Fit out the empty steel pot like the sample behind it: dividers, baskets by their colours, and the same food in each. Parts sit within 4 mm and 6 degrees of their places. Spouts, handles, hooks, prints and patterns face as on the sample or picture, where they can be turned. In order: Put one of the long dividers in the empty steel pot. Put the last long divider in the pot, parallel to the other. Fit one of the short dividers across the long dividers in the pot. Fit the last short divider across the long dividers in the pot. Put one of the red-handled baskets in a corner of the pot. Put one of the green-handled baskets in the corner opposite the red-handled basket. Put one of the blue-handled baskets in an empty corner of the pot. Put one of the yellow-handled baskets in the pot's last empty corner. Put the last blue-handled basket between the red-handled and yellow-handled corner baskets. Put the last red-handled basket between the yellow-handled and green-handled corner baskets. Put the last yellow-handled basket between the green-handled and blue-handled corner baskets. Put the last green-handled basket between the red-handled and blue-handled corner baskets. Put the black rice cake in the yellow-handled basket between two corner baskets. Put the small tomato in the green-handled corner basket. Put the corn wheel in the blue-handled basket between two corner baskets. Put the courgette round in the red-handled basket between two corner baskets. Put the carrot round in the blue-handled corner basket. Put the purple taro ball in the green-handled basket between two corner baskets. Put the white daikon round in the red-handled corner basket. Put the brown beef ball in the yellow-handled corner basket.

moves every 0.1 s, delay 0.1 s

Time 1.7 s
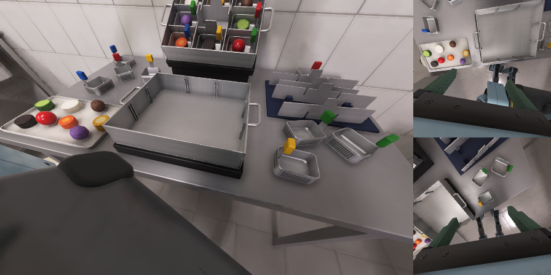C550 R553502300500600501583500445110e574484235 L445488313500600500583500444110e393472273 E534550

hold
R500498500 L500498500
R499492499e499494500 L499492499e500492497
R499484499e498486498 L499485498e499484496
R499478499e495479497 L499479498e498479498
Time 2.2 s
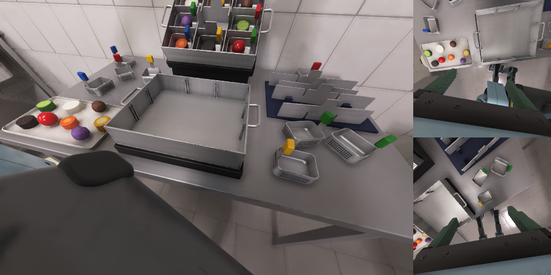C550 R553502300500600501583500445110e574485235 L445488313500600500583500444110e393473273 E534550

R500475499e492477498 L500475500e500478500
R500473500e489476498 L500473501e502477500
R500476501e491477498 L500476500501500500500e501478499
R500478500e493478498 L500478500e500479499
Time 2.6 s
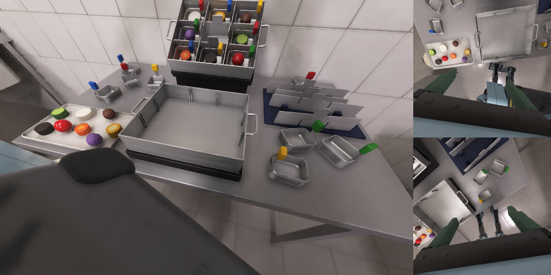C550 R555501303500600501583501445110e571484237 L447487316500600500583500444110e395472276 E534550

R500480500e495480498 L500480500e500479499
R500479501e494479498 L501479500e501478499
R500478501e494479499 L501479500e501478499
R500478500e493478498 L500478501e502478499
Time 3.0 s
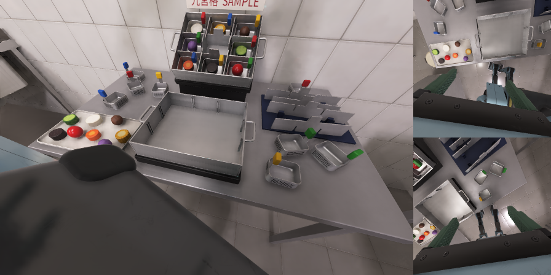C550 R556501305500600501583501445110e569484239 L449487318500600501583500444110e397472277 E534550

R501479500e494480499 L500479501e502479499
R500481501e494481500 L500480501499500500500e502479499
R500484501e498482500 L501483501e500480499
R501490501e501486499 L501490501e498485500
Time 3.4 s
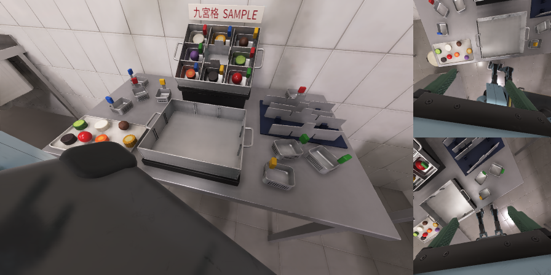C550 R558502307500600501583500445110e568485241 L450488320500600500583500444110e399472279 E534550

R501497501 L501497501
hold
hold
R500498500
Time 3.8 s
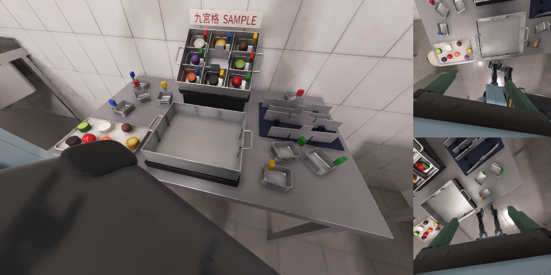C550 R558504308500600501583500445110e569486241 L451489321500600500583500444110e399472280 E534550

hold
E497500
E479498
E449494
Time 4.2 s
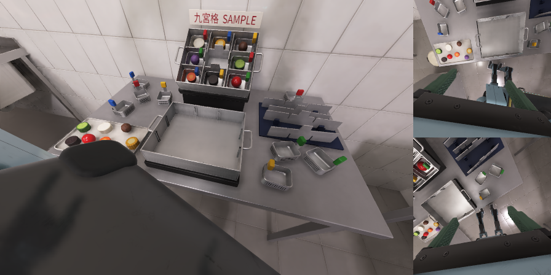C550 R558503308500600501584500445110e569486242 L450489321500600500583500445110e399472279 E534550

E416490
E395488
E394488
E413490
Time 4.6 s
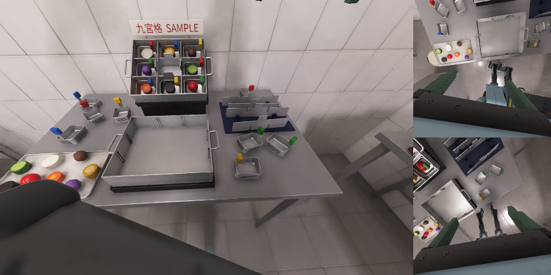C547 R523504324500600501598500482110e559486267 L419490293500600500598500482110e388473235 E511547

E446493
L500500500
hold
hold
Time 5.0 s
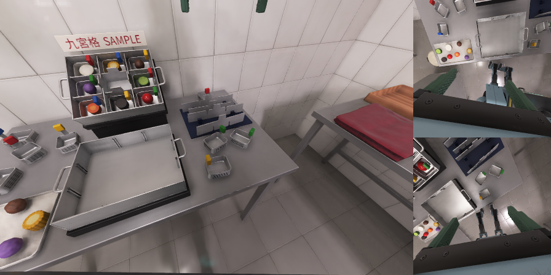C546 R505504327500600501600500501110e551487277 L409490277500600500600500500110e389474214 E500546

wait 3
B501501501
B506505509
B516512523
B526520538
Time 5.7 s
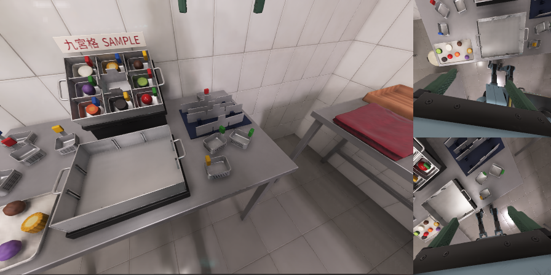C546 R505504327499600501600501501110e549487280 L408490277500600500600500500110e387474214 E500546

B534527550
B539532559
B541535562
B541534561
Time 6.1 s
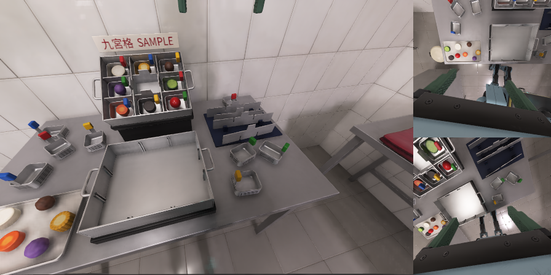C546 R505504327499600501600501501110e551487277 L408491277500600500600500500110e389474213 E500546

B537530556
B531525547
B522518534
B513510519
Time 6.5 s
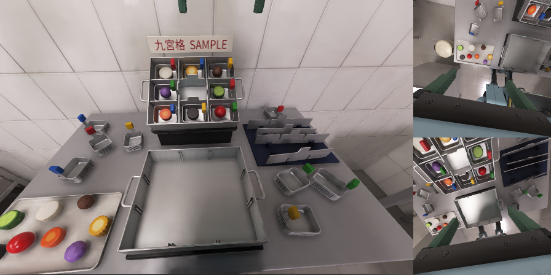C546 R505505327500600501600500501110e550487278 L408491277501600500600499500110e389474213 E500546

hold
hold
hold
hold
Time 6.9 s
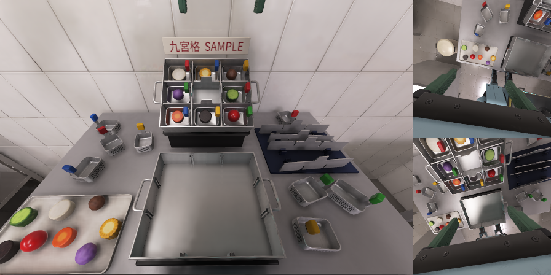C546 R505504327500600501600500501110e551487277 L408490277500600500600500500110e389474214 E500546

hold
hold
hold
hold
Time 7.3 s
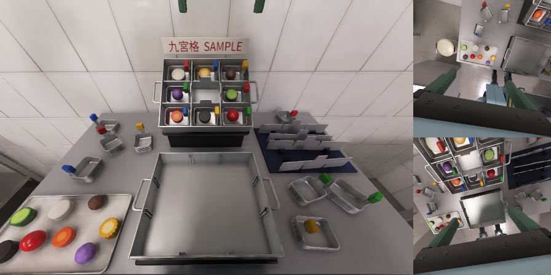C546 R505504327500600501600500501110e551487277 L408491277500600500600500500110e389474214 E500546

hold
hold
hold
L497501499500498500500
L492503498500495499500
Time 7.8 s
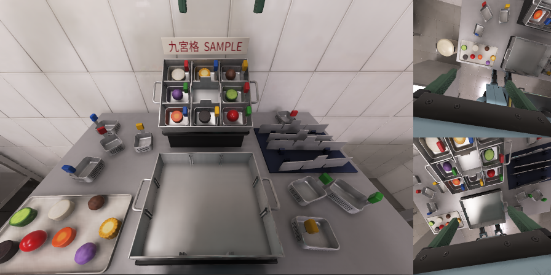C546 R505504327500600501600500501110e551487277 L408491277500600500600500501110e389474213 E500546

L485505496501491499500
L479508494501487499500
L474512492500484498500e483514489
L470516491500481497500e479518488
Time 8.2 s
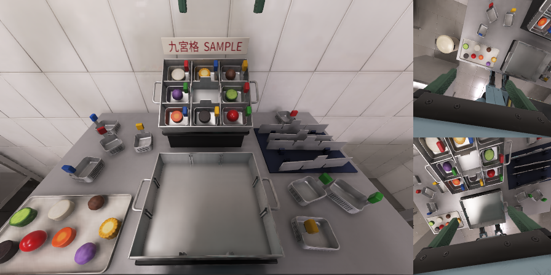C546 R505504327500600501600500501110e551487277 L401493275502600501599498516110e384478209 E500546

L467520491500477496500e478521486
L466524490499475496500e477525486
L466530490498474496500e476529487
L467535491497473495500e475533488
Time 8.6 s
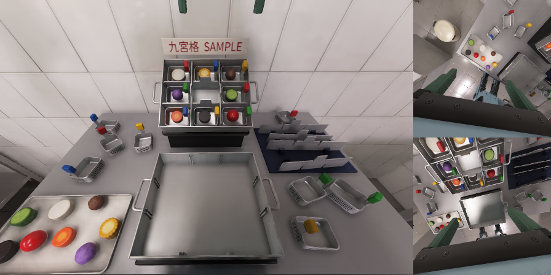C546 R505505327500600501600500501110e551487277 L389502271507600502589493545110e376485205 E500546

L470541493496473495500e474537491
L475545496495473495500e475539495
L481548500494474495500e477542499
L488550504493475495500e479544504
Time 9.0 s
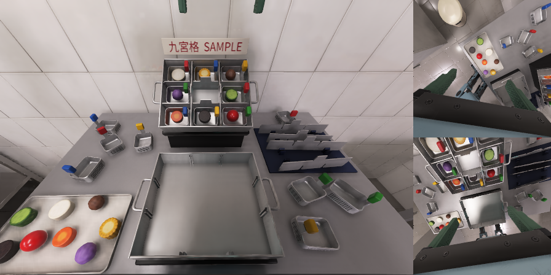C546 R505505327500600501600500501110e551487277 L376522268515599500560491580110e363506201 E500546

L495552508493476496500e481544510
L503551512493478498500e483545515
L510547515493480499500e487541521
L517544518493482500500e490539526
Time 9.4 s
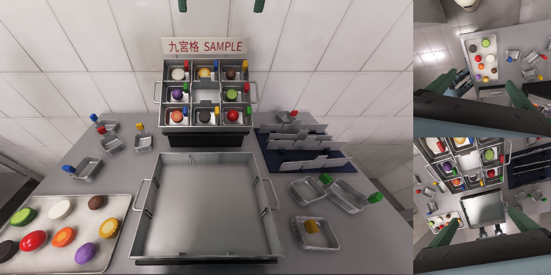C546 R505504327500600501600500501110e551487277 L375544273521598496529497596110e356525207 E500546

L523540520493484502500e493536530
L528536522494485503500e496531534
L531531522496487504500e500528535
Re501500500 L533524521498489505500e502522535
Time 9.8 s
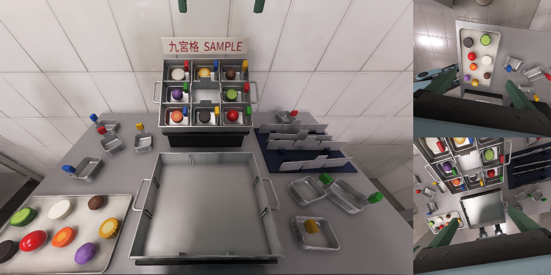C546 R505504327500600501600500501110e551487277 L384559280520598492508507599110e354536217 E500546

L533519519499490506500e504517534
L534515518501491507500e506512534
L533513516501492507500e507509532
L529509514502493506500e508505529
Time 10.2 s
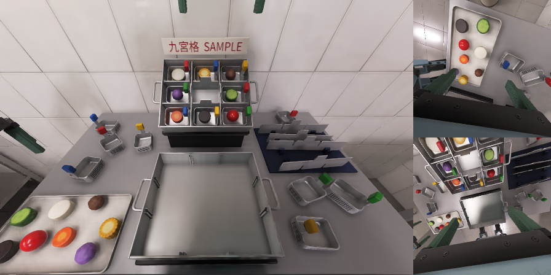C546 R505504327500600501600500501110e551487277 L400568290510599493491508599110e356545236 E500546

L526506512503494505500e509503527
L522504509503495504500e507501520
L518503506503496504500e506500516
L515502505502497503500e505499513
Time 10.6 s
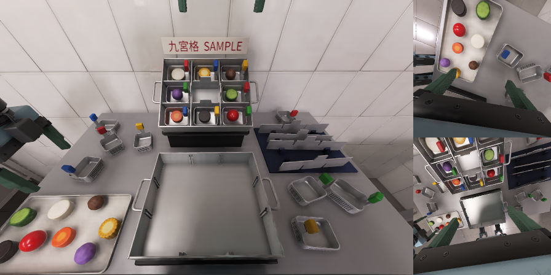C546 R505504327500600501600500501110e551487277 L409570294504600497483503598110e359546244 E500546

L510502503501498502500
L505501502501499501500
hold
hold
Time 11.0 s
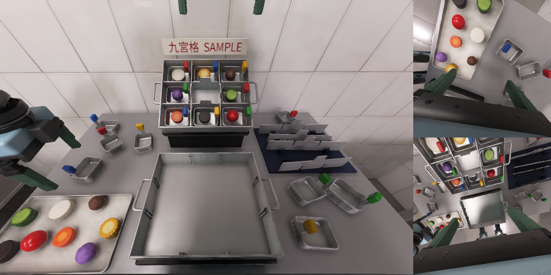C546 R505505327500600501600500501110e552487278 L414571296500600500479500598110e360546248 E500546

hold
R508501504500503500460
R518505508500508500460
R530514513500513500460
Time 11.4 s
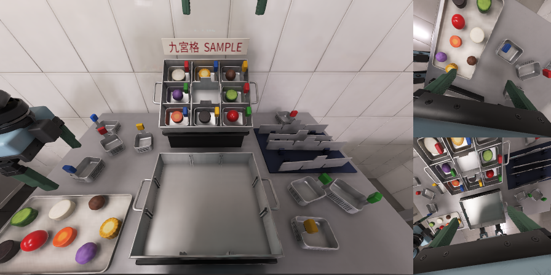C546 R508506329500600501600500496094e555487278 L414571296500600500480500598110e361546248 E500546

R539523517500516500460
R542529519500518500460
R542531519500519500460
R541531519500519500465e534511502 L500500500
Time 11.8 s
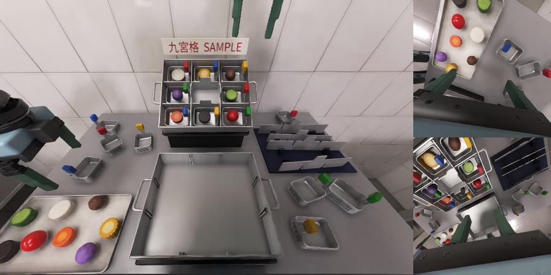C546 R526517336500600501595500470037e572491281 L414571296500600500480500598110e360546248 E500546

R541532519500519500500
R541532518500519500500
R541533518500519500500
R540535518500519500500
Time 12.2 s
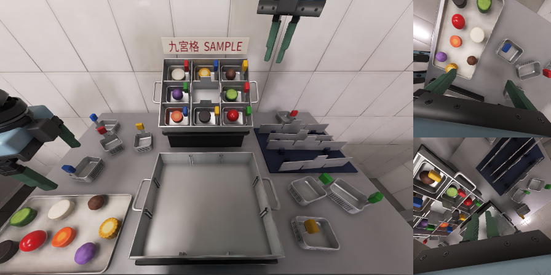C546 R541529343500600501585501447016e582495282 L414571296500600500480500598110e361546248 E500546

R539536518500519500500
R538537517500519500500
R538537517500519500500e516514502
R538537517500519499500
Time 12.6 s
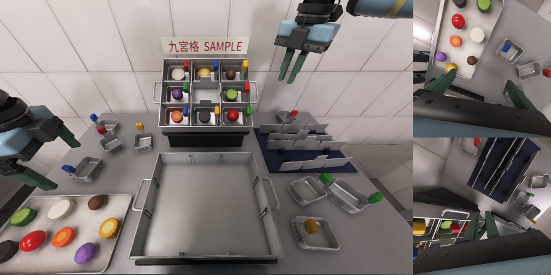C546 R560548352500600500563500423016e594504283 L414571296500600500480500598110e360546248 E500546

R536537516500519500500
R536538516500519500500
R537540517500520500500
R536540517500519500500
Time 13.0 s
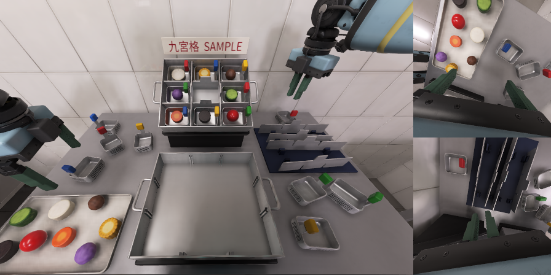C546 R574562358500600500542500409016e598511285 L414571296500600500480500598110e361546248 E500546

R535539516500519500500
R534539515500519500500
R531537514501517500500
R524531511501513499500
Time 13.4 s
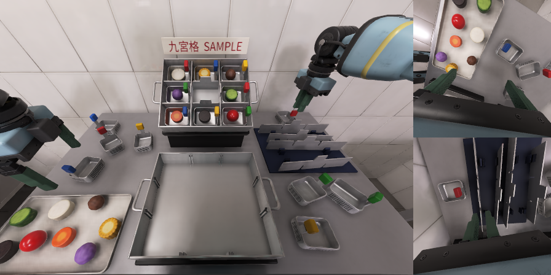C546 R591581366500600500512500401016e598524289 L414571296500600500480500598110e361546248 E500546

R515522507500509499500
R507511503500505500500 L500500500
hold
hold
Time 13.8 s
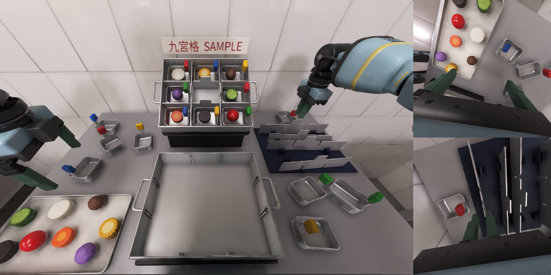C546 R595587368500600500503500400016e597529291 L414571296500600500480500598110e361546248 E500546

hold
hold
R501506498
R501512496
R501517497
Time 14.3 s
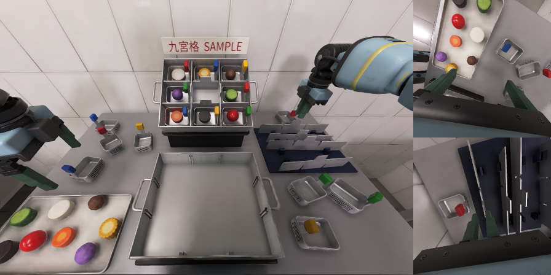C546 R596589367500600500503500400016e599529290 L414571296500600500480500598110e361546248 E500546

R500519499
R500516500
R500511500
R500505500
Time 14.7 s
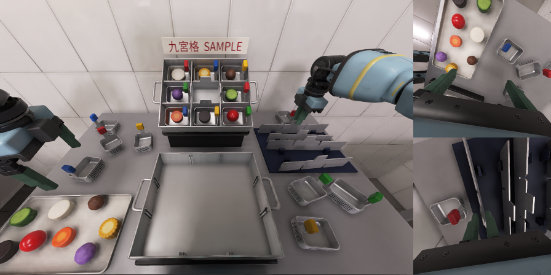C546 R596596366500600500503500400016e600532290 L414571296500600500480500598110e361546248 E500546

hold
hold
R500500500500500500484
hold
hold
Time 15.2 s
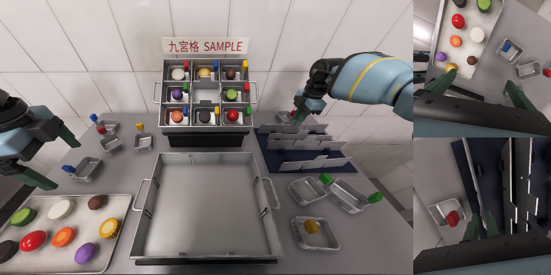C546 R596597366500600500503500400008e600532290 L414571296500600500480500598110e361546248 E500546

hold
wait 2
R500495500
R500488500500501500500
R500476500
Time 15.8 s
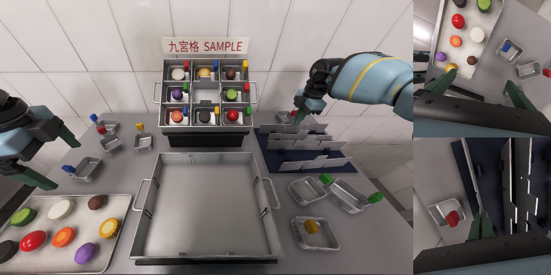C546 R596596366500600500503500400003e600531290 L414571296500600500480500598110e361546248 E500546

R499466498e499481497
R496456491e506472491
R492453482e515469483
R487460471e524469476
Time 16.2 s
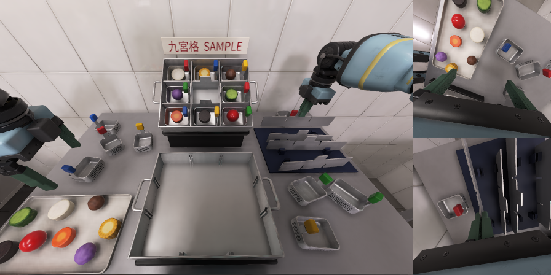C546 R595583365500600500502500400003e601524288 L414571296500600500480500598110e361546248 E500546

R483472462e530477471
R480482455500500500500e533488471
R478487451
R476492449e528500474
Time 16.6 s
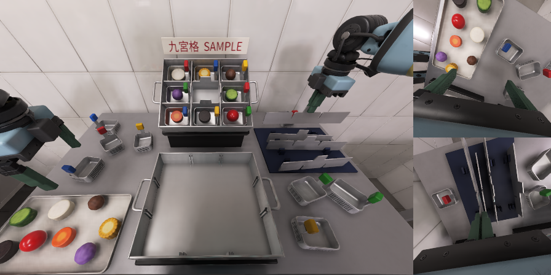C546 R587570347500600501502501400003e616514273 L414571296500600500480500598110e361546248 E500546

R475496449e524504477
R473499451e519505481
R469499453e513507488
R465499456
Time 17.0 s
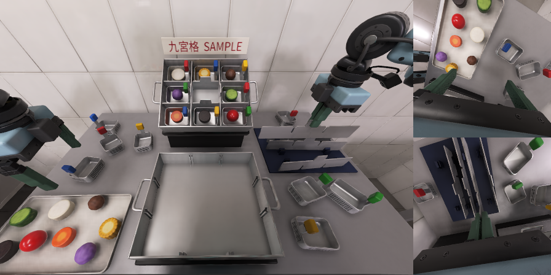C546 R577568328500600501502501400003e624515266 L414571296500600500480500598110e360546248 E500546

R460499460
R455499466500500500500
R450499471e483496518
R447499477e475494524
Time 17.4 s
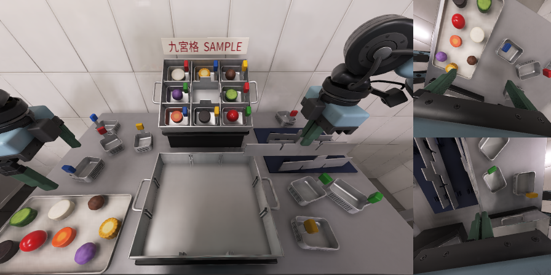C546 R561568310500600501502501400003e624514266 L414571296500600500479500598110e360546248 E500546

R445500483e467489527
R443499489e460486528
R442499492e455487528
R443499495e452488525
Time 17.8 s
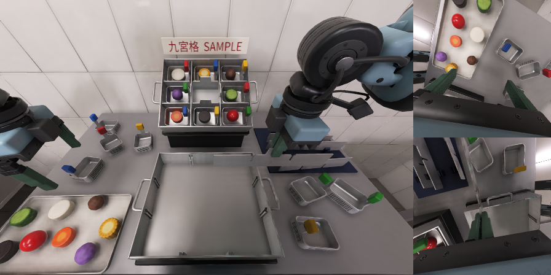C546 R538568302500600500502500400003e610510277 L414571296500600500479500598110e361546248 E500546

R443500496e450490522
R444500496e450493519
R446501496e450496516
R456502497e459498511
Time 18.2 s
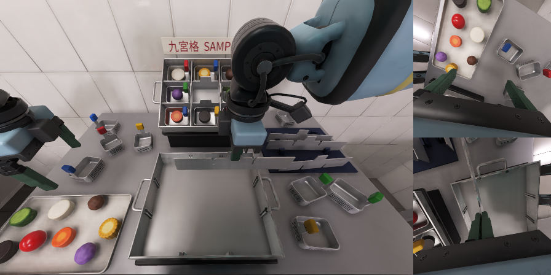C546 R510568300500600500502500400003e583506288 L414571296500600500480500598110e361546248 E500546

R470504498e471500507
R485503499e485500503
hold
R500499500
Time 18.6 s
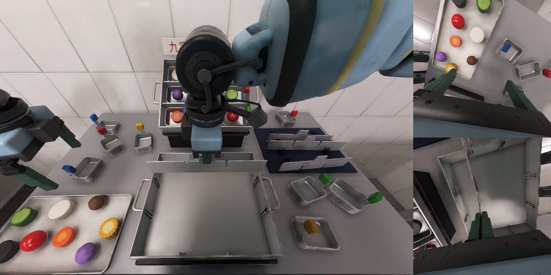C546 R499570299500600500502500400003e575506290 L414571296500600500480500598110e361546248 E500546

hold
hold
R500500500499500499500
R500502499499500498500
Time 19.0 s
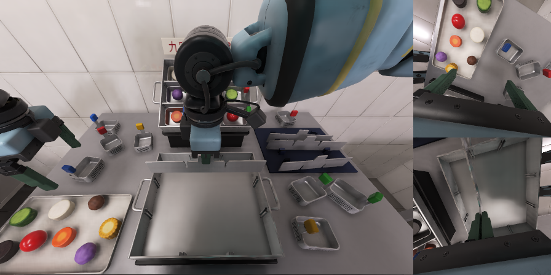C546 R499570299501600500502500400003e574506290 L414571296500600500480500598110e361546248 E500546

R500503498499500497500
R499503497500500497500
R499506498
R500508499
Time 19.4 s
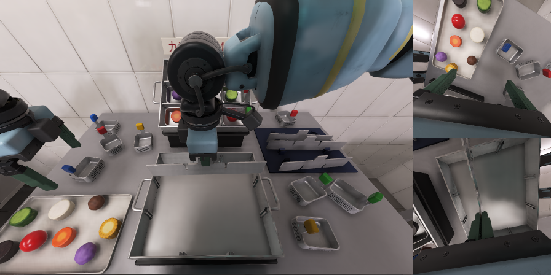C546 R499572298504600500502499400003e572506291 L414571296500600500480500598110e361546248 E500546

R499509500
R497508500
R497509500
R500510500500500501500
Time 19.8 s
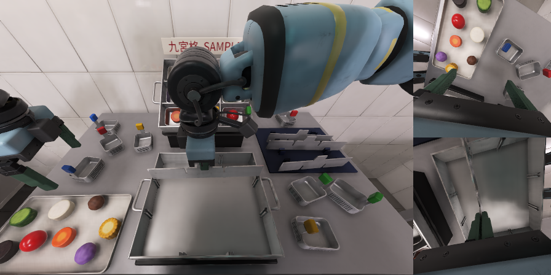C546 R498576298504600499502499400003e571508291 L414571296500600500480500598110e361546248 E500546

R501515500500500503500
R502519500500500505500
R501521500
R501521500
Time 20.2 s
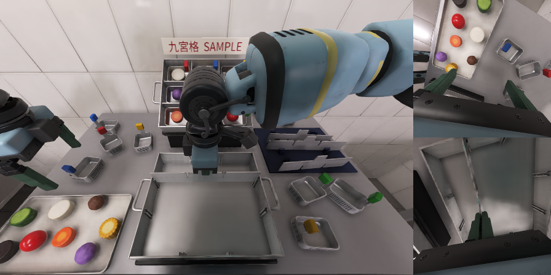C546 R499583298499600499502499400003e574512293 L414571296500600500480500598110e360546248 E500546

R500516500500500500500
R500511500
R500505500
R500503501500500500513
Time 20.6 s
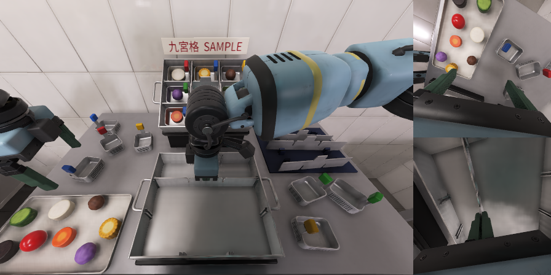C546 R499590298500600499502499400003e574516294 L414571296500600500480500598110e360546248 E500546

hold
hold
hold
hold
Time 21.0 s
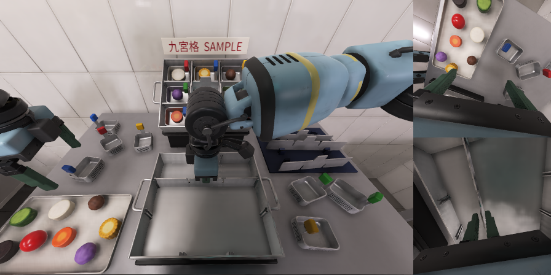C546 R499590298499600499502499400016e574516294 L414571296500600500480500598110e361546248 E500546

R500494499
R500487499e501492497
R500476500e502485494
R501466501e504481492
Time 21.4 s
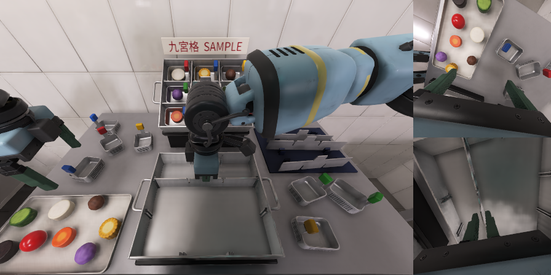C546 R499584298499600499502499400016e574513293 L414571296500600500480500598110e361546248 E500546

R516470507
R534483514
R546495519
R550501521
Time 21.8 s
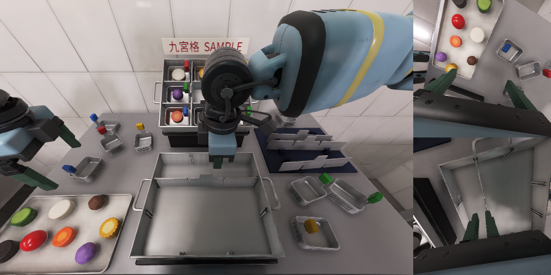C546 R511576304499600499502499400016e587510289 L414571296500600500480500598110e361546248 E500546

R549505521e540508487
R550506521500501499500
R549505521
R550506521
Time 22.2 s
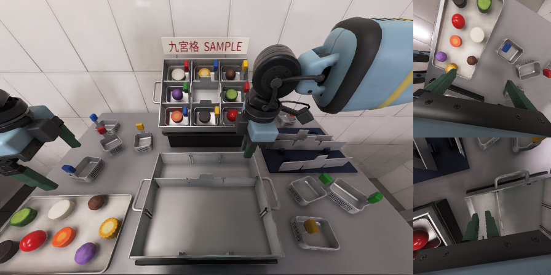C546 R533578313499600499501499400016e604515283 L414571296500600500480500598110e361546248 E500546

R550506521e530509483
R549506521
R549505521
R549506521500501500500
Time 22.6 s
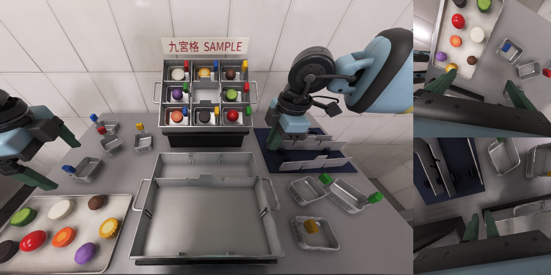C546 R551580321499600499501499400016e613518278 L414571296500600500480500598110e361546248 E500546

R549506521
R549506521501501499500e515506487
R549506520
R549505521
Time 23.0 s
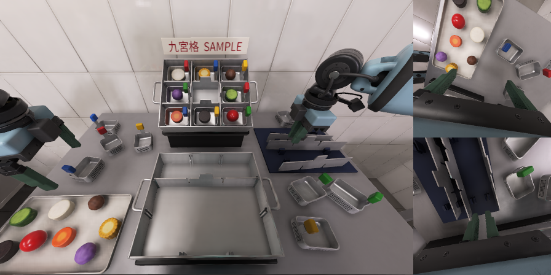C546 R575583331499600500500500400016e623523271 L414571296500600500480500598110e361546248 E500546

R548507521
R545508520
R536508515
R525508510500501499500
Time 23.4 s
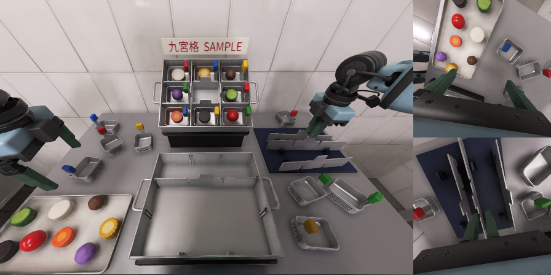C546 R593586339500600500500500400016e625527269 L414571296500600500480500598110e361546248 E500546

R513505506
hold
hold
hold
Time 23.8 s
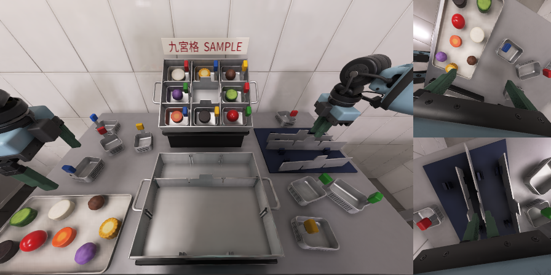C546 R598588341500600500499500400016e625528269 L414571296500600500480500598110e361546248 E500546

R499505500
R498512501e499501501
R498517501e499504502
R499517501e500506501
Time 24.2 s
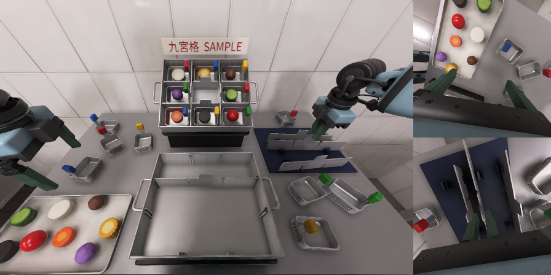C546 R597592341500600500499500400016e625529270 L414571296500600500480500598110e361546248 E500546

R500515500e500505501
R500511500e500504501
R500505500e500501500
hold
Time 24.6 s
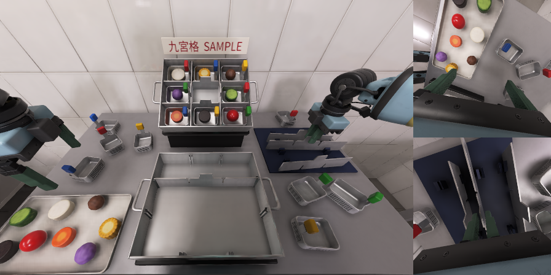C546 R597597341500600500499500400016e625531271 L414571296500600500480500598110e361546248 E500546

R500500500
R500500500500499501484
hold
R500500500500500500500
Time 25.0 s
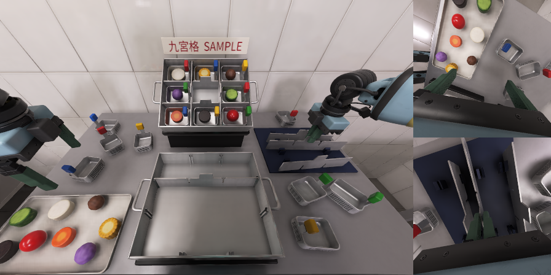C546 R597597341500600500500500400003e625531270 L414571296500600500480500598110e361546248 E500546

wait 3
R500494500
R500487500
R500476500
R498467498
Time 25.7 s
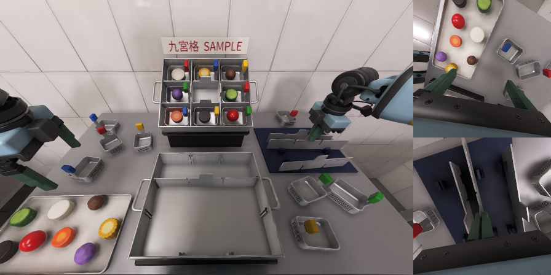C546 R597593341500600500500500400003e625529270 L414571296500600500480500598110e361546248 E500546

R485464490
R470467481
R462472475e500485495
R459475473e498485497
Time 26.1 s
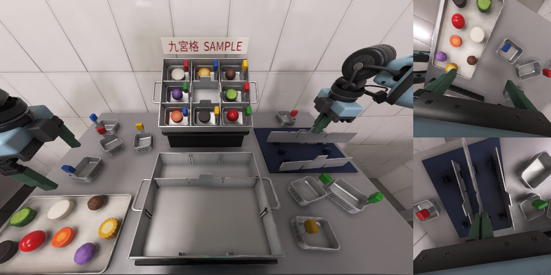C546 R591581337500600500500500400003e625525268 L414571296500600500480500598110e360546248 E500546

R457477473500499500500e496485499
R456478472e493485502
R456479472e492486503
R457482472e489485505
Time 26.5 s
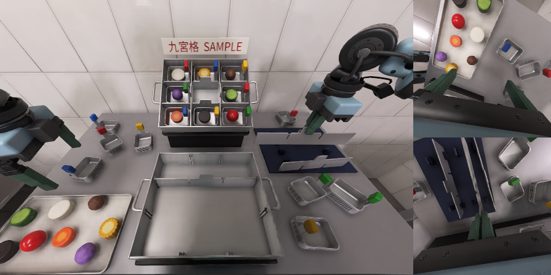C546 R573571325500600500500500400003e624519268 L414571296500600500480500598110e361546248 E500546

R455484471
R455487471
R454490471500499500500
R454492471
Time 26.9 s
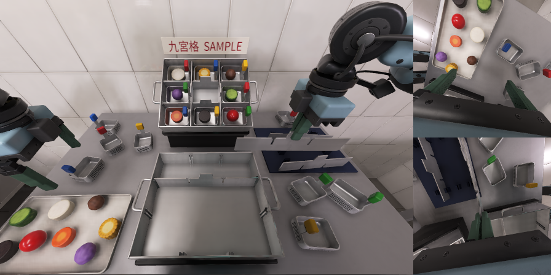C546 R551564311500600500500500400003e616511272 L414571296500600500480500598110e361546248 E500546

R454495471e476492517
R453498470
R453502470
R453505470
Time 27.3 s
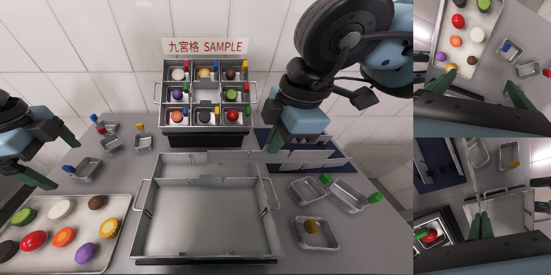C546 R531563298500600500501500400003e604507279 L414571296500600500479500598110e361546248 E500546

R454507471
R455508471500499501500e458489513
R455509471
R458509473
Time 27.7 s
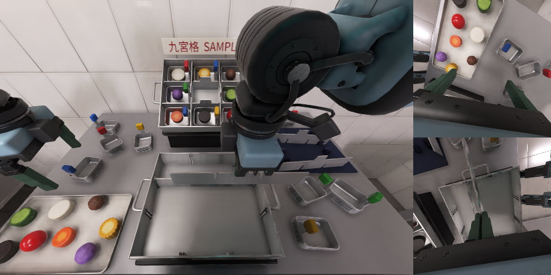C546 R512566285500600500501500400003e586502285 L414571296500600500480500598110e361546248 E500546

R468508480
R479507487
R490504494
R497501498
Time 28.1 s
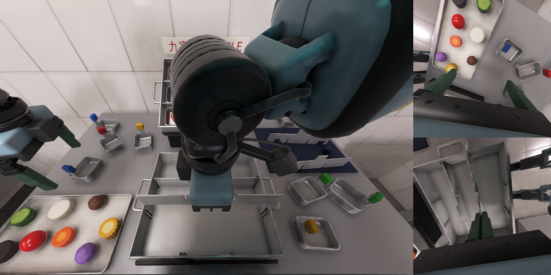C546 R500570277500600500502500400003e574501288 L414571296500600500480500598110e361546248 E500546

hold
hold
R500503500500499497500
R499507500499499495500
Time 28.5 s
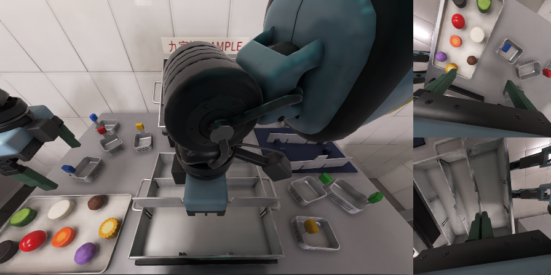C546 R499570277501600500502500400003e573502288 L414571296500600500480500598110e360546248 E500546

R499509500
R500509501500500499500
R499509500
R497508500
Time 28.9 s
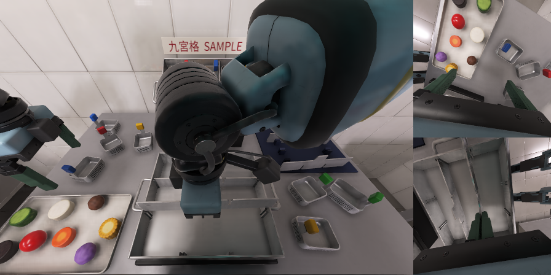C546 R499575277504600500502499400003e570503289 L414571296500600500480500598110e361546248 E500546

R497509500e496501501
R500511500500500501500
R501515500500500503500
R502519500500500504500
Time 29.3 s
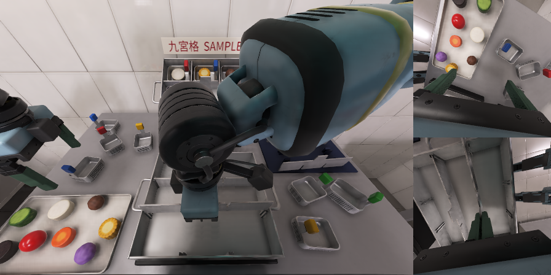C546 R499580277502600499502499400003e570505290 L414571296500600500480500598110e361546248 E500546

R502522500500500503500
R501520500
R501515500
R500509500
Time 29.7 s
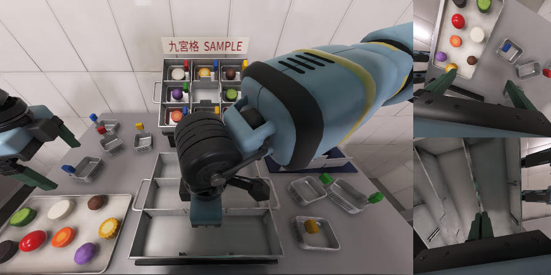C546 R499589277500600499502499400003e571510292 L414571296500600500480500598110e361546248 E500546

R500504500
R500502500500500500513
hold
hold
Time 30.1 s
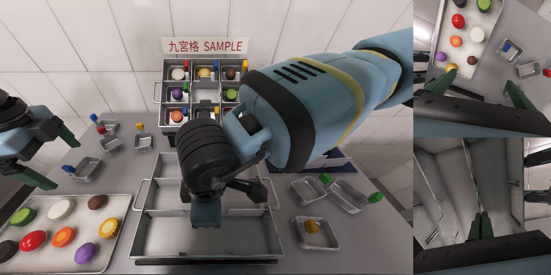C546 R499590277500600499502499400015e571511293 L414571296500600500480500598110e361546248 E500546

hold
R500499500
R500493500
R500485500
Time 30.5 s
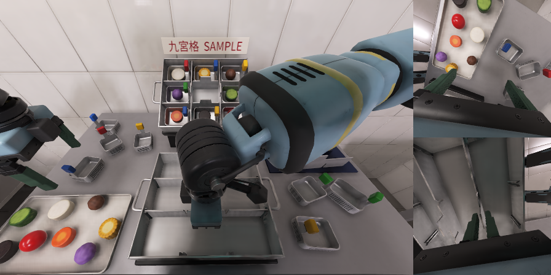C546 R499589277500600499502499400016e571510293 L414571296500600500480500598110e361546248 E500546

R500473500e506484493
R503466502e511482491
R517473513e525490491
R532487524e539501492
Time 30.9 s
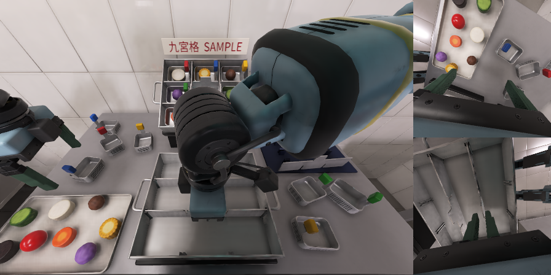C546 R502578279500600500502500400016e577505290 L414571296500600500480500598110e361546249 E500546

R541496531500501500500e545509492
R544501533e545511490
R543503533e542511488
R543504533500501500500
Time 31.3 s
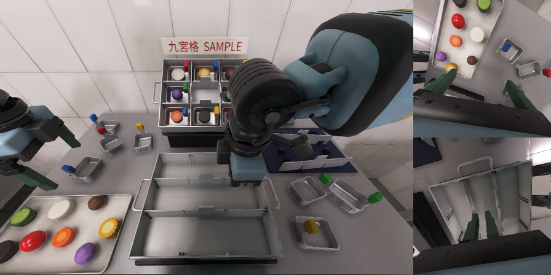C546 R518577291499600499502499400016e591508287 L414571296500600500480500598110e360546248 E500546

R543505533
R544506533500501499500
R543505533
R543505533e523511487
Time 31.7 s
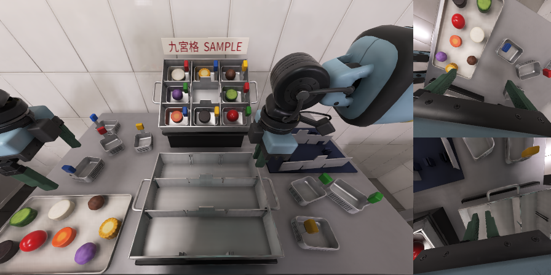C546 R539579307499600499500499400016e610516280 L414571296500600500480500598110e361546248 E500546

R543505532501501499500e520508487
R543504533e517509489
R543505533500501500500e514510491
R543505533e511509493
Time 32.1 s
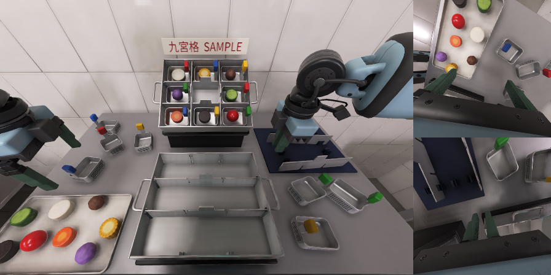C546 R557581322500600499499499400016e618520275 L414571296500600500480500598110e361546248 E500546

R542505532e508508495
R542505532501501500500e505506497
R542506532
R542505533
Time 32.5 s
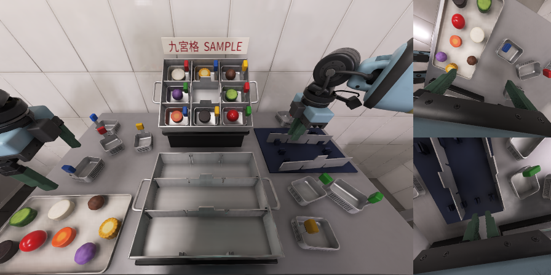C546 R576583336499600500498500400016e620523273 L414571296500600500480500598110e361546248 E500546

R541506532500501499500
R538507530
R529508523
R519507515
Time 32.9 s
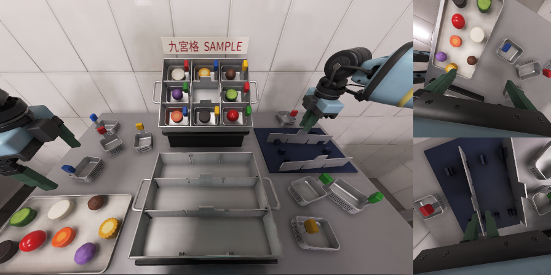C546 R592587348500600499497499400016e618527276 L414571296500600500480500598110e361546248 E500546

R509504508
hold
R500500500
hold
hold
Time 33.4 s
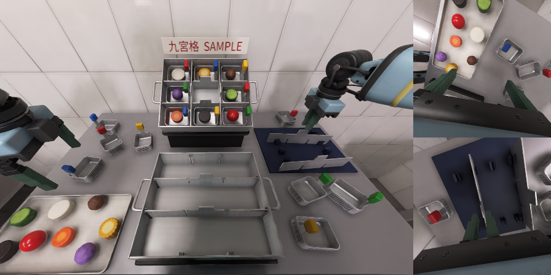C546 R594588350500600500497500400016e618528277 L414571296500600500480500598110e361546248 E500546

R501505500500501500500
R502512499500502500500
R502518499
R501518500
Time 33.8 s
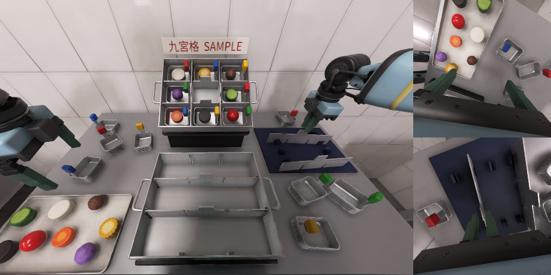C546 R595592350500600500496500400016e618530277 L414571296500600500480500598110e361546248 E500546

R500515500
R500510500
R500506500
hold
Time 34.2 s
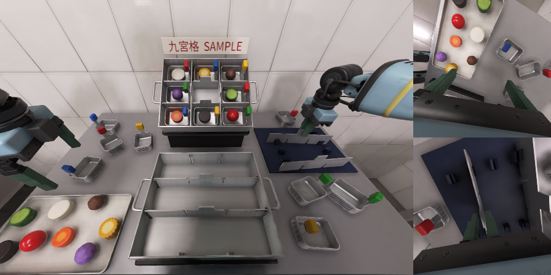C546 R595597350500600500496500400016e618532278 L414571296500600500480500598110e361546248 E500546

hold
R500500500501500500484
hold
hold
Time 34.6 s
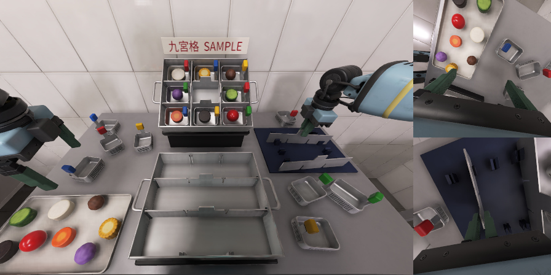C546 R595597350500600501496501400003e618532277 L414571296500600500480500598110e361546248 E500546

hold
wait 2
R499494500
R499487500
R500476500e499487498
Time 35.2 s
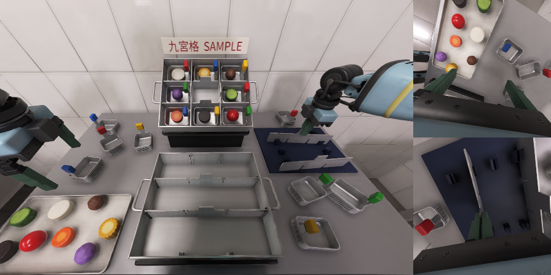C546 R595595350500600501496501400003e618531277 L414571296500600500480500598110e361546248 E500546

R500469499499500500500
R500477500
R499492500
hold
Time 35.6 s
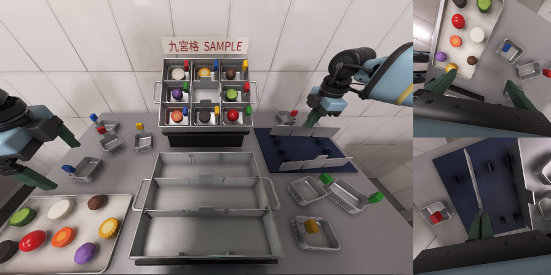C546 R595586350500600500496500400003e618527277 L414571296500600500480500598110e361546248 E500546

R501499500
hold
B495505500
B487513500
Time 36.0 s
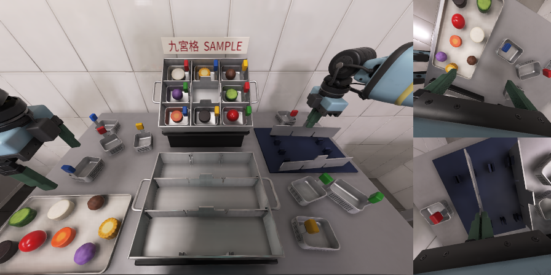C546 R595587350500600500496500400003e617527276 L414571296500600500480500598110e360546248 E500546

B479521500
R496496497501500500500 B475526500
B474527500
B477524500
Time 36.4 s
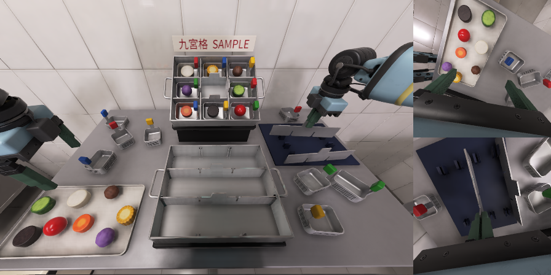C546 R595586350500600500496500400003e618527277 L414571296500600500479500598110e361546249 E500546

B483518500
B491509500
hold
hold
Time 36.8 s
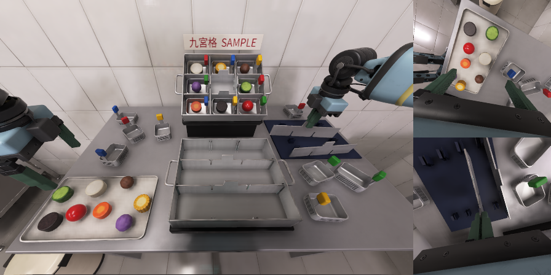C546 R595586350500600500495500400003e618527277 L414571296500600500480500598110e361546249 E500546

hold
hold
hold
hold
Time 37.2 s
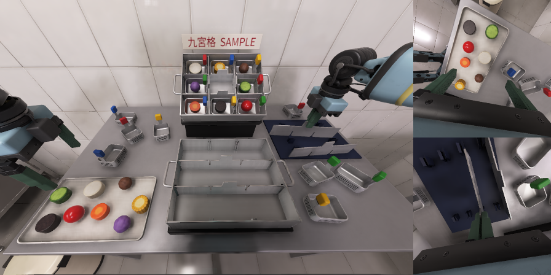C546 R595586350500600500496500400003e618527277 L414571296500600500480500598110e361546248 E500546

hold
R498490498500495500500
R495480494500489500500
R487471484500482500500
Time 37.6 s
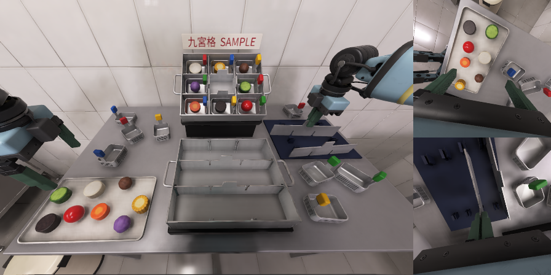C546 R594582349500600500504500400003e618525276 L414571296500600500480500598110e361546248 E500546

R478470473500477500500
R471472466500474500500
R468478462500472500500
R465483461500472500500e507492489
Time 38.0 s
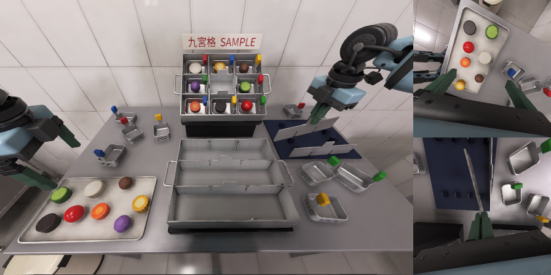C546 R583571335500600501540501409003e623521270 L414571296500600500480500598110e361546248 E500546

R463486462499472500500e504492492
R460489464499472500500e498490498
R456492466499472500500
R453495469499472500500
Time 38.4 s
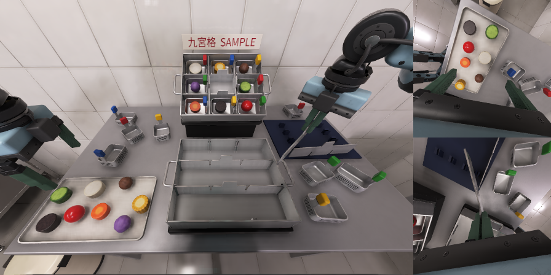C546 R568567321500600501571500429003e624518268 L414571296500600500479500598110e361546248 E500546

R451497473499472500500
R449500476499471501500e477492519
R449503480500472501500e473493521
R448504482500473501500e469494523
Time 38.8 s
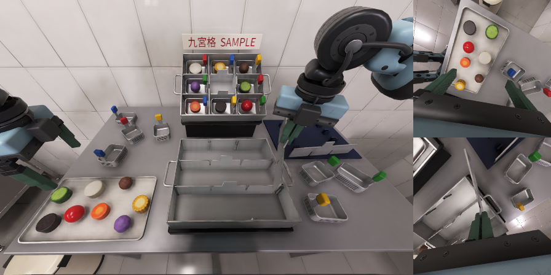C546 R547566310500600500594500465003e617515274 L414571296500600500480500598110e361546248 E500546

R452506483500475500500e468496522
R463506487500480500500e474498517
R476507491500486500500e482501512
R488503496500493501500e491501506
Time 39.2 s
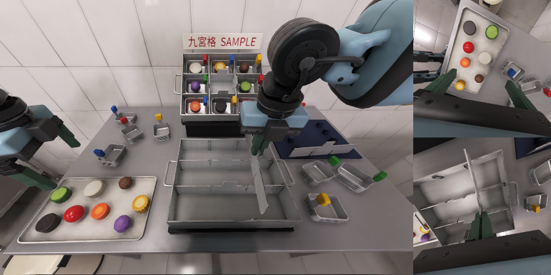C546 R529569303500600500600500498003e604513283 L414571296500600500480500598110e361546248 E500546

Re497499501
hold
hold
R500499501500500500500
hold
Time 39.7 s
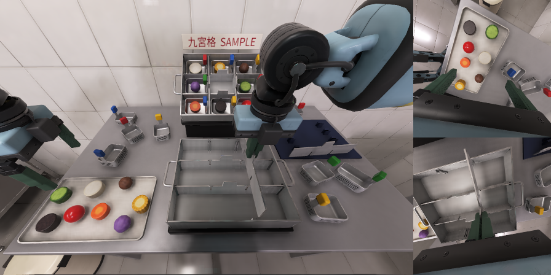C546 R527570303500600500600500502003e602513284 L414571296500600500480500598110e361546248 E500546

R501502500502500500500
R501506501506500500500
R501508501506500500500
R500509500
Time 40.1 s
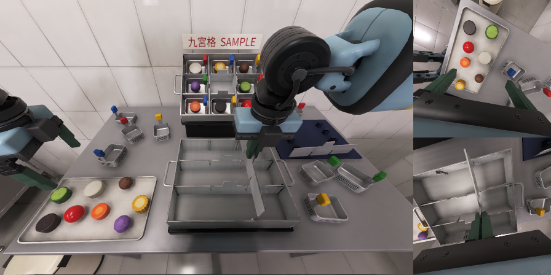C546 R527572303500600505600500502003e603514284 L414571296500600500480500598110e361546248 E500546

R500510499501500500500
R500509496
R500509496
R500509498499500500500
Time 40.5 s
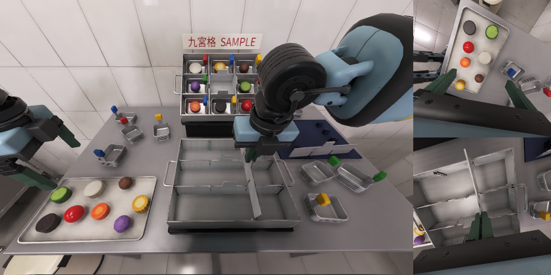C546 R527575302500600507600500502003e603515284 L414571296500600500480500598110e361546248 E500546

R500513501497500500500
R500518503495500500500
R500522503495500500500
R500522502e498509504
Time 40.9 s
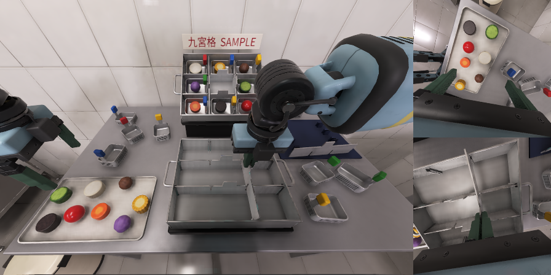C546 R527581303500600503600500502003e602519286 L414571296500600500480500598110e361546248 E500546

R500518501
R500512500
R500507500
hold
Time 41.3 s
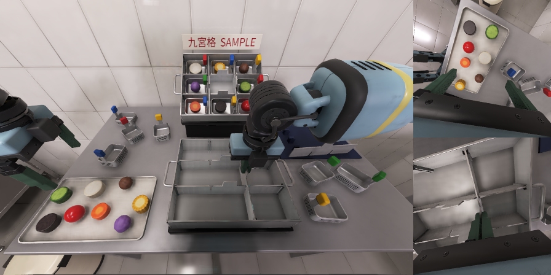C546 R527590303500600501600500502003e602523287 L414571296500600500480500598110e361546248 E500546

R500502501500500500513
hold
hold
hold
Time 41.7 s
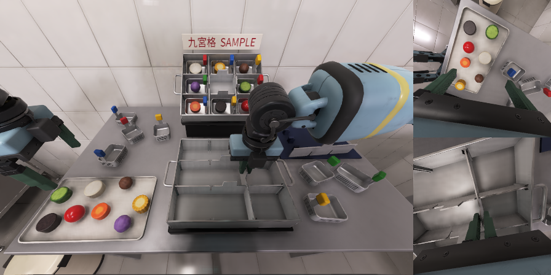C546 R527590303500600501600500502016e602523287 L414571296500600500480500598110e361546248 E500546

R500496499
R500489499
R500479500
R500468500
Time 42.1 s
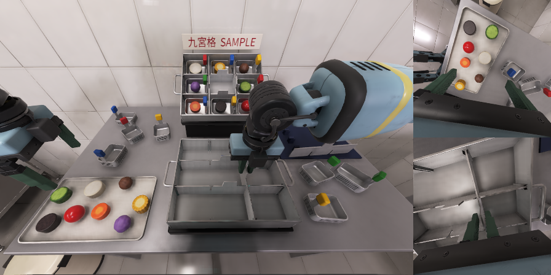C546 R527587303500600501600500502016e602521287 L414571296500600500480500598110e361546248 E500546

R510469504500505500500
R527480510500514500500e520490484
R541492514500521500500
R547500517500524500500
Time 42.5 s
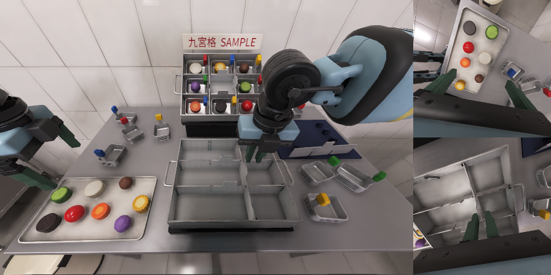C546 R533577305500600501600500493016e606518283 L414571296500600500480500598110e361546248 E500546

R547504517500524500500
R548506517499524499500
R548506517500524499500e523508480
R547506517500524500500e520505480
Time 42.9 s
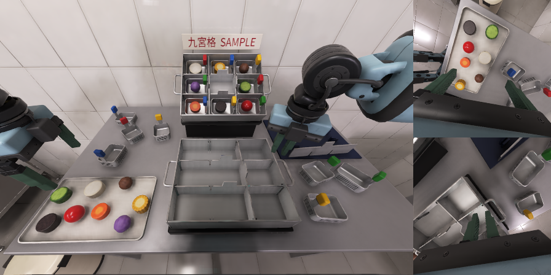C546 R553578313500600500591500458016e619521274 L414571296500600500480500598110e361546248 E500546

R547506517500524500500
R547506517500524500500
R548507517500524499500
R547507517500523499500
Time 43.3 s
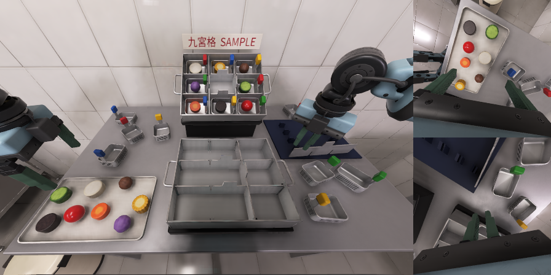C546 R576581321500600500566500425016e629525264 L414570296500600500480500598110e361546248 E500546

R547506517500524500500e509506489
R546506516500524500500e507502490
R546507517500523500500
R544508516500522500500
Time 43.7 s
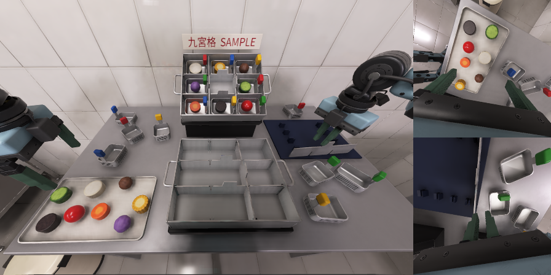C546 R596584329500600500536500407016e632528261 L414571296500600500480500598110e361546248 E500546

R536508513500519499500
R526508510501514499500
R515506506501508499500
hold
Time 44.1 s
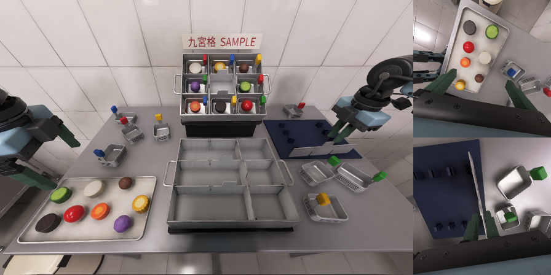C546 R610587334500600500511500401016e632530260 L414570296500600500480500598110e361546248 E500546

R501501500500501500500
hold
hold
R498506500500499500500
R497512501
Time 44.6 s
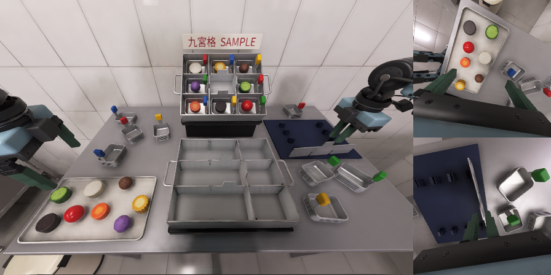C546 R611588334500600500509500400016e632530260 L414570296500600500480500598110e361546248 E500546

R498517501
R499518500
R500516500
R500511500
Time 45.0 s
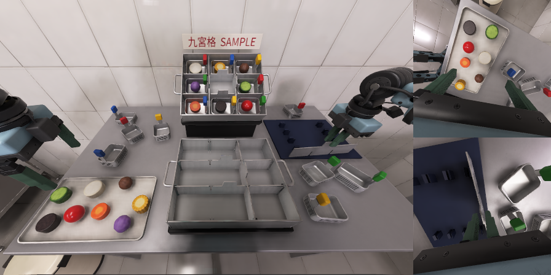C546 R610594334500600500510500401016e632532261 L414571296500600500480500598110e361546248 E500546

R500505500
R500501500
hold
R500500500500500500484
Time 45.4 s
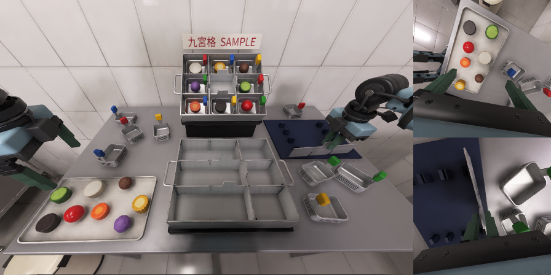C546 R610597334500600500510500401016e632533261 L414570296500600500480500598110e361546248 E500546

hold
hold
hold
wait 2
R500494500 L500497504500499500460
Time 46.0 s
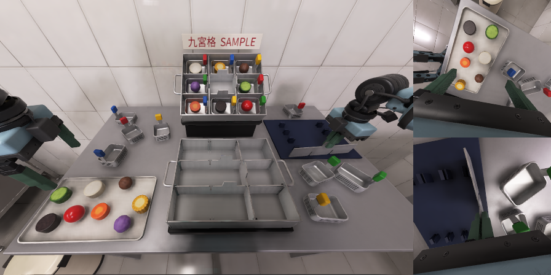C546 R610597334500600500510500401003e632533261 L414570296500600500480500598110e361546248 E500546

R500487500 L500495510500497500460e503496507
R500476501e499489498 L499497519500495500460e505491510
R498467499500499500500 L498501528500493500460e507490514
R488460497500492500500 L498505535500492500460e509490517
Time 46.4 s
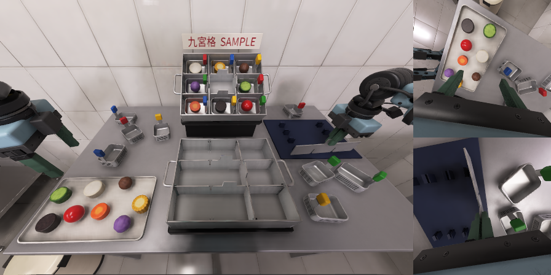C546 R610590334500600500510500401003e632530261 L414569302500600500474500597067e363543253 E500546

R475460493500485500500 L498508538500491500468e510494518
R463465490500482500500 L498508539501490500500e513498521
R455473487500481500500 L497510539501490500500
R452479486500480500500 L498510539501490500500
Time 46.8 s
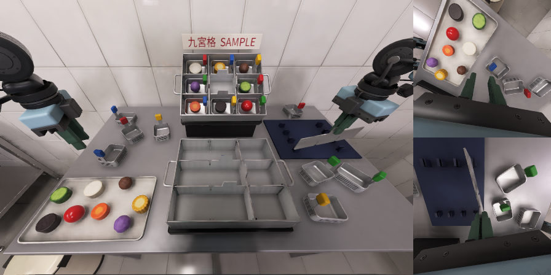C546 R598575331500600500532500405003e630524262 L413572318500600499461501592028e368542262 E500546

R451483486500481500500 L498510539500491500500
R450485486500481500500e487487512 L498510539500491501500
R449487485500481500500e485485513 L498510539501490501500
R448488485499481501500e483487515 L498510539501490500500
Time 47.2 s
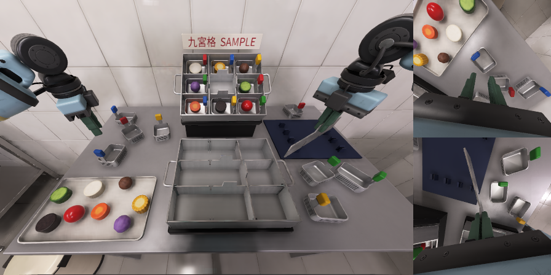C546 R577567324501600500558500419003e625519266 L412576335500600499448501585028e376543272 E500546

R448490485499482501500e480489518 L498510539501491500500
R448491486500481500500e477489519 L499511539501491500500
R449493486500481500500e475489519 L499510538501491500500
R448494485500481500500e472490520 L498511535500491501500
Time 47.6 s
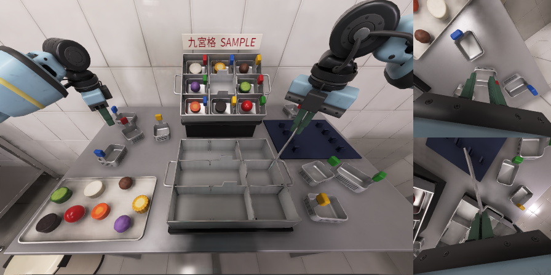C546 R554564318501600500579500438003e615514274 L411581352500600500437500577028e388543282 E500546

R447495484500481500500e469490520 L499510531500492500500
R447497485500481501500e467492520 L499510522501494500500
R448499485500481501500e465493519 L499509514501496500500
R447501484500481500500e461494519 L500505507
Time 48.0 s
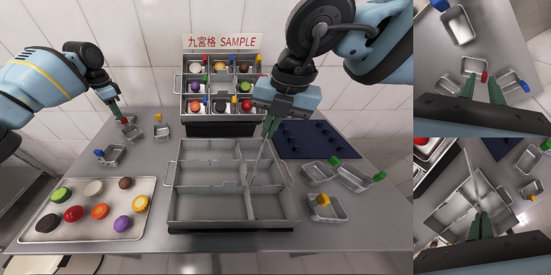C546 R531562311500600500593500463003e600510283 L410584364500600500429500570028e399542289 E500546

R447503485500481500500e458496518
R449506486500482500500e459499516 L500500500
R454511487500483500500e462503514
R468515490500486501500e473508511
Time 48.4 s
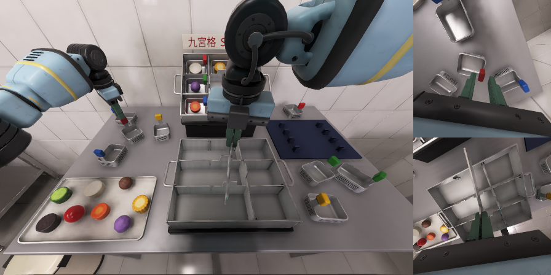C546 R509565304501600500600499490003e582510290 L411585365500600500428500569028e400542289 E500546

R483515495500491501500e487509507
R494509498500495500500e494504503
R499503500500499500500e498499500
Re500500500
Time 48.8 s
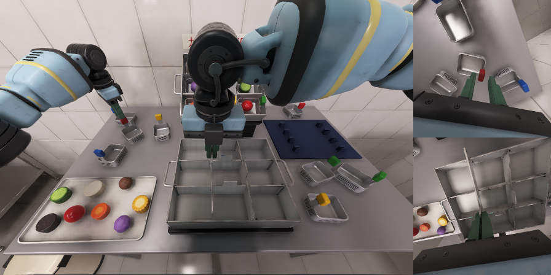C546 R502570302500600500600500503003e578512292 L411585365500600500428500569028e399542289 E500546

hold
hold
hold
hold
R500503500503500500500 L500501500
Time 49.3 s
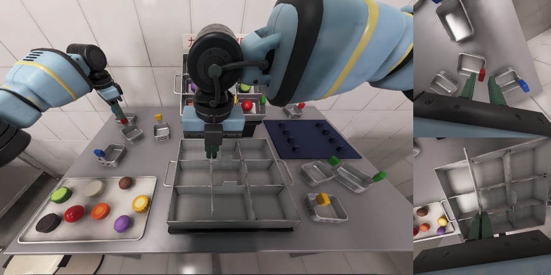C546 R502570302500600500600500502003e578512292 L411585365500600500428500569028e400542289 E500546

R499507500507500500500 L500503500
R499508500 L501505499500501500500
R500509499 L502506499
R500510497 L501507500
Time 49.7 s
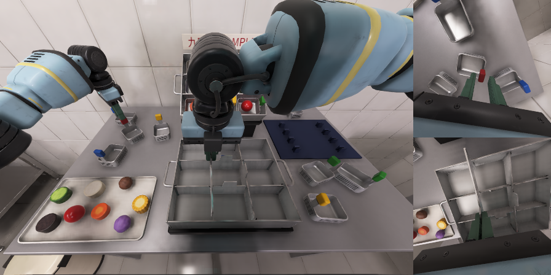C546 R502573303500600507600500502003e579513292 L411587365500600500429500570028e399543289 E500546

R500509496 L500508500
R500509497 L500508499
R500511500498500501500 L500508499
R500516501496500500500 L500507500
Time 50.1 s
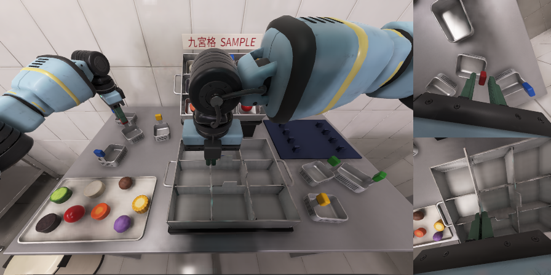C546 R502577302500600507600500502003e578514293 L411590365500600500429500570028e399545289 E500546

R500520502495500500500e498511504 L500507500
R500522502496499500500 L500506500
R500520501 L499505500
R500515500499500500500 L499504500
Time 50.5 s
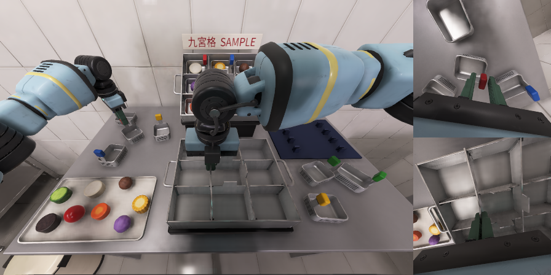C546 R502586302500600500600500503003e578520295 L411593365500600500429500570028e399547289 E500546

R500509500 L500504500
R500504500 L500503500
R500501500 L500503500
hold
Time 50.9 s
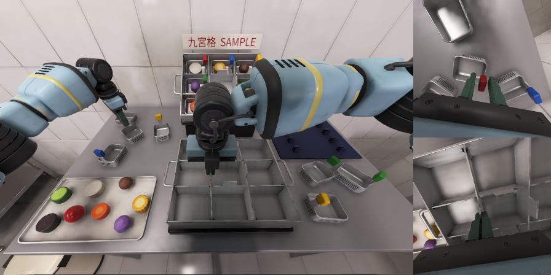C546 R502590303500600500600500503003e578522295 L411595365500600500429500570028e399547289 E500546

R500501500500500500513 L500501500500500501472
hold
hold
hold
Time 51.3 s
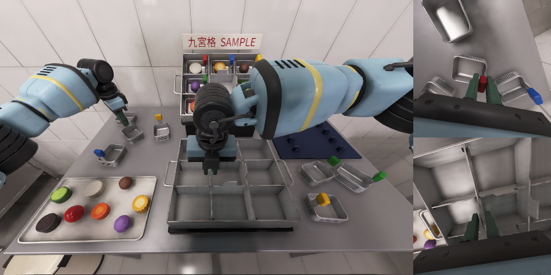C546 R502590303500600500600500502016e578522295 L411595365499600500429500570014e399548289 E500546

hold
hold
hold
hold
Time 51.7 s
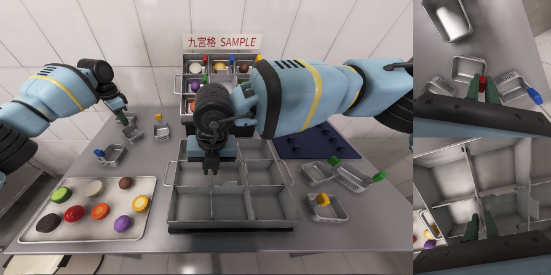C546 R502590303500600500600500503016e578522295 L411595365499600500429500570013e399548289 E500546

R500493500 L500492500
R500484500 L502483499500502499500
R500472500 L513475493500513499500
R504467500500501500513 L525473488500524500500e493489496
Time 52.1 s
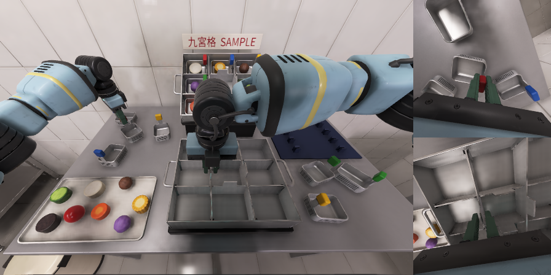C546 R502586302500600500600500502016e578519294 L412591364500600500431500573013e398545288 E500546

R522473500500505500500e521484490 L534473483500530500500e493489497
R542485500500510500500e540490485 L540474481500533499500e496491497
R554495499500512500500e550498482 L543476480500534499500e500492500
R557501499500513500500e551504479 L543477479500533500500
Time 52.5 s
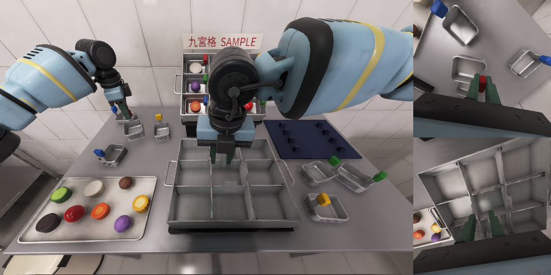C546 R511576303499600500600501495029e588515291 L425581358500600501465499594013e396542287 E500546

R556504499500513500500e551506475 L543479479499533500500
R556504499500512499500e548507472 L543479479499534499500e509485503
R556504500500512499500e545509470 L544481479500534499500e510482505
R557504500500513499500e543510466 L544482478500534499500e513480503
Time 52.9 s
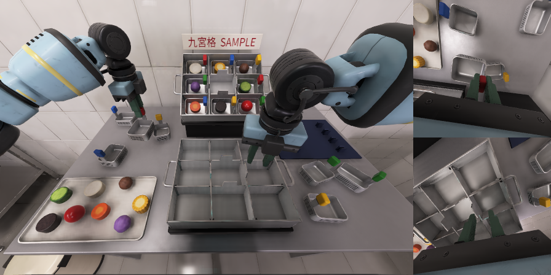C546 R539577302499600501597501474029e615518277 L445570348500600500521500598013e400535289 E500546

R556504499500512500500e541512463 L545484478500533500500e515483506
R557504499500512500500e536513462 L546485478500534500500e520482504
R557505499499513499500 L546488477500534499500e521483506
R556504499499513499500 L545489478500533499500e523486506
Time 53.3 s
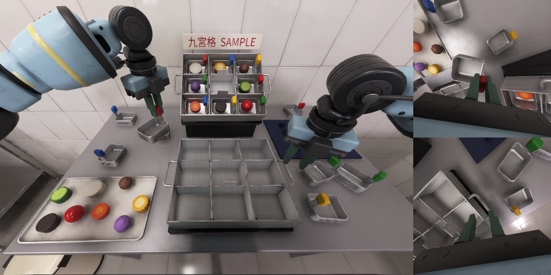C546 R560579302499600501591501459029e628523264 L463565339500600501562500579013e405529291 E500546

R555504499500512499500 L545490478500533499500
R556504499500512500500 L546492477500534500500
R556505499500512500500 L545492477500533500500
R557505499500513499500 L543494479500531500500e530486503
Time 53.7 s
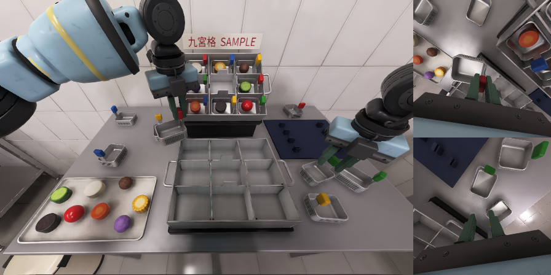C546 R584581302499600500582501442029e639530248 L482560329500600500592500539013e416525293 E500546

R557504499500513499500 L533498484500524500500e523487501
R555504499500512500500 L522501489500516499500e515494501
R553506500500512500500 L511502494499508499500e507501501
R551507500500512499500 L503501499500503500500
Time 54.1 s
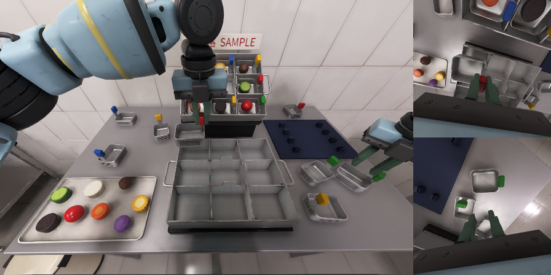C546 R612583302499600500568501426029e645538232 L497560322500600500600500501013e427522295 E500546

R540507499500509499500
R527507499500506499500
R513504500
R504501500500501500500
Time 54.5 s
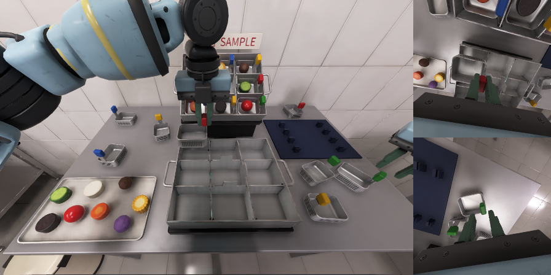C546 R627586302500600500558500419029e645540227 L498560322500600500600500500013e427522295 E500546

hold
hold
R499503500 L500510503500500501500
R498506501 L500521505500500502500
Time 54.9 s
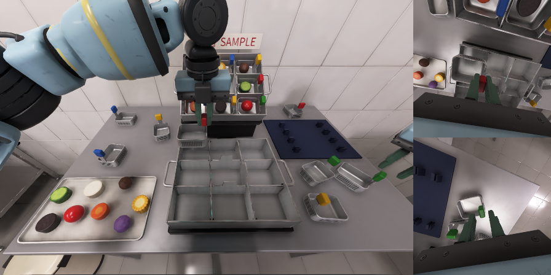C546 R628586302500600500558500418029e646540227 L498560322500600500600500500013e427522295 E500546

R498510501 L500534504
R499512501500501500500 L500542501
R499513500 L500544500e496522503
R499513500 L500539500e497517502
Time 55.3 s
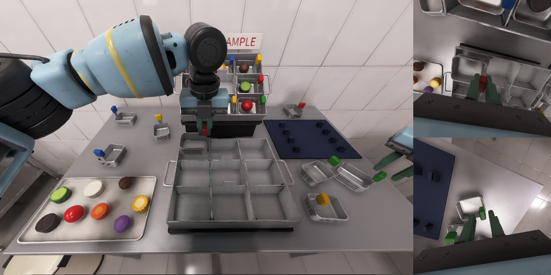C546 R627590302500600500557500418029e646540227 L498573323498600500600502500013e426529296 E500546

R500511500 L500527500
R500509500 L500516499
R500506500 L500507499
R500505499 L500503500
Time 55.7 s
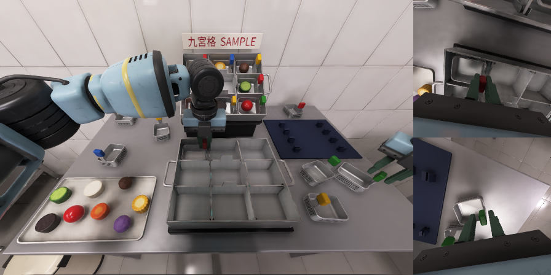C546 R627595302500600500557500418029e646541227 L498586323498600500600502500013e425535297 E500546

R500503500
hold
hold
R500500500500500499472 L500500500500500500510
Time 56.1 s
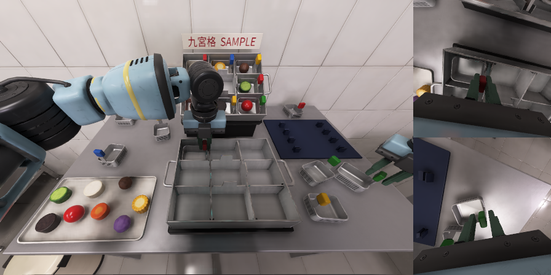C546 R627596302500600500557500418029e646541227 L498587323499600500600501500013e425535297 E500546

hold
hold
hold
hold
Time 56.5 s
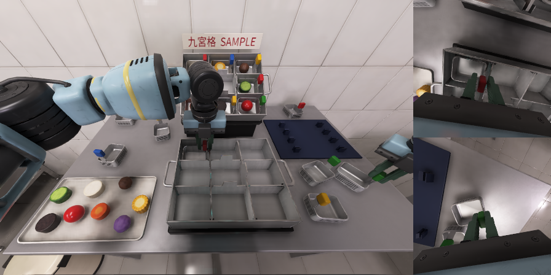C546 R627596302501600500557500418013e646541227 L498587323499600500600501500023e425535297 E500546

hold
R500492500 L500492500
R500482500500500501500 L500483500499500501500
R500469499 L500472500
R498459499 L497467500500502500505
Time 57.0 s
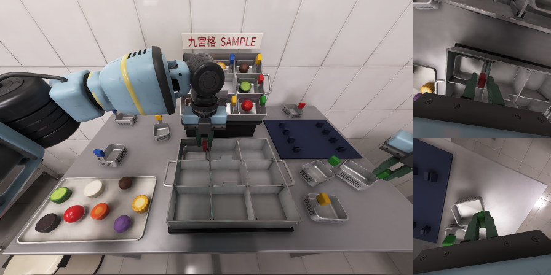C546 R627589302500600500557500418013e646540227 L498580323498600499600502500023e426532297 E500546

R494452499 L480474500500511499500
R490449498 L462486500500521499500
R483450496500499499500 L452497501500526500500e457500491
R476454494500497500500 L449503500500527500500e456502488
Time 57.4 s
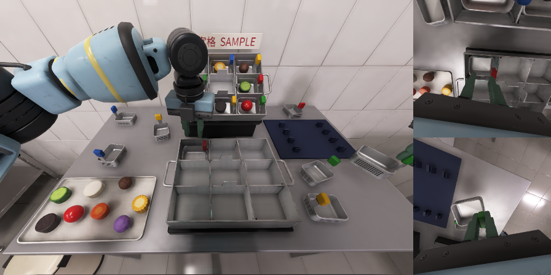C546 R623568301500600500558500418013e645536231 L484573323498600500597502474028e414530294 E500546

R466466492500490500500 L450506500500527500500e455507485
R457477490500483500500 L450507500500527500500e457509483
R451489488499480500500 L450506500500527500500e460507481
R449497488499480500500 L449506500500527500500
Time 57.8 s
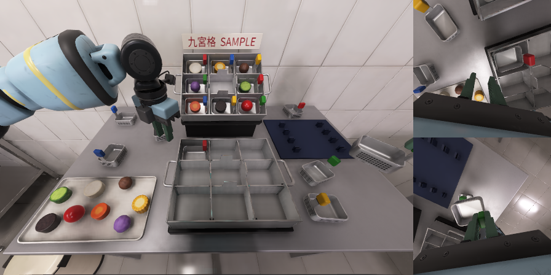C546 R605557296500600500574500432013e643531237 L462575323499600501578501438028e395533286 E500546

R448501488500480500500e495488514 L449507499500527500500
R448502488500480501500 L449507499500528500500
R448502488500480501500 L450506500500528500500
R447503488500480501500 L450507500500527500500
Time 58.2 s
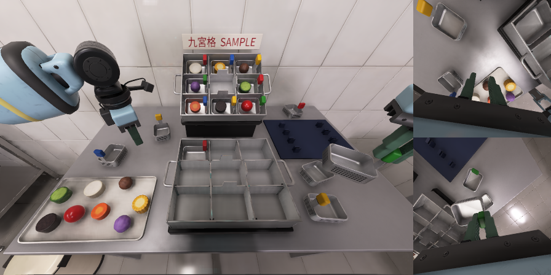C546 R586557292501600500589500454013e641527242 L443578323500600500552501414028e384536279 E500546

R447503488500479501500e483482529 L449507500500527500500e472504473
R447502488499479501500e479480531 L449507500500528500500e476503473
R448502488500480501500e476481533 L452507500500527500500e478504476
R452504489500482501500e474484532 L456509499500525500500e483505478
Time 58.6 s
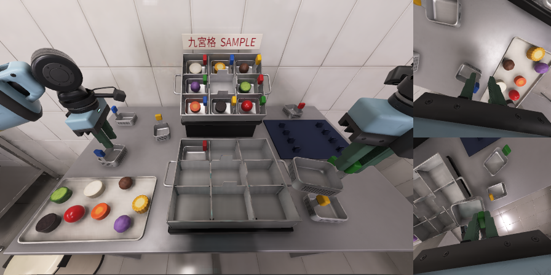C546 R561558285500600500599500486013e631518258 L419581323500600500509500400028e370539264 E500546

R463506492500486501500e478488525 L466508500500519500500e488503483
R476507495500490501500 L478508500500513501500
R489504498500495501500 L490505500500507501500
hold
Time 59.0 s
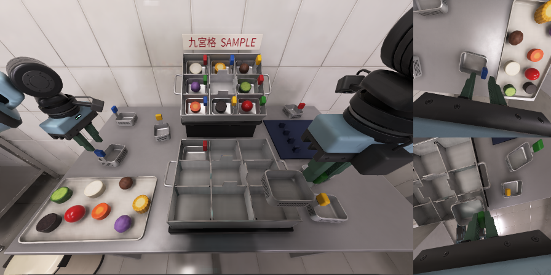C546 R549561282500600500600500502013e624515266 L408585323500600499487499401028e366540259 E500546

hold
hold
R498510500 L501502499
R498522499499501499500 L502505497500501500500
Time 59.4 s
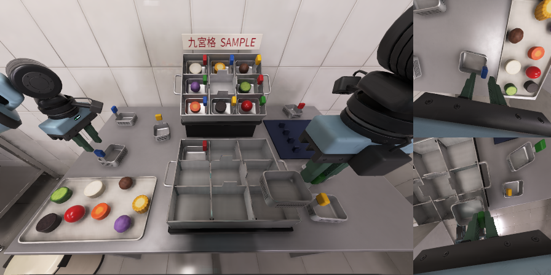C546 R549562283500600500600500502013e624516266 L408585323500600500487500401028e366540259 E500546

R499534499 L502509497
R499542500e502517506 L501511497
R500544500e502518505 L500513498
R500540500e503516504 L500514499
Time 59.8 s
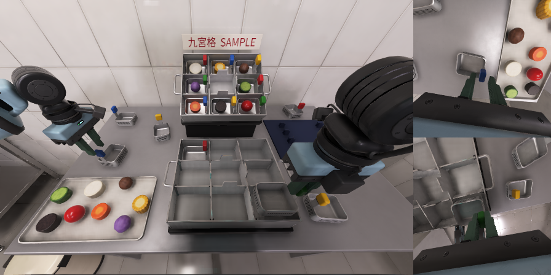C546 R548579282501600499600499501013e624522269 L409589321500600499486499401028e365542258 E500546

R500527500e502513503 L500512500501501500500
R500516500e501508502 L500509500
R500507500 L500507500500500500500
L500506500
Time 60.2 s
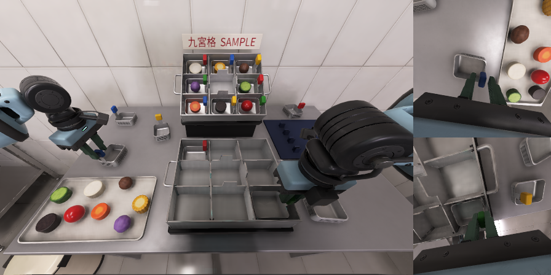C546 R548587282500600500600500502013e624526270 L409594322500600500486500401028e365543258 E500546

hold
R500501500500500500500
R500501500500500500510 L500500500500500500472
hold
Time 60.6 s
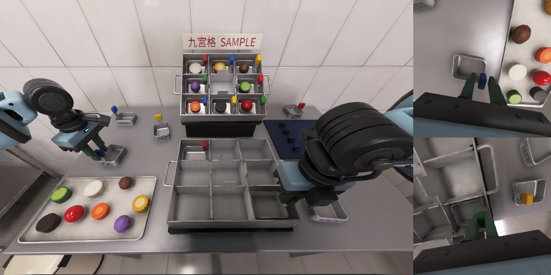C546 R548587282500600500600500501014e624526270 L409594322500600500486500401028e365544258 E500546

hold
hold
hold
hold
R500492500 L500492500
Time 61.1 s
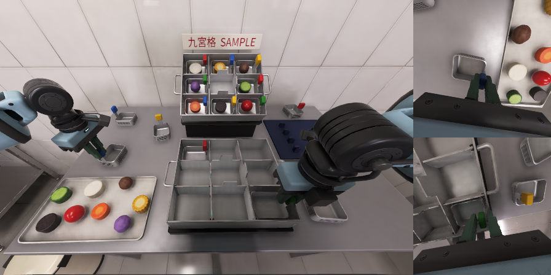C546 R548588282500600500600500501023e624526270 L409595322500600500486500401013e365544257 E500546

R500483500 L502483499500499500500
R500473500 L513476495500491500500
R503467500500501500505 L526474489500483500500
R516478501 L536473485500478500500
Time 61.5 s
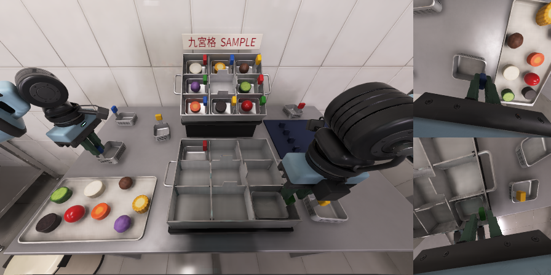C546 R549577282500600500600500501024e625522268 L414586319500600500499500400013e366541259 E500546

R531494502500502500500 L541474481500476499500e509486512
R540508503500503500500 L544475481500476499500
R542516503500503500500 L544477481499475500500
R540519502500503499500 L544480480499475500500
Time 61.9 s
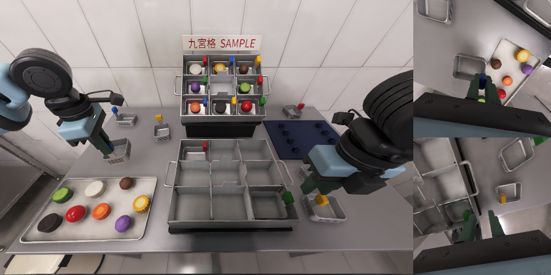C546 R562578284500600500600500498028e632526259 L430577312500600501529501404013e369538264 E500546

R535518502500503499500 L544479480499475499500
R525515502 L545481479499475499500e522483520
R515512501500501500500 L545482479499475500500e525480521
R507507501 L546484479500475500500e529482522
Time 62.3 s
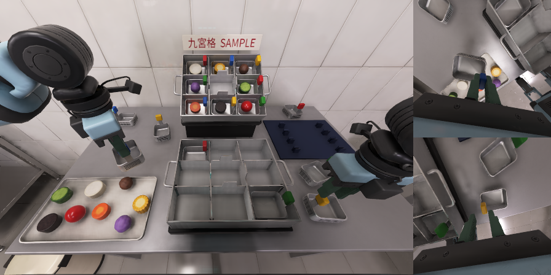C546 R575586284500600499600500494028e641535245 L452567302500600500566500425013e381529275 E500546

L546486480500475500500e531482521
L546487479499475499500e534480519
Re500496500 L547489479499475499500e538480518
L548490479500475500500e540478516
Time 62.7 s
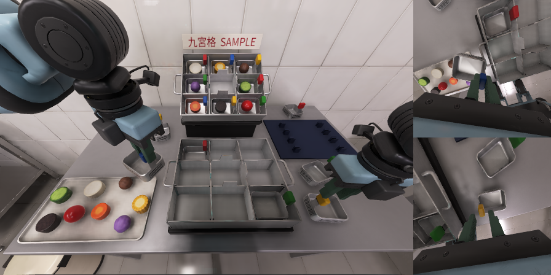C546 R576586284500600499600500494028e641534244 L472561293500600500589500454013e396520284 E500546

L547491478500475500500e543477513
L546493479499476500500e542479510
L543495480499477499500
L533498485500482499500
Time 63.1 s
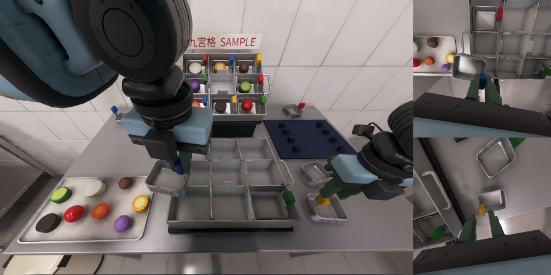C546 R576586284500600500600500494028e641534244 L491559284500600500599500488013e414511289 E500546

L522501490500488500500
L511501495500494500500
hold
hold
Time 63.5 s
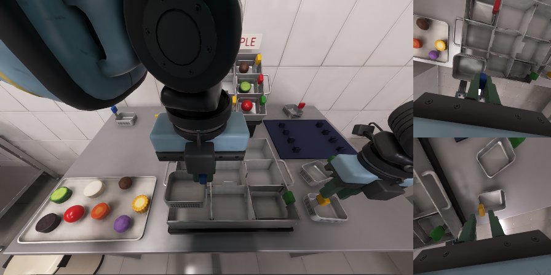C546 R576586284500600500600500494028e641534244 L497559281500600500600500500013e420509289 E500546

hold
R499503500 L500512501500499501500
R499507500 L501525501
R499510501500501500500 L501536501500499501500
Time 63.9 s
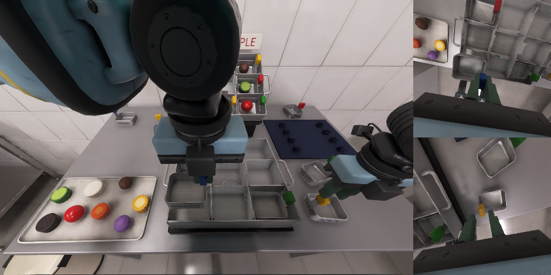C546 R575587284500600500600500494028e641534244 L498564282499600500600501500013e421512291 E500546

R500512501 L500542501
R500513500 L500544500e502519507
R500513499 L500540499
R500511500 L500528499
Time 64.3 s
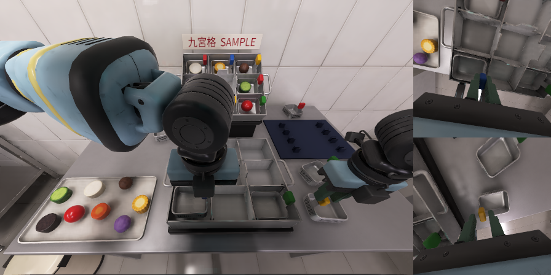C546 R575593284500600500600500493028e641536245 L498582282499600500600501501013e422520294 E500546

R500509500 L500517499
R500507500 L500507500
R500506500
hold
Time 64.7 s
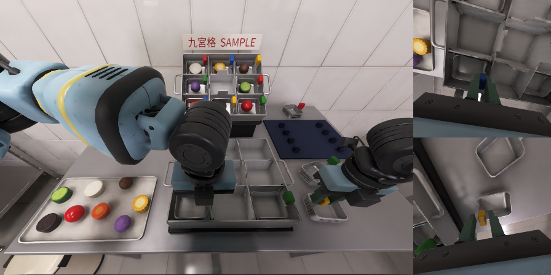C546 R575596285500600500600500493028e641537245 L498586282499600501600501501013e422523295 E500546

hold
R500500500500500500472 L500502501500500500510
hold
L500502500
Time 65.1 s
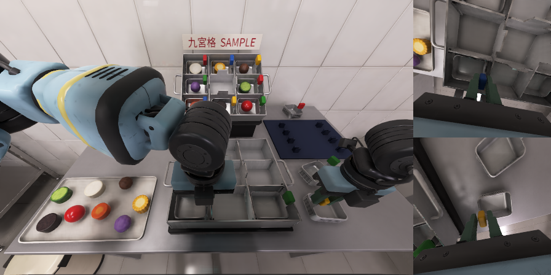C546 R575596284500600500600500493014e641537245 L498587282499600501600501501023e422523294 E500546

hold
hold
hold
R500492500 L500492500
R499483500501501500500 L499483500
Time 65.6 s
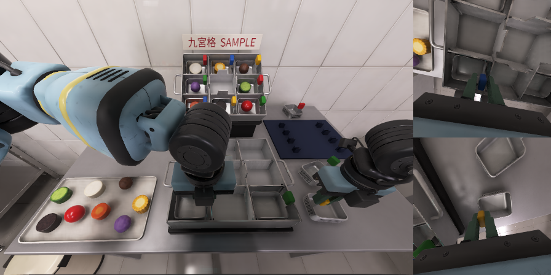C546 R575595284500600500600500493013e641537245 L498586282499600501600501501023e422522294 E500546

R495476497501511499500 L499472501
R490473493500523500500 L497467502500500500505
R486470490500530500500 L481474511
R483469488500532500500e494482510 L464486522e461497489
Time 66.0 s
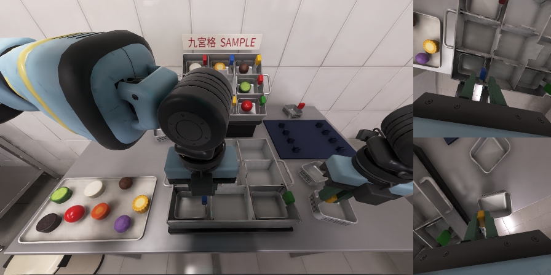C546 R572584282500600501594500465013e640533247 L494574284499600501600501501028e417517292 E500546

R481469488500533500500e492479511 L454496527e453503486
R481469488500533500500e491479512 L452501527
R482470487500533500500e490477511 L452504528
R481471487500533501500e488477511 L453504528
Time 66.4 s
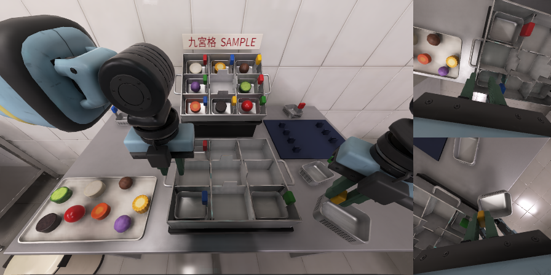C546 R564570276501600501566500425013e636523252 L474573295499600500600501501028e398520285 E500546

R480471488500534501500e487482514 L452505528
R480470489500534500500e485481516 L451505528
R479470491500533500500e482481518 L452506528
R477470494500533500500e480480519 L453505527
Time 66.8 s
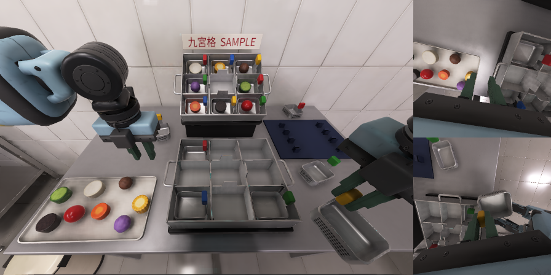C546 R556559272500600501528500404013e632517256 L456575306499600500600501501028e386524278 E500546

R476471499500534501500e477481520 L452505528500501500500
R475473504500534501500 L452505528
R474476509500533500500e473481519 L452506527
R474479515500533500500e473484519 L452506527
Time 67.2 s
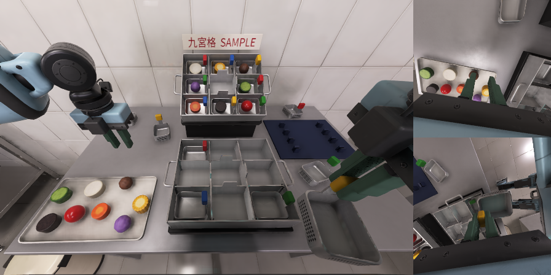C546 R546547272500600500478500402013e622508264 L435577318500600499600500500028e376529270 E500546

R475483521500534500500 L452505528
R476488526500534501500 L452504528
R477499527501533501500 L453505527
R479509527501533500500e479500516 L452505528
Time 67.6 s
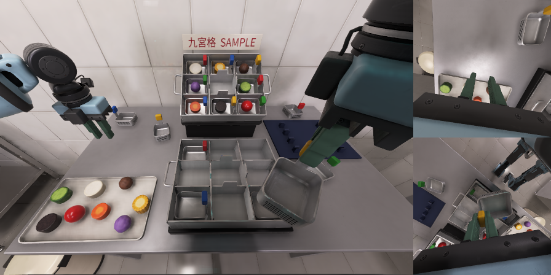C546 R534541283500600500429500429013e608500272 L412579331500600499600500500028e372533266 E500546

R483520522500533500500e485507516 L453505528e501501502
R488529516500534500500 L453506528e504501505
R493533509501533500500 L453504528e507501509
R496534505501530501500e499512508 L453506527501501501500e511502513
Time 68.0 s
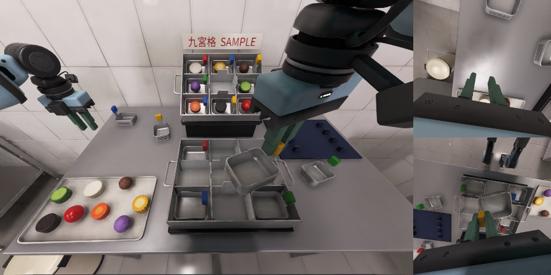C546 R528552290501600500404501472013e603502277 L391581343500600499600500500028e373533268 E500546

R498526502500523501500e501518510 L457506525
R500518501500516500500 L461507524
R500509500500509500500 L468507520
L476507515
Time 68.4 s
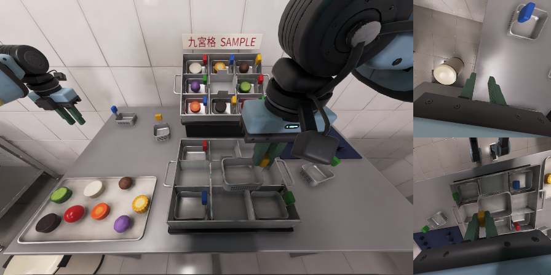C546 R527560291500600500400500498013e603507280 L374584352500600499600500499028e381535276 E500546

L487504509
hold
L500500501
hold
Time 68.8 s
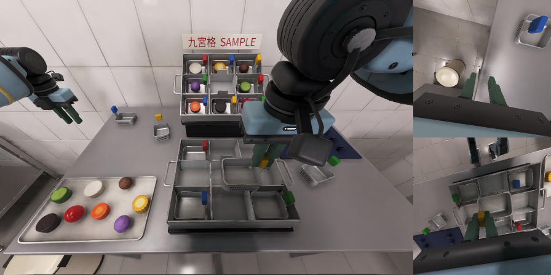C546 R527560291500600500400500498013e603507280 L371585355500600500600500499028e384536279 E500546

hold
B505497500
B515490500
B528482500
R503502504 B539475500
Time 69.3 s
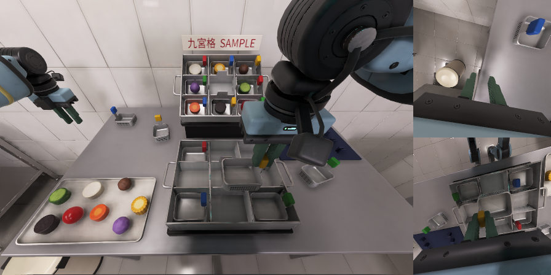C545 R528560291501600501400501498013e605507283 L371585355500600501600500499028e386536282 E500546

B546471501
B547471501
B543473500
B537476500
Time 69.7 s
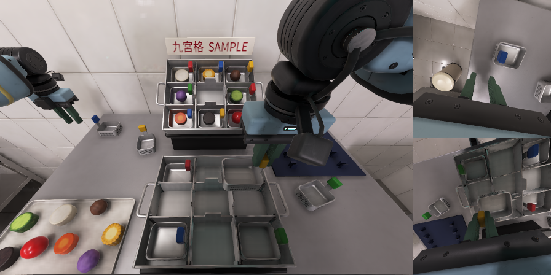C546 R527561291500600500400500498013e605507282 L371585355500600500600500499028e385536281 E500546

B526483500
B513492500
hold
hold
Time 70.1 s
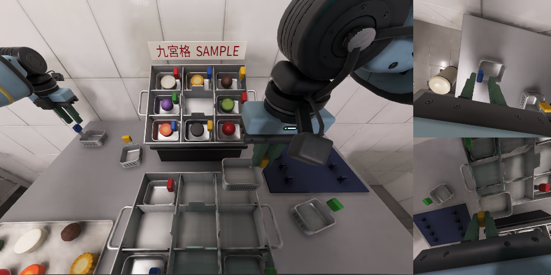C546 R527561291500600500400500498013e603507279 L370585355500600500600500499028e383535278 E500546

hold
hold
hold
hold
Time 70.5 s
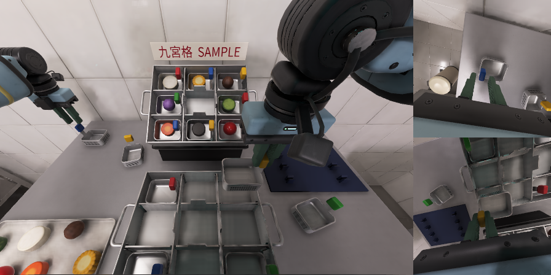C546 R527561291500600500400500498013e603507280 L371585355500600500600500499028e384536279 E500546

hold
R500509501 L500502499
R500521502500500499500 L500505498500501500500
R500534502 L500509498
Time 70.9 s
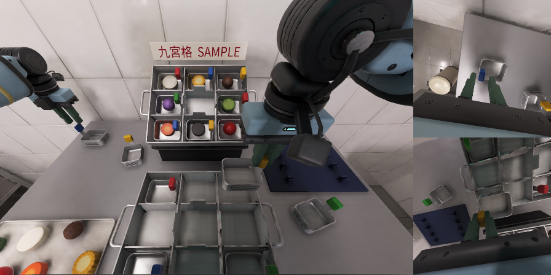C546 R527563291500600500400500498013e603509281 L371586355500600500600500499028e383536278 E500546

R499542501 L500511499
R500544500 L500513499
R500539500e499516507 L500512500
R500527500 L500510500
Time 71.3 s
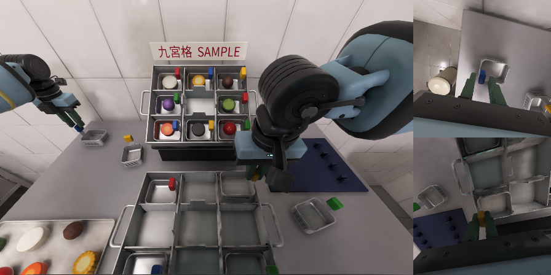C546 R528581291501600500400501498013e603517285 L371591354500600500600500498028e382539277 E500546

R500516499 L500508500
R500508500 L500507500
L500505500
R500501500500501500500
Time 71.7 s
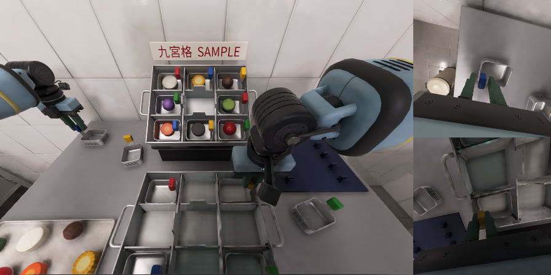C546 R527587291501600500400501498013e603519286 L371594354500600500600500498028e382540278 E500546

hold
hold
R500500500500500499510 L500500500500500500472
hold
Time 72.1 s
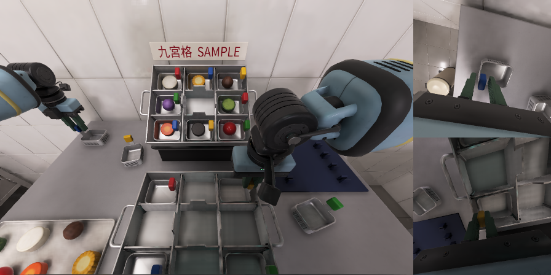C546 R527587291500600500400500499013e603519286 L371594354500600500600500498027e382540278 E500546

hold
hold
hold
hold
R501493500 L500492500
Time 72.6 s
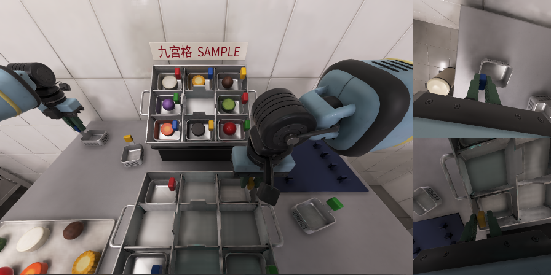C546 R527587291501600500400501498023e602519286 L371594354500600500600500498013e382540277 E500546

R501484500 L503484499500502500500
R501473500 L514477492500511500500
R503467503500498500505 L525475483500521500500
R515473515501489500500 L533473477500528499500e478486477
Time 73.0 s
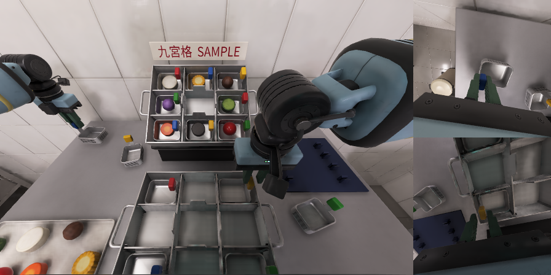C546 R528577292501600500400501497026e604515283 L376586351499600500598501482013e378536273 E500546

R528486530503479501500e522504486 L538475473500531499500
R536498539503475501500e528512485 L542476472499532499500
R537504540503474501500e525517487 L542477473499532500500
R537507540504473501500e523518487 L541479472499532500500
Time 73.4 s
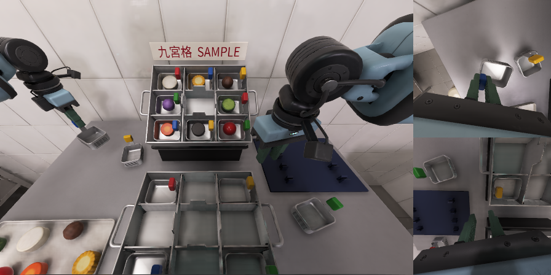C546 R541574307499600504407500464028e614519278 L393576339499600500580501440013e371531265 E500546

R537507540504473502500e520516487 L542479471500532499500
R537507540504473502500e517514488 L542479472500531499500
R537508541503473502500 L544480472499532499500
R536507540503473503500 L545481474499532499500
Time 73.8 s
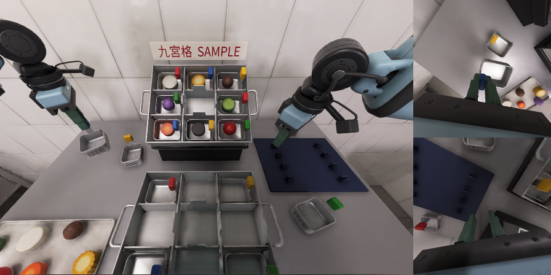C546 R557577325493599508428500431028e622526273 L411567327500600501544501410013e370528263 E500546

R536507539503473503500 L546484474499532499500
R536507539503473503500 L547485475500532499500
R535507539502473504500 L547487476500532500500
R535507539502473504500 L548489477500532500500e516491516
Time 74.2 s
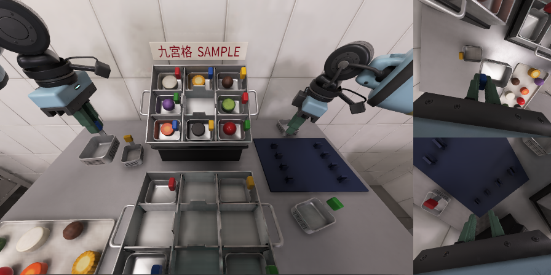C546 R573580342485599506461499408028e622532274 L431561316499600501497501400013e374526267 E500546

R535507538502473504500 L548490478499531499500e519488517
R531508534501475504500 L545492480500529499500
R527508531501478503500 L542495483500526499500
R522508526501481502500 L542497484500526499500
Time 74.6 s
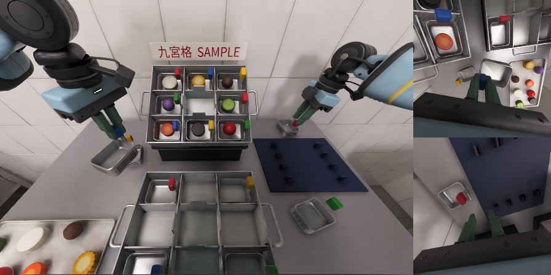C546 R587584357478597501496500400028e614535281 L450558307500600500455500411013e382522274 E500546

R517508519500485502500 L546498483500529500500
R510506512500490501500 L550499482500531500500e536493523
R504503506 L552499483500531499500e539493522
L551500484500530499500e542495521
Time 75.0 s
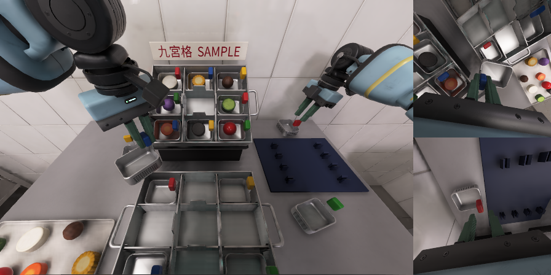C546 R593586362476597497511499401028e605537287 L471557300500600500420500439013e397519284 E500546

L551501484500531499500e546497520
L551503484500531500500e547499518
L550503485500530499500e548501515
L542504487500525499500e539501510
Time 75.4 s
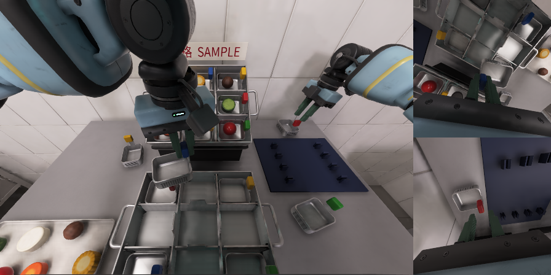C546 R593586363476597497511500401028e605537287 L490558294499600500403499476013e412519291 E500546

L530505490500519499500
L517504494500511500500
L507502498500505500500
hold
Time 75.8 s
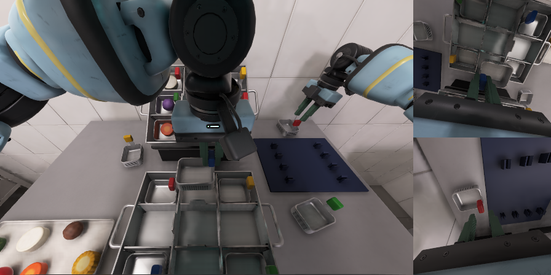C546 R593586363476597497511500401028e606537287 L502560290500600500400500501013e426520294 E500546

hold
hold
hold
R501503500 L500509500
R502507500 L500521500501499501500
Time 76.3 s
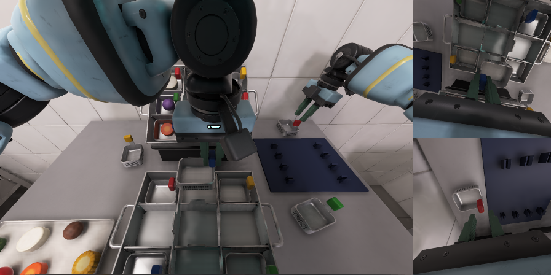C546 R593586363476597497511500401028e606537287 L502560290500600500400500501013e426520294 E500546

R503510501 L500534500
R502512501 L501542500
R501513501 L500544500e498522504
R500514500 L500540499e499519502
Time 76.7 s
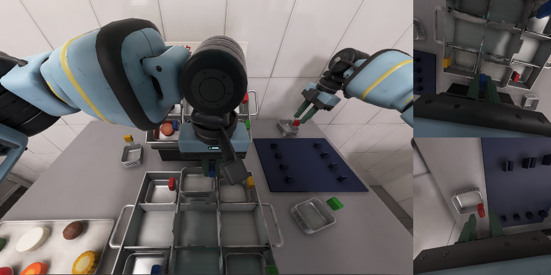C546 R593590363476597497511500401028e606539288 L502576290499600500400499500013e425529296 E500546

R500512500 L500528499e498515502
R500509500 L500516500e498509501
R500508500 L500508500e501503500
R500506500
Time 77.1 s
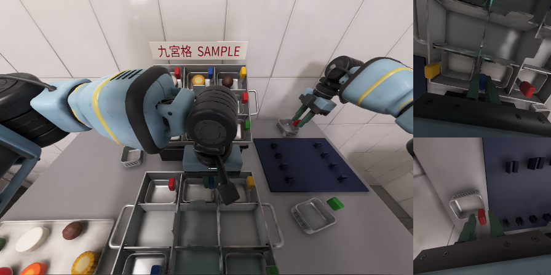C546 R594595363476597497511500401028e605541288 L502586290499600501400499500013e425533297 E500546

hold
hold
hold
R501500500500500500472 L500501500500500500510
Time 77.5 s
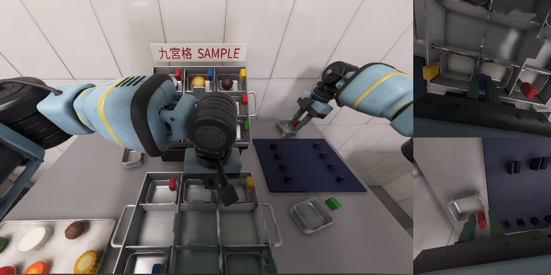C546 R593598363476597497511500401028e605542288 L502588291499600501400499500013e425535297 E500546

hold
R500500500
hold
hold
hold
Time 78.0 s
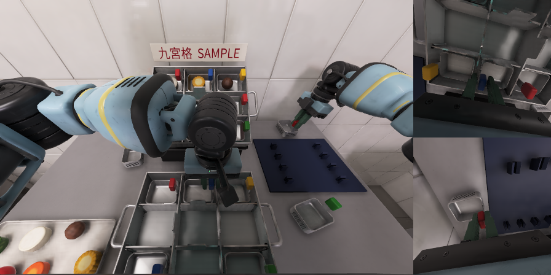C546 R594598363476597497511500401013e605542288 L502588291499600501400499500023e425535297 E500546

R500492500 L500493500
R499483498500499501500 L500484500
R494474487501493501500 L500472501
R489470473501487500500 L497465501500499500505
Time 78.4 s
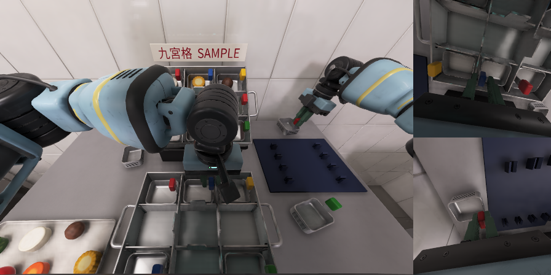C546 R593591361476597497515500401013e608540286 L502581291499600501400499500023e425531296 E500546

R484468462500483500500 L481470502500490500500
R481469457500481500500 L462480504499480500500e462487490
R479471455499481500500 L450490506499475500500
R479472454499481500500 L447495506500474500500
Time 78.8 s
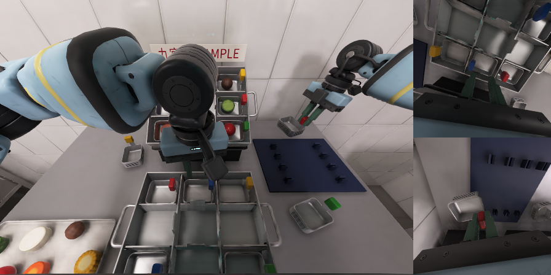C546 R586580346478597492538501407013e618536278 L491572292500600500402500480028e417527294 E500546

R479474454499480500500 L448498506500475500500
R478474454500480500500 L449498508499475501500e451500476
R475476454500481500500e509492488 L450499513499474501500
R474478455499481501500e506491491 L451499518500475501500
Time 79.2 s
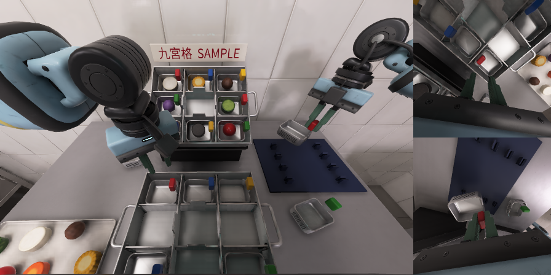C546 R575568324482597485565500424013e626531269 L466571296500600500420500441028e391527282 E500546

R472480455499480501500e503490494 L453499524500475500500
R469485455499480500500e500492498 L456500529500475500500
R466488456500481500500e496491502 L460500535500474501500
R465490458500481500500 L465499539500474501500
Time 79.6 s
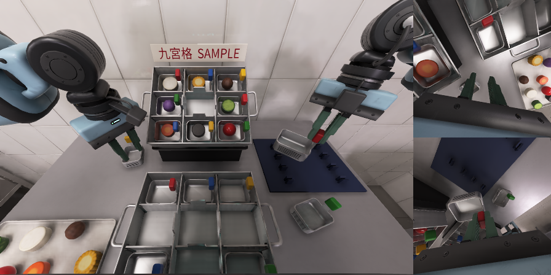C546 R564562307486597481582500443013e627528268 L449571306500600500444500417028e380528275 E500546

R463493459499481500500 L469500542500475501500
R461496460499481500500 L472501544500475501500
R459499461499480501500 L474507545500474500500
R459501462500480501500e475490521 L476513542500475500500e506503508
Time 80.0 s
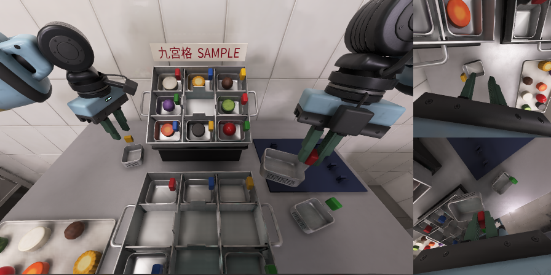C546 R546559287494597477596500472013e620524274 L434571327500600499484499401028e379530274 E500546

R460502463500481500500e470488523 L479524536501476501500
R462503465499483500500e467489523 L484531528501477501500
R469505472499486501500 L491531517501482500500
R480505482500490501500 L498523507501488500500
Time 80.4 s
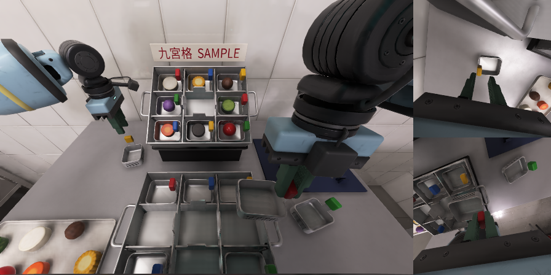C546 R531560272500597476600500497013e607519283 L427582339500600499517499401028e382534276 E500546

R490503490 L501513502
L501504500500498500500
hold
hold
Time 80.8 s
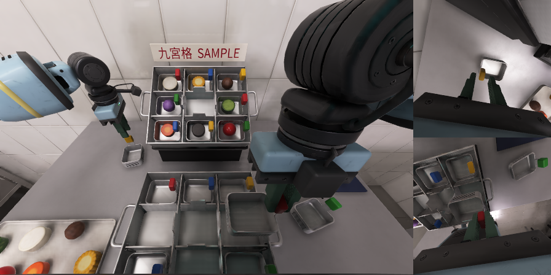C546 R528561270500597476600500501013e604519285 L427586339500600500523500403028e381536277 E500546

R499511501499499500500 L500503500
R498524501499498500500 L499506499
R499535501e501519505 L499510499
R499542501e502520504 L499513500
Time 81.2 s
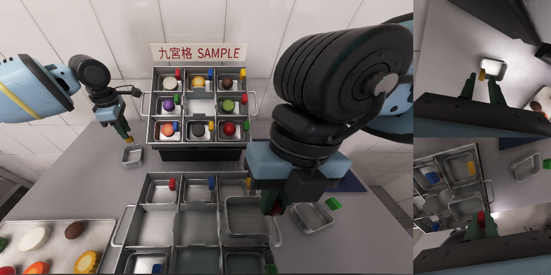C546 R528570270501597475600500503013e604525286 L427588339500600500523500403028e381537276 E500546

R500543500e503523504 L500514500
R500540500e501522503 L500513500e500502500
R500528500 L500511500e499503499
R500515500 L500509500501500500500
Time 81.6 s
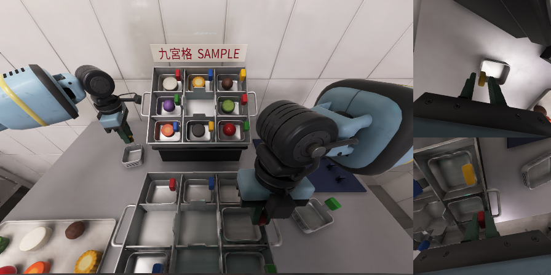C546 R528587270501597475600500503013e604534288 L427594339501600500523500403028e381539276 E500546

R500507500 L499508499
L500504500
R500501500
hold
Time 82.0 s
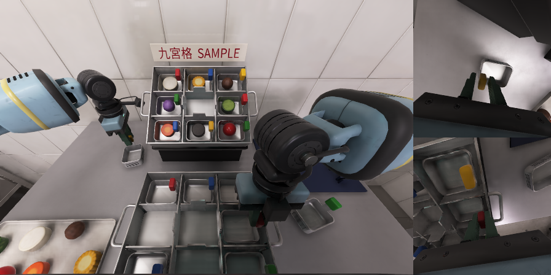C546 R528589270501597475600500503013e604535288 L427596339500600500523500403028e381540276 E500546

R500501500500500500510 L500500500500500500472
hold
hold
hold
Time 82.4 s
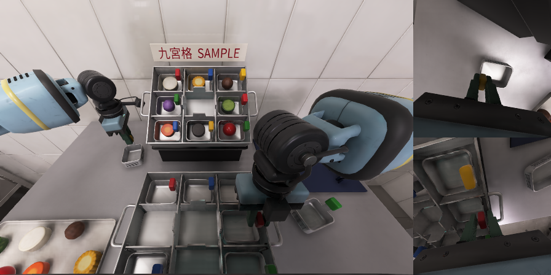C546 R528589270501597475600500503023e604535288 L427596339500600500523500403014e380540276 E500546

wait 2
R500493500 L500492500
R500484499 L501483500500501501500
R500472500e501482497 L503470496500508500500e501495501
R503467502500500501505e503480495 L506461490500517500500e498484498
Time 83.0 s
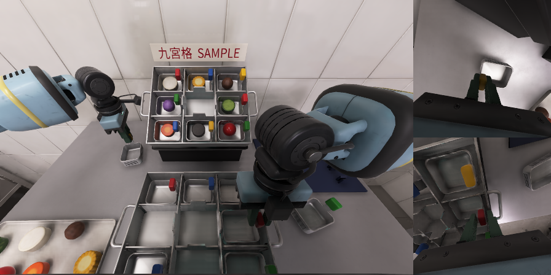C546 R528584270501597475600500503023e604531287 L427591339500600500521500402013e381538276 E500546

R515473515502498500500e514487489 L510458480500521500500e496478494
R528485530503496500500e524498484 L516460471500523500500e495482493
R536497538504495500500e528506481 L520468463499523500500e494486492
R538503541504494500500e527509481 L522474459499523500500
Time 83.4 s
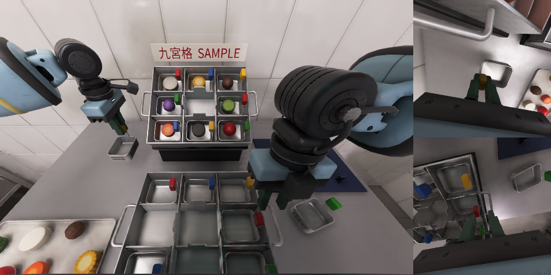C546 R536575279501598479600501507028e613529281 L432574329500600501489501401013e378530273 E500546

R538506541504494500500e523508482 L523479456499523500500
R538506541505495500500 L524482455499524499500
R538507541505495500500 L528484456500524499500
R538507542505494500500 L533487459500523500500
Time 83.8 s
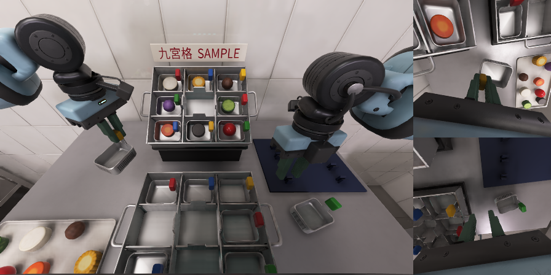C546 R552577297501599485599501515028e622533274 L442566310500600500455500411013e377527271 E500546

R538507542505494500500 L539488465499523500500
R538507542505494501500 L544489471499524499500
R537508541505494501500 L549491479499524499500e534488524
R537507541505495501500e504502496 L553494488500523500500e542488527
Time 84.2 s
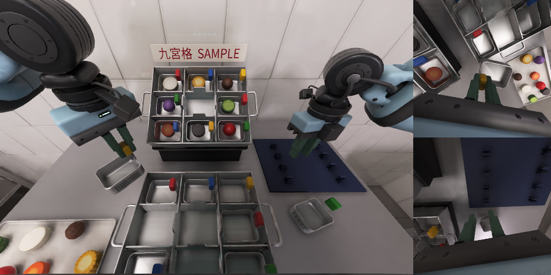C546 R566579312501600491597501523028e626536271 L456561297500600500430500428013e384524276 E500546

R537508541505495501500 L554496498500523500500e548491527
R534508539505495500500 L554498504500523499500e548495524
R526510530504496500500 L553499509500523499500
R516509520503497500500 L552500511500523499500
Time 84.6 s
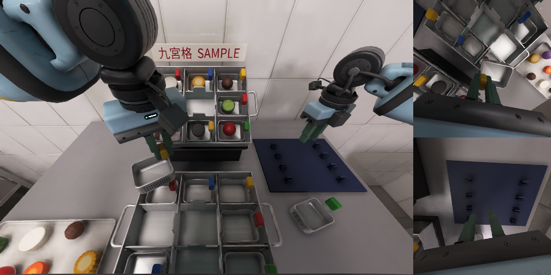C546 R583582331500600498595501531028e627537270 L482559295499600500408499461013e409520290 E500546

R508506510502498500500 L551501512500523499500
L548502511501521499500e546500509
L536504509501516500500
R499500500 L524505506501511500500
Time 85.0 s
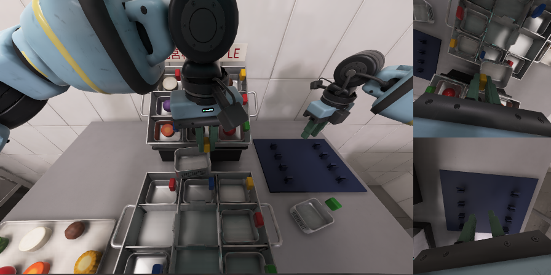C546 R586585335500600499594500533028e626538270 L503560300500600500400500493013e429520295 E500546

L512504503500506499500
hold
hold
hold
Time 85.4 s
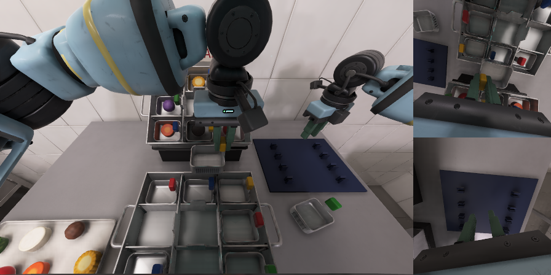C546 R586585335500600500594500533028e627538270 L508561301500600500400500501013e432521295 E500546

B499500500
B492501500
B480502500
B466504500
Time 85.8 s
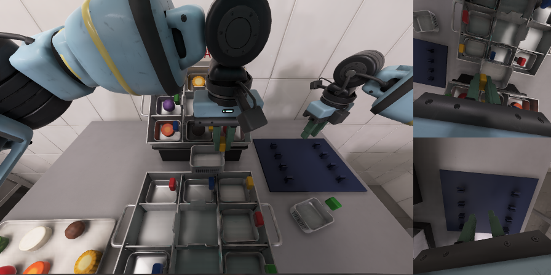C546 R586585334500600499594500533028e626538269 L508561301500600500400500500013e432521294 E500546

B454505500
B445506500
B441507500
B440507500
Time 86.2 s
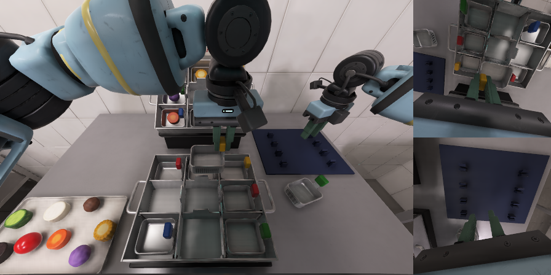C546 R586585335500600500594500533028e626538267 L508561301500600500400500500013e431521292 E500546

B442506499
B448506499
B458505500
B470503500
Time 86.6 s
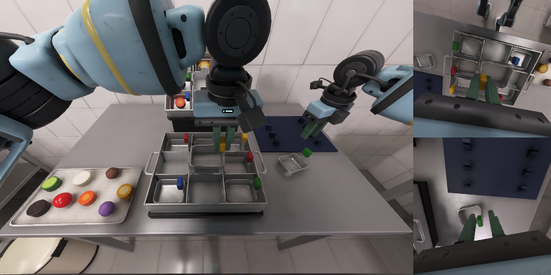C546 R586584335500600500594500533028e627538271 L508561302500600500400500500013e432521296 E500546

B484501500
hold
hold
hold
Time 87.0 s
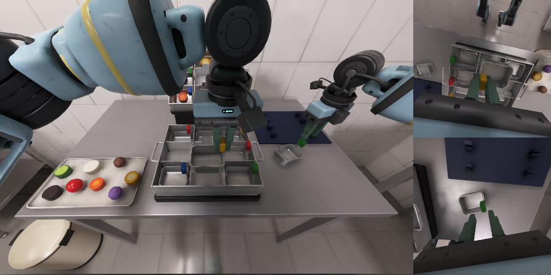C546 R586584335500600500594500533028e626538270 L508561302500600500400500500013e432521296 E500546

hold
L500499499
hold
hold
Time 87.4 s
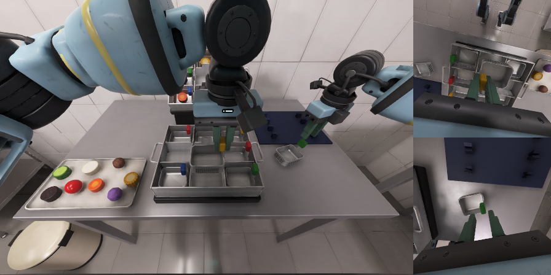C546 R586584335500600500594500533028e627538270 L508561302500600500400500500013e432521295 E500546

R500503501 L500509500
R501506502 L500520499
R501510502 L499534499
R501512502 L499543500
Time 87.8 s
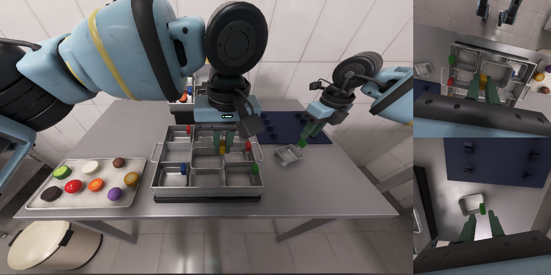C546 R587586335500600500594500533028e626538270 L508565302500600500400500500013e431524296 E500546

R500514501 L500544500e497520503
R500513500 L500539500
R500511500 L500527499
R500510500 L500516499
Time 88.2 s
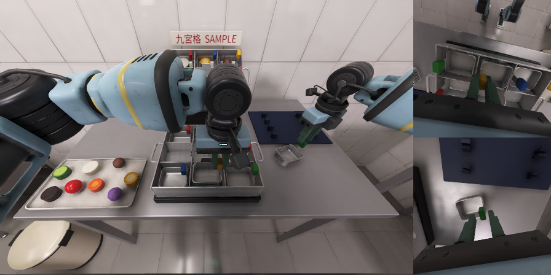C546 R587592336500600500594500533028e626541270 L508585302500600500400500500013e430534298 E500546

R500507500 L500507500500500501500
R500505500
hold
L500500500
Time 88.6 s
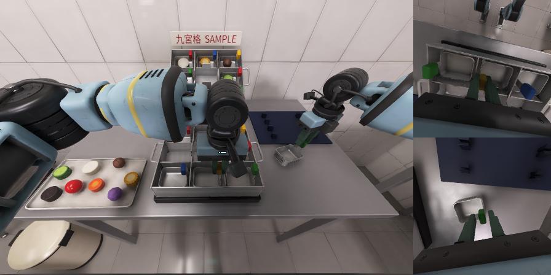C546 R587595336500600500594500533028e626542270 L508588302499600500400499500013e431535298 E500546

R500500500500501500472 L500500500500500499510
hold
R500500500500500500500
hold
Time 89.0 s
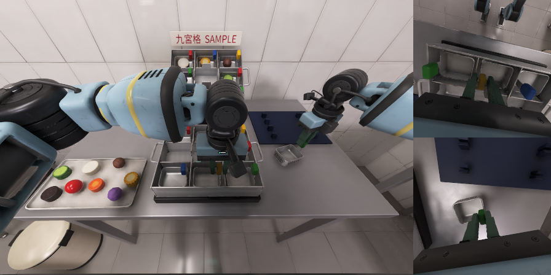C546 R587595336500600500595500532013e627542270 L508588302500600500400500500023e430536298 E500546

hold
hold
R500492499 L500493500
R499483499 L500484500
R495469499500501500500 L500472500
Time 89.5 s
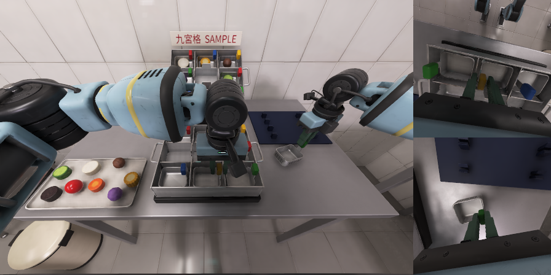C546 R587593335500600500595500532013e627541270 L508586301500600500400500500023e430534297 E500546

R489459499500503500500 L497466499499498500533
R480455497500504500500 L480470499499487501500
R471457496500504500500 L462481499500475501500e463485492
R461461496500504500500 L451489499500469500500e451488489
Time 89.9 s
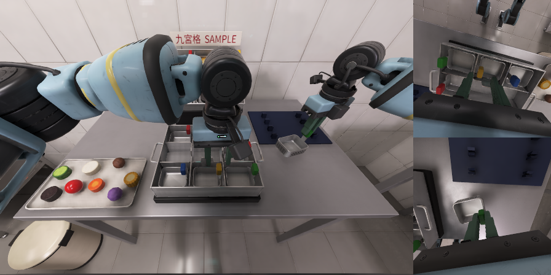C546 R582578335500600500596500529013e624536272 L504574301500600499400500493046e427529297 E500546

R456466495500504500500e479481517 L448495499500468500500
R453471494500504500500e476482518 L447498499499467501500
R452474494500504500500e473476517 L448499498499467501500
R450478494500504500500e471473515 L450499498499468501500
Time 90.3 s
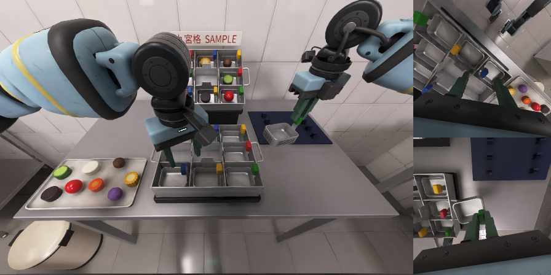C546 R561562332500600500597500522013e613525281 L480571300500600500418500442056e401526288 E500546

R448480494500504500500e469478515 L450498499500468501500
R448485494500503500500e467486516 L450499499500468501500
R447488494500503501500e464488516 L451499499500468500500
R447492494500504501500e462489515 L452499498499468500500
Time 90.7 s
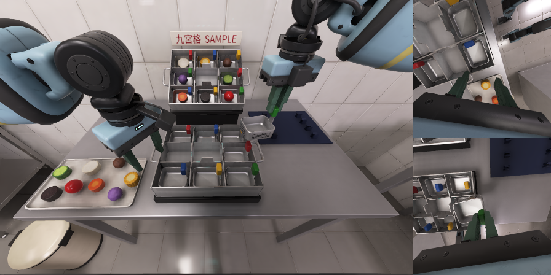C546 R539554329501600500599499517013e598517288 L458570300500600500455500411056e382526276 E500546

R446495493500504500500 L452499498499468501500
R445499493500504500500 L453499499500468501500
R446503494500504501500 L454499499500468501500
R446506494500504501500 L455499499500468501500
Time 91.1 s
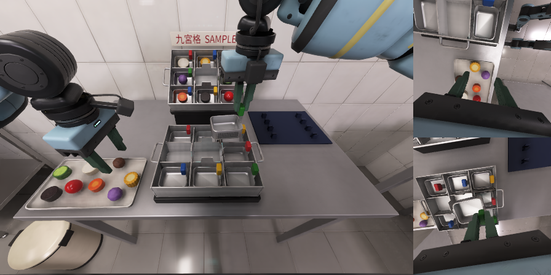C546 R515552326501600500599499511013e580515293 L438570299500600500502500400056e369529261 E500546

R446508493500504500500 L456500499499468501500
R448509493500504500500 L459501499500469500500
R452510494500503500500e458501501 L463502499500471500500
R463510496500503501500e468499499 L474503499500478501500
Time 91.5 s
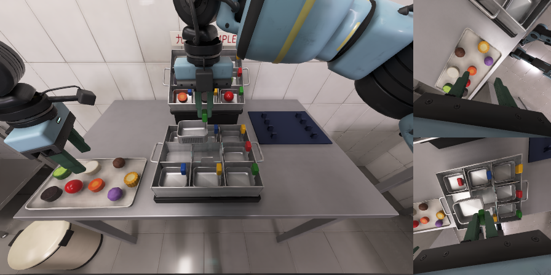C546 R493556323501600500600499505013e560515295 L419570298501600500548500412056e361533248 E500546

R475508497e478500499 L484503499500485501500
R489505499e490502500 L493502500500492500500
R497502500e498501500
Re501500500
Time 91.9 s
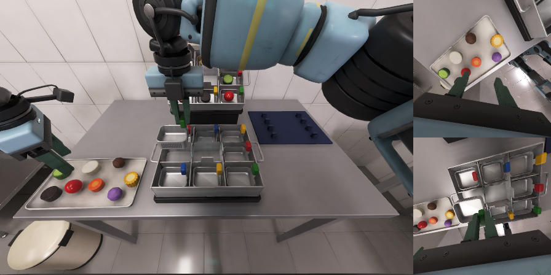C546 R483559322500600500600500502013e554515295 L413571298500600500564500423056e359534245 E500546

hold
R500502500
R500509502501500499500
R500520503
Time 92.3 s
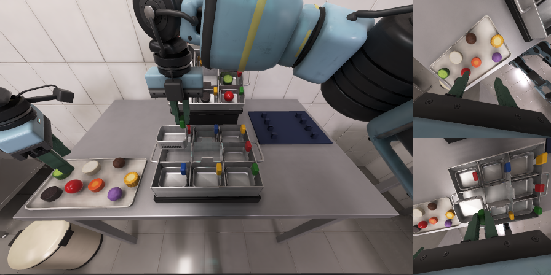C546 R483560323500600500600500502013e554516295 L413571298500600500564500423056e359534245 E500546

R500533503501500499500
R500542501
R501543500
R501539500
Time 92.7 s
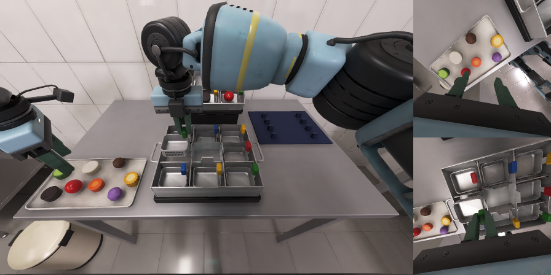C546 R483575323501600501600499503013e555524297 L413571298500600500564500423056e359534245 E500546

R500528500
R500517500
R500507500
R500502500500500500510
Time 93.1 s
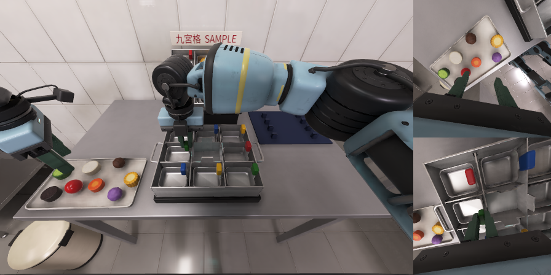C546 R484585323501600501600499503013e556529298 L413571298500600500564500423056e359534245 E500546

hold
hold
hold
hold
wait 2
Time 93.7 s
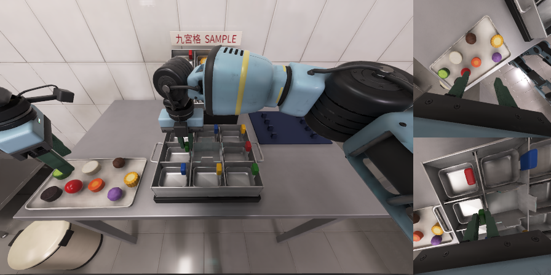C546 R483585323501600501600499503023e556529298 L413571298500600500564500423056e359534245 E500546

hold
hold
R500493500 L496499499
R500485500 L490498499501500499500
R500473500 L481504498502500498500
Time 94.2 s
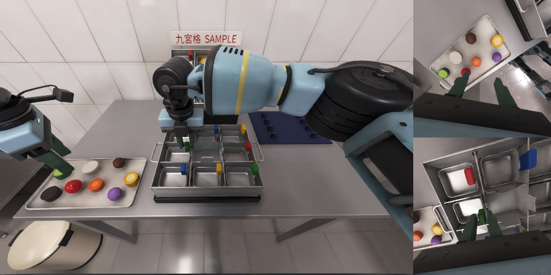C546 R483585323501600501600499503023e556528298 L413571298500600500564500423056e359534244 E500546

R503466499 L474513497502500498500
R519470496 L469520496503500497500
R537481492 L467523497503500497500
R548491489e549491496 L468524496503500497500
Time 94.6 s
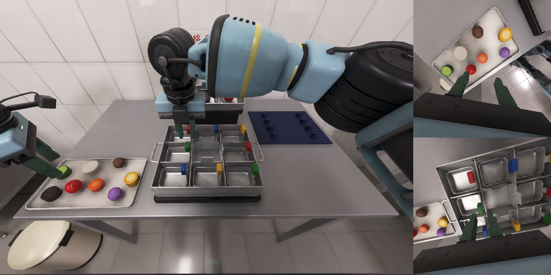C546 R489571322501600501600499502023e564522297 L401577297505600504564500423056e355539230 E500546

R551497489 L467525496503500497500
R551499488 L466524496503500497500
R551500488 L467524497503500497500
R551501488 L470523497503500497500
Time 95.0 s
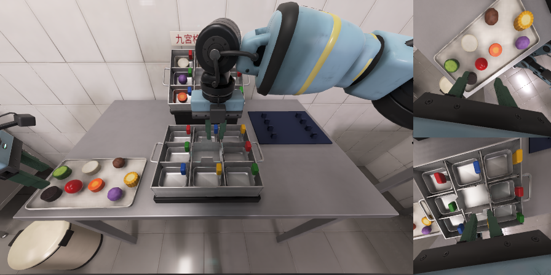C546 R511570317501600501600499502023e586521293 L387588295510599508564500423056e353542217 E500546

R552501488 L474521497503500497500
R551500489e545503479 L482517498
R551500489e545502475 L489513498501499499500e500504493
R552500488e544505472 L495507499e500505496
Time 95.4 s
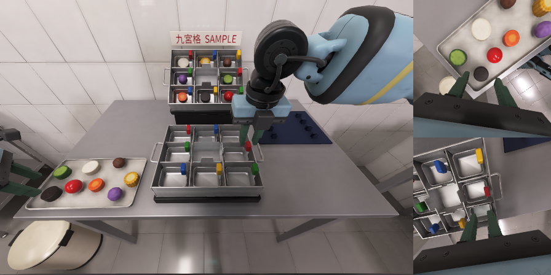C546 R533570312501600501600499503023e607523284 L377596294514598511564500423056e353543212 E500546

R551501488499500500500e541507470
R551500488
R551501488
R551501489
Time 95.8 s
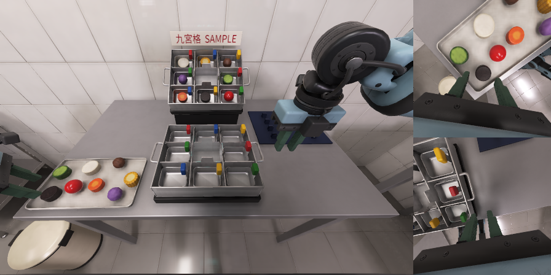C546 R555570307500600501600500503023e624526270 L376597294514598512564500423056e353544211 E500546

R551501489
R549502488e527510461
R546503489e523509462
R536504492e516506470
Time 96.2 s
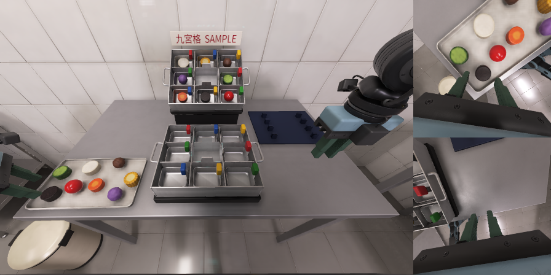C546 R574571303500600501600500503023e634530257 L376597294514598512564500423056e353544211 E500546

R524505495e509505481
R511503498
R503501499
hold
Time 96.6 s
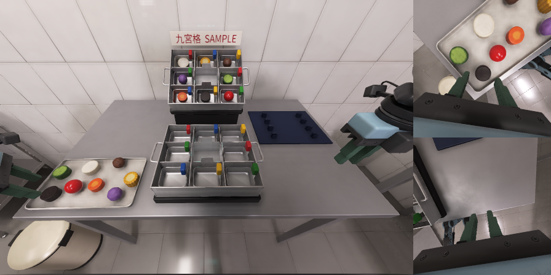C546 R585572300500600500600500503023e639532248 L376597294514598512564500423056e353544211 E500546

hold
L502508500
L503516500
L503521500500501500500
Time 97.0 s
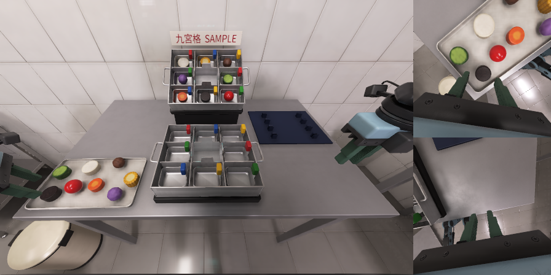C546 R585572300500600500600500503023e639532248 L377599294514598512564500423056e353544212 E500546

L503522499501501500497
L502519499
L501512500500500500497
L500506500
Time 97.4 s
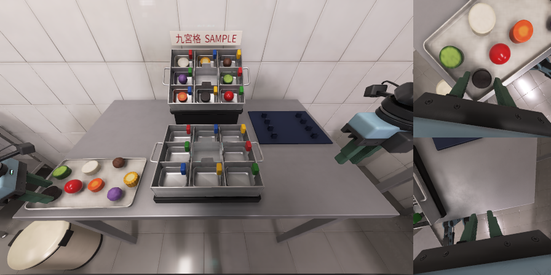C546 R585572300500600500600500503023e639532248 L378607294515598512564500423053e353544212 E500546

L500502500500500500497
hold
L500500500500500500497
hold
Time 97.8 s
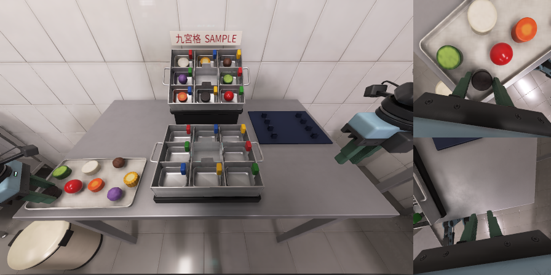C546 R585572300500600500600500503023e639532248 L378609294515598512564500423045e353544212 E500546

L500500500500500500497
hold
hold
L500500500500500500497
hold
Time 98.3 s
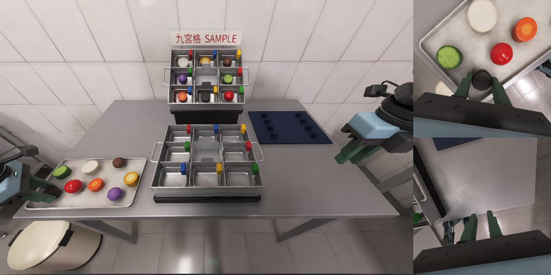C546 R585572300500600500600500503023e639532248 L378609294515598512564500423040e353544212 E500546

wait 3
L500500500500500500497
L500500500500500500496
L500498500500500500509
L500492500500500500497
L501483500
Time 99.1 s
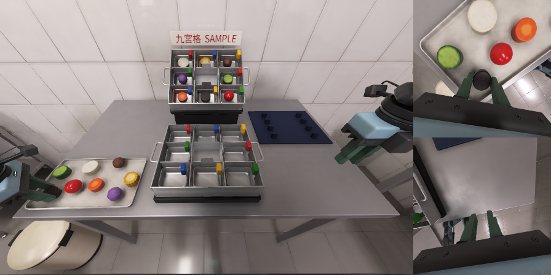C546 R585572300500600500600500503023e639532248 L378607294515598512564500423038e353544212 E500546

L506470501500499500500
L513460502500499500496
L526459502500499499509
L539464503500499499497
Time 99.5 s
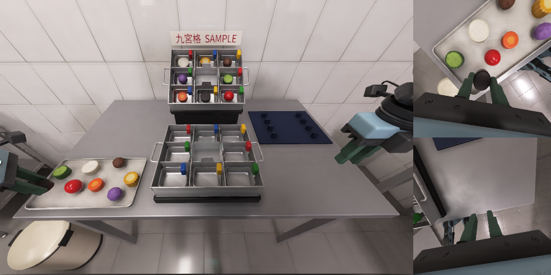C546 R585572300500600500600500503023e639532248 L384592294515598512565500424035e353543213 E500546

L548473504500499500509
L552479504
L555485503
Re499500500 L556489503499499499500e506489538
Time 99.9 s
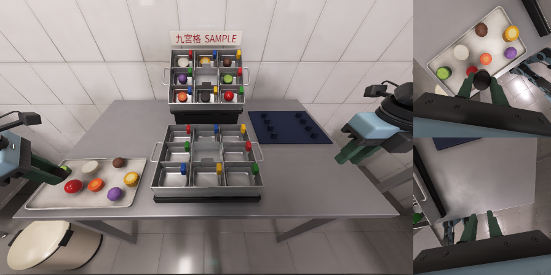C546 R585572300500600500600500503023e639532248 L406582296514598513565501424035e354540226 E500546

L556490504e510486541
L555490504e512486543
L556491503500499499500e517486546
L556490503
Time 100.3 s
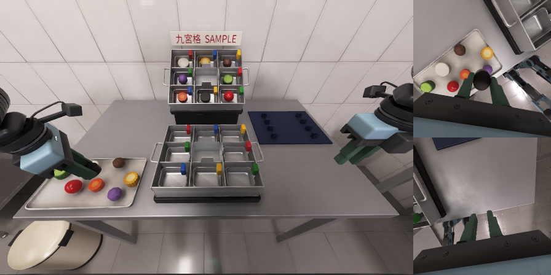C546 R585572300501600500600499503023e639533248 L429578297514598512567500425036e360534245 E500546

L556490504
L556491504500499499500
L556491504e536482545
L556491503500499500500
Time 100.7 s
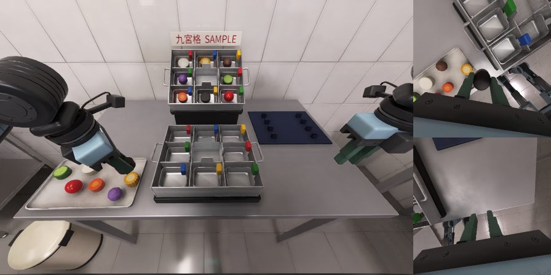C546 R585572300501600500600499503023e639533248 L454574299514598513568500426036e373528266 E500546

L556490503500499500500
L556491503
L556496503500499499500e549488532
L556502503e550490528
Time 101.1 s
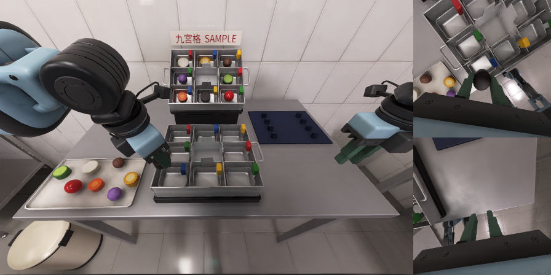C546 R585572300501600500600499503023e639533248 L478571300513598513569500427036e394521283 E500546

L550514503e547500524
L541525503500499500500e538507519
L525527502
R500500500 L511524501
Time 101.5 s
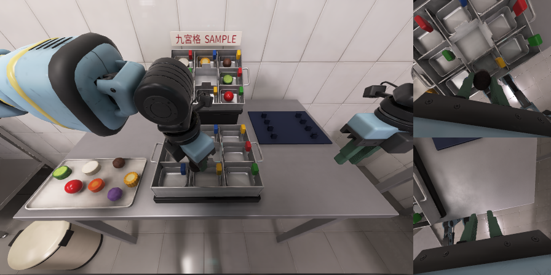C546 R585572300500600500600500503023e639533248 L495578301513598513570500428036e408521290 E500546

L502514500
hold
hold
hold
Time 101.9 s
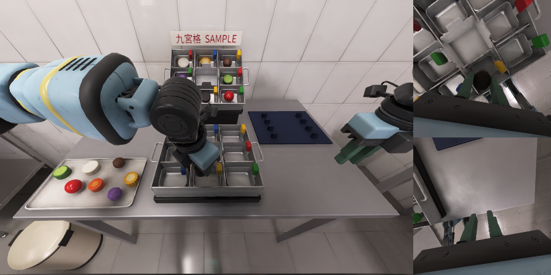C546 R585572300500600500600500503023e639533248 L496583301513598513570500428036e411525292 E500546

L502507501
L504515501501499500500
L505522501501496500500
L505525500500493500500
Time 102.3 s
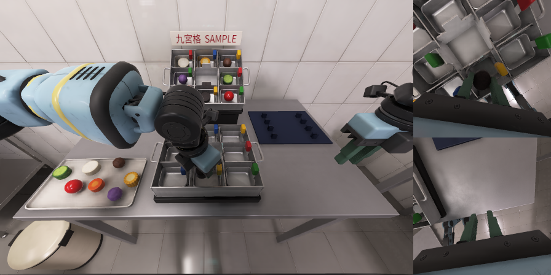C546 R585572300500600500600500503023e639533248 L497588302513598514571501429036e412526293 E500546

L505525500500493500500
L504522500500494500500
L503516500500495500500
L503511500500495500500e507503502
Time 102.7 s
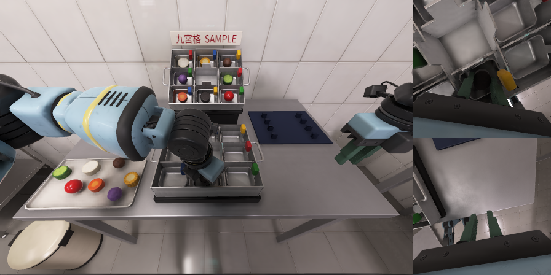C546 R585572300500600500600500503023e639533248 L499598302512598515578500437036e416533295 E500546

Re499499501 L502506500500496500500
L501502500500498500510
hold
hold
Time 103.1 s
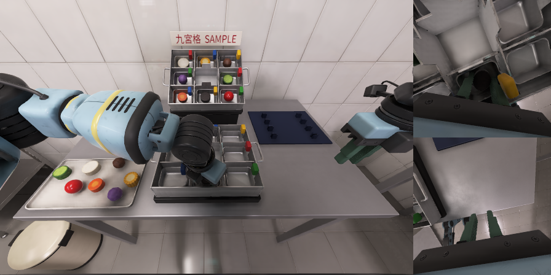C546 R585572300500600500600500503023e639533248 L500600302511598516580501440043e417532295 E500546

hold
L499498500
L499493499
L499487498
L498477497
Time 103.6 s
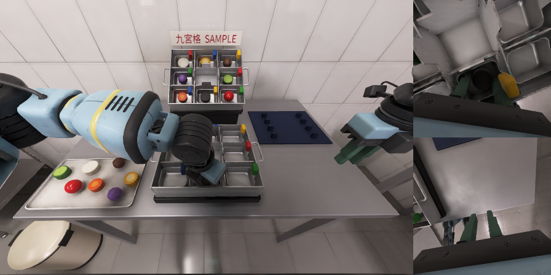C546 R585572300500600500600500503023e639533248 L500598302511598516580501440046e417531295 E500546

L496469496500502500500
L495461500500510500500
L491457504500517500511
L476467504500513500500
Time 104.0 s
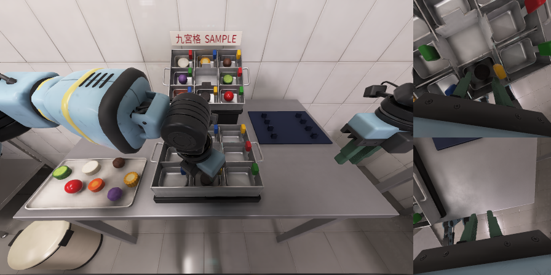C546 R585572300500600500600500503023e639533248 L498584301513598515574501432046e412524292 E500546

L459482501500506500500e460495483
L450493499e453499478
L447499499e451504474
L446502499e450508470
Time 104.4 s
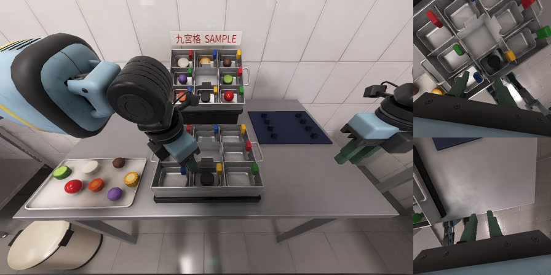C546 R585572300500600500600500503023e640533248 L483576301514598513567500426057e398523286 E500546

L447503499500501501500e454510468
L447505499e457511465
L447506499
L447508499
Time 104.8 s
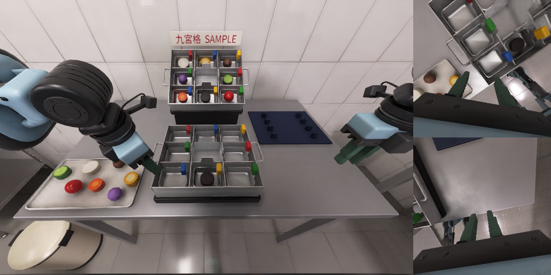C546 R585572300500600500600500503023e639533248 L457578301514598513566501425057e374529267 E500546

L447510499500501500500
L448511499
L448512499
L448514499
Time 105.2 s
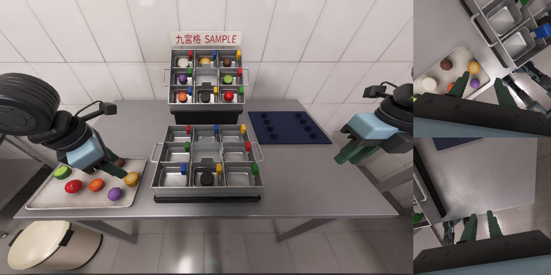C546 R585572300500600500600500503023e639533248 L435582300515598513565500424057e361536248 E500546

L448516499500501501500
L448516499
L449517499
L452518499
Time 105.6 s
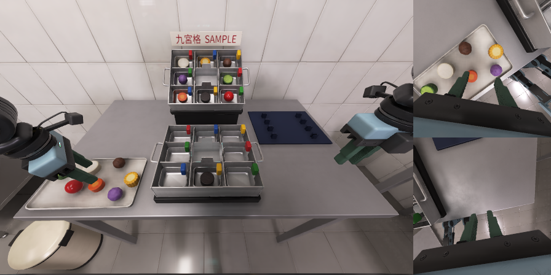C546 R585572300500600500600500503023e639533248 L412589300515598513565500424057e355541231 E500546

L454518498500501501500
L465515499
L478512499
L490507500
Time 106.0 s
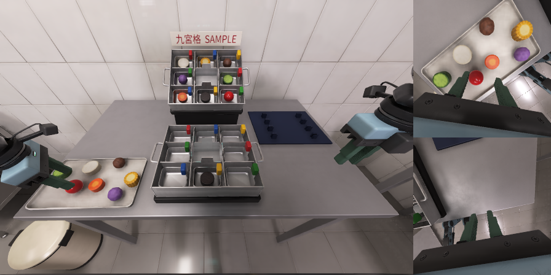C546 R585572300500600500600500503023e640533248 L396595299515598512564500423057e354542223 E500546

hold
hold
hold
hold
hold
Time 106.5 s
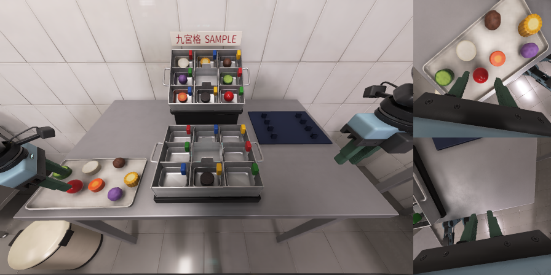C546 R585572300500600500600500503023e639533248 L394597299515598512564500423057e354542222 E500546

L500499501
hold
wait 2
L499508499
L498516499
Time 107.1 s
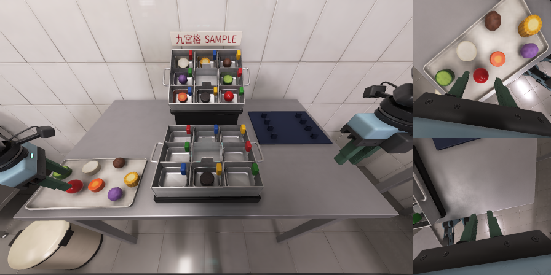C546 R585572300500600500600500503023e639533248 L394597300515598513564500423057e354543222 E500546

L498521499
L499522499500500500497
L500519499500500500496
L500513500
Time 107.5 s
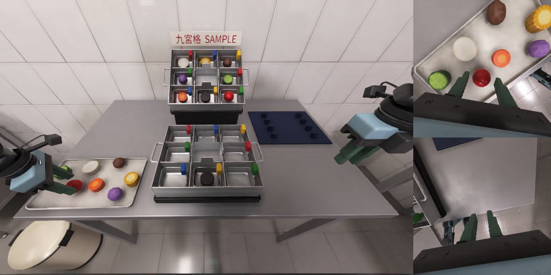C546 R585572300500600500600500503023e639533248 L393606299515598512564500423053e354543222 E500546

L500507500500500500497
hold
L500500500500500500497
hold
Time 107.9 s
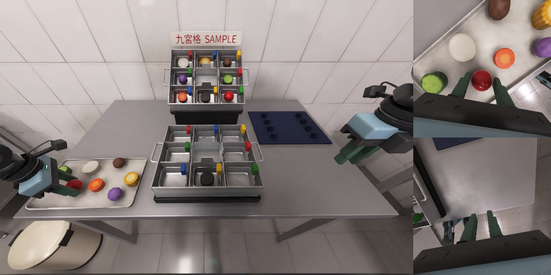C546 R585572300500600500600500503023e639533248 L393609299515598512564500423047e354544222 E500546

L500500500500500500497
hold
L500500500500500500497
hold
hold
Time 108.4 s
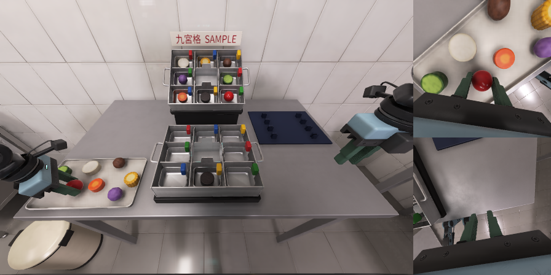C546 R585572300500600500600500503023e639533248 L393609299515598512564500423041e354544222 E500546

L500500500500500500497
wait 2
L500492500
L502484500
L515477501
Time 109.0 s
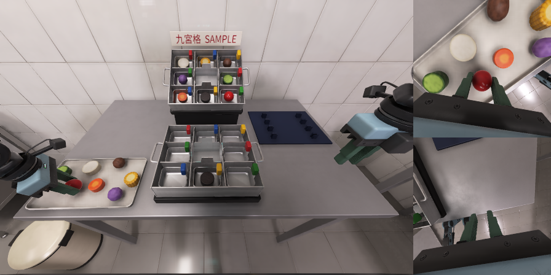C546 R585572300500600500600500503023e639533248 L393605299515598512564500423040e354543222 E500546

L530475501
L542476502500499500500
L548478501
L550479501
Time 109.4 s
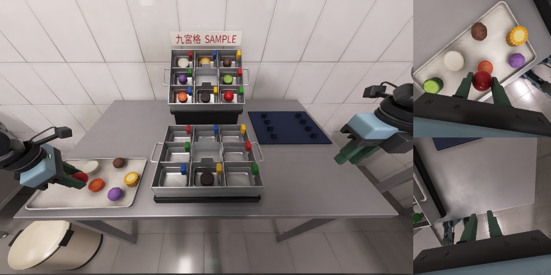C546 R585572300500600500600500503023e639533248 L410595299514598513565500424040e355542231 E500546

L550479502500499499500
L551480502e513490541
L551481501
L551481501500499500500
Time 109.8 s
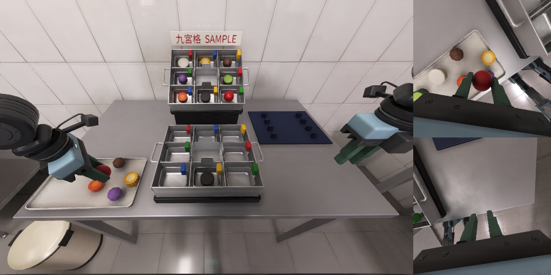C546 R585572300501600500600499503023e639533248 L429587300514598513566500425040e358540243 E500546

L551483501
L552484501499499499500
L552485501
L552486501e537486542
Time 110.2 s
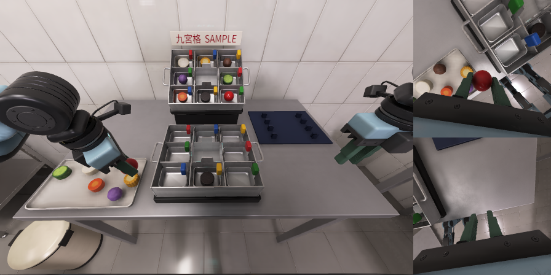C546 R585572300501600500600499503023e639533248 L450580300514598513567500426040e369536263 E500546

L553486501e542482538
L553487501500499499500
L552489501
L553489501500499500500
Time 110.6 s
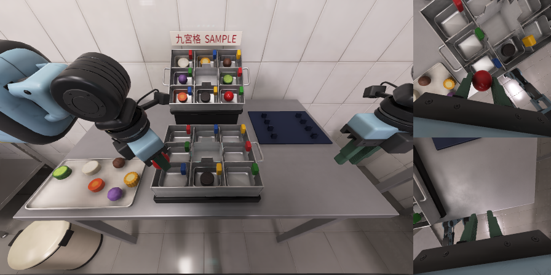C546 R585572300501600500600499503023e639533248 L476574301514598513568500426040e392528284 E500546

L552491501500499500500
L553493501e549488519
L553495501
L553499500500499499500
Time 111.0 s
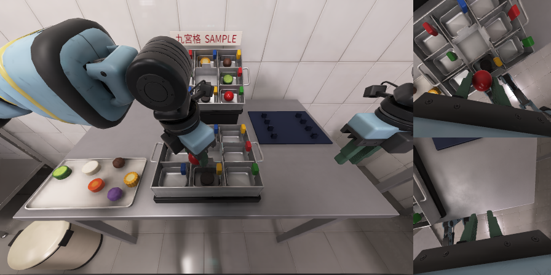C546 R585572300501600500600499503023e639533248 L499571302513598513568500427040e414523293 E500546

L552505501
L546516501
L538525501501499500500
L523527500e523510503
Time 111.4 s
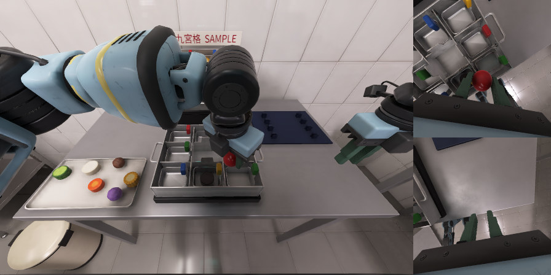C546 R585572300500600500600500503023e639533248 L519577302514598513569500428040e434526297 E500546

L509522500e508509502
L502513501e501506501
hold
L499500500
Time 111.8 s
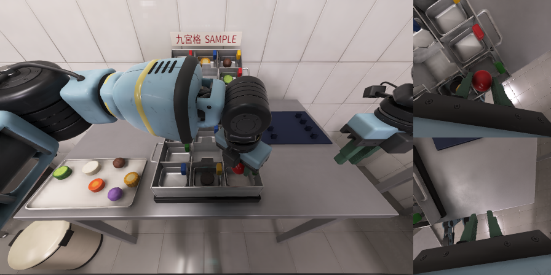C546 R585572300500600500600500503023e640533248 L522583302514598514570500428040e437529297 E500546

hold
L500501500
L501507500500502500500
L502515500500503501500
L503522500500497501500
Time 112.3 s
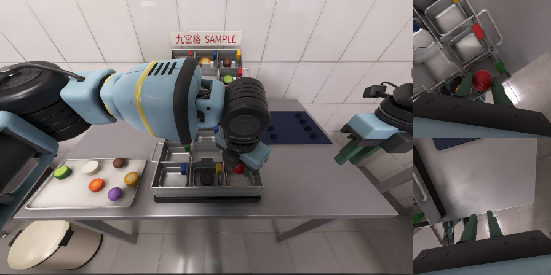C546 R585572300500600500600500503023e639533248 L522584302514598514569500427040e437530297 E500546

L505525500500490500500
L505525500500490500500
L504522500500493500500
L503517500500495500500e506505500
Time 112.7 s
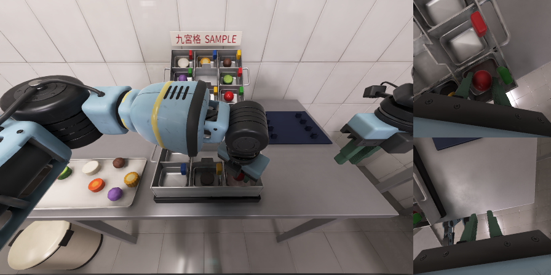C546 R585572300500600500600500503023e639533248 L524596302512598515576501435040e440536298 E500546

L502511500500496500500
L502506501
L501503500500499500505
hold
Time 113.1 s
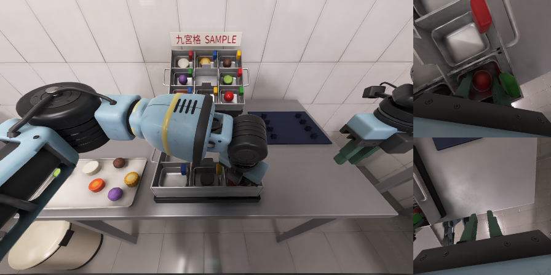C546 R585573300500600500600500503023e639533248 L525600303511598515579501439040e442537298 E500546

hold
hold
L500499500
L499493499
L498486498
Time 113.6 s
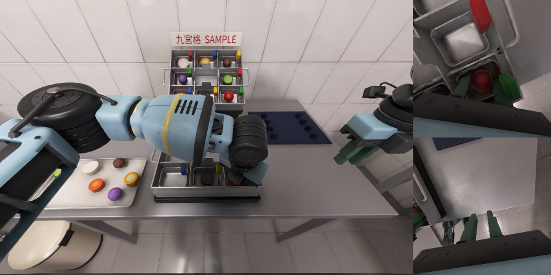C546 R585573300500600500600500503023e639533248 L525600302511598515579501439045e442537298 E500546

L498477497
L497469497500502500500
L495460500500509500500
L491457504500516500512
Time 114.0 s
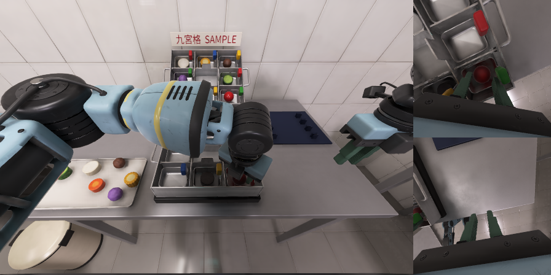C546 R585573300500600500600500503023e639533248 L523589301511598515577501437045e439531297 E500546

L477466501500513500500e474484497
L462479494e461488496
L453490490500501500500e454493494
L449495490
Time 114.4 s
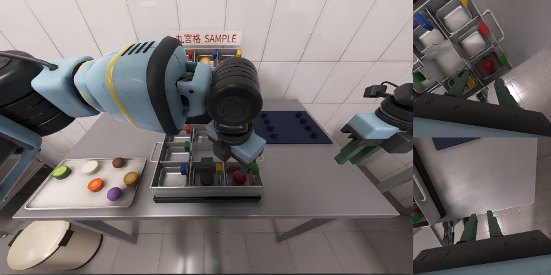C546 R585572300500600500600500503023e639533248 L514576300513598513567501426057e429525296 E500546

L448500491499501500500
L448502492
L448504495
L448507498500501500500e450506476
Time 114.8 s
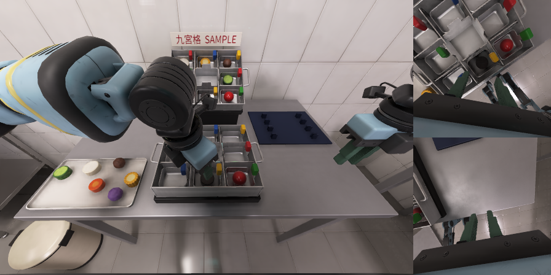C546 R585573300500600500600500503023e639533248 L492576297514598513567500425057e407527291 E500546

L449509503
L448510506
L449513509500501501500
L450515512
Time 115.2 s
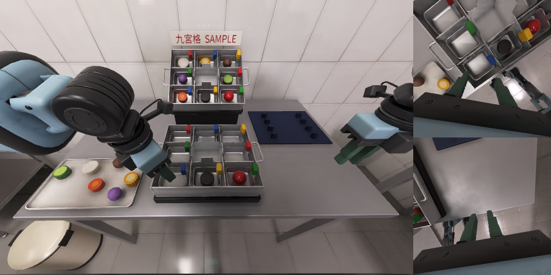C546 R585572300500600500600500503023e639533248 L467579298515598513566500425057e380533275 E500546

L451517514
L453520514e470511466
L457523514500501500500
L462525512
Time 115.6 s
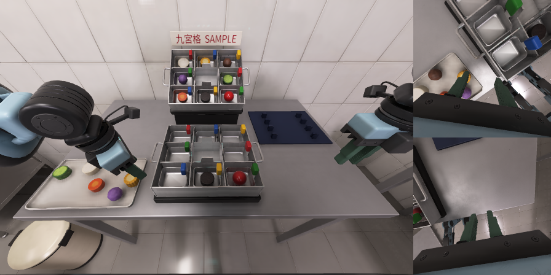C546 R585572300500600500600500503023e639533248 L446587303515598512565500424057e367539261 E500546

L475524508
L487520504500500501500
L495511502
hold
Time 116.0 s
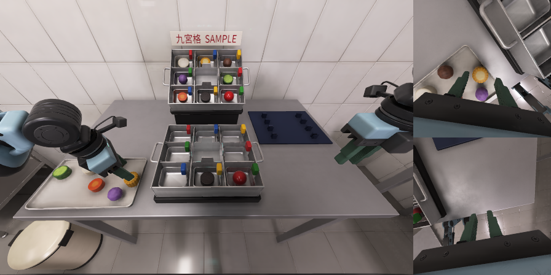C546 R585572300500600500600500503023e639533248 L437596306515598512564499423057e364542256 E500546

L500500500
hold
L501501500
L501508499
L501516499
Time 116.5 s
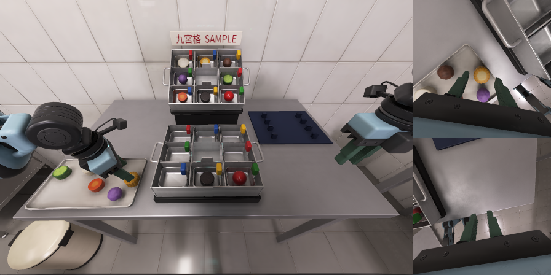C546 R585572300500600500600500503023e639533248 L437597306515598512564500423057e364542256 E500546

L500521499
L500522499500500500497
L500519499500500500496
L500513500
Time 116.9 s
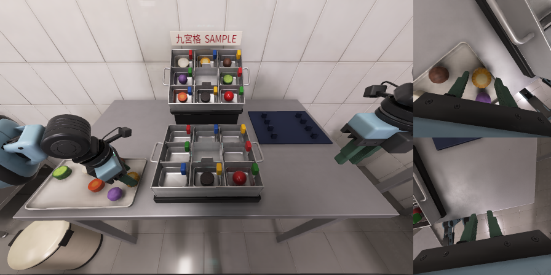C546 R585572300500600500600500503023e639533248 L437605306515598512564500423055e364545256 E500546

L500507500501500500497
hold
L500500500500500500497
hold
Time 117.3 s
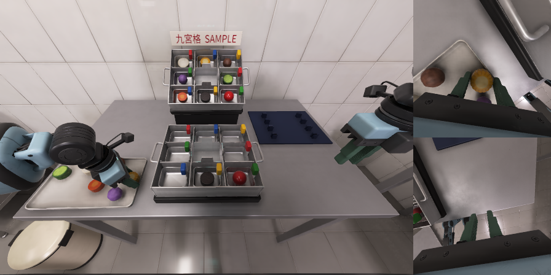C546 R585572300500600500600500503023e639533248 L437609306515598513564500423050e365547256 E500546

L500500500500500500497
hold
L500500500500500500497
hold
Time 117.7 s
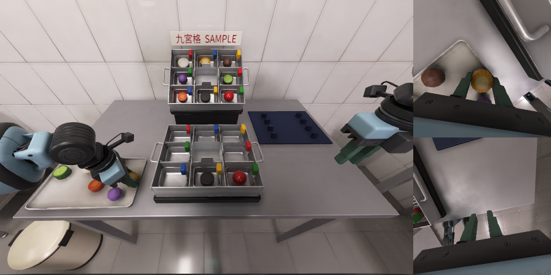C546 R585572300500600500600500503023e639533248 L437608306515598512564500423044e365547256 E500546

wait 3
L500492500e501494501
L500482501e501491501
L502469503e502486503
L505459506499499500500
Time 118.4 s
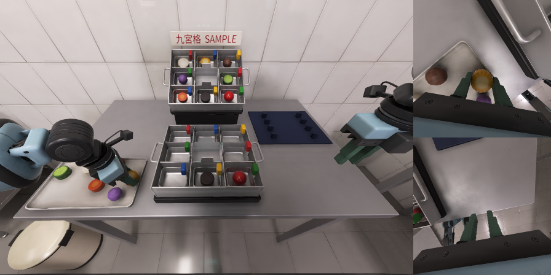C546 R585572300500600500600500503023e639533248 L437604306515598512564500423044e365544257 E500546

L512454515
L519456523500499500500
L525461529500499500500
L529468533500498500500
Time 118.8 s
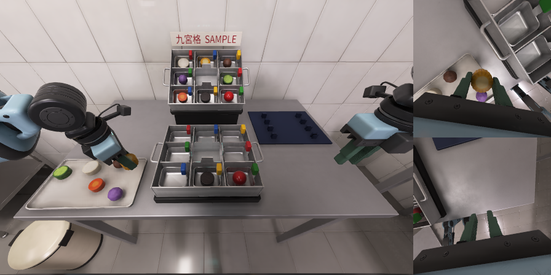C546 R585572300500600500600500503023e639533248 L442587312514598512565500424044e369538263 E500546

L533474536e534484535
L537478537500499500500
L541481534500499500500
L544484530
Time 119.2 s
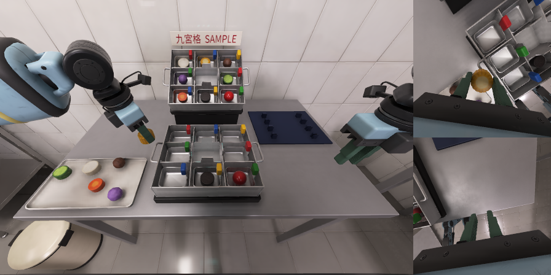C546 R585572300501600500600499503023e639533248 L458573329514598512567500425044e388531282 E500546

L547488525501498500500
L550491521e547492522
L552497518e549493519
L551506515500499499500e546498515
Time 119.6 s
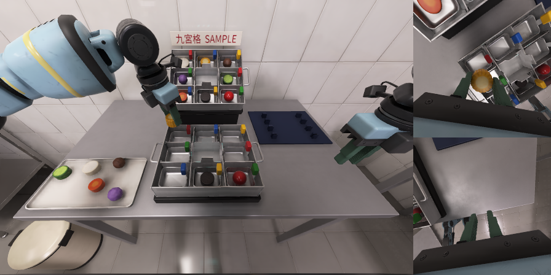C546 R585572300500600500600499503023e639533248 L479568339514598513568500427044e409528292 E500546

L544521511500498500500
L533532509
L519533505
L507526502501499499500
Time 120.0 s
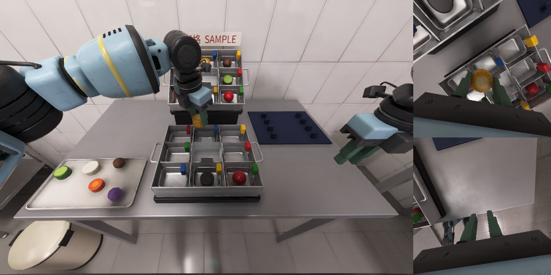C546 R585573300500600500600500503023e639533248 L496578344513598512569500428044e423533296 E500546

L501514500
hold
hold
L500507498500503500500
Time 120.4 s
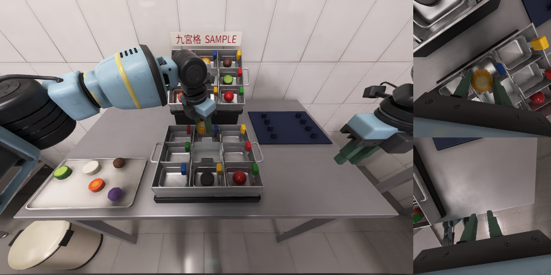C546 R585572300500600500600500503023e640533248 L497583344514598513570500429044e423535297 E500546

L501514497500504501500
L503521499500497501500
L505525501500488500500e505507501
L504526500500487500500
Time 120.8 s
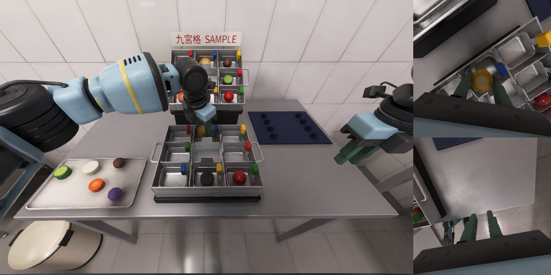C546 R585572300500600500600500503023e640533248 L497588344513598513569501428044e423537297 E500546

L503521500501490500500
L504517500500494500500
L503511501500497500500
L502506500
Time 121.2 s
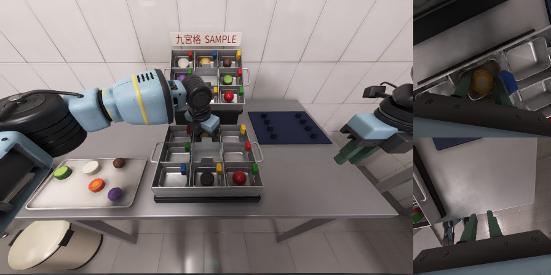C546 R585573300500600500600500503023e640533248 L499598344511598516580501440044e425541297 E500546

L501502500500500500503
hold
L500499500
L499494499
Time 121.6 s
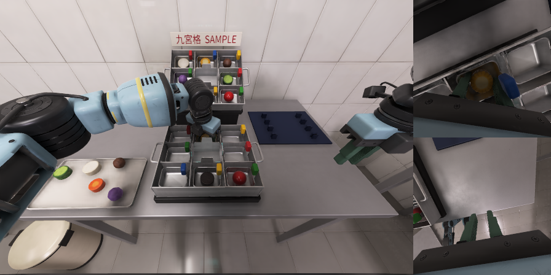C546 R585573300500600500600500503023e639533248 L500600344511598516580501440047e426542298 E500546

L498487498
L497477496
L497468496500501500500
L496460500500510500500
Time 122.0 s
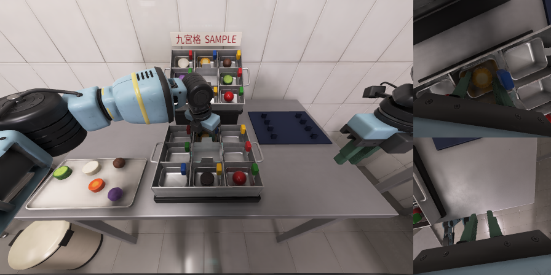C546 R585573300500600500600500503023e639533248 L499592343511598516580501440047e424538297 E500546

L491457504500519500511e493480497
L476467500500517500500e478483494
L460481493500509500500e461491490
L450493488500505500500e453499487
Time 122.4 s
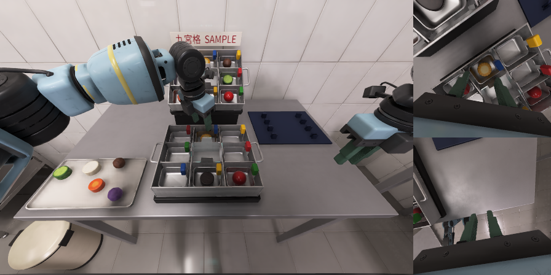C546 R585573300500600500600500503023e639533248 L491577343514598513566501425058e415531294 E500546

L448498487500505500500e451501483
L448501487499505500500
L448501487499504500500
L447502487500504500500
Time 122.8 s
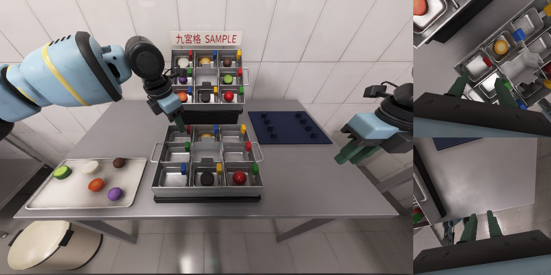C546 R585572300500600500600500503023e639533248 L472576338515598512561501421058e399532288 E500546

L448503487500504500500
L448505487499505501500e462505471
L448506488499505501500e465503469
L449506488500504500500e468504468
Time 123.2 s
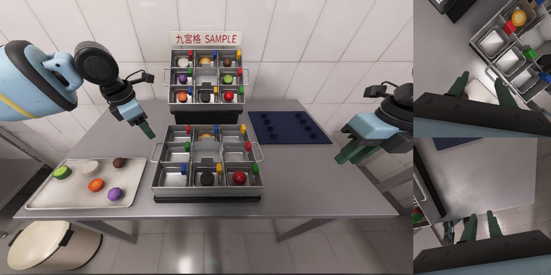C546 R585572300500600500600500503023e639533248 L446577331516598511555500416058e378534273 E500546

L448507487500504500500
L448510487500505500500
L448510488500505500500
L449511488500505501500
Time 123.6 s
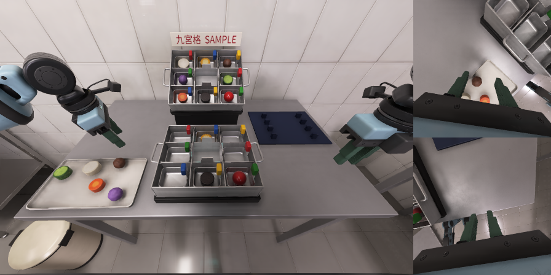C546 R585573300500600500600500503023e640533248 L424582326517598510549500413058e366539258 E500546

L449511487500504501500
L450512487500504500500
L449513487500504500500
L449515488500505501500
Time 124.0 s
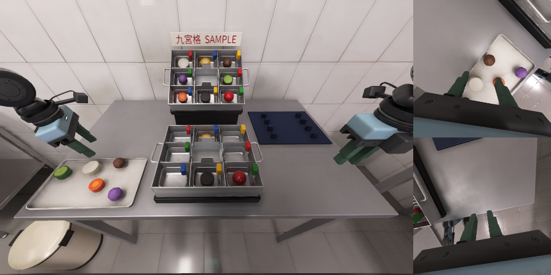C546 R585573300500600500600500503023e639533248 L402587320518598509543500410058e359542244 E500546

L450515488499505501500
L451515488499504500500
L454515488500504500500
L464513491501503501500
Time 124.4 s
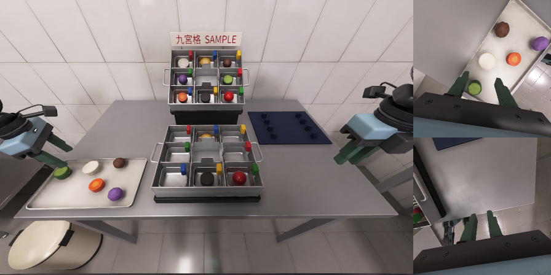C546 R585573300500600500600500503023e639533248 L381593315518598507536499407058e356543234 E500546

L477510495500502501500
L489506498
hold
L500500500
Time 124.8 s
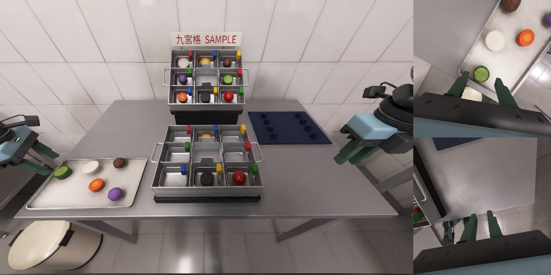C546 R585573300500600500600500503023e639533248 L372597313518598506534500406058e355543232 E500546

hold
L500501500
L501508500
L501516500
L500521500
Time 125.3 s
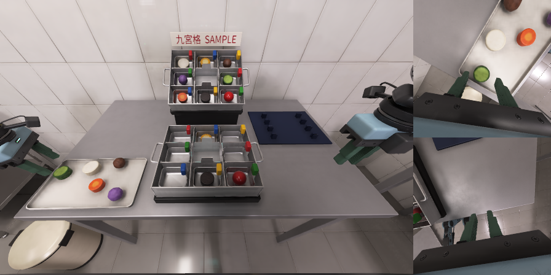C546 R585573300500600500600500503023e639533248 L372598313518598506534500406058e355544232 E500546

L500523500500501500497
L500519500500501500496
L500513500
L500506500501500500497
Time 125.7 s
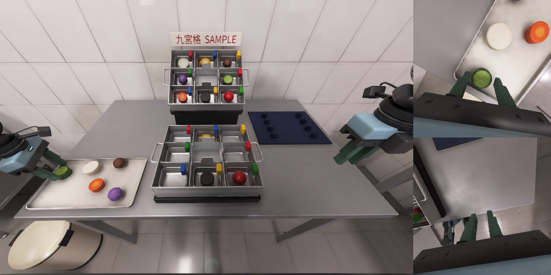C546 R585573300500600500600500503023e639533248 L372608313518598506533500406054e355545233 E500546

L500502500
L500500500500499500497
hold
L500500500500500500497
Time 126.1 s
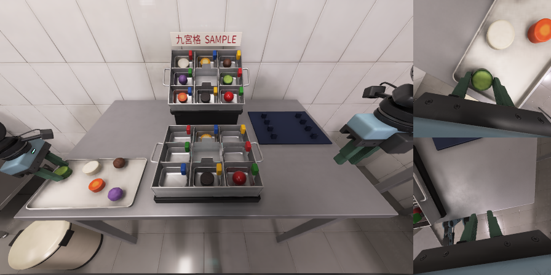C546 R585573300500600500600500503023e639533248 L372609313518598507534500406048e355546232 E500546

hold
L500500500500500500497
hold
hold
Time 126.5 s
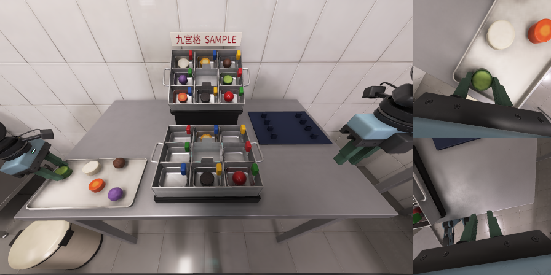C546 R585573300500600500600500503023e639533248 L372609313518598507534500406043e355546232 E500546

hold
L500500500500500500497
L500500500500500500496
L500500500500500500508
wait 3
L500492500
L503484500
L517478501500499500500
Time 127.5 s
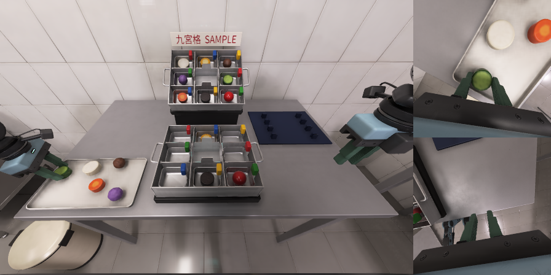C546 R585573300500600500600500503023e640533248 L372607313518598507534500406043e355545232 E500546

L533476502500497500500
L545477503500496500500
L551479504499496499500
L554480504499496499500
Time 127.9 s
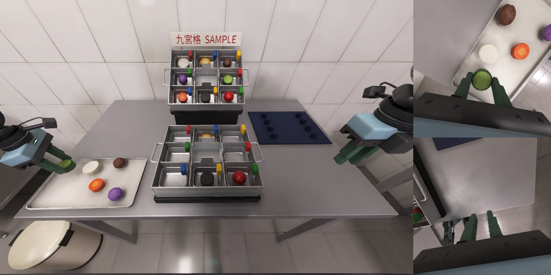C546 R585573300500600500600500503023e639533248 L387597314517598508538501407043e356544236 E500546

L553481504500496499500
L553482504500496500500e509496526
L554483503500496500500e512494530
L554483503500496499500e514494531
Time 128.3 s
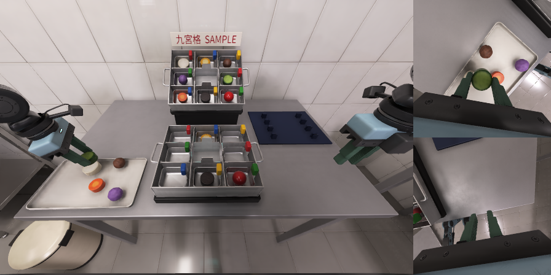C546 R585573300500600500600500503023e639533248 L408590315517598508543500410043e359544244 E500546

L554484504500496499500e518495535
L555484504500496499500e521494536
L555486503499496500500
L555486504500495500500
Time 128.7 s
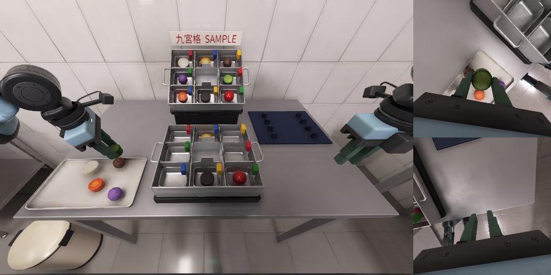C546 R585573301500600501600500503023e639533248 L434582317516598510549500413043e369541263 E500546

L555488504500495499500
L555487503500496499500e534490535
L555489503500496500500e536489533
L555489503500496500500e539490531
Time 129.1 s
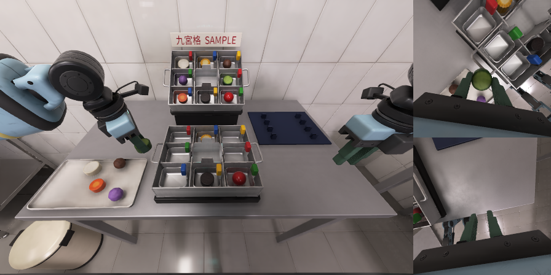C546 R585573301500600500600500503023e639533248 L455577318516598510554500416043e379539275 E500546

L555489504500496499500e543491529
L555491504500496499500e546490526
L556492503500496500500e548489523
L556494503500496500500
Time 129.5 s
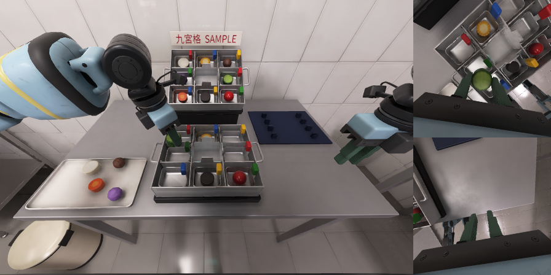C546 R585573300500600500600499502023e639533248 L482572320515598511560500420043e404532291 E500546

L556497503500496500500
L555500504501496499500
L554506503500496499500
L549516503500496499500e546504506
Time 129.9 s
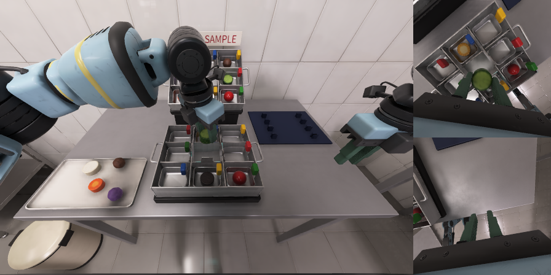C546 R585572300500600500600499503023e639533248 L506571321514598512565500424043e426531297 E500546

L542524502500496500500e539508503
L527526501501497500500e526511502
L512523501501498500500e511512501
L502514501e500506500
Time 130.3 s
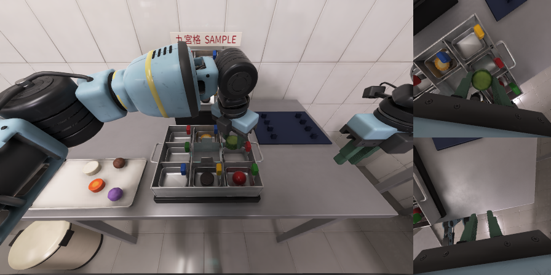C546 R585572300500600500600500503023e639533248 L521581322513598513569501427043e438535298 E500546

hold
hold
hold
L502507501500501500500
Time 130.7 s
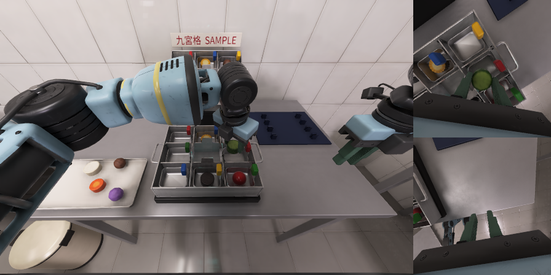C546 R585573301500600500600500503023e640533248 L521584323514598514569500428043e438536298 E500546

L504515502
L505522502500496501500
L505525502500489501500
L504525501500488500500
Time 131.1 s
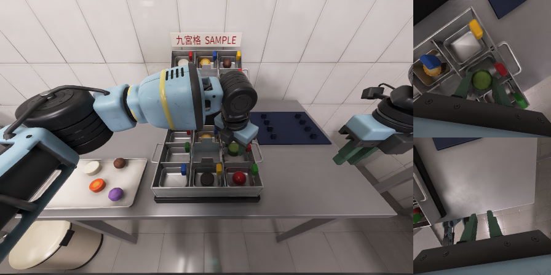C546 R585573301500600500600500503023e640533248 L523590323513598514570501429043e440539298 E500546

L503522501500490499500
L503517500500493500500
L503512500500495500500
L502506499
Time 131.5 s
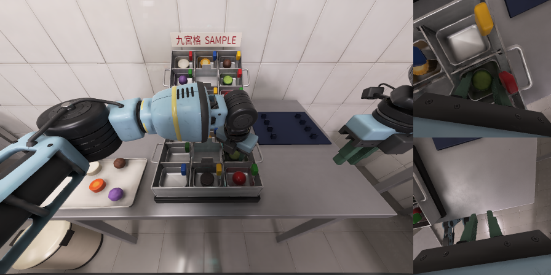C546 R585573301500600500600500503023e640533248 L525600324511598516581501441043e443545298 E500546

L501502500500499500510
L500501500500500500505
hold
hold
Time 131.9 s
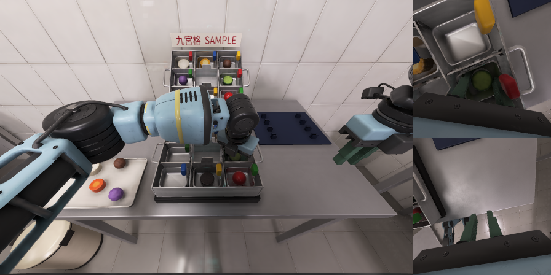C546 R585573301500600500600500503023e639533248 L525601324511598516581501442048e443546298 E500546

L500499500
L500493499
L499486498e499489501
L498477496
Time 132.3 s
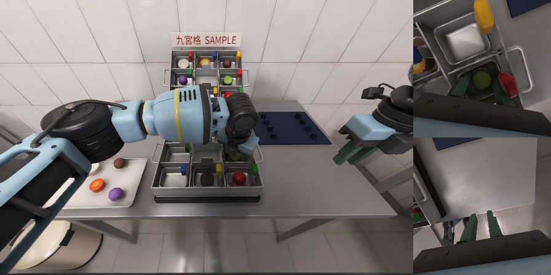C546 R585573300500600500600500503023e639533248 L525597323511598516581500442048e443543298 E500546

L496469496500502500500
L495459501500511500500
L491457504500520500507
L476467500500516500500e474484499
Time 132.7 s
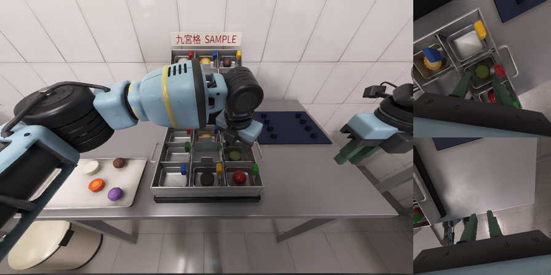C546 R585573300500600500600500503023e639533248 L522581323513598514571501430048e440535298 E500546

L460481494e459489498
L450490491500501500500e451496496
L447496490e449502493
L446499490e447503489
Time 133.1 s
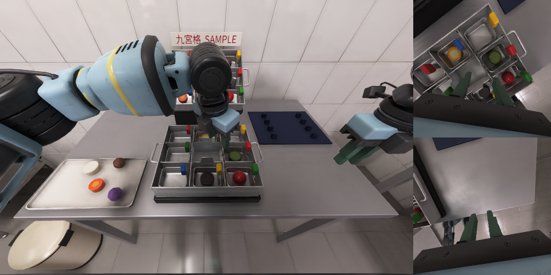C546 R585573300500600500600500503023e640533248 L502576319514598514567501426055e420533296 E500546

L447500490499501500500e448501485
L447502490
L446503490
L447505490
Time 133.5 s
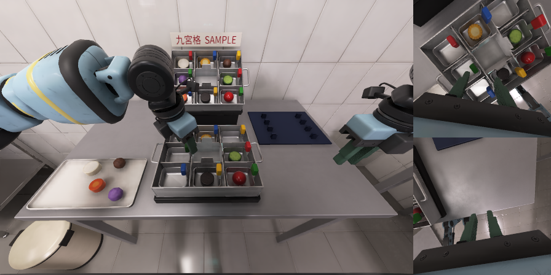C546 R585573301500600500600500503023e639533248 L479576315514598513566500425055e397535288 E500546

L447505490500501500500
L447506490
L447508490e458505464
L448510490e461504461
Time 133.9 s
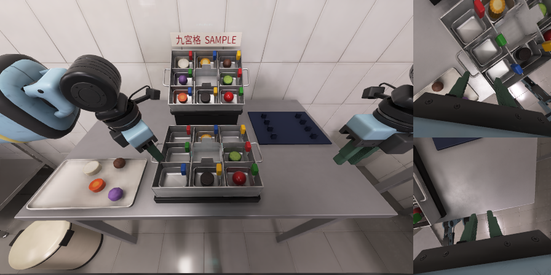C546 R585573300500600500600500503023e640533248 L457579311515598513566500425055e378538274 E500546

L447511490500501501500
L447512490
L448514490
L449515490
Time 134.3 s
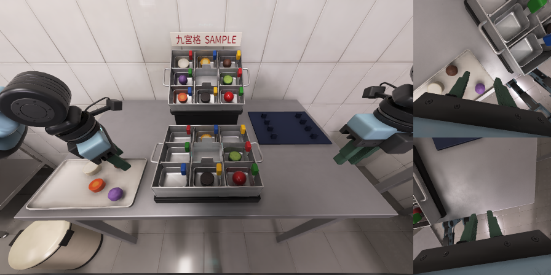C546 R585573300500600500600500503023e640533248 L434584306515598513565500424055e363541254 E500546

L450517490
L452520491500501500500
L457523492
L470522494
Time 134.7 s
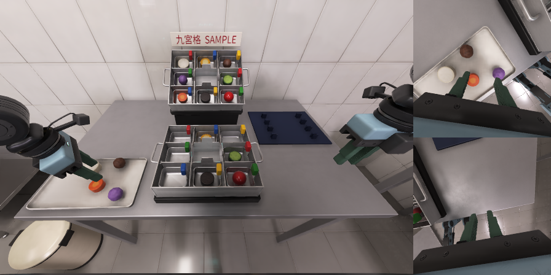C546 R585573300500600500600500503023e640533248 L414593302516598512564499423055e356544235 E500546

L484519497500500501500
L494511499
L498504500
hold
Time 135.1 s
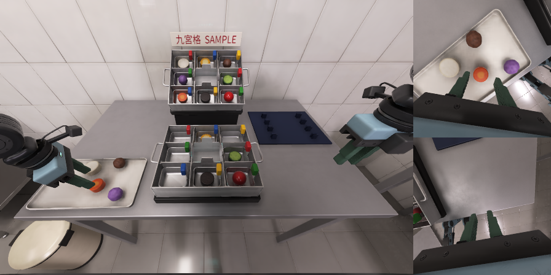C546 R585573300500600500600500503023e639533248 L409598301515598512564500423055e355544232 E500546

hold
L500507500
L500515500
L500521500
L499523500500500500497
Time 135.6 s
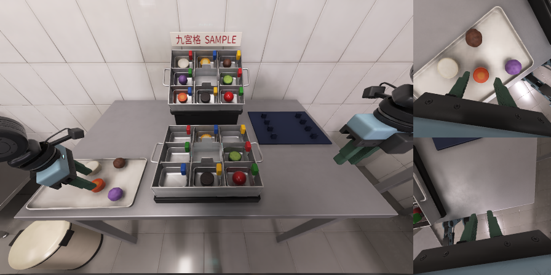C546 R585573300500600500600500503023e639533248 L409602301515598512564500423055e355545232 E500546

L499519500
L500513500500500500497
L500506500
L500502500500500500497
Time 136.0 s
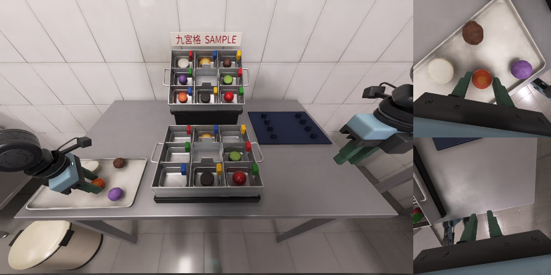C546 R585573300500600500600500503023e639533248 L409609301515598512564500423049e355546232 E500546

hold
L500500500500500500497
hold
L500500500500500500497
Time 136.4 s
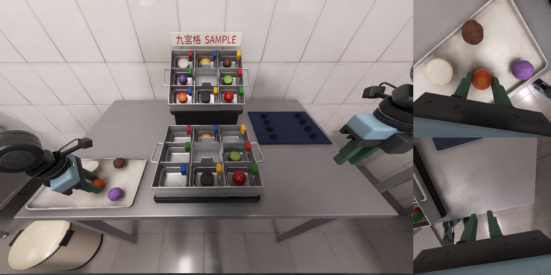C546 R585573300500600500600500503023e639533248 L409610301515598512564500423043e355546232 E500546

hold
L500499500500500500497
hold
L500500500
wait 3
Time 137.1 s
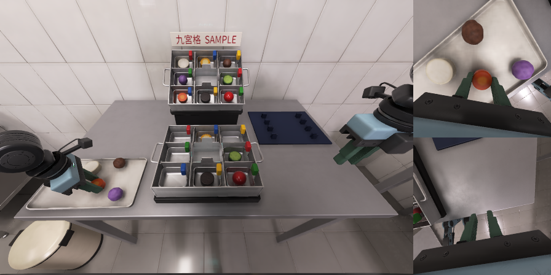C546 R585573300500600500600500503023e639533248 L409610301515598512564500423040e355546232 E500546

L500492500
L501482501
L507471501
L516464501500499500500e502492511
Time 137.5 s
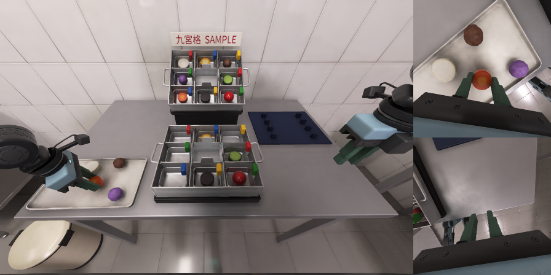C546 R585573300500600500600500503023e640533248 L410603301515598512564500423040e355545233 E500546

L529463501500498500500
L540466501500498500500
L547473501
L550478501499499500500
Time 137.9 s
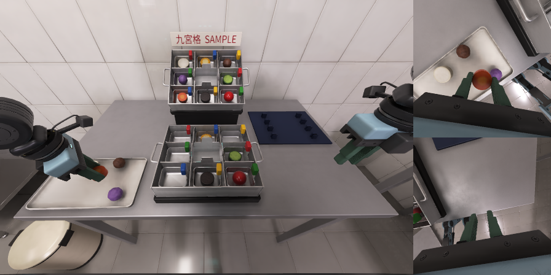C546 R585573300500600500600500503023e639533248 L426588302514598513566500425040e359542245 E500546

L552483501499498500500e521493545
L553487501500498499500e525491544
L555492501500498499500
L555496501
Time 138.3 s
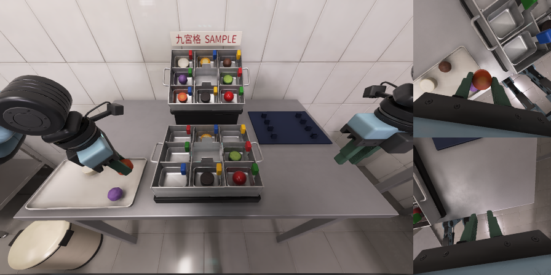C546 R585573300500600500600500503023e639533248 L448582302514598513568500427040e370539265 E500546

L553500501500499500500
L550502501500498500500
L539505500e532498527
L525507500e519498515
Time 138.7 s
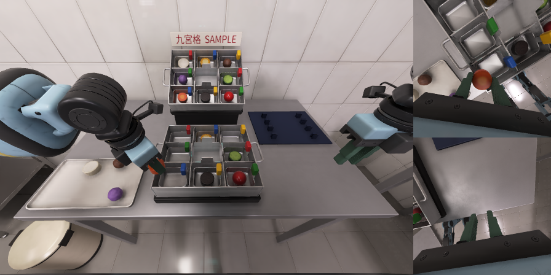C546 R585573300500600500600500503023e639533248 L469583303513598513570500428040e386539281 E500546

L511504500e508500506
L503501500
hold
hold
L501507497501502500500
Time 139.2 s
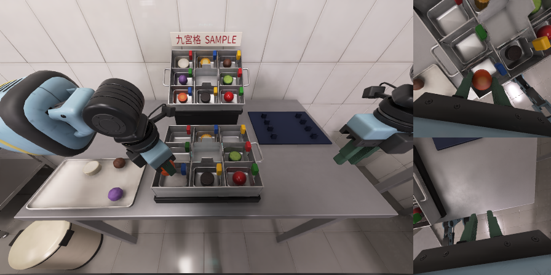C546 R585573300500600500600500503023e639533248 L472584303513598513570500428040e388539283 E500546

L502515495
L503522497500494500500
L504525500500486500500
L504525501500488500500
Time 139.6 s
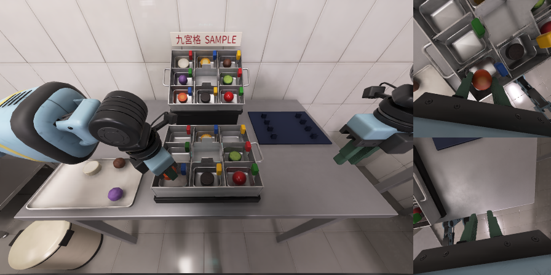C546 R585573300500600500600500503023e640533248 L473591302513598514573501432040e390544284 E500546

L503522501500493500500
L503517500500495500500
L504511499500495500500
L503505500
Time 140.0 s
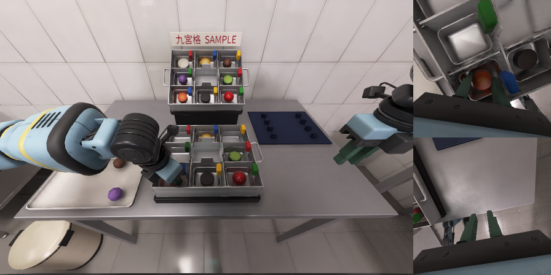C546 R585573300500600500600500503023e640533248 L474600302511598516581501441040e392548285 E500546

L501502500500499500503
hold
L499500500
L499494499
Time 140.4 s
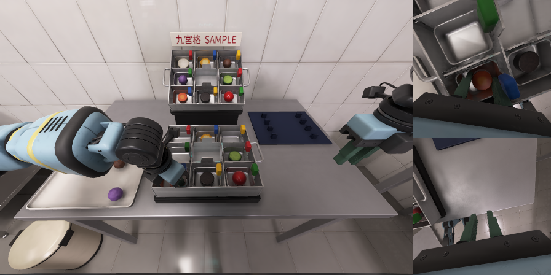C546 R585573300500600500600500503023e639533248 L475601302511598516582501443043e392548285 E500546

L499486498
L498477496e496484499
L496468496500502500500
L495460500500512500500
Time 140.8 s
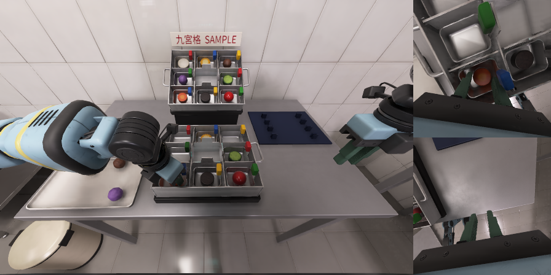C546 R585573300500600500600500503023e639533248 L474594301511598516582501442043e391542284 E500546

L492458503500520500510
L477474500500512500500
L462495495500499500500
L453511491500492500500
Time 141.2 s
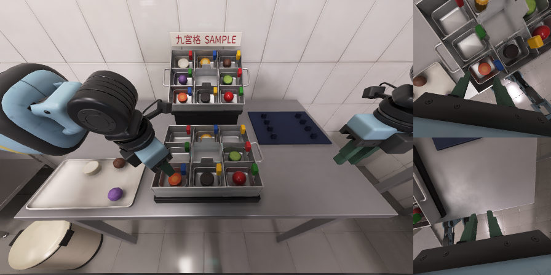C546 R585573300500600500600500503023e639533248 L467580300513598514570501429053e381538277 E500546

L451518490500491500500e460507459
L451521490499491500500
L451521490499491500500
L453521491500491501500
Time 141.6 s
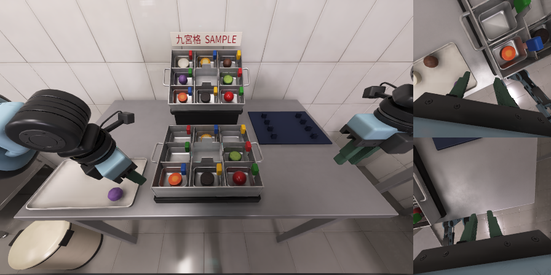C546 R585573300500600500600500503023e639533248 L446587296512598515579500439053e365542258 E500546

L456520491500491501500
L468518493500493500500
L480514496500496500500
L491508498500498501500
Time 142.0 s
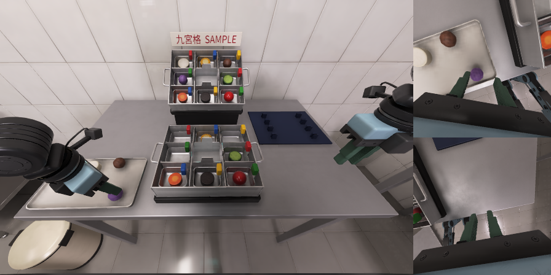C546 R585573300500600500600500503023e640533248 L430596293511598517586500448053e358544242 E500546

hold
L500500500
hold
L500501501
L501508503
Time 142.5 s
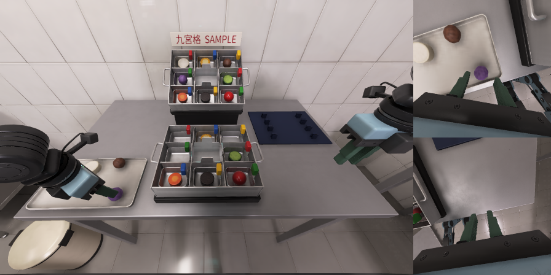C546 R585573300500600500600500503023e639533248 L428597292509598517586500449053e358545241 E500546

L501516504
L500521502
L499523501500500500497
L500519500500500499496
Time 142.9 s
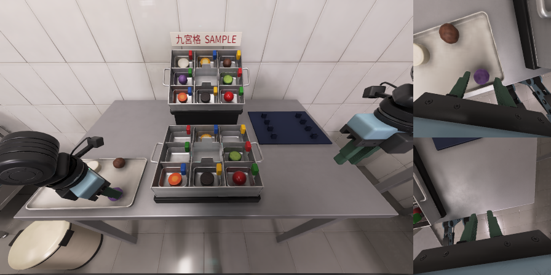C546 R585573300500600500600500503023e639533248 L428604293509598517586500449053e358547242 E500546

L500514499500500500497
L500507500
L500502500500500500497
hold
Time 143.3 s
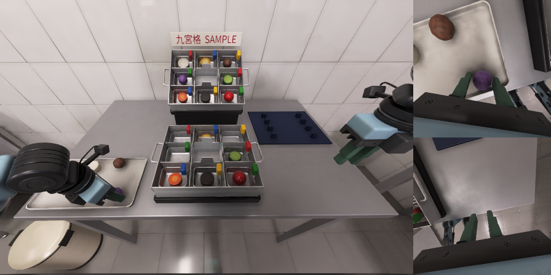C546 R585573300500600500600500503023e639533248 L429609294510598517586500449047e358549242 E500546

L500500500500500500497
hold
L500500500500500500497
hold
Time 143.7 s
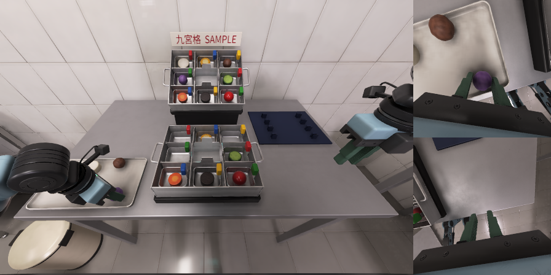C546 R585573300500600500600500503023e639533248 L429609294510598517586500449041e358549242 E500546

L500499500500500500497
hold
hold
L500500500
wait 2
L500492500
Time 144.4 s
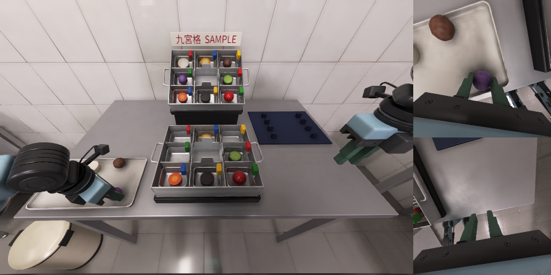C546 R585573300500600500600500503023e639533248 L429609294510598517586500449037e358549242 E500546

L501483501
L506471504500502500500e502490507
L513462508500505500500e505486516
L523460516500506500500
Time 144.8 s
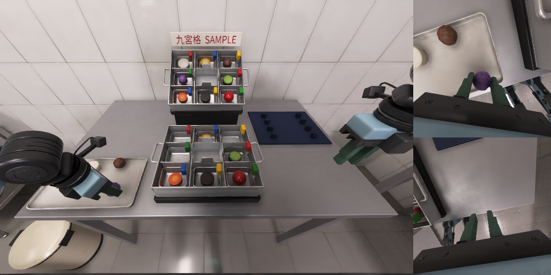C546 R585573301500600500600500503023e640533248 L430600295510598517585500448037e359547244 E500546

L533464522499507500500
L540470526499507499500
L543477528500507499500
L544484530501507500500e536491545
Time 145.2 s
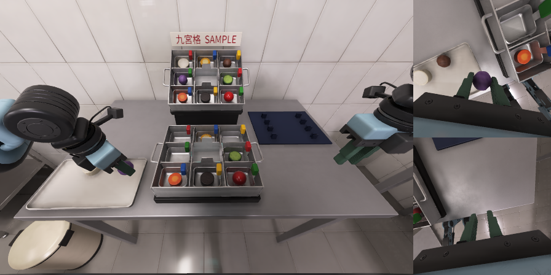C546 R585573300500600500600500503023e639533248 L447584306512598514578499438037e370541265 E500546

L545489530500507500500e539492542
L545495530500506500500e539497537
L543501529501506500500e539501532
L533505523501505499500e530502522
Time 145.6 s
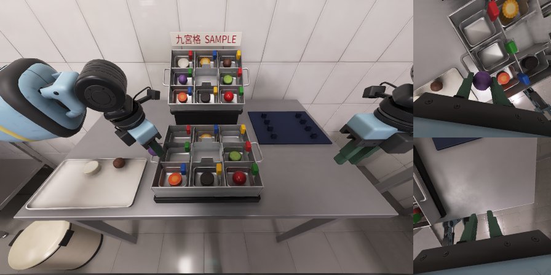C546 R585573300501600500600499503023e639533248 L466581319513598513572500431037e388539282 E500546

L521507514500504499500e520502513
L510505507
L503503502501500500500
hold
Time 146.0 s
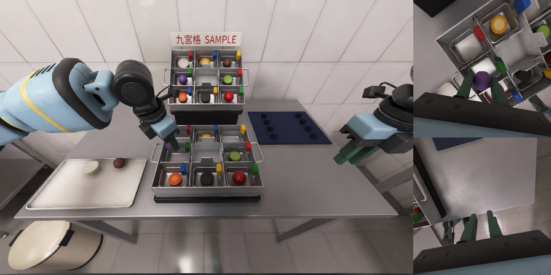C546 R585573300500600500600500503023e639533248 L472583323514598513569499428037e393540286 E500546

hold
hold
hold
L501507500500499500500
L503515500500498500500
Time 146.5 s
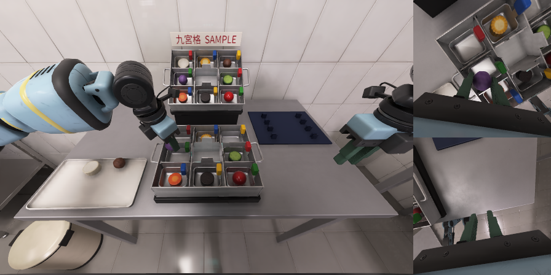C546 R585573300500600500600500503023e639533248 L472585323514598514570500429037e393540286 E500546

L504522499500495500500
L504525499500493500500
L503525500500493500500
L502523500500494500500
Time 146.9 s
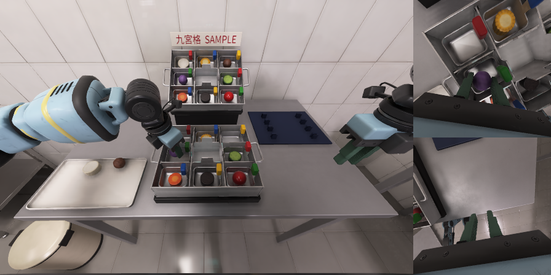C546 R585573300500600500600500503023e639533248 L474595323513598515576500435037e394545287 E500546

L502517501500494500500
L503512500500495500500
L502505500
L501502500500499501505
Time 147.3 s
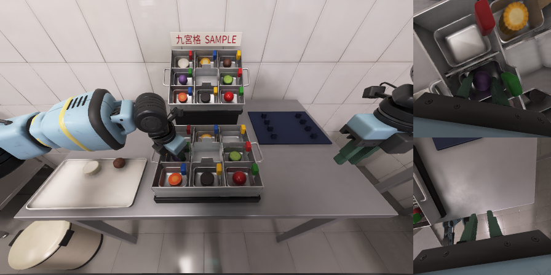C546 R585573300500600500600500503023e639533248 L475600323512598515580500440037e395548287 E500546

hold
hold
hold
L500499500
L499494499
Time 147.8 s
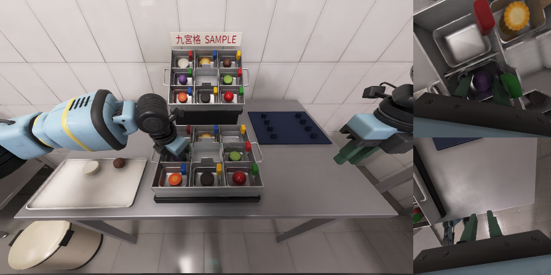C546 R585573300500600500600500503023e639533248 L475600323511598515580501440042e396548287 E500546

L499487498e497491499
L498477496e497485499
L497468496500502500500e495483498
L495460500500510500500e494482497
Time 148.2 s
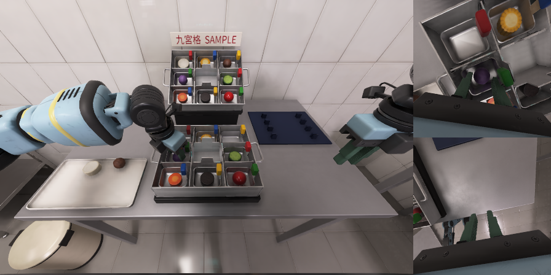C546 R585573300500600500600500503023e639533248 L474591322511598516580501440042e395543287 E500546

L491458505500518500523e494481496
L477471504500514500500
L462489500500506500500
L453503498500502500500
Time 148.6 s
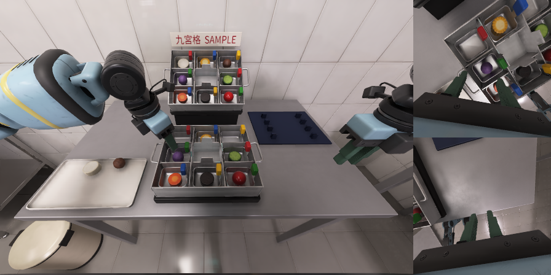C546 R585573300500600500600500503023e639533248 L464579322514598513567501426065e387538282 E500546

L450509497500501500500
L450513497500501500500
L450513498e468506467
L450513498500501500500e472503467
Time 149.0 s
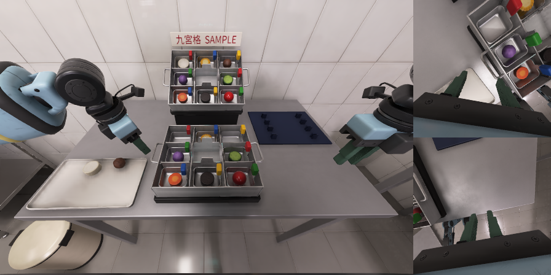C546 R585573300500600500600500503023e639533248 L446583321514598513566500425065e376541272 E500546

L451512497
L451513497
L451513498500501501500
L450512498
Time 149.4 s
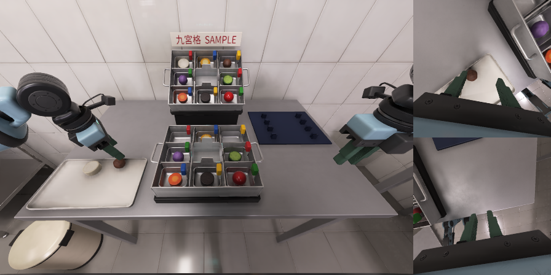C546 R585573300500600500600500503023e639533248 L422589320515598513565500424065e363544254 E500546

L451513497500501500500
L453513497
L457513498500501500500
L467512499
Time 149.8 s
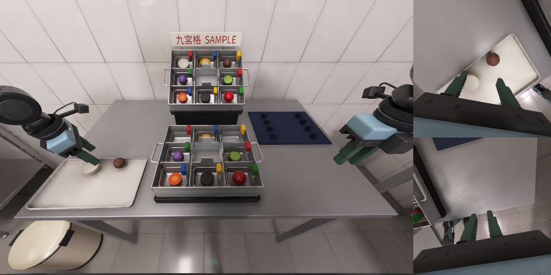C546 R585573300500600500600500503023e640533248 L404594319515598513564500423065e359545245 E500546

L480510499
L491506499
L497502500
hold
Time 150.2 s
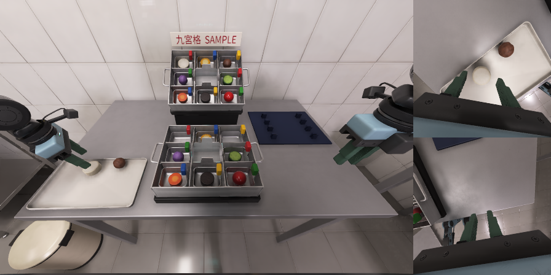C546 R585573300500600500600500503023e639533248 L396597319515598512564500423065e357545240 E500546

hold
L500508499
L500516498
L499522497
L499523497500500501497
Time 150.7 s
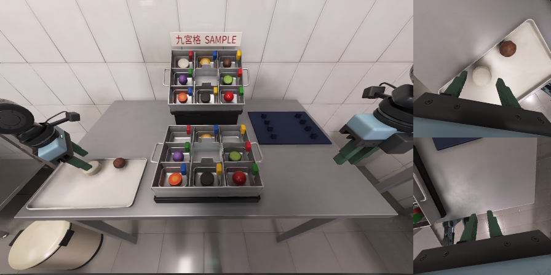C546 R585573300500600500600500503023e639533248 L396601318515598512564500423065e357546240 E500546

L499519498500500501496e500501500
L500513499e500498501
L500506501500500500497e500498501
Le500501500
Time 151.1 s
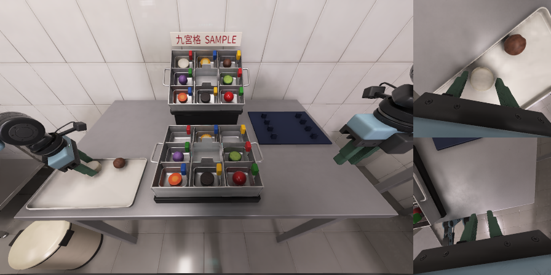C546 R585573300500600500600500503023e639533248 L396609317514598512564500423058e357546240 E500546

L500499500500500500497
hold
L500500500500500500497
hold
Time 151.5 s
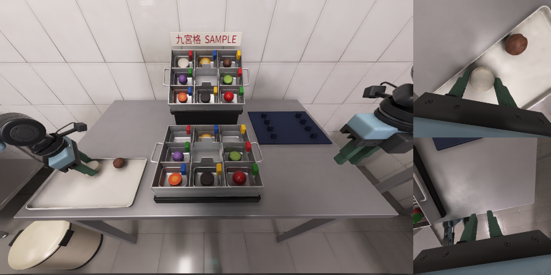C546 R585573300500600500600500503023e639533248 L396609318514598512564500423055e357547240 E500546

L500500500500500500497
hold
L500500500500500500497
hold
hold
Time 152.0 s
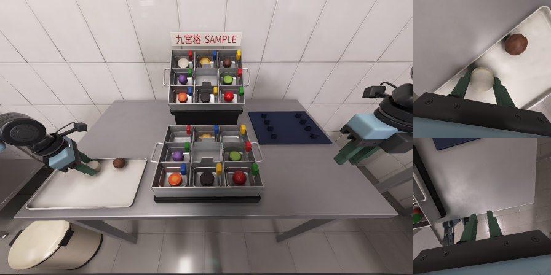C546 R585573300500600500600500503023e639533248 L396609318514598512564500423050e357547240 E500546

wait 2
L500492500
L501483500
L507473502
L515466506500499499500
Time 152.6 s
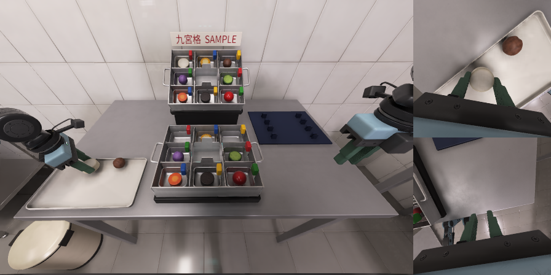C546 R585573300500600500600500503023e640533248 L397602318514598512564500423050e357546240 E500546

L527466510
L537471513499499500500
L543477515
L545481515500499500500e517493534
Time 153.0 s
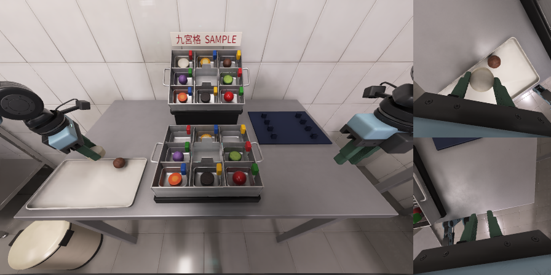C546 R585573300500600500600500503023e639533248 L411589323514598512565500424050e362544251 E500546

L546484515500498500500e520492535
L545486516e521494533
L547489516500499499500e525496534
L548490516e527495533
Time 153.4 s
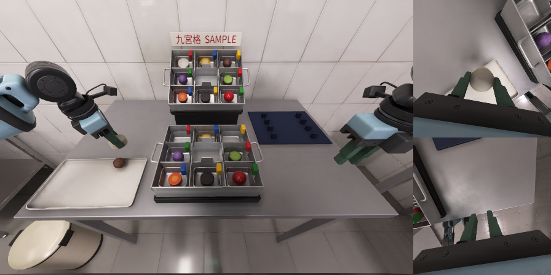C546 R585573301500600500600500503023e639533248 L431584330514598512566500425050e371542266 E500546

L548494516500499500500
L548496516500498500500
L548498516
L548500516
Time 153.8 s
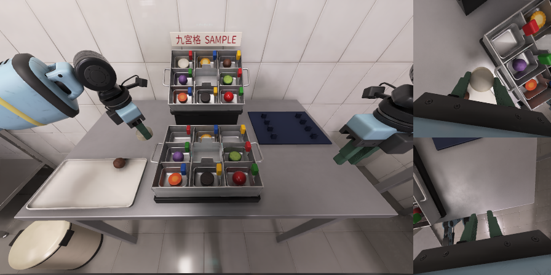C546 R585573300500600500600500503023e639533248 L449581336514598512568500427050e381540277 E500546

L546502516500499500500e536497524
L543503514e536497521
L532504511501499500500e528500515
L521506507501499499500e518502509
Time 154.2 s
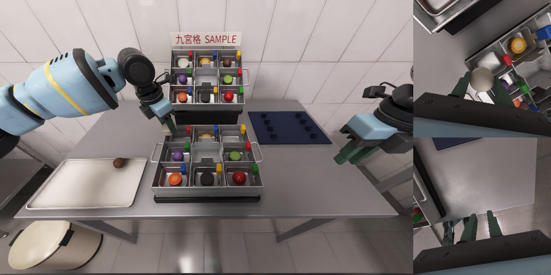C546 R585573301500600500600500503023e639533248 L469582343514598513569500428050e400540290 E500546

L509505503
hold
L500500500
hold
L500501500
L501507500500502501500
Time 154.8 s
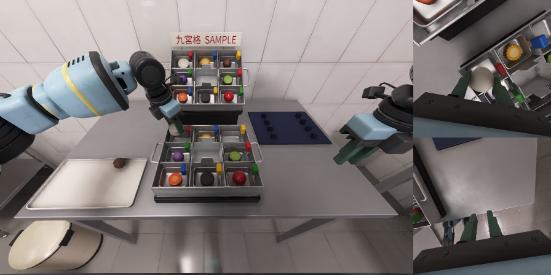C546 R585573300500600500600500503023e639533248 L472584344514598513569500428050e402540291 E500546

L502514499500503501500
L504521499500495500500
L505525499500486500500
L505525499500485500500
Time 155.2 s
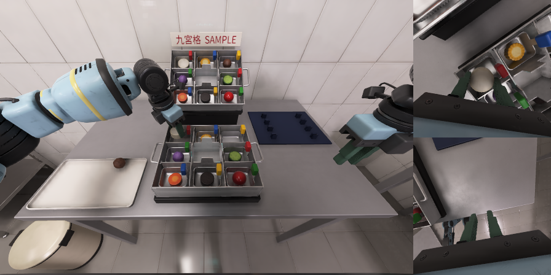C546 R585573300500600500600500503023e639533248 L473589344513598513570500429050e403543291 E500546

L504522499500488500500
L503516500500492500500
L502511500500496500500
L501506501
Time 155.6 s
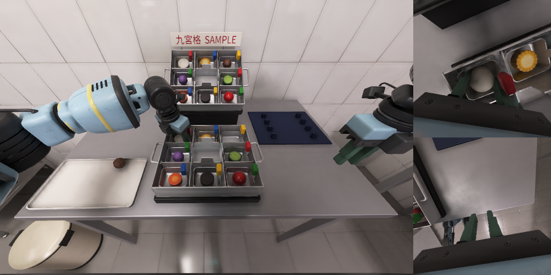C546 R585573300500600500600500503023e639533248 L475599343511598516582500443050e404548291 E500546

L500503500500500500504
L500502500
hold
hold
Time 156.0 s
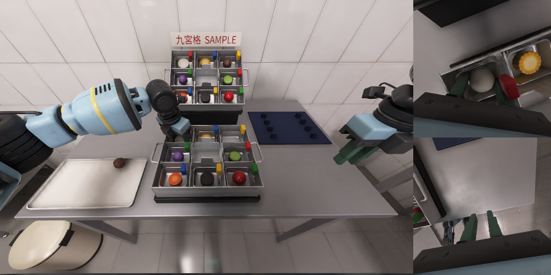C546 R585573300500600500600500503023e639533248 L475600344511598516583500444054e405549291 E500546

L500498499
L500493499
L499486498e498490500
L498477497e496485499
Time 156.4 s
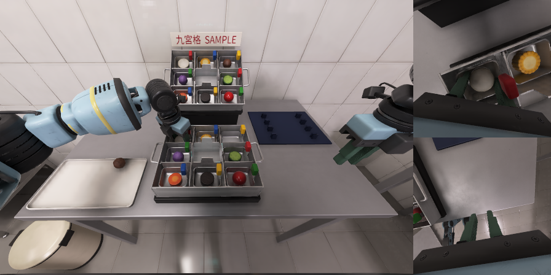C546 R585573300500600500600500503023e639533248 L475599343511598516583500444054e404547291 E500546

L496468497500502500500
L495460501500513500500
L491457504500522500500
L477467498
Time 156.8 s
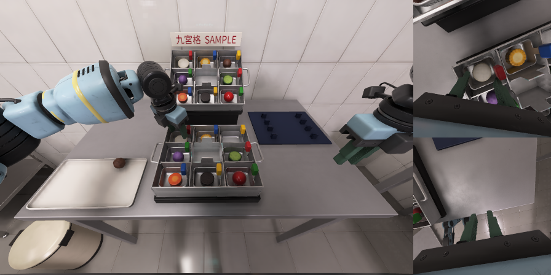C546 R585573300500600500600500503023e639533248 L473584343512598514575500434054e403539291 E500546

L462482487500501500500e467492483
L452496481500494500500e458498476
L450504479500492500500e456502471
L450511480500492500500
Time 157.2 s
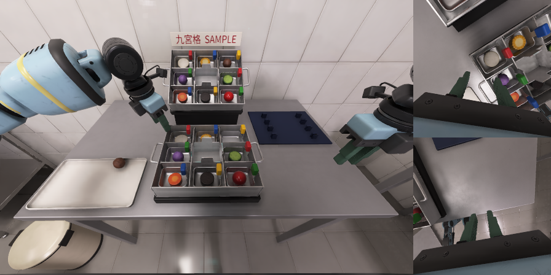C546 R585573300500600500600500503023e640533248 L456577337513598514573500432054e386538281 E500546

L451515481499493500500
L452520481499493500500
L455524481500492501500
L457527482500492501500
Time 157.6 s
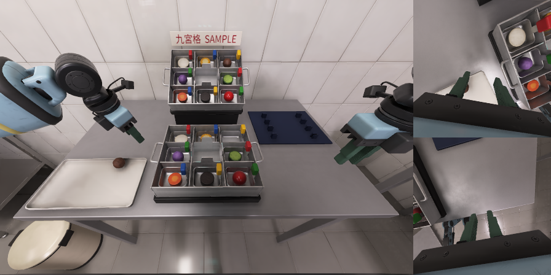C546 R585572300500600500600500503023e639533248 L438583330512598515580500439054e374541270 E500546

L460527484500493500500e476506465
L470523488499495500500
L481518492499497500500
L491511496
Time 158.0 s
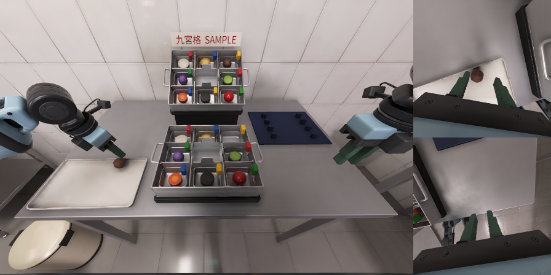C546 R585573301500600501600500503023e640533248 L421595323510598516585500448054e364545256 E500546

L497503499500499500500
hold
hold
L500508502
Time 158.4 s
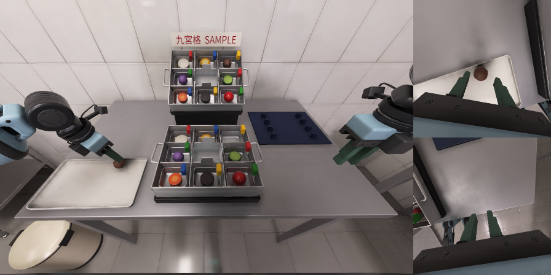C546 R585573301500600500600500503023e639533248 L419597322510598516586499449054e363546254 E500546

L500516503
L500522502500500501500
L500523500500500501497
L500519499
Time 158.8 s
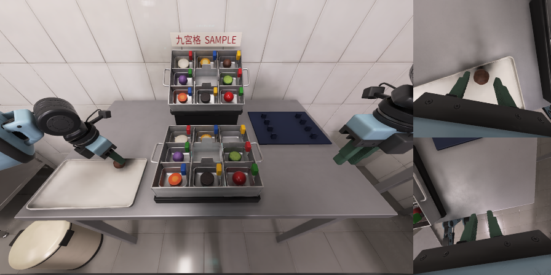C546 R585573301500600500600500503023e639533248 L419603323510598516586500449054e364548255 E500546

L499513500501500500497
L499507500
L500503500500500500497
hold
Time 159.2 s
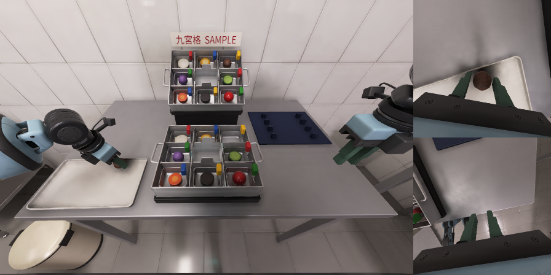C546 R585573301500600500600500503023e639533248 L419609323509598517586500449045e364550254 E500546

L500499500500500500497
L500499500
L500499500500500500497
L500500500
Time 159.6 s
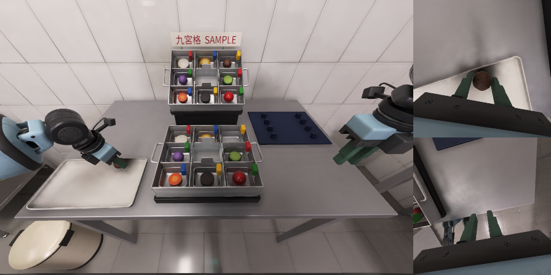C546 R585573301500600500600500503023e639533248 L419609323509598517586500449039e364550254 E500546

L500500500500500500497
hold
hold
L500500500500500500497
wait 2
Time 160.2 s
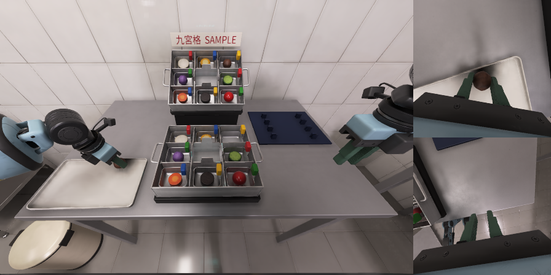C546 R585573301500600500600500503023e639533248 L419609323509598516586500449036e364550254 E500546

L500492500
L502483501
L509472503500501499500
L520465504500503499500e508488515
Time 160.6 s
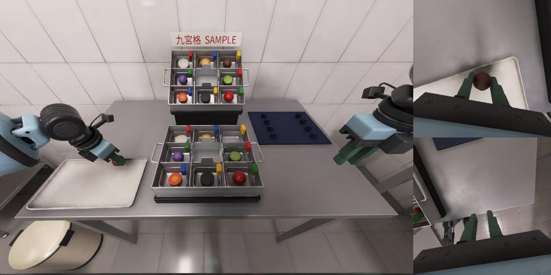C546 R585573301500600500600500503023e640533248 L421603323510598516586500449036e364548255 E500546

L532464506500503500500e515486525
L542468508500503500500
L547472510500504500500
L549475510499504500500
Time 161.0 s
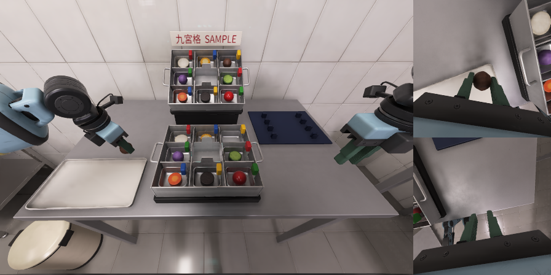C546 R585572300500600500600500503023e639533248 L434589326510598516584500445036e369543264 E500546

L550478510499503500500
L551480511500503499500e534488531
L552482510501504499500e537487529
L553483510501504500500e541487528
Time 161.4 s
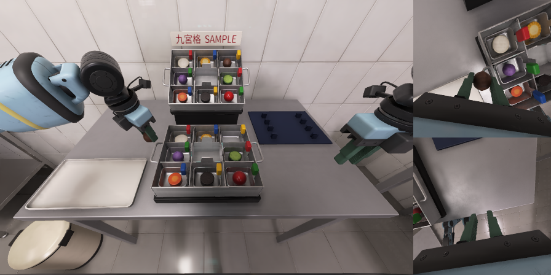C546 R585573300500600500600500503023e639533248 L459579331512598515580500440036e387538282 E500546

L552485511500503500500
L552486511500503500500
L553488510500504499500
L553489510500504499500
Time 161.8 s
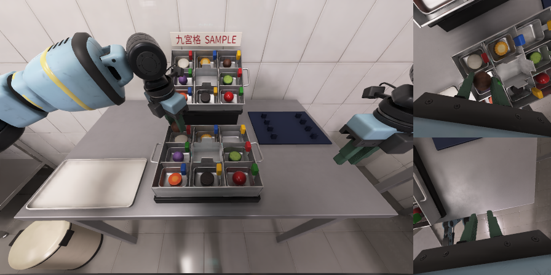C546 R585573300500600500600500503023e639533248 L482573335512598514577500436036e407535292 E500546

L553491511500503500500
L553494511501503500500e552492510
L554499511501504500500e553494506
L552505511500504500500e555497503
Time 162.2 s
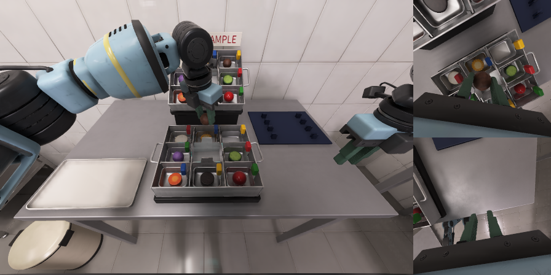C546 R585573300501600500600499503023e639533248 L502570340513598514574500433036e425532297 E500546

L547517509500503499500
L538528507501503499500
L522530505501503500500
L509525503
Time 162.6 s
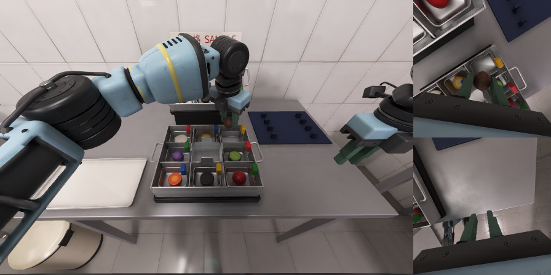C546 R585573300500600500600500503023e639533248 L521580343513598513570500428036e447536297 E500546

L501513501
L499505500
hold
L500500500
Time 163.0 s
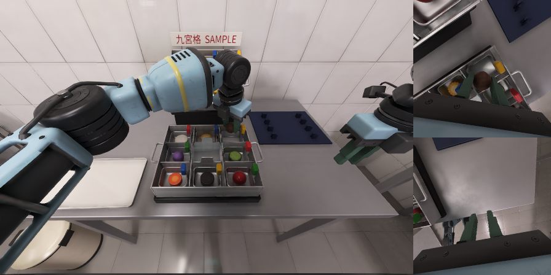C546 R585573300500600500600500503023e639533248 L522583344514598513570500428036e448538297 E500546

L500501500
L501507502500501500500
L502514503
L504521502501497501500
L505525500501493501500
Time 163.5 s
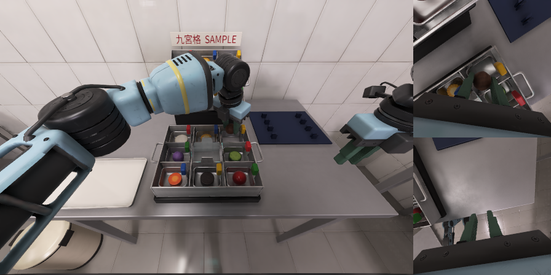C546 R585573300500600500600500503023e639533248 L522587344513598513570500428036e449541297 E500546

L506525500500494500500
L504523501500496500500e506509499
L503517500500495500500
L503511500500495500500
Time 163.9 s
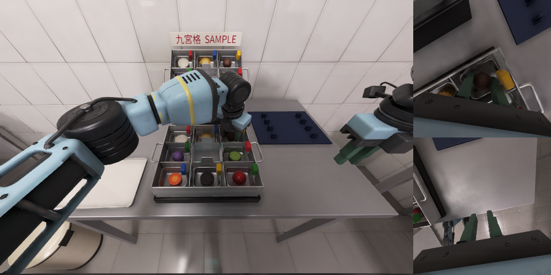C546 R585573300500600500600500503023e639533248 L524598345512598515575501434036e452545297 E500546

L502506500500497500500
L500502500500498500507
hold
L500501500500500500500
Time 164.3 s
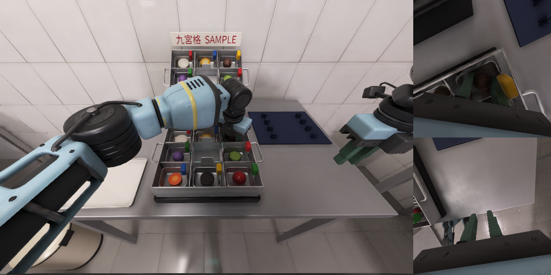C546 R585573300500600500600500503023e639533248 L525600345511598515578501438043e452546297 E500546

hold
hold
L499494499
L498486498
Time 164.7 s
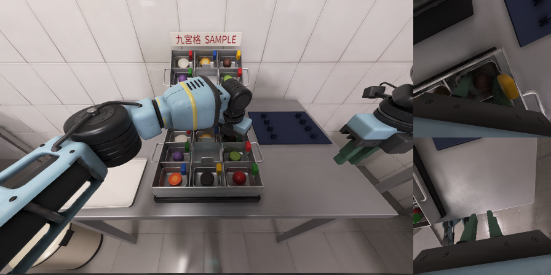C546 R585573300500600500600500503023e639533248 L525599345511598515578501438043e452546297 E500546

L497476497
L497469496500502500500
L496461500500509500500
L492457505500515500500e496475500
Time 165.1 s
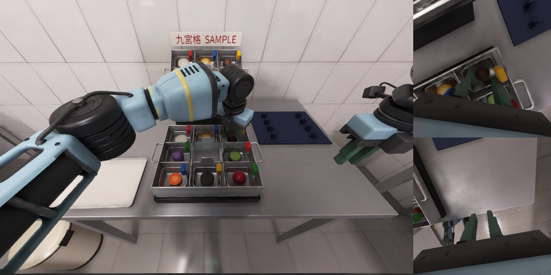C546 R585573300500600500600500503023e639533248 L524589343512598515577501436043e450542297 E500546

L477463503500511500500
L460474498
L450485495
L447490495
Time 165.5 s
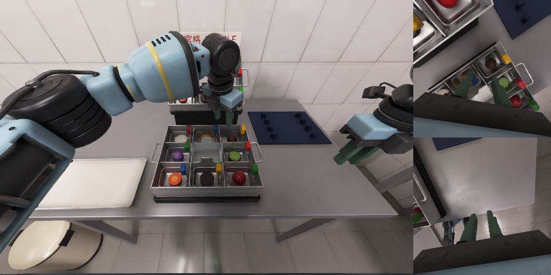C546 R585573300500600500600500503023e640533248 L509574343513598514568501427043e435534298 E500546

L447494494e448500495
L446494494499500500500e448499491
L446494494e451498488
L446494495
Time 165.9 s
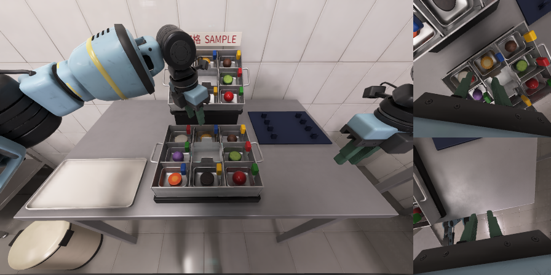C546 R585573300500600500600500503023e639533248 L485571341513598514568501426043e412533294 E500546

L447494495
L446495494
L445493494
L446494494e463499478
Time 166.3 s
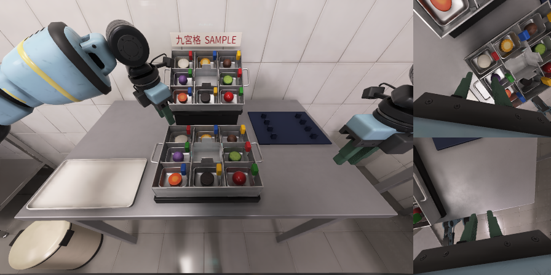C546 R585573301500600500600500503023e639533248 L462569338514598513568501426043e394535286 E500546

L447495494e465498476
L451496495
L462500496
L475503497
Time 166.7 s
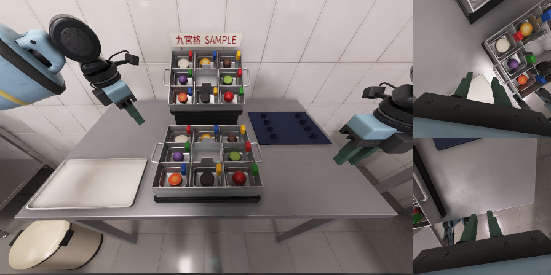C546 R585573301500600500600500503023e640533248 L441567336514598513568500427043e381535276 E500546

L487502499
hold
hold
hold
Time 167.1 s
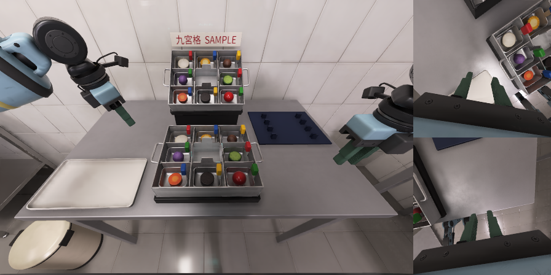C546 R585573301500600500600500503023e639533248 L438568335514598513568500426043e379536274 E500546

hold
hold
hold
hold
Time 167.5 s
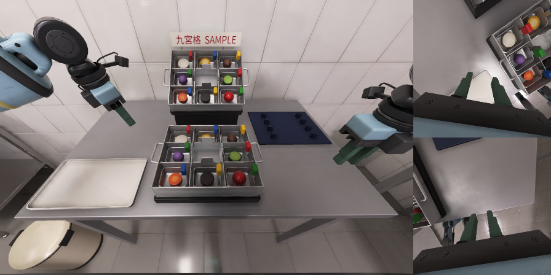C546 R585573301500600500600500503023e639533248 L438568335513598513568500427043e379536274 E500546

hold
hold
hold
hold
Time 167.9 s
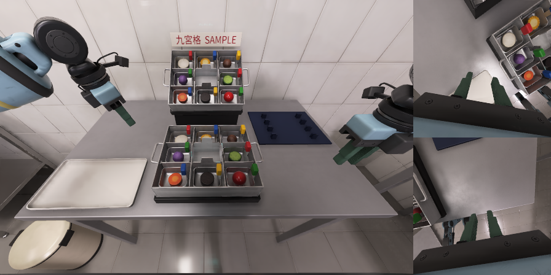C546 R585573301500600500600500503023e639533248 L438568335513598513568500427043e379536274 E500546

done
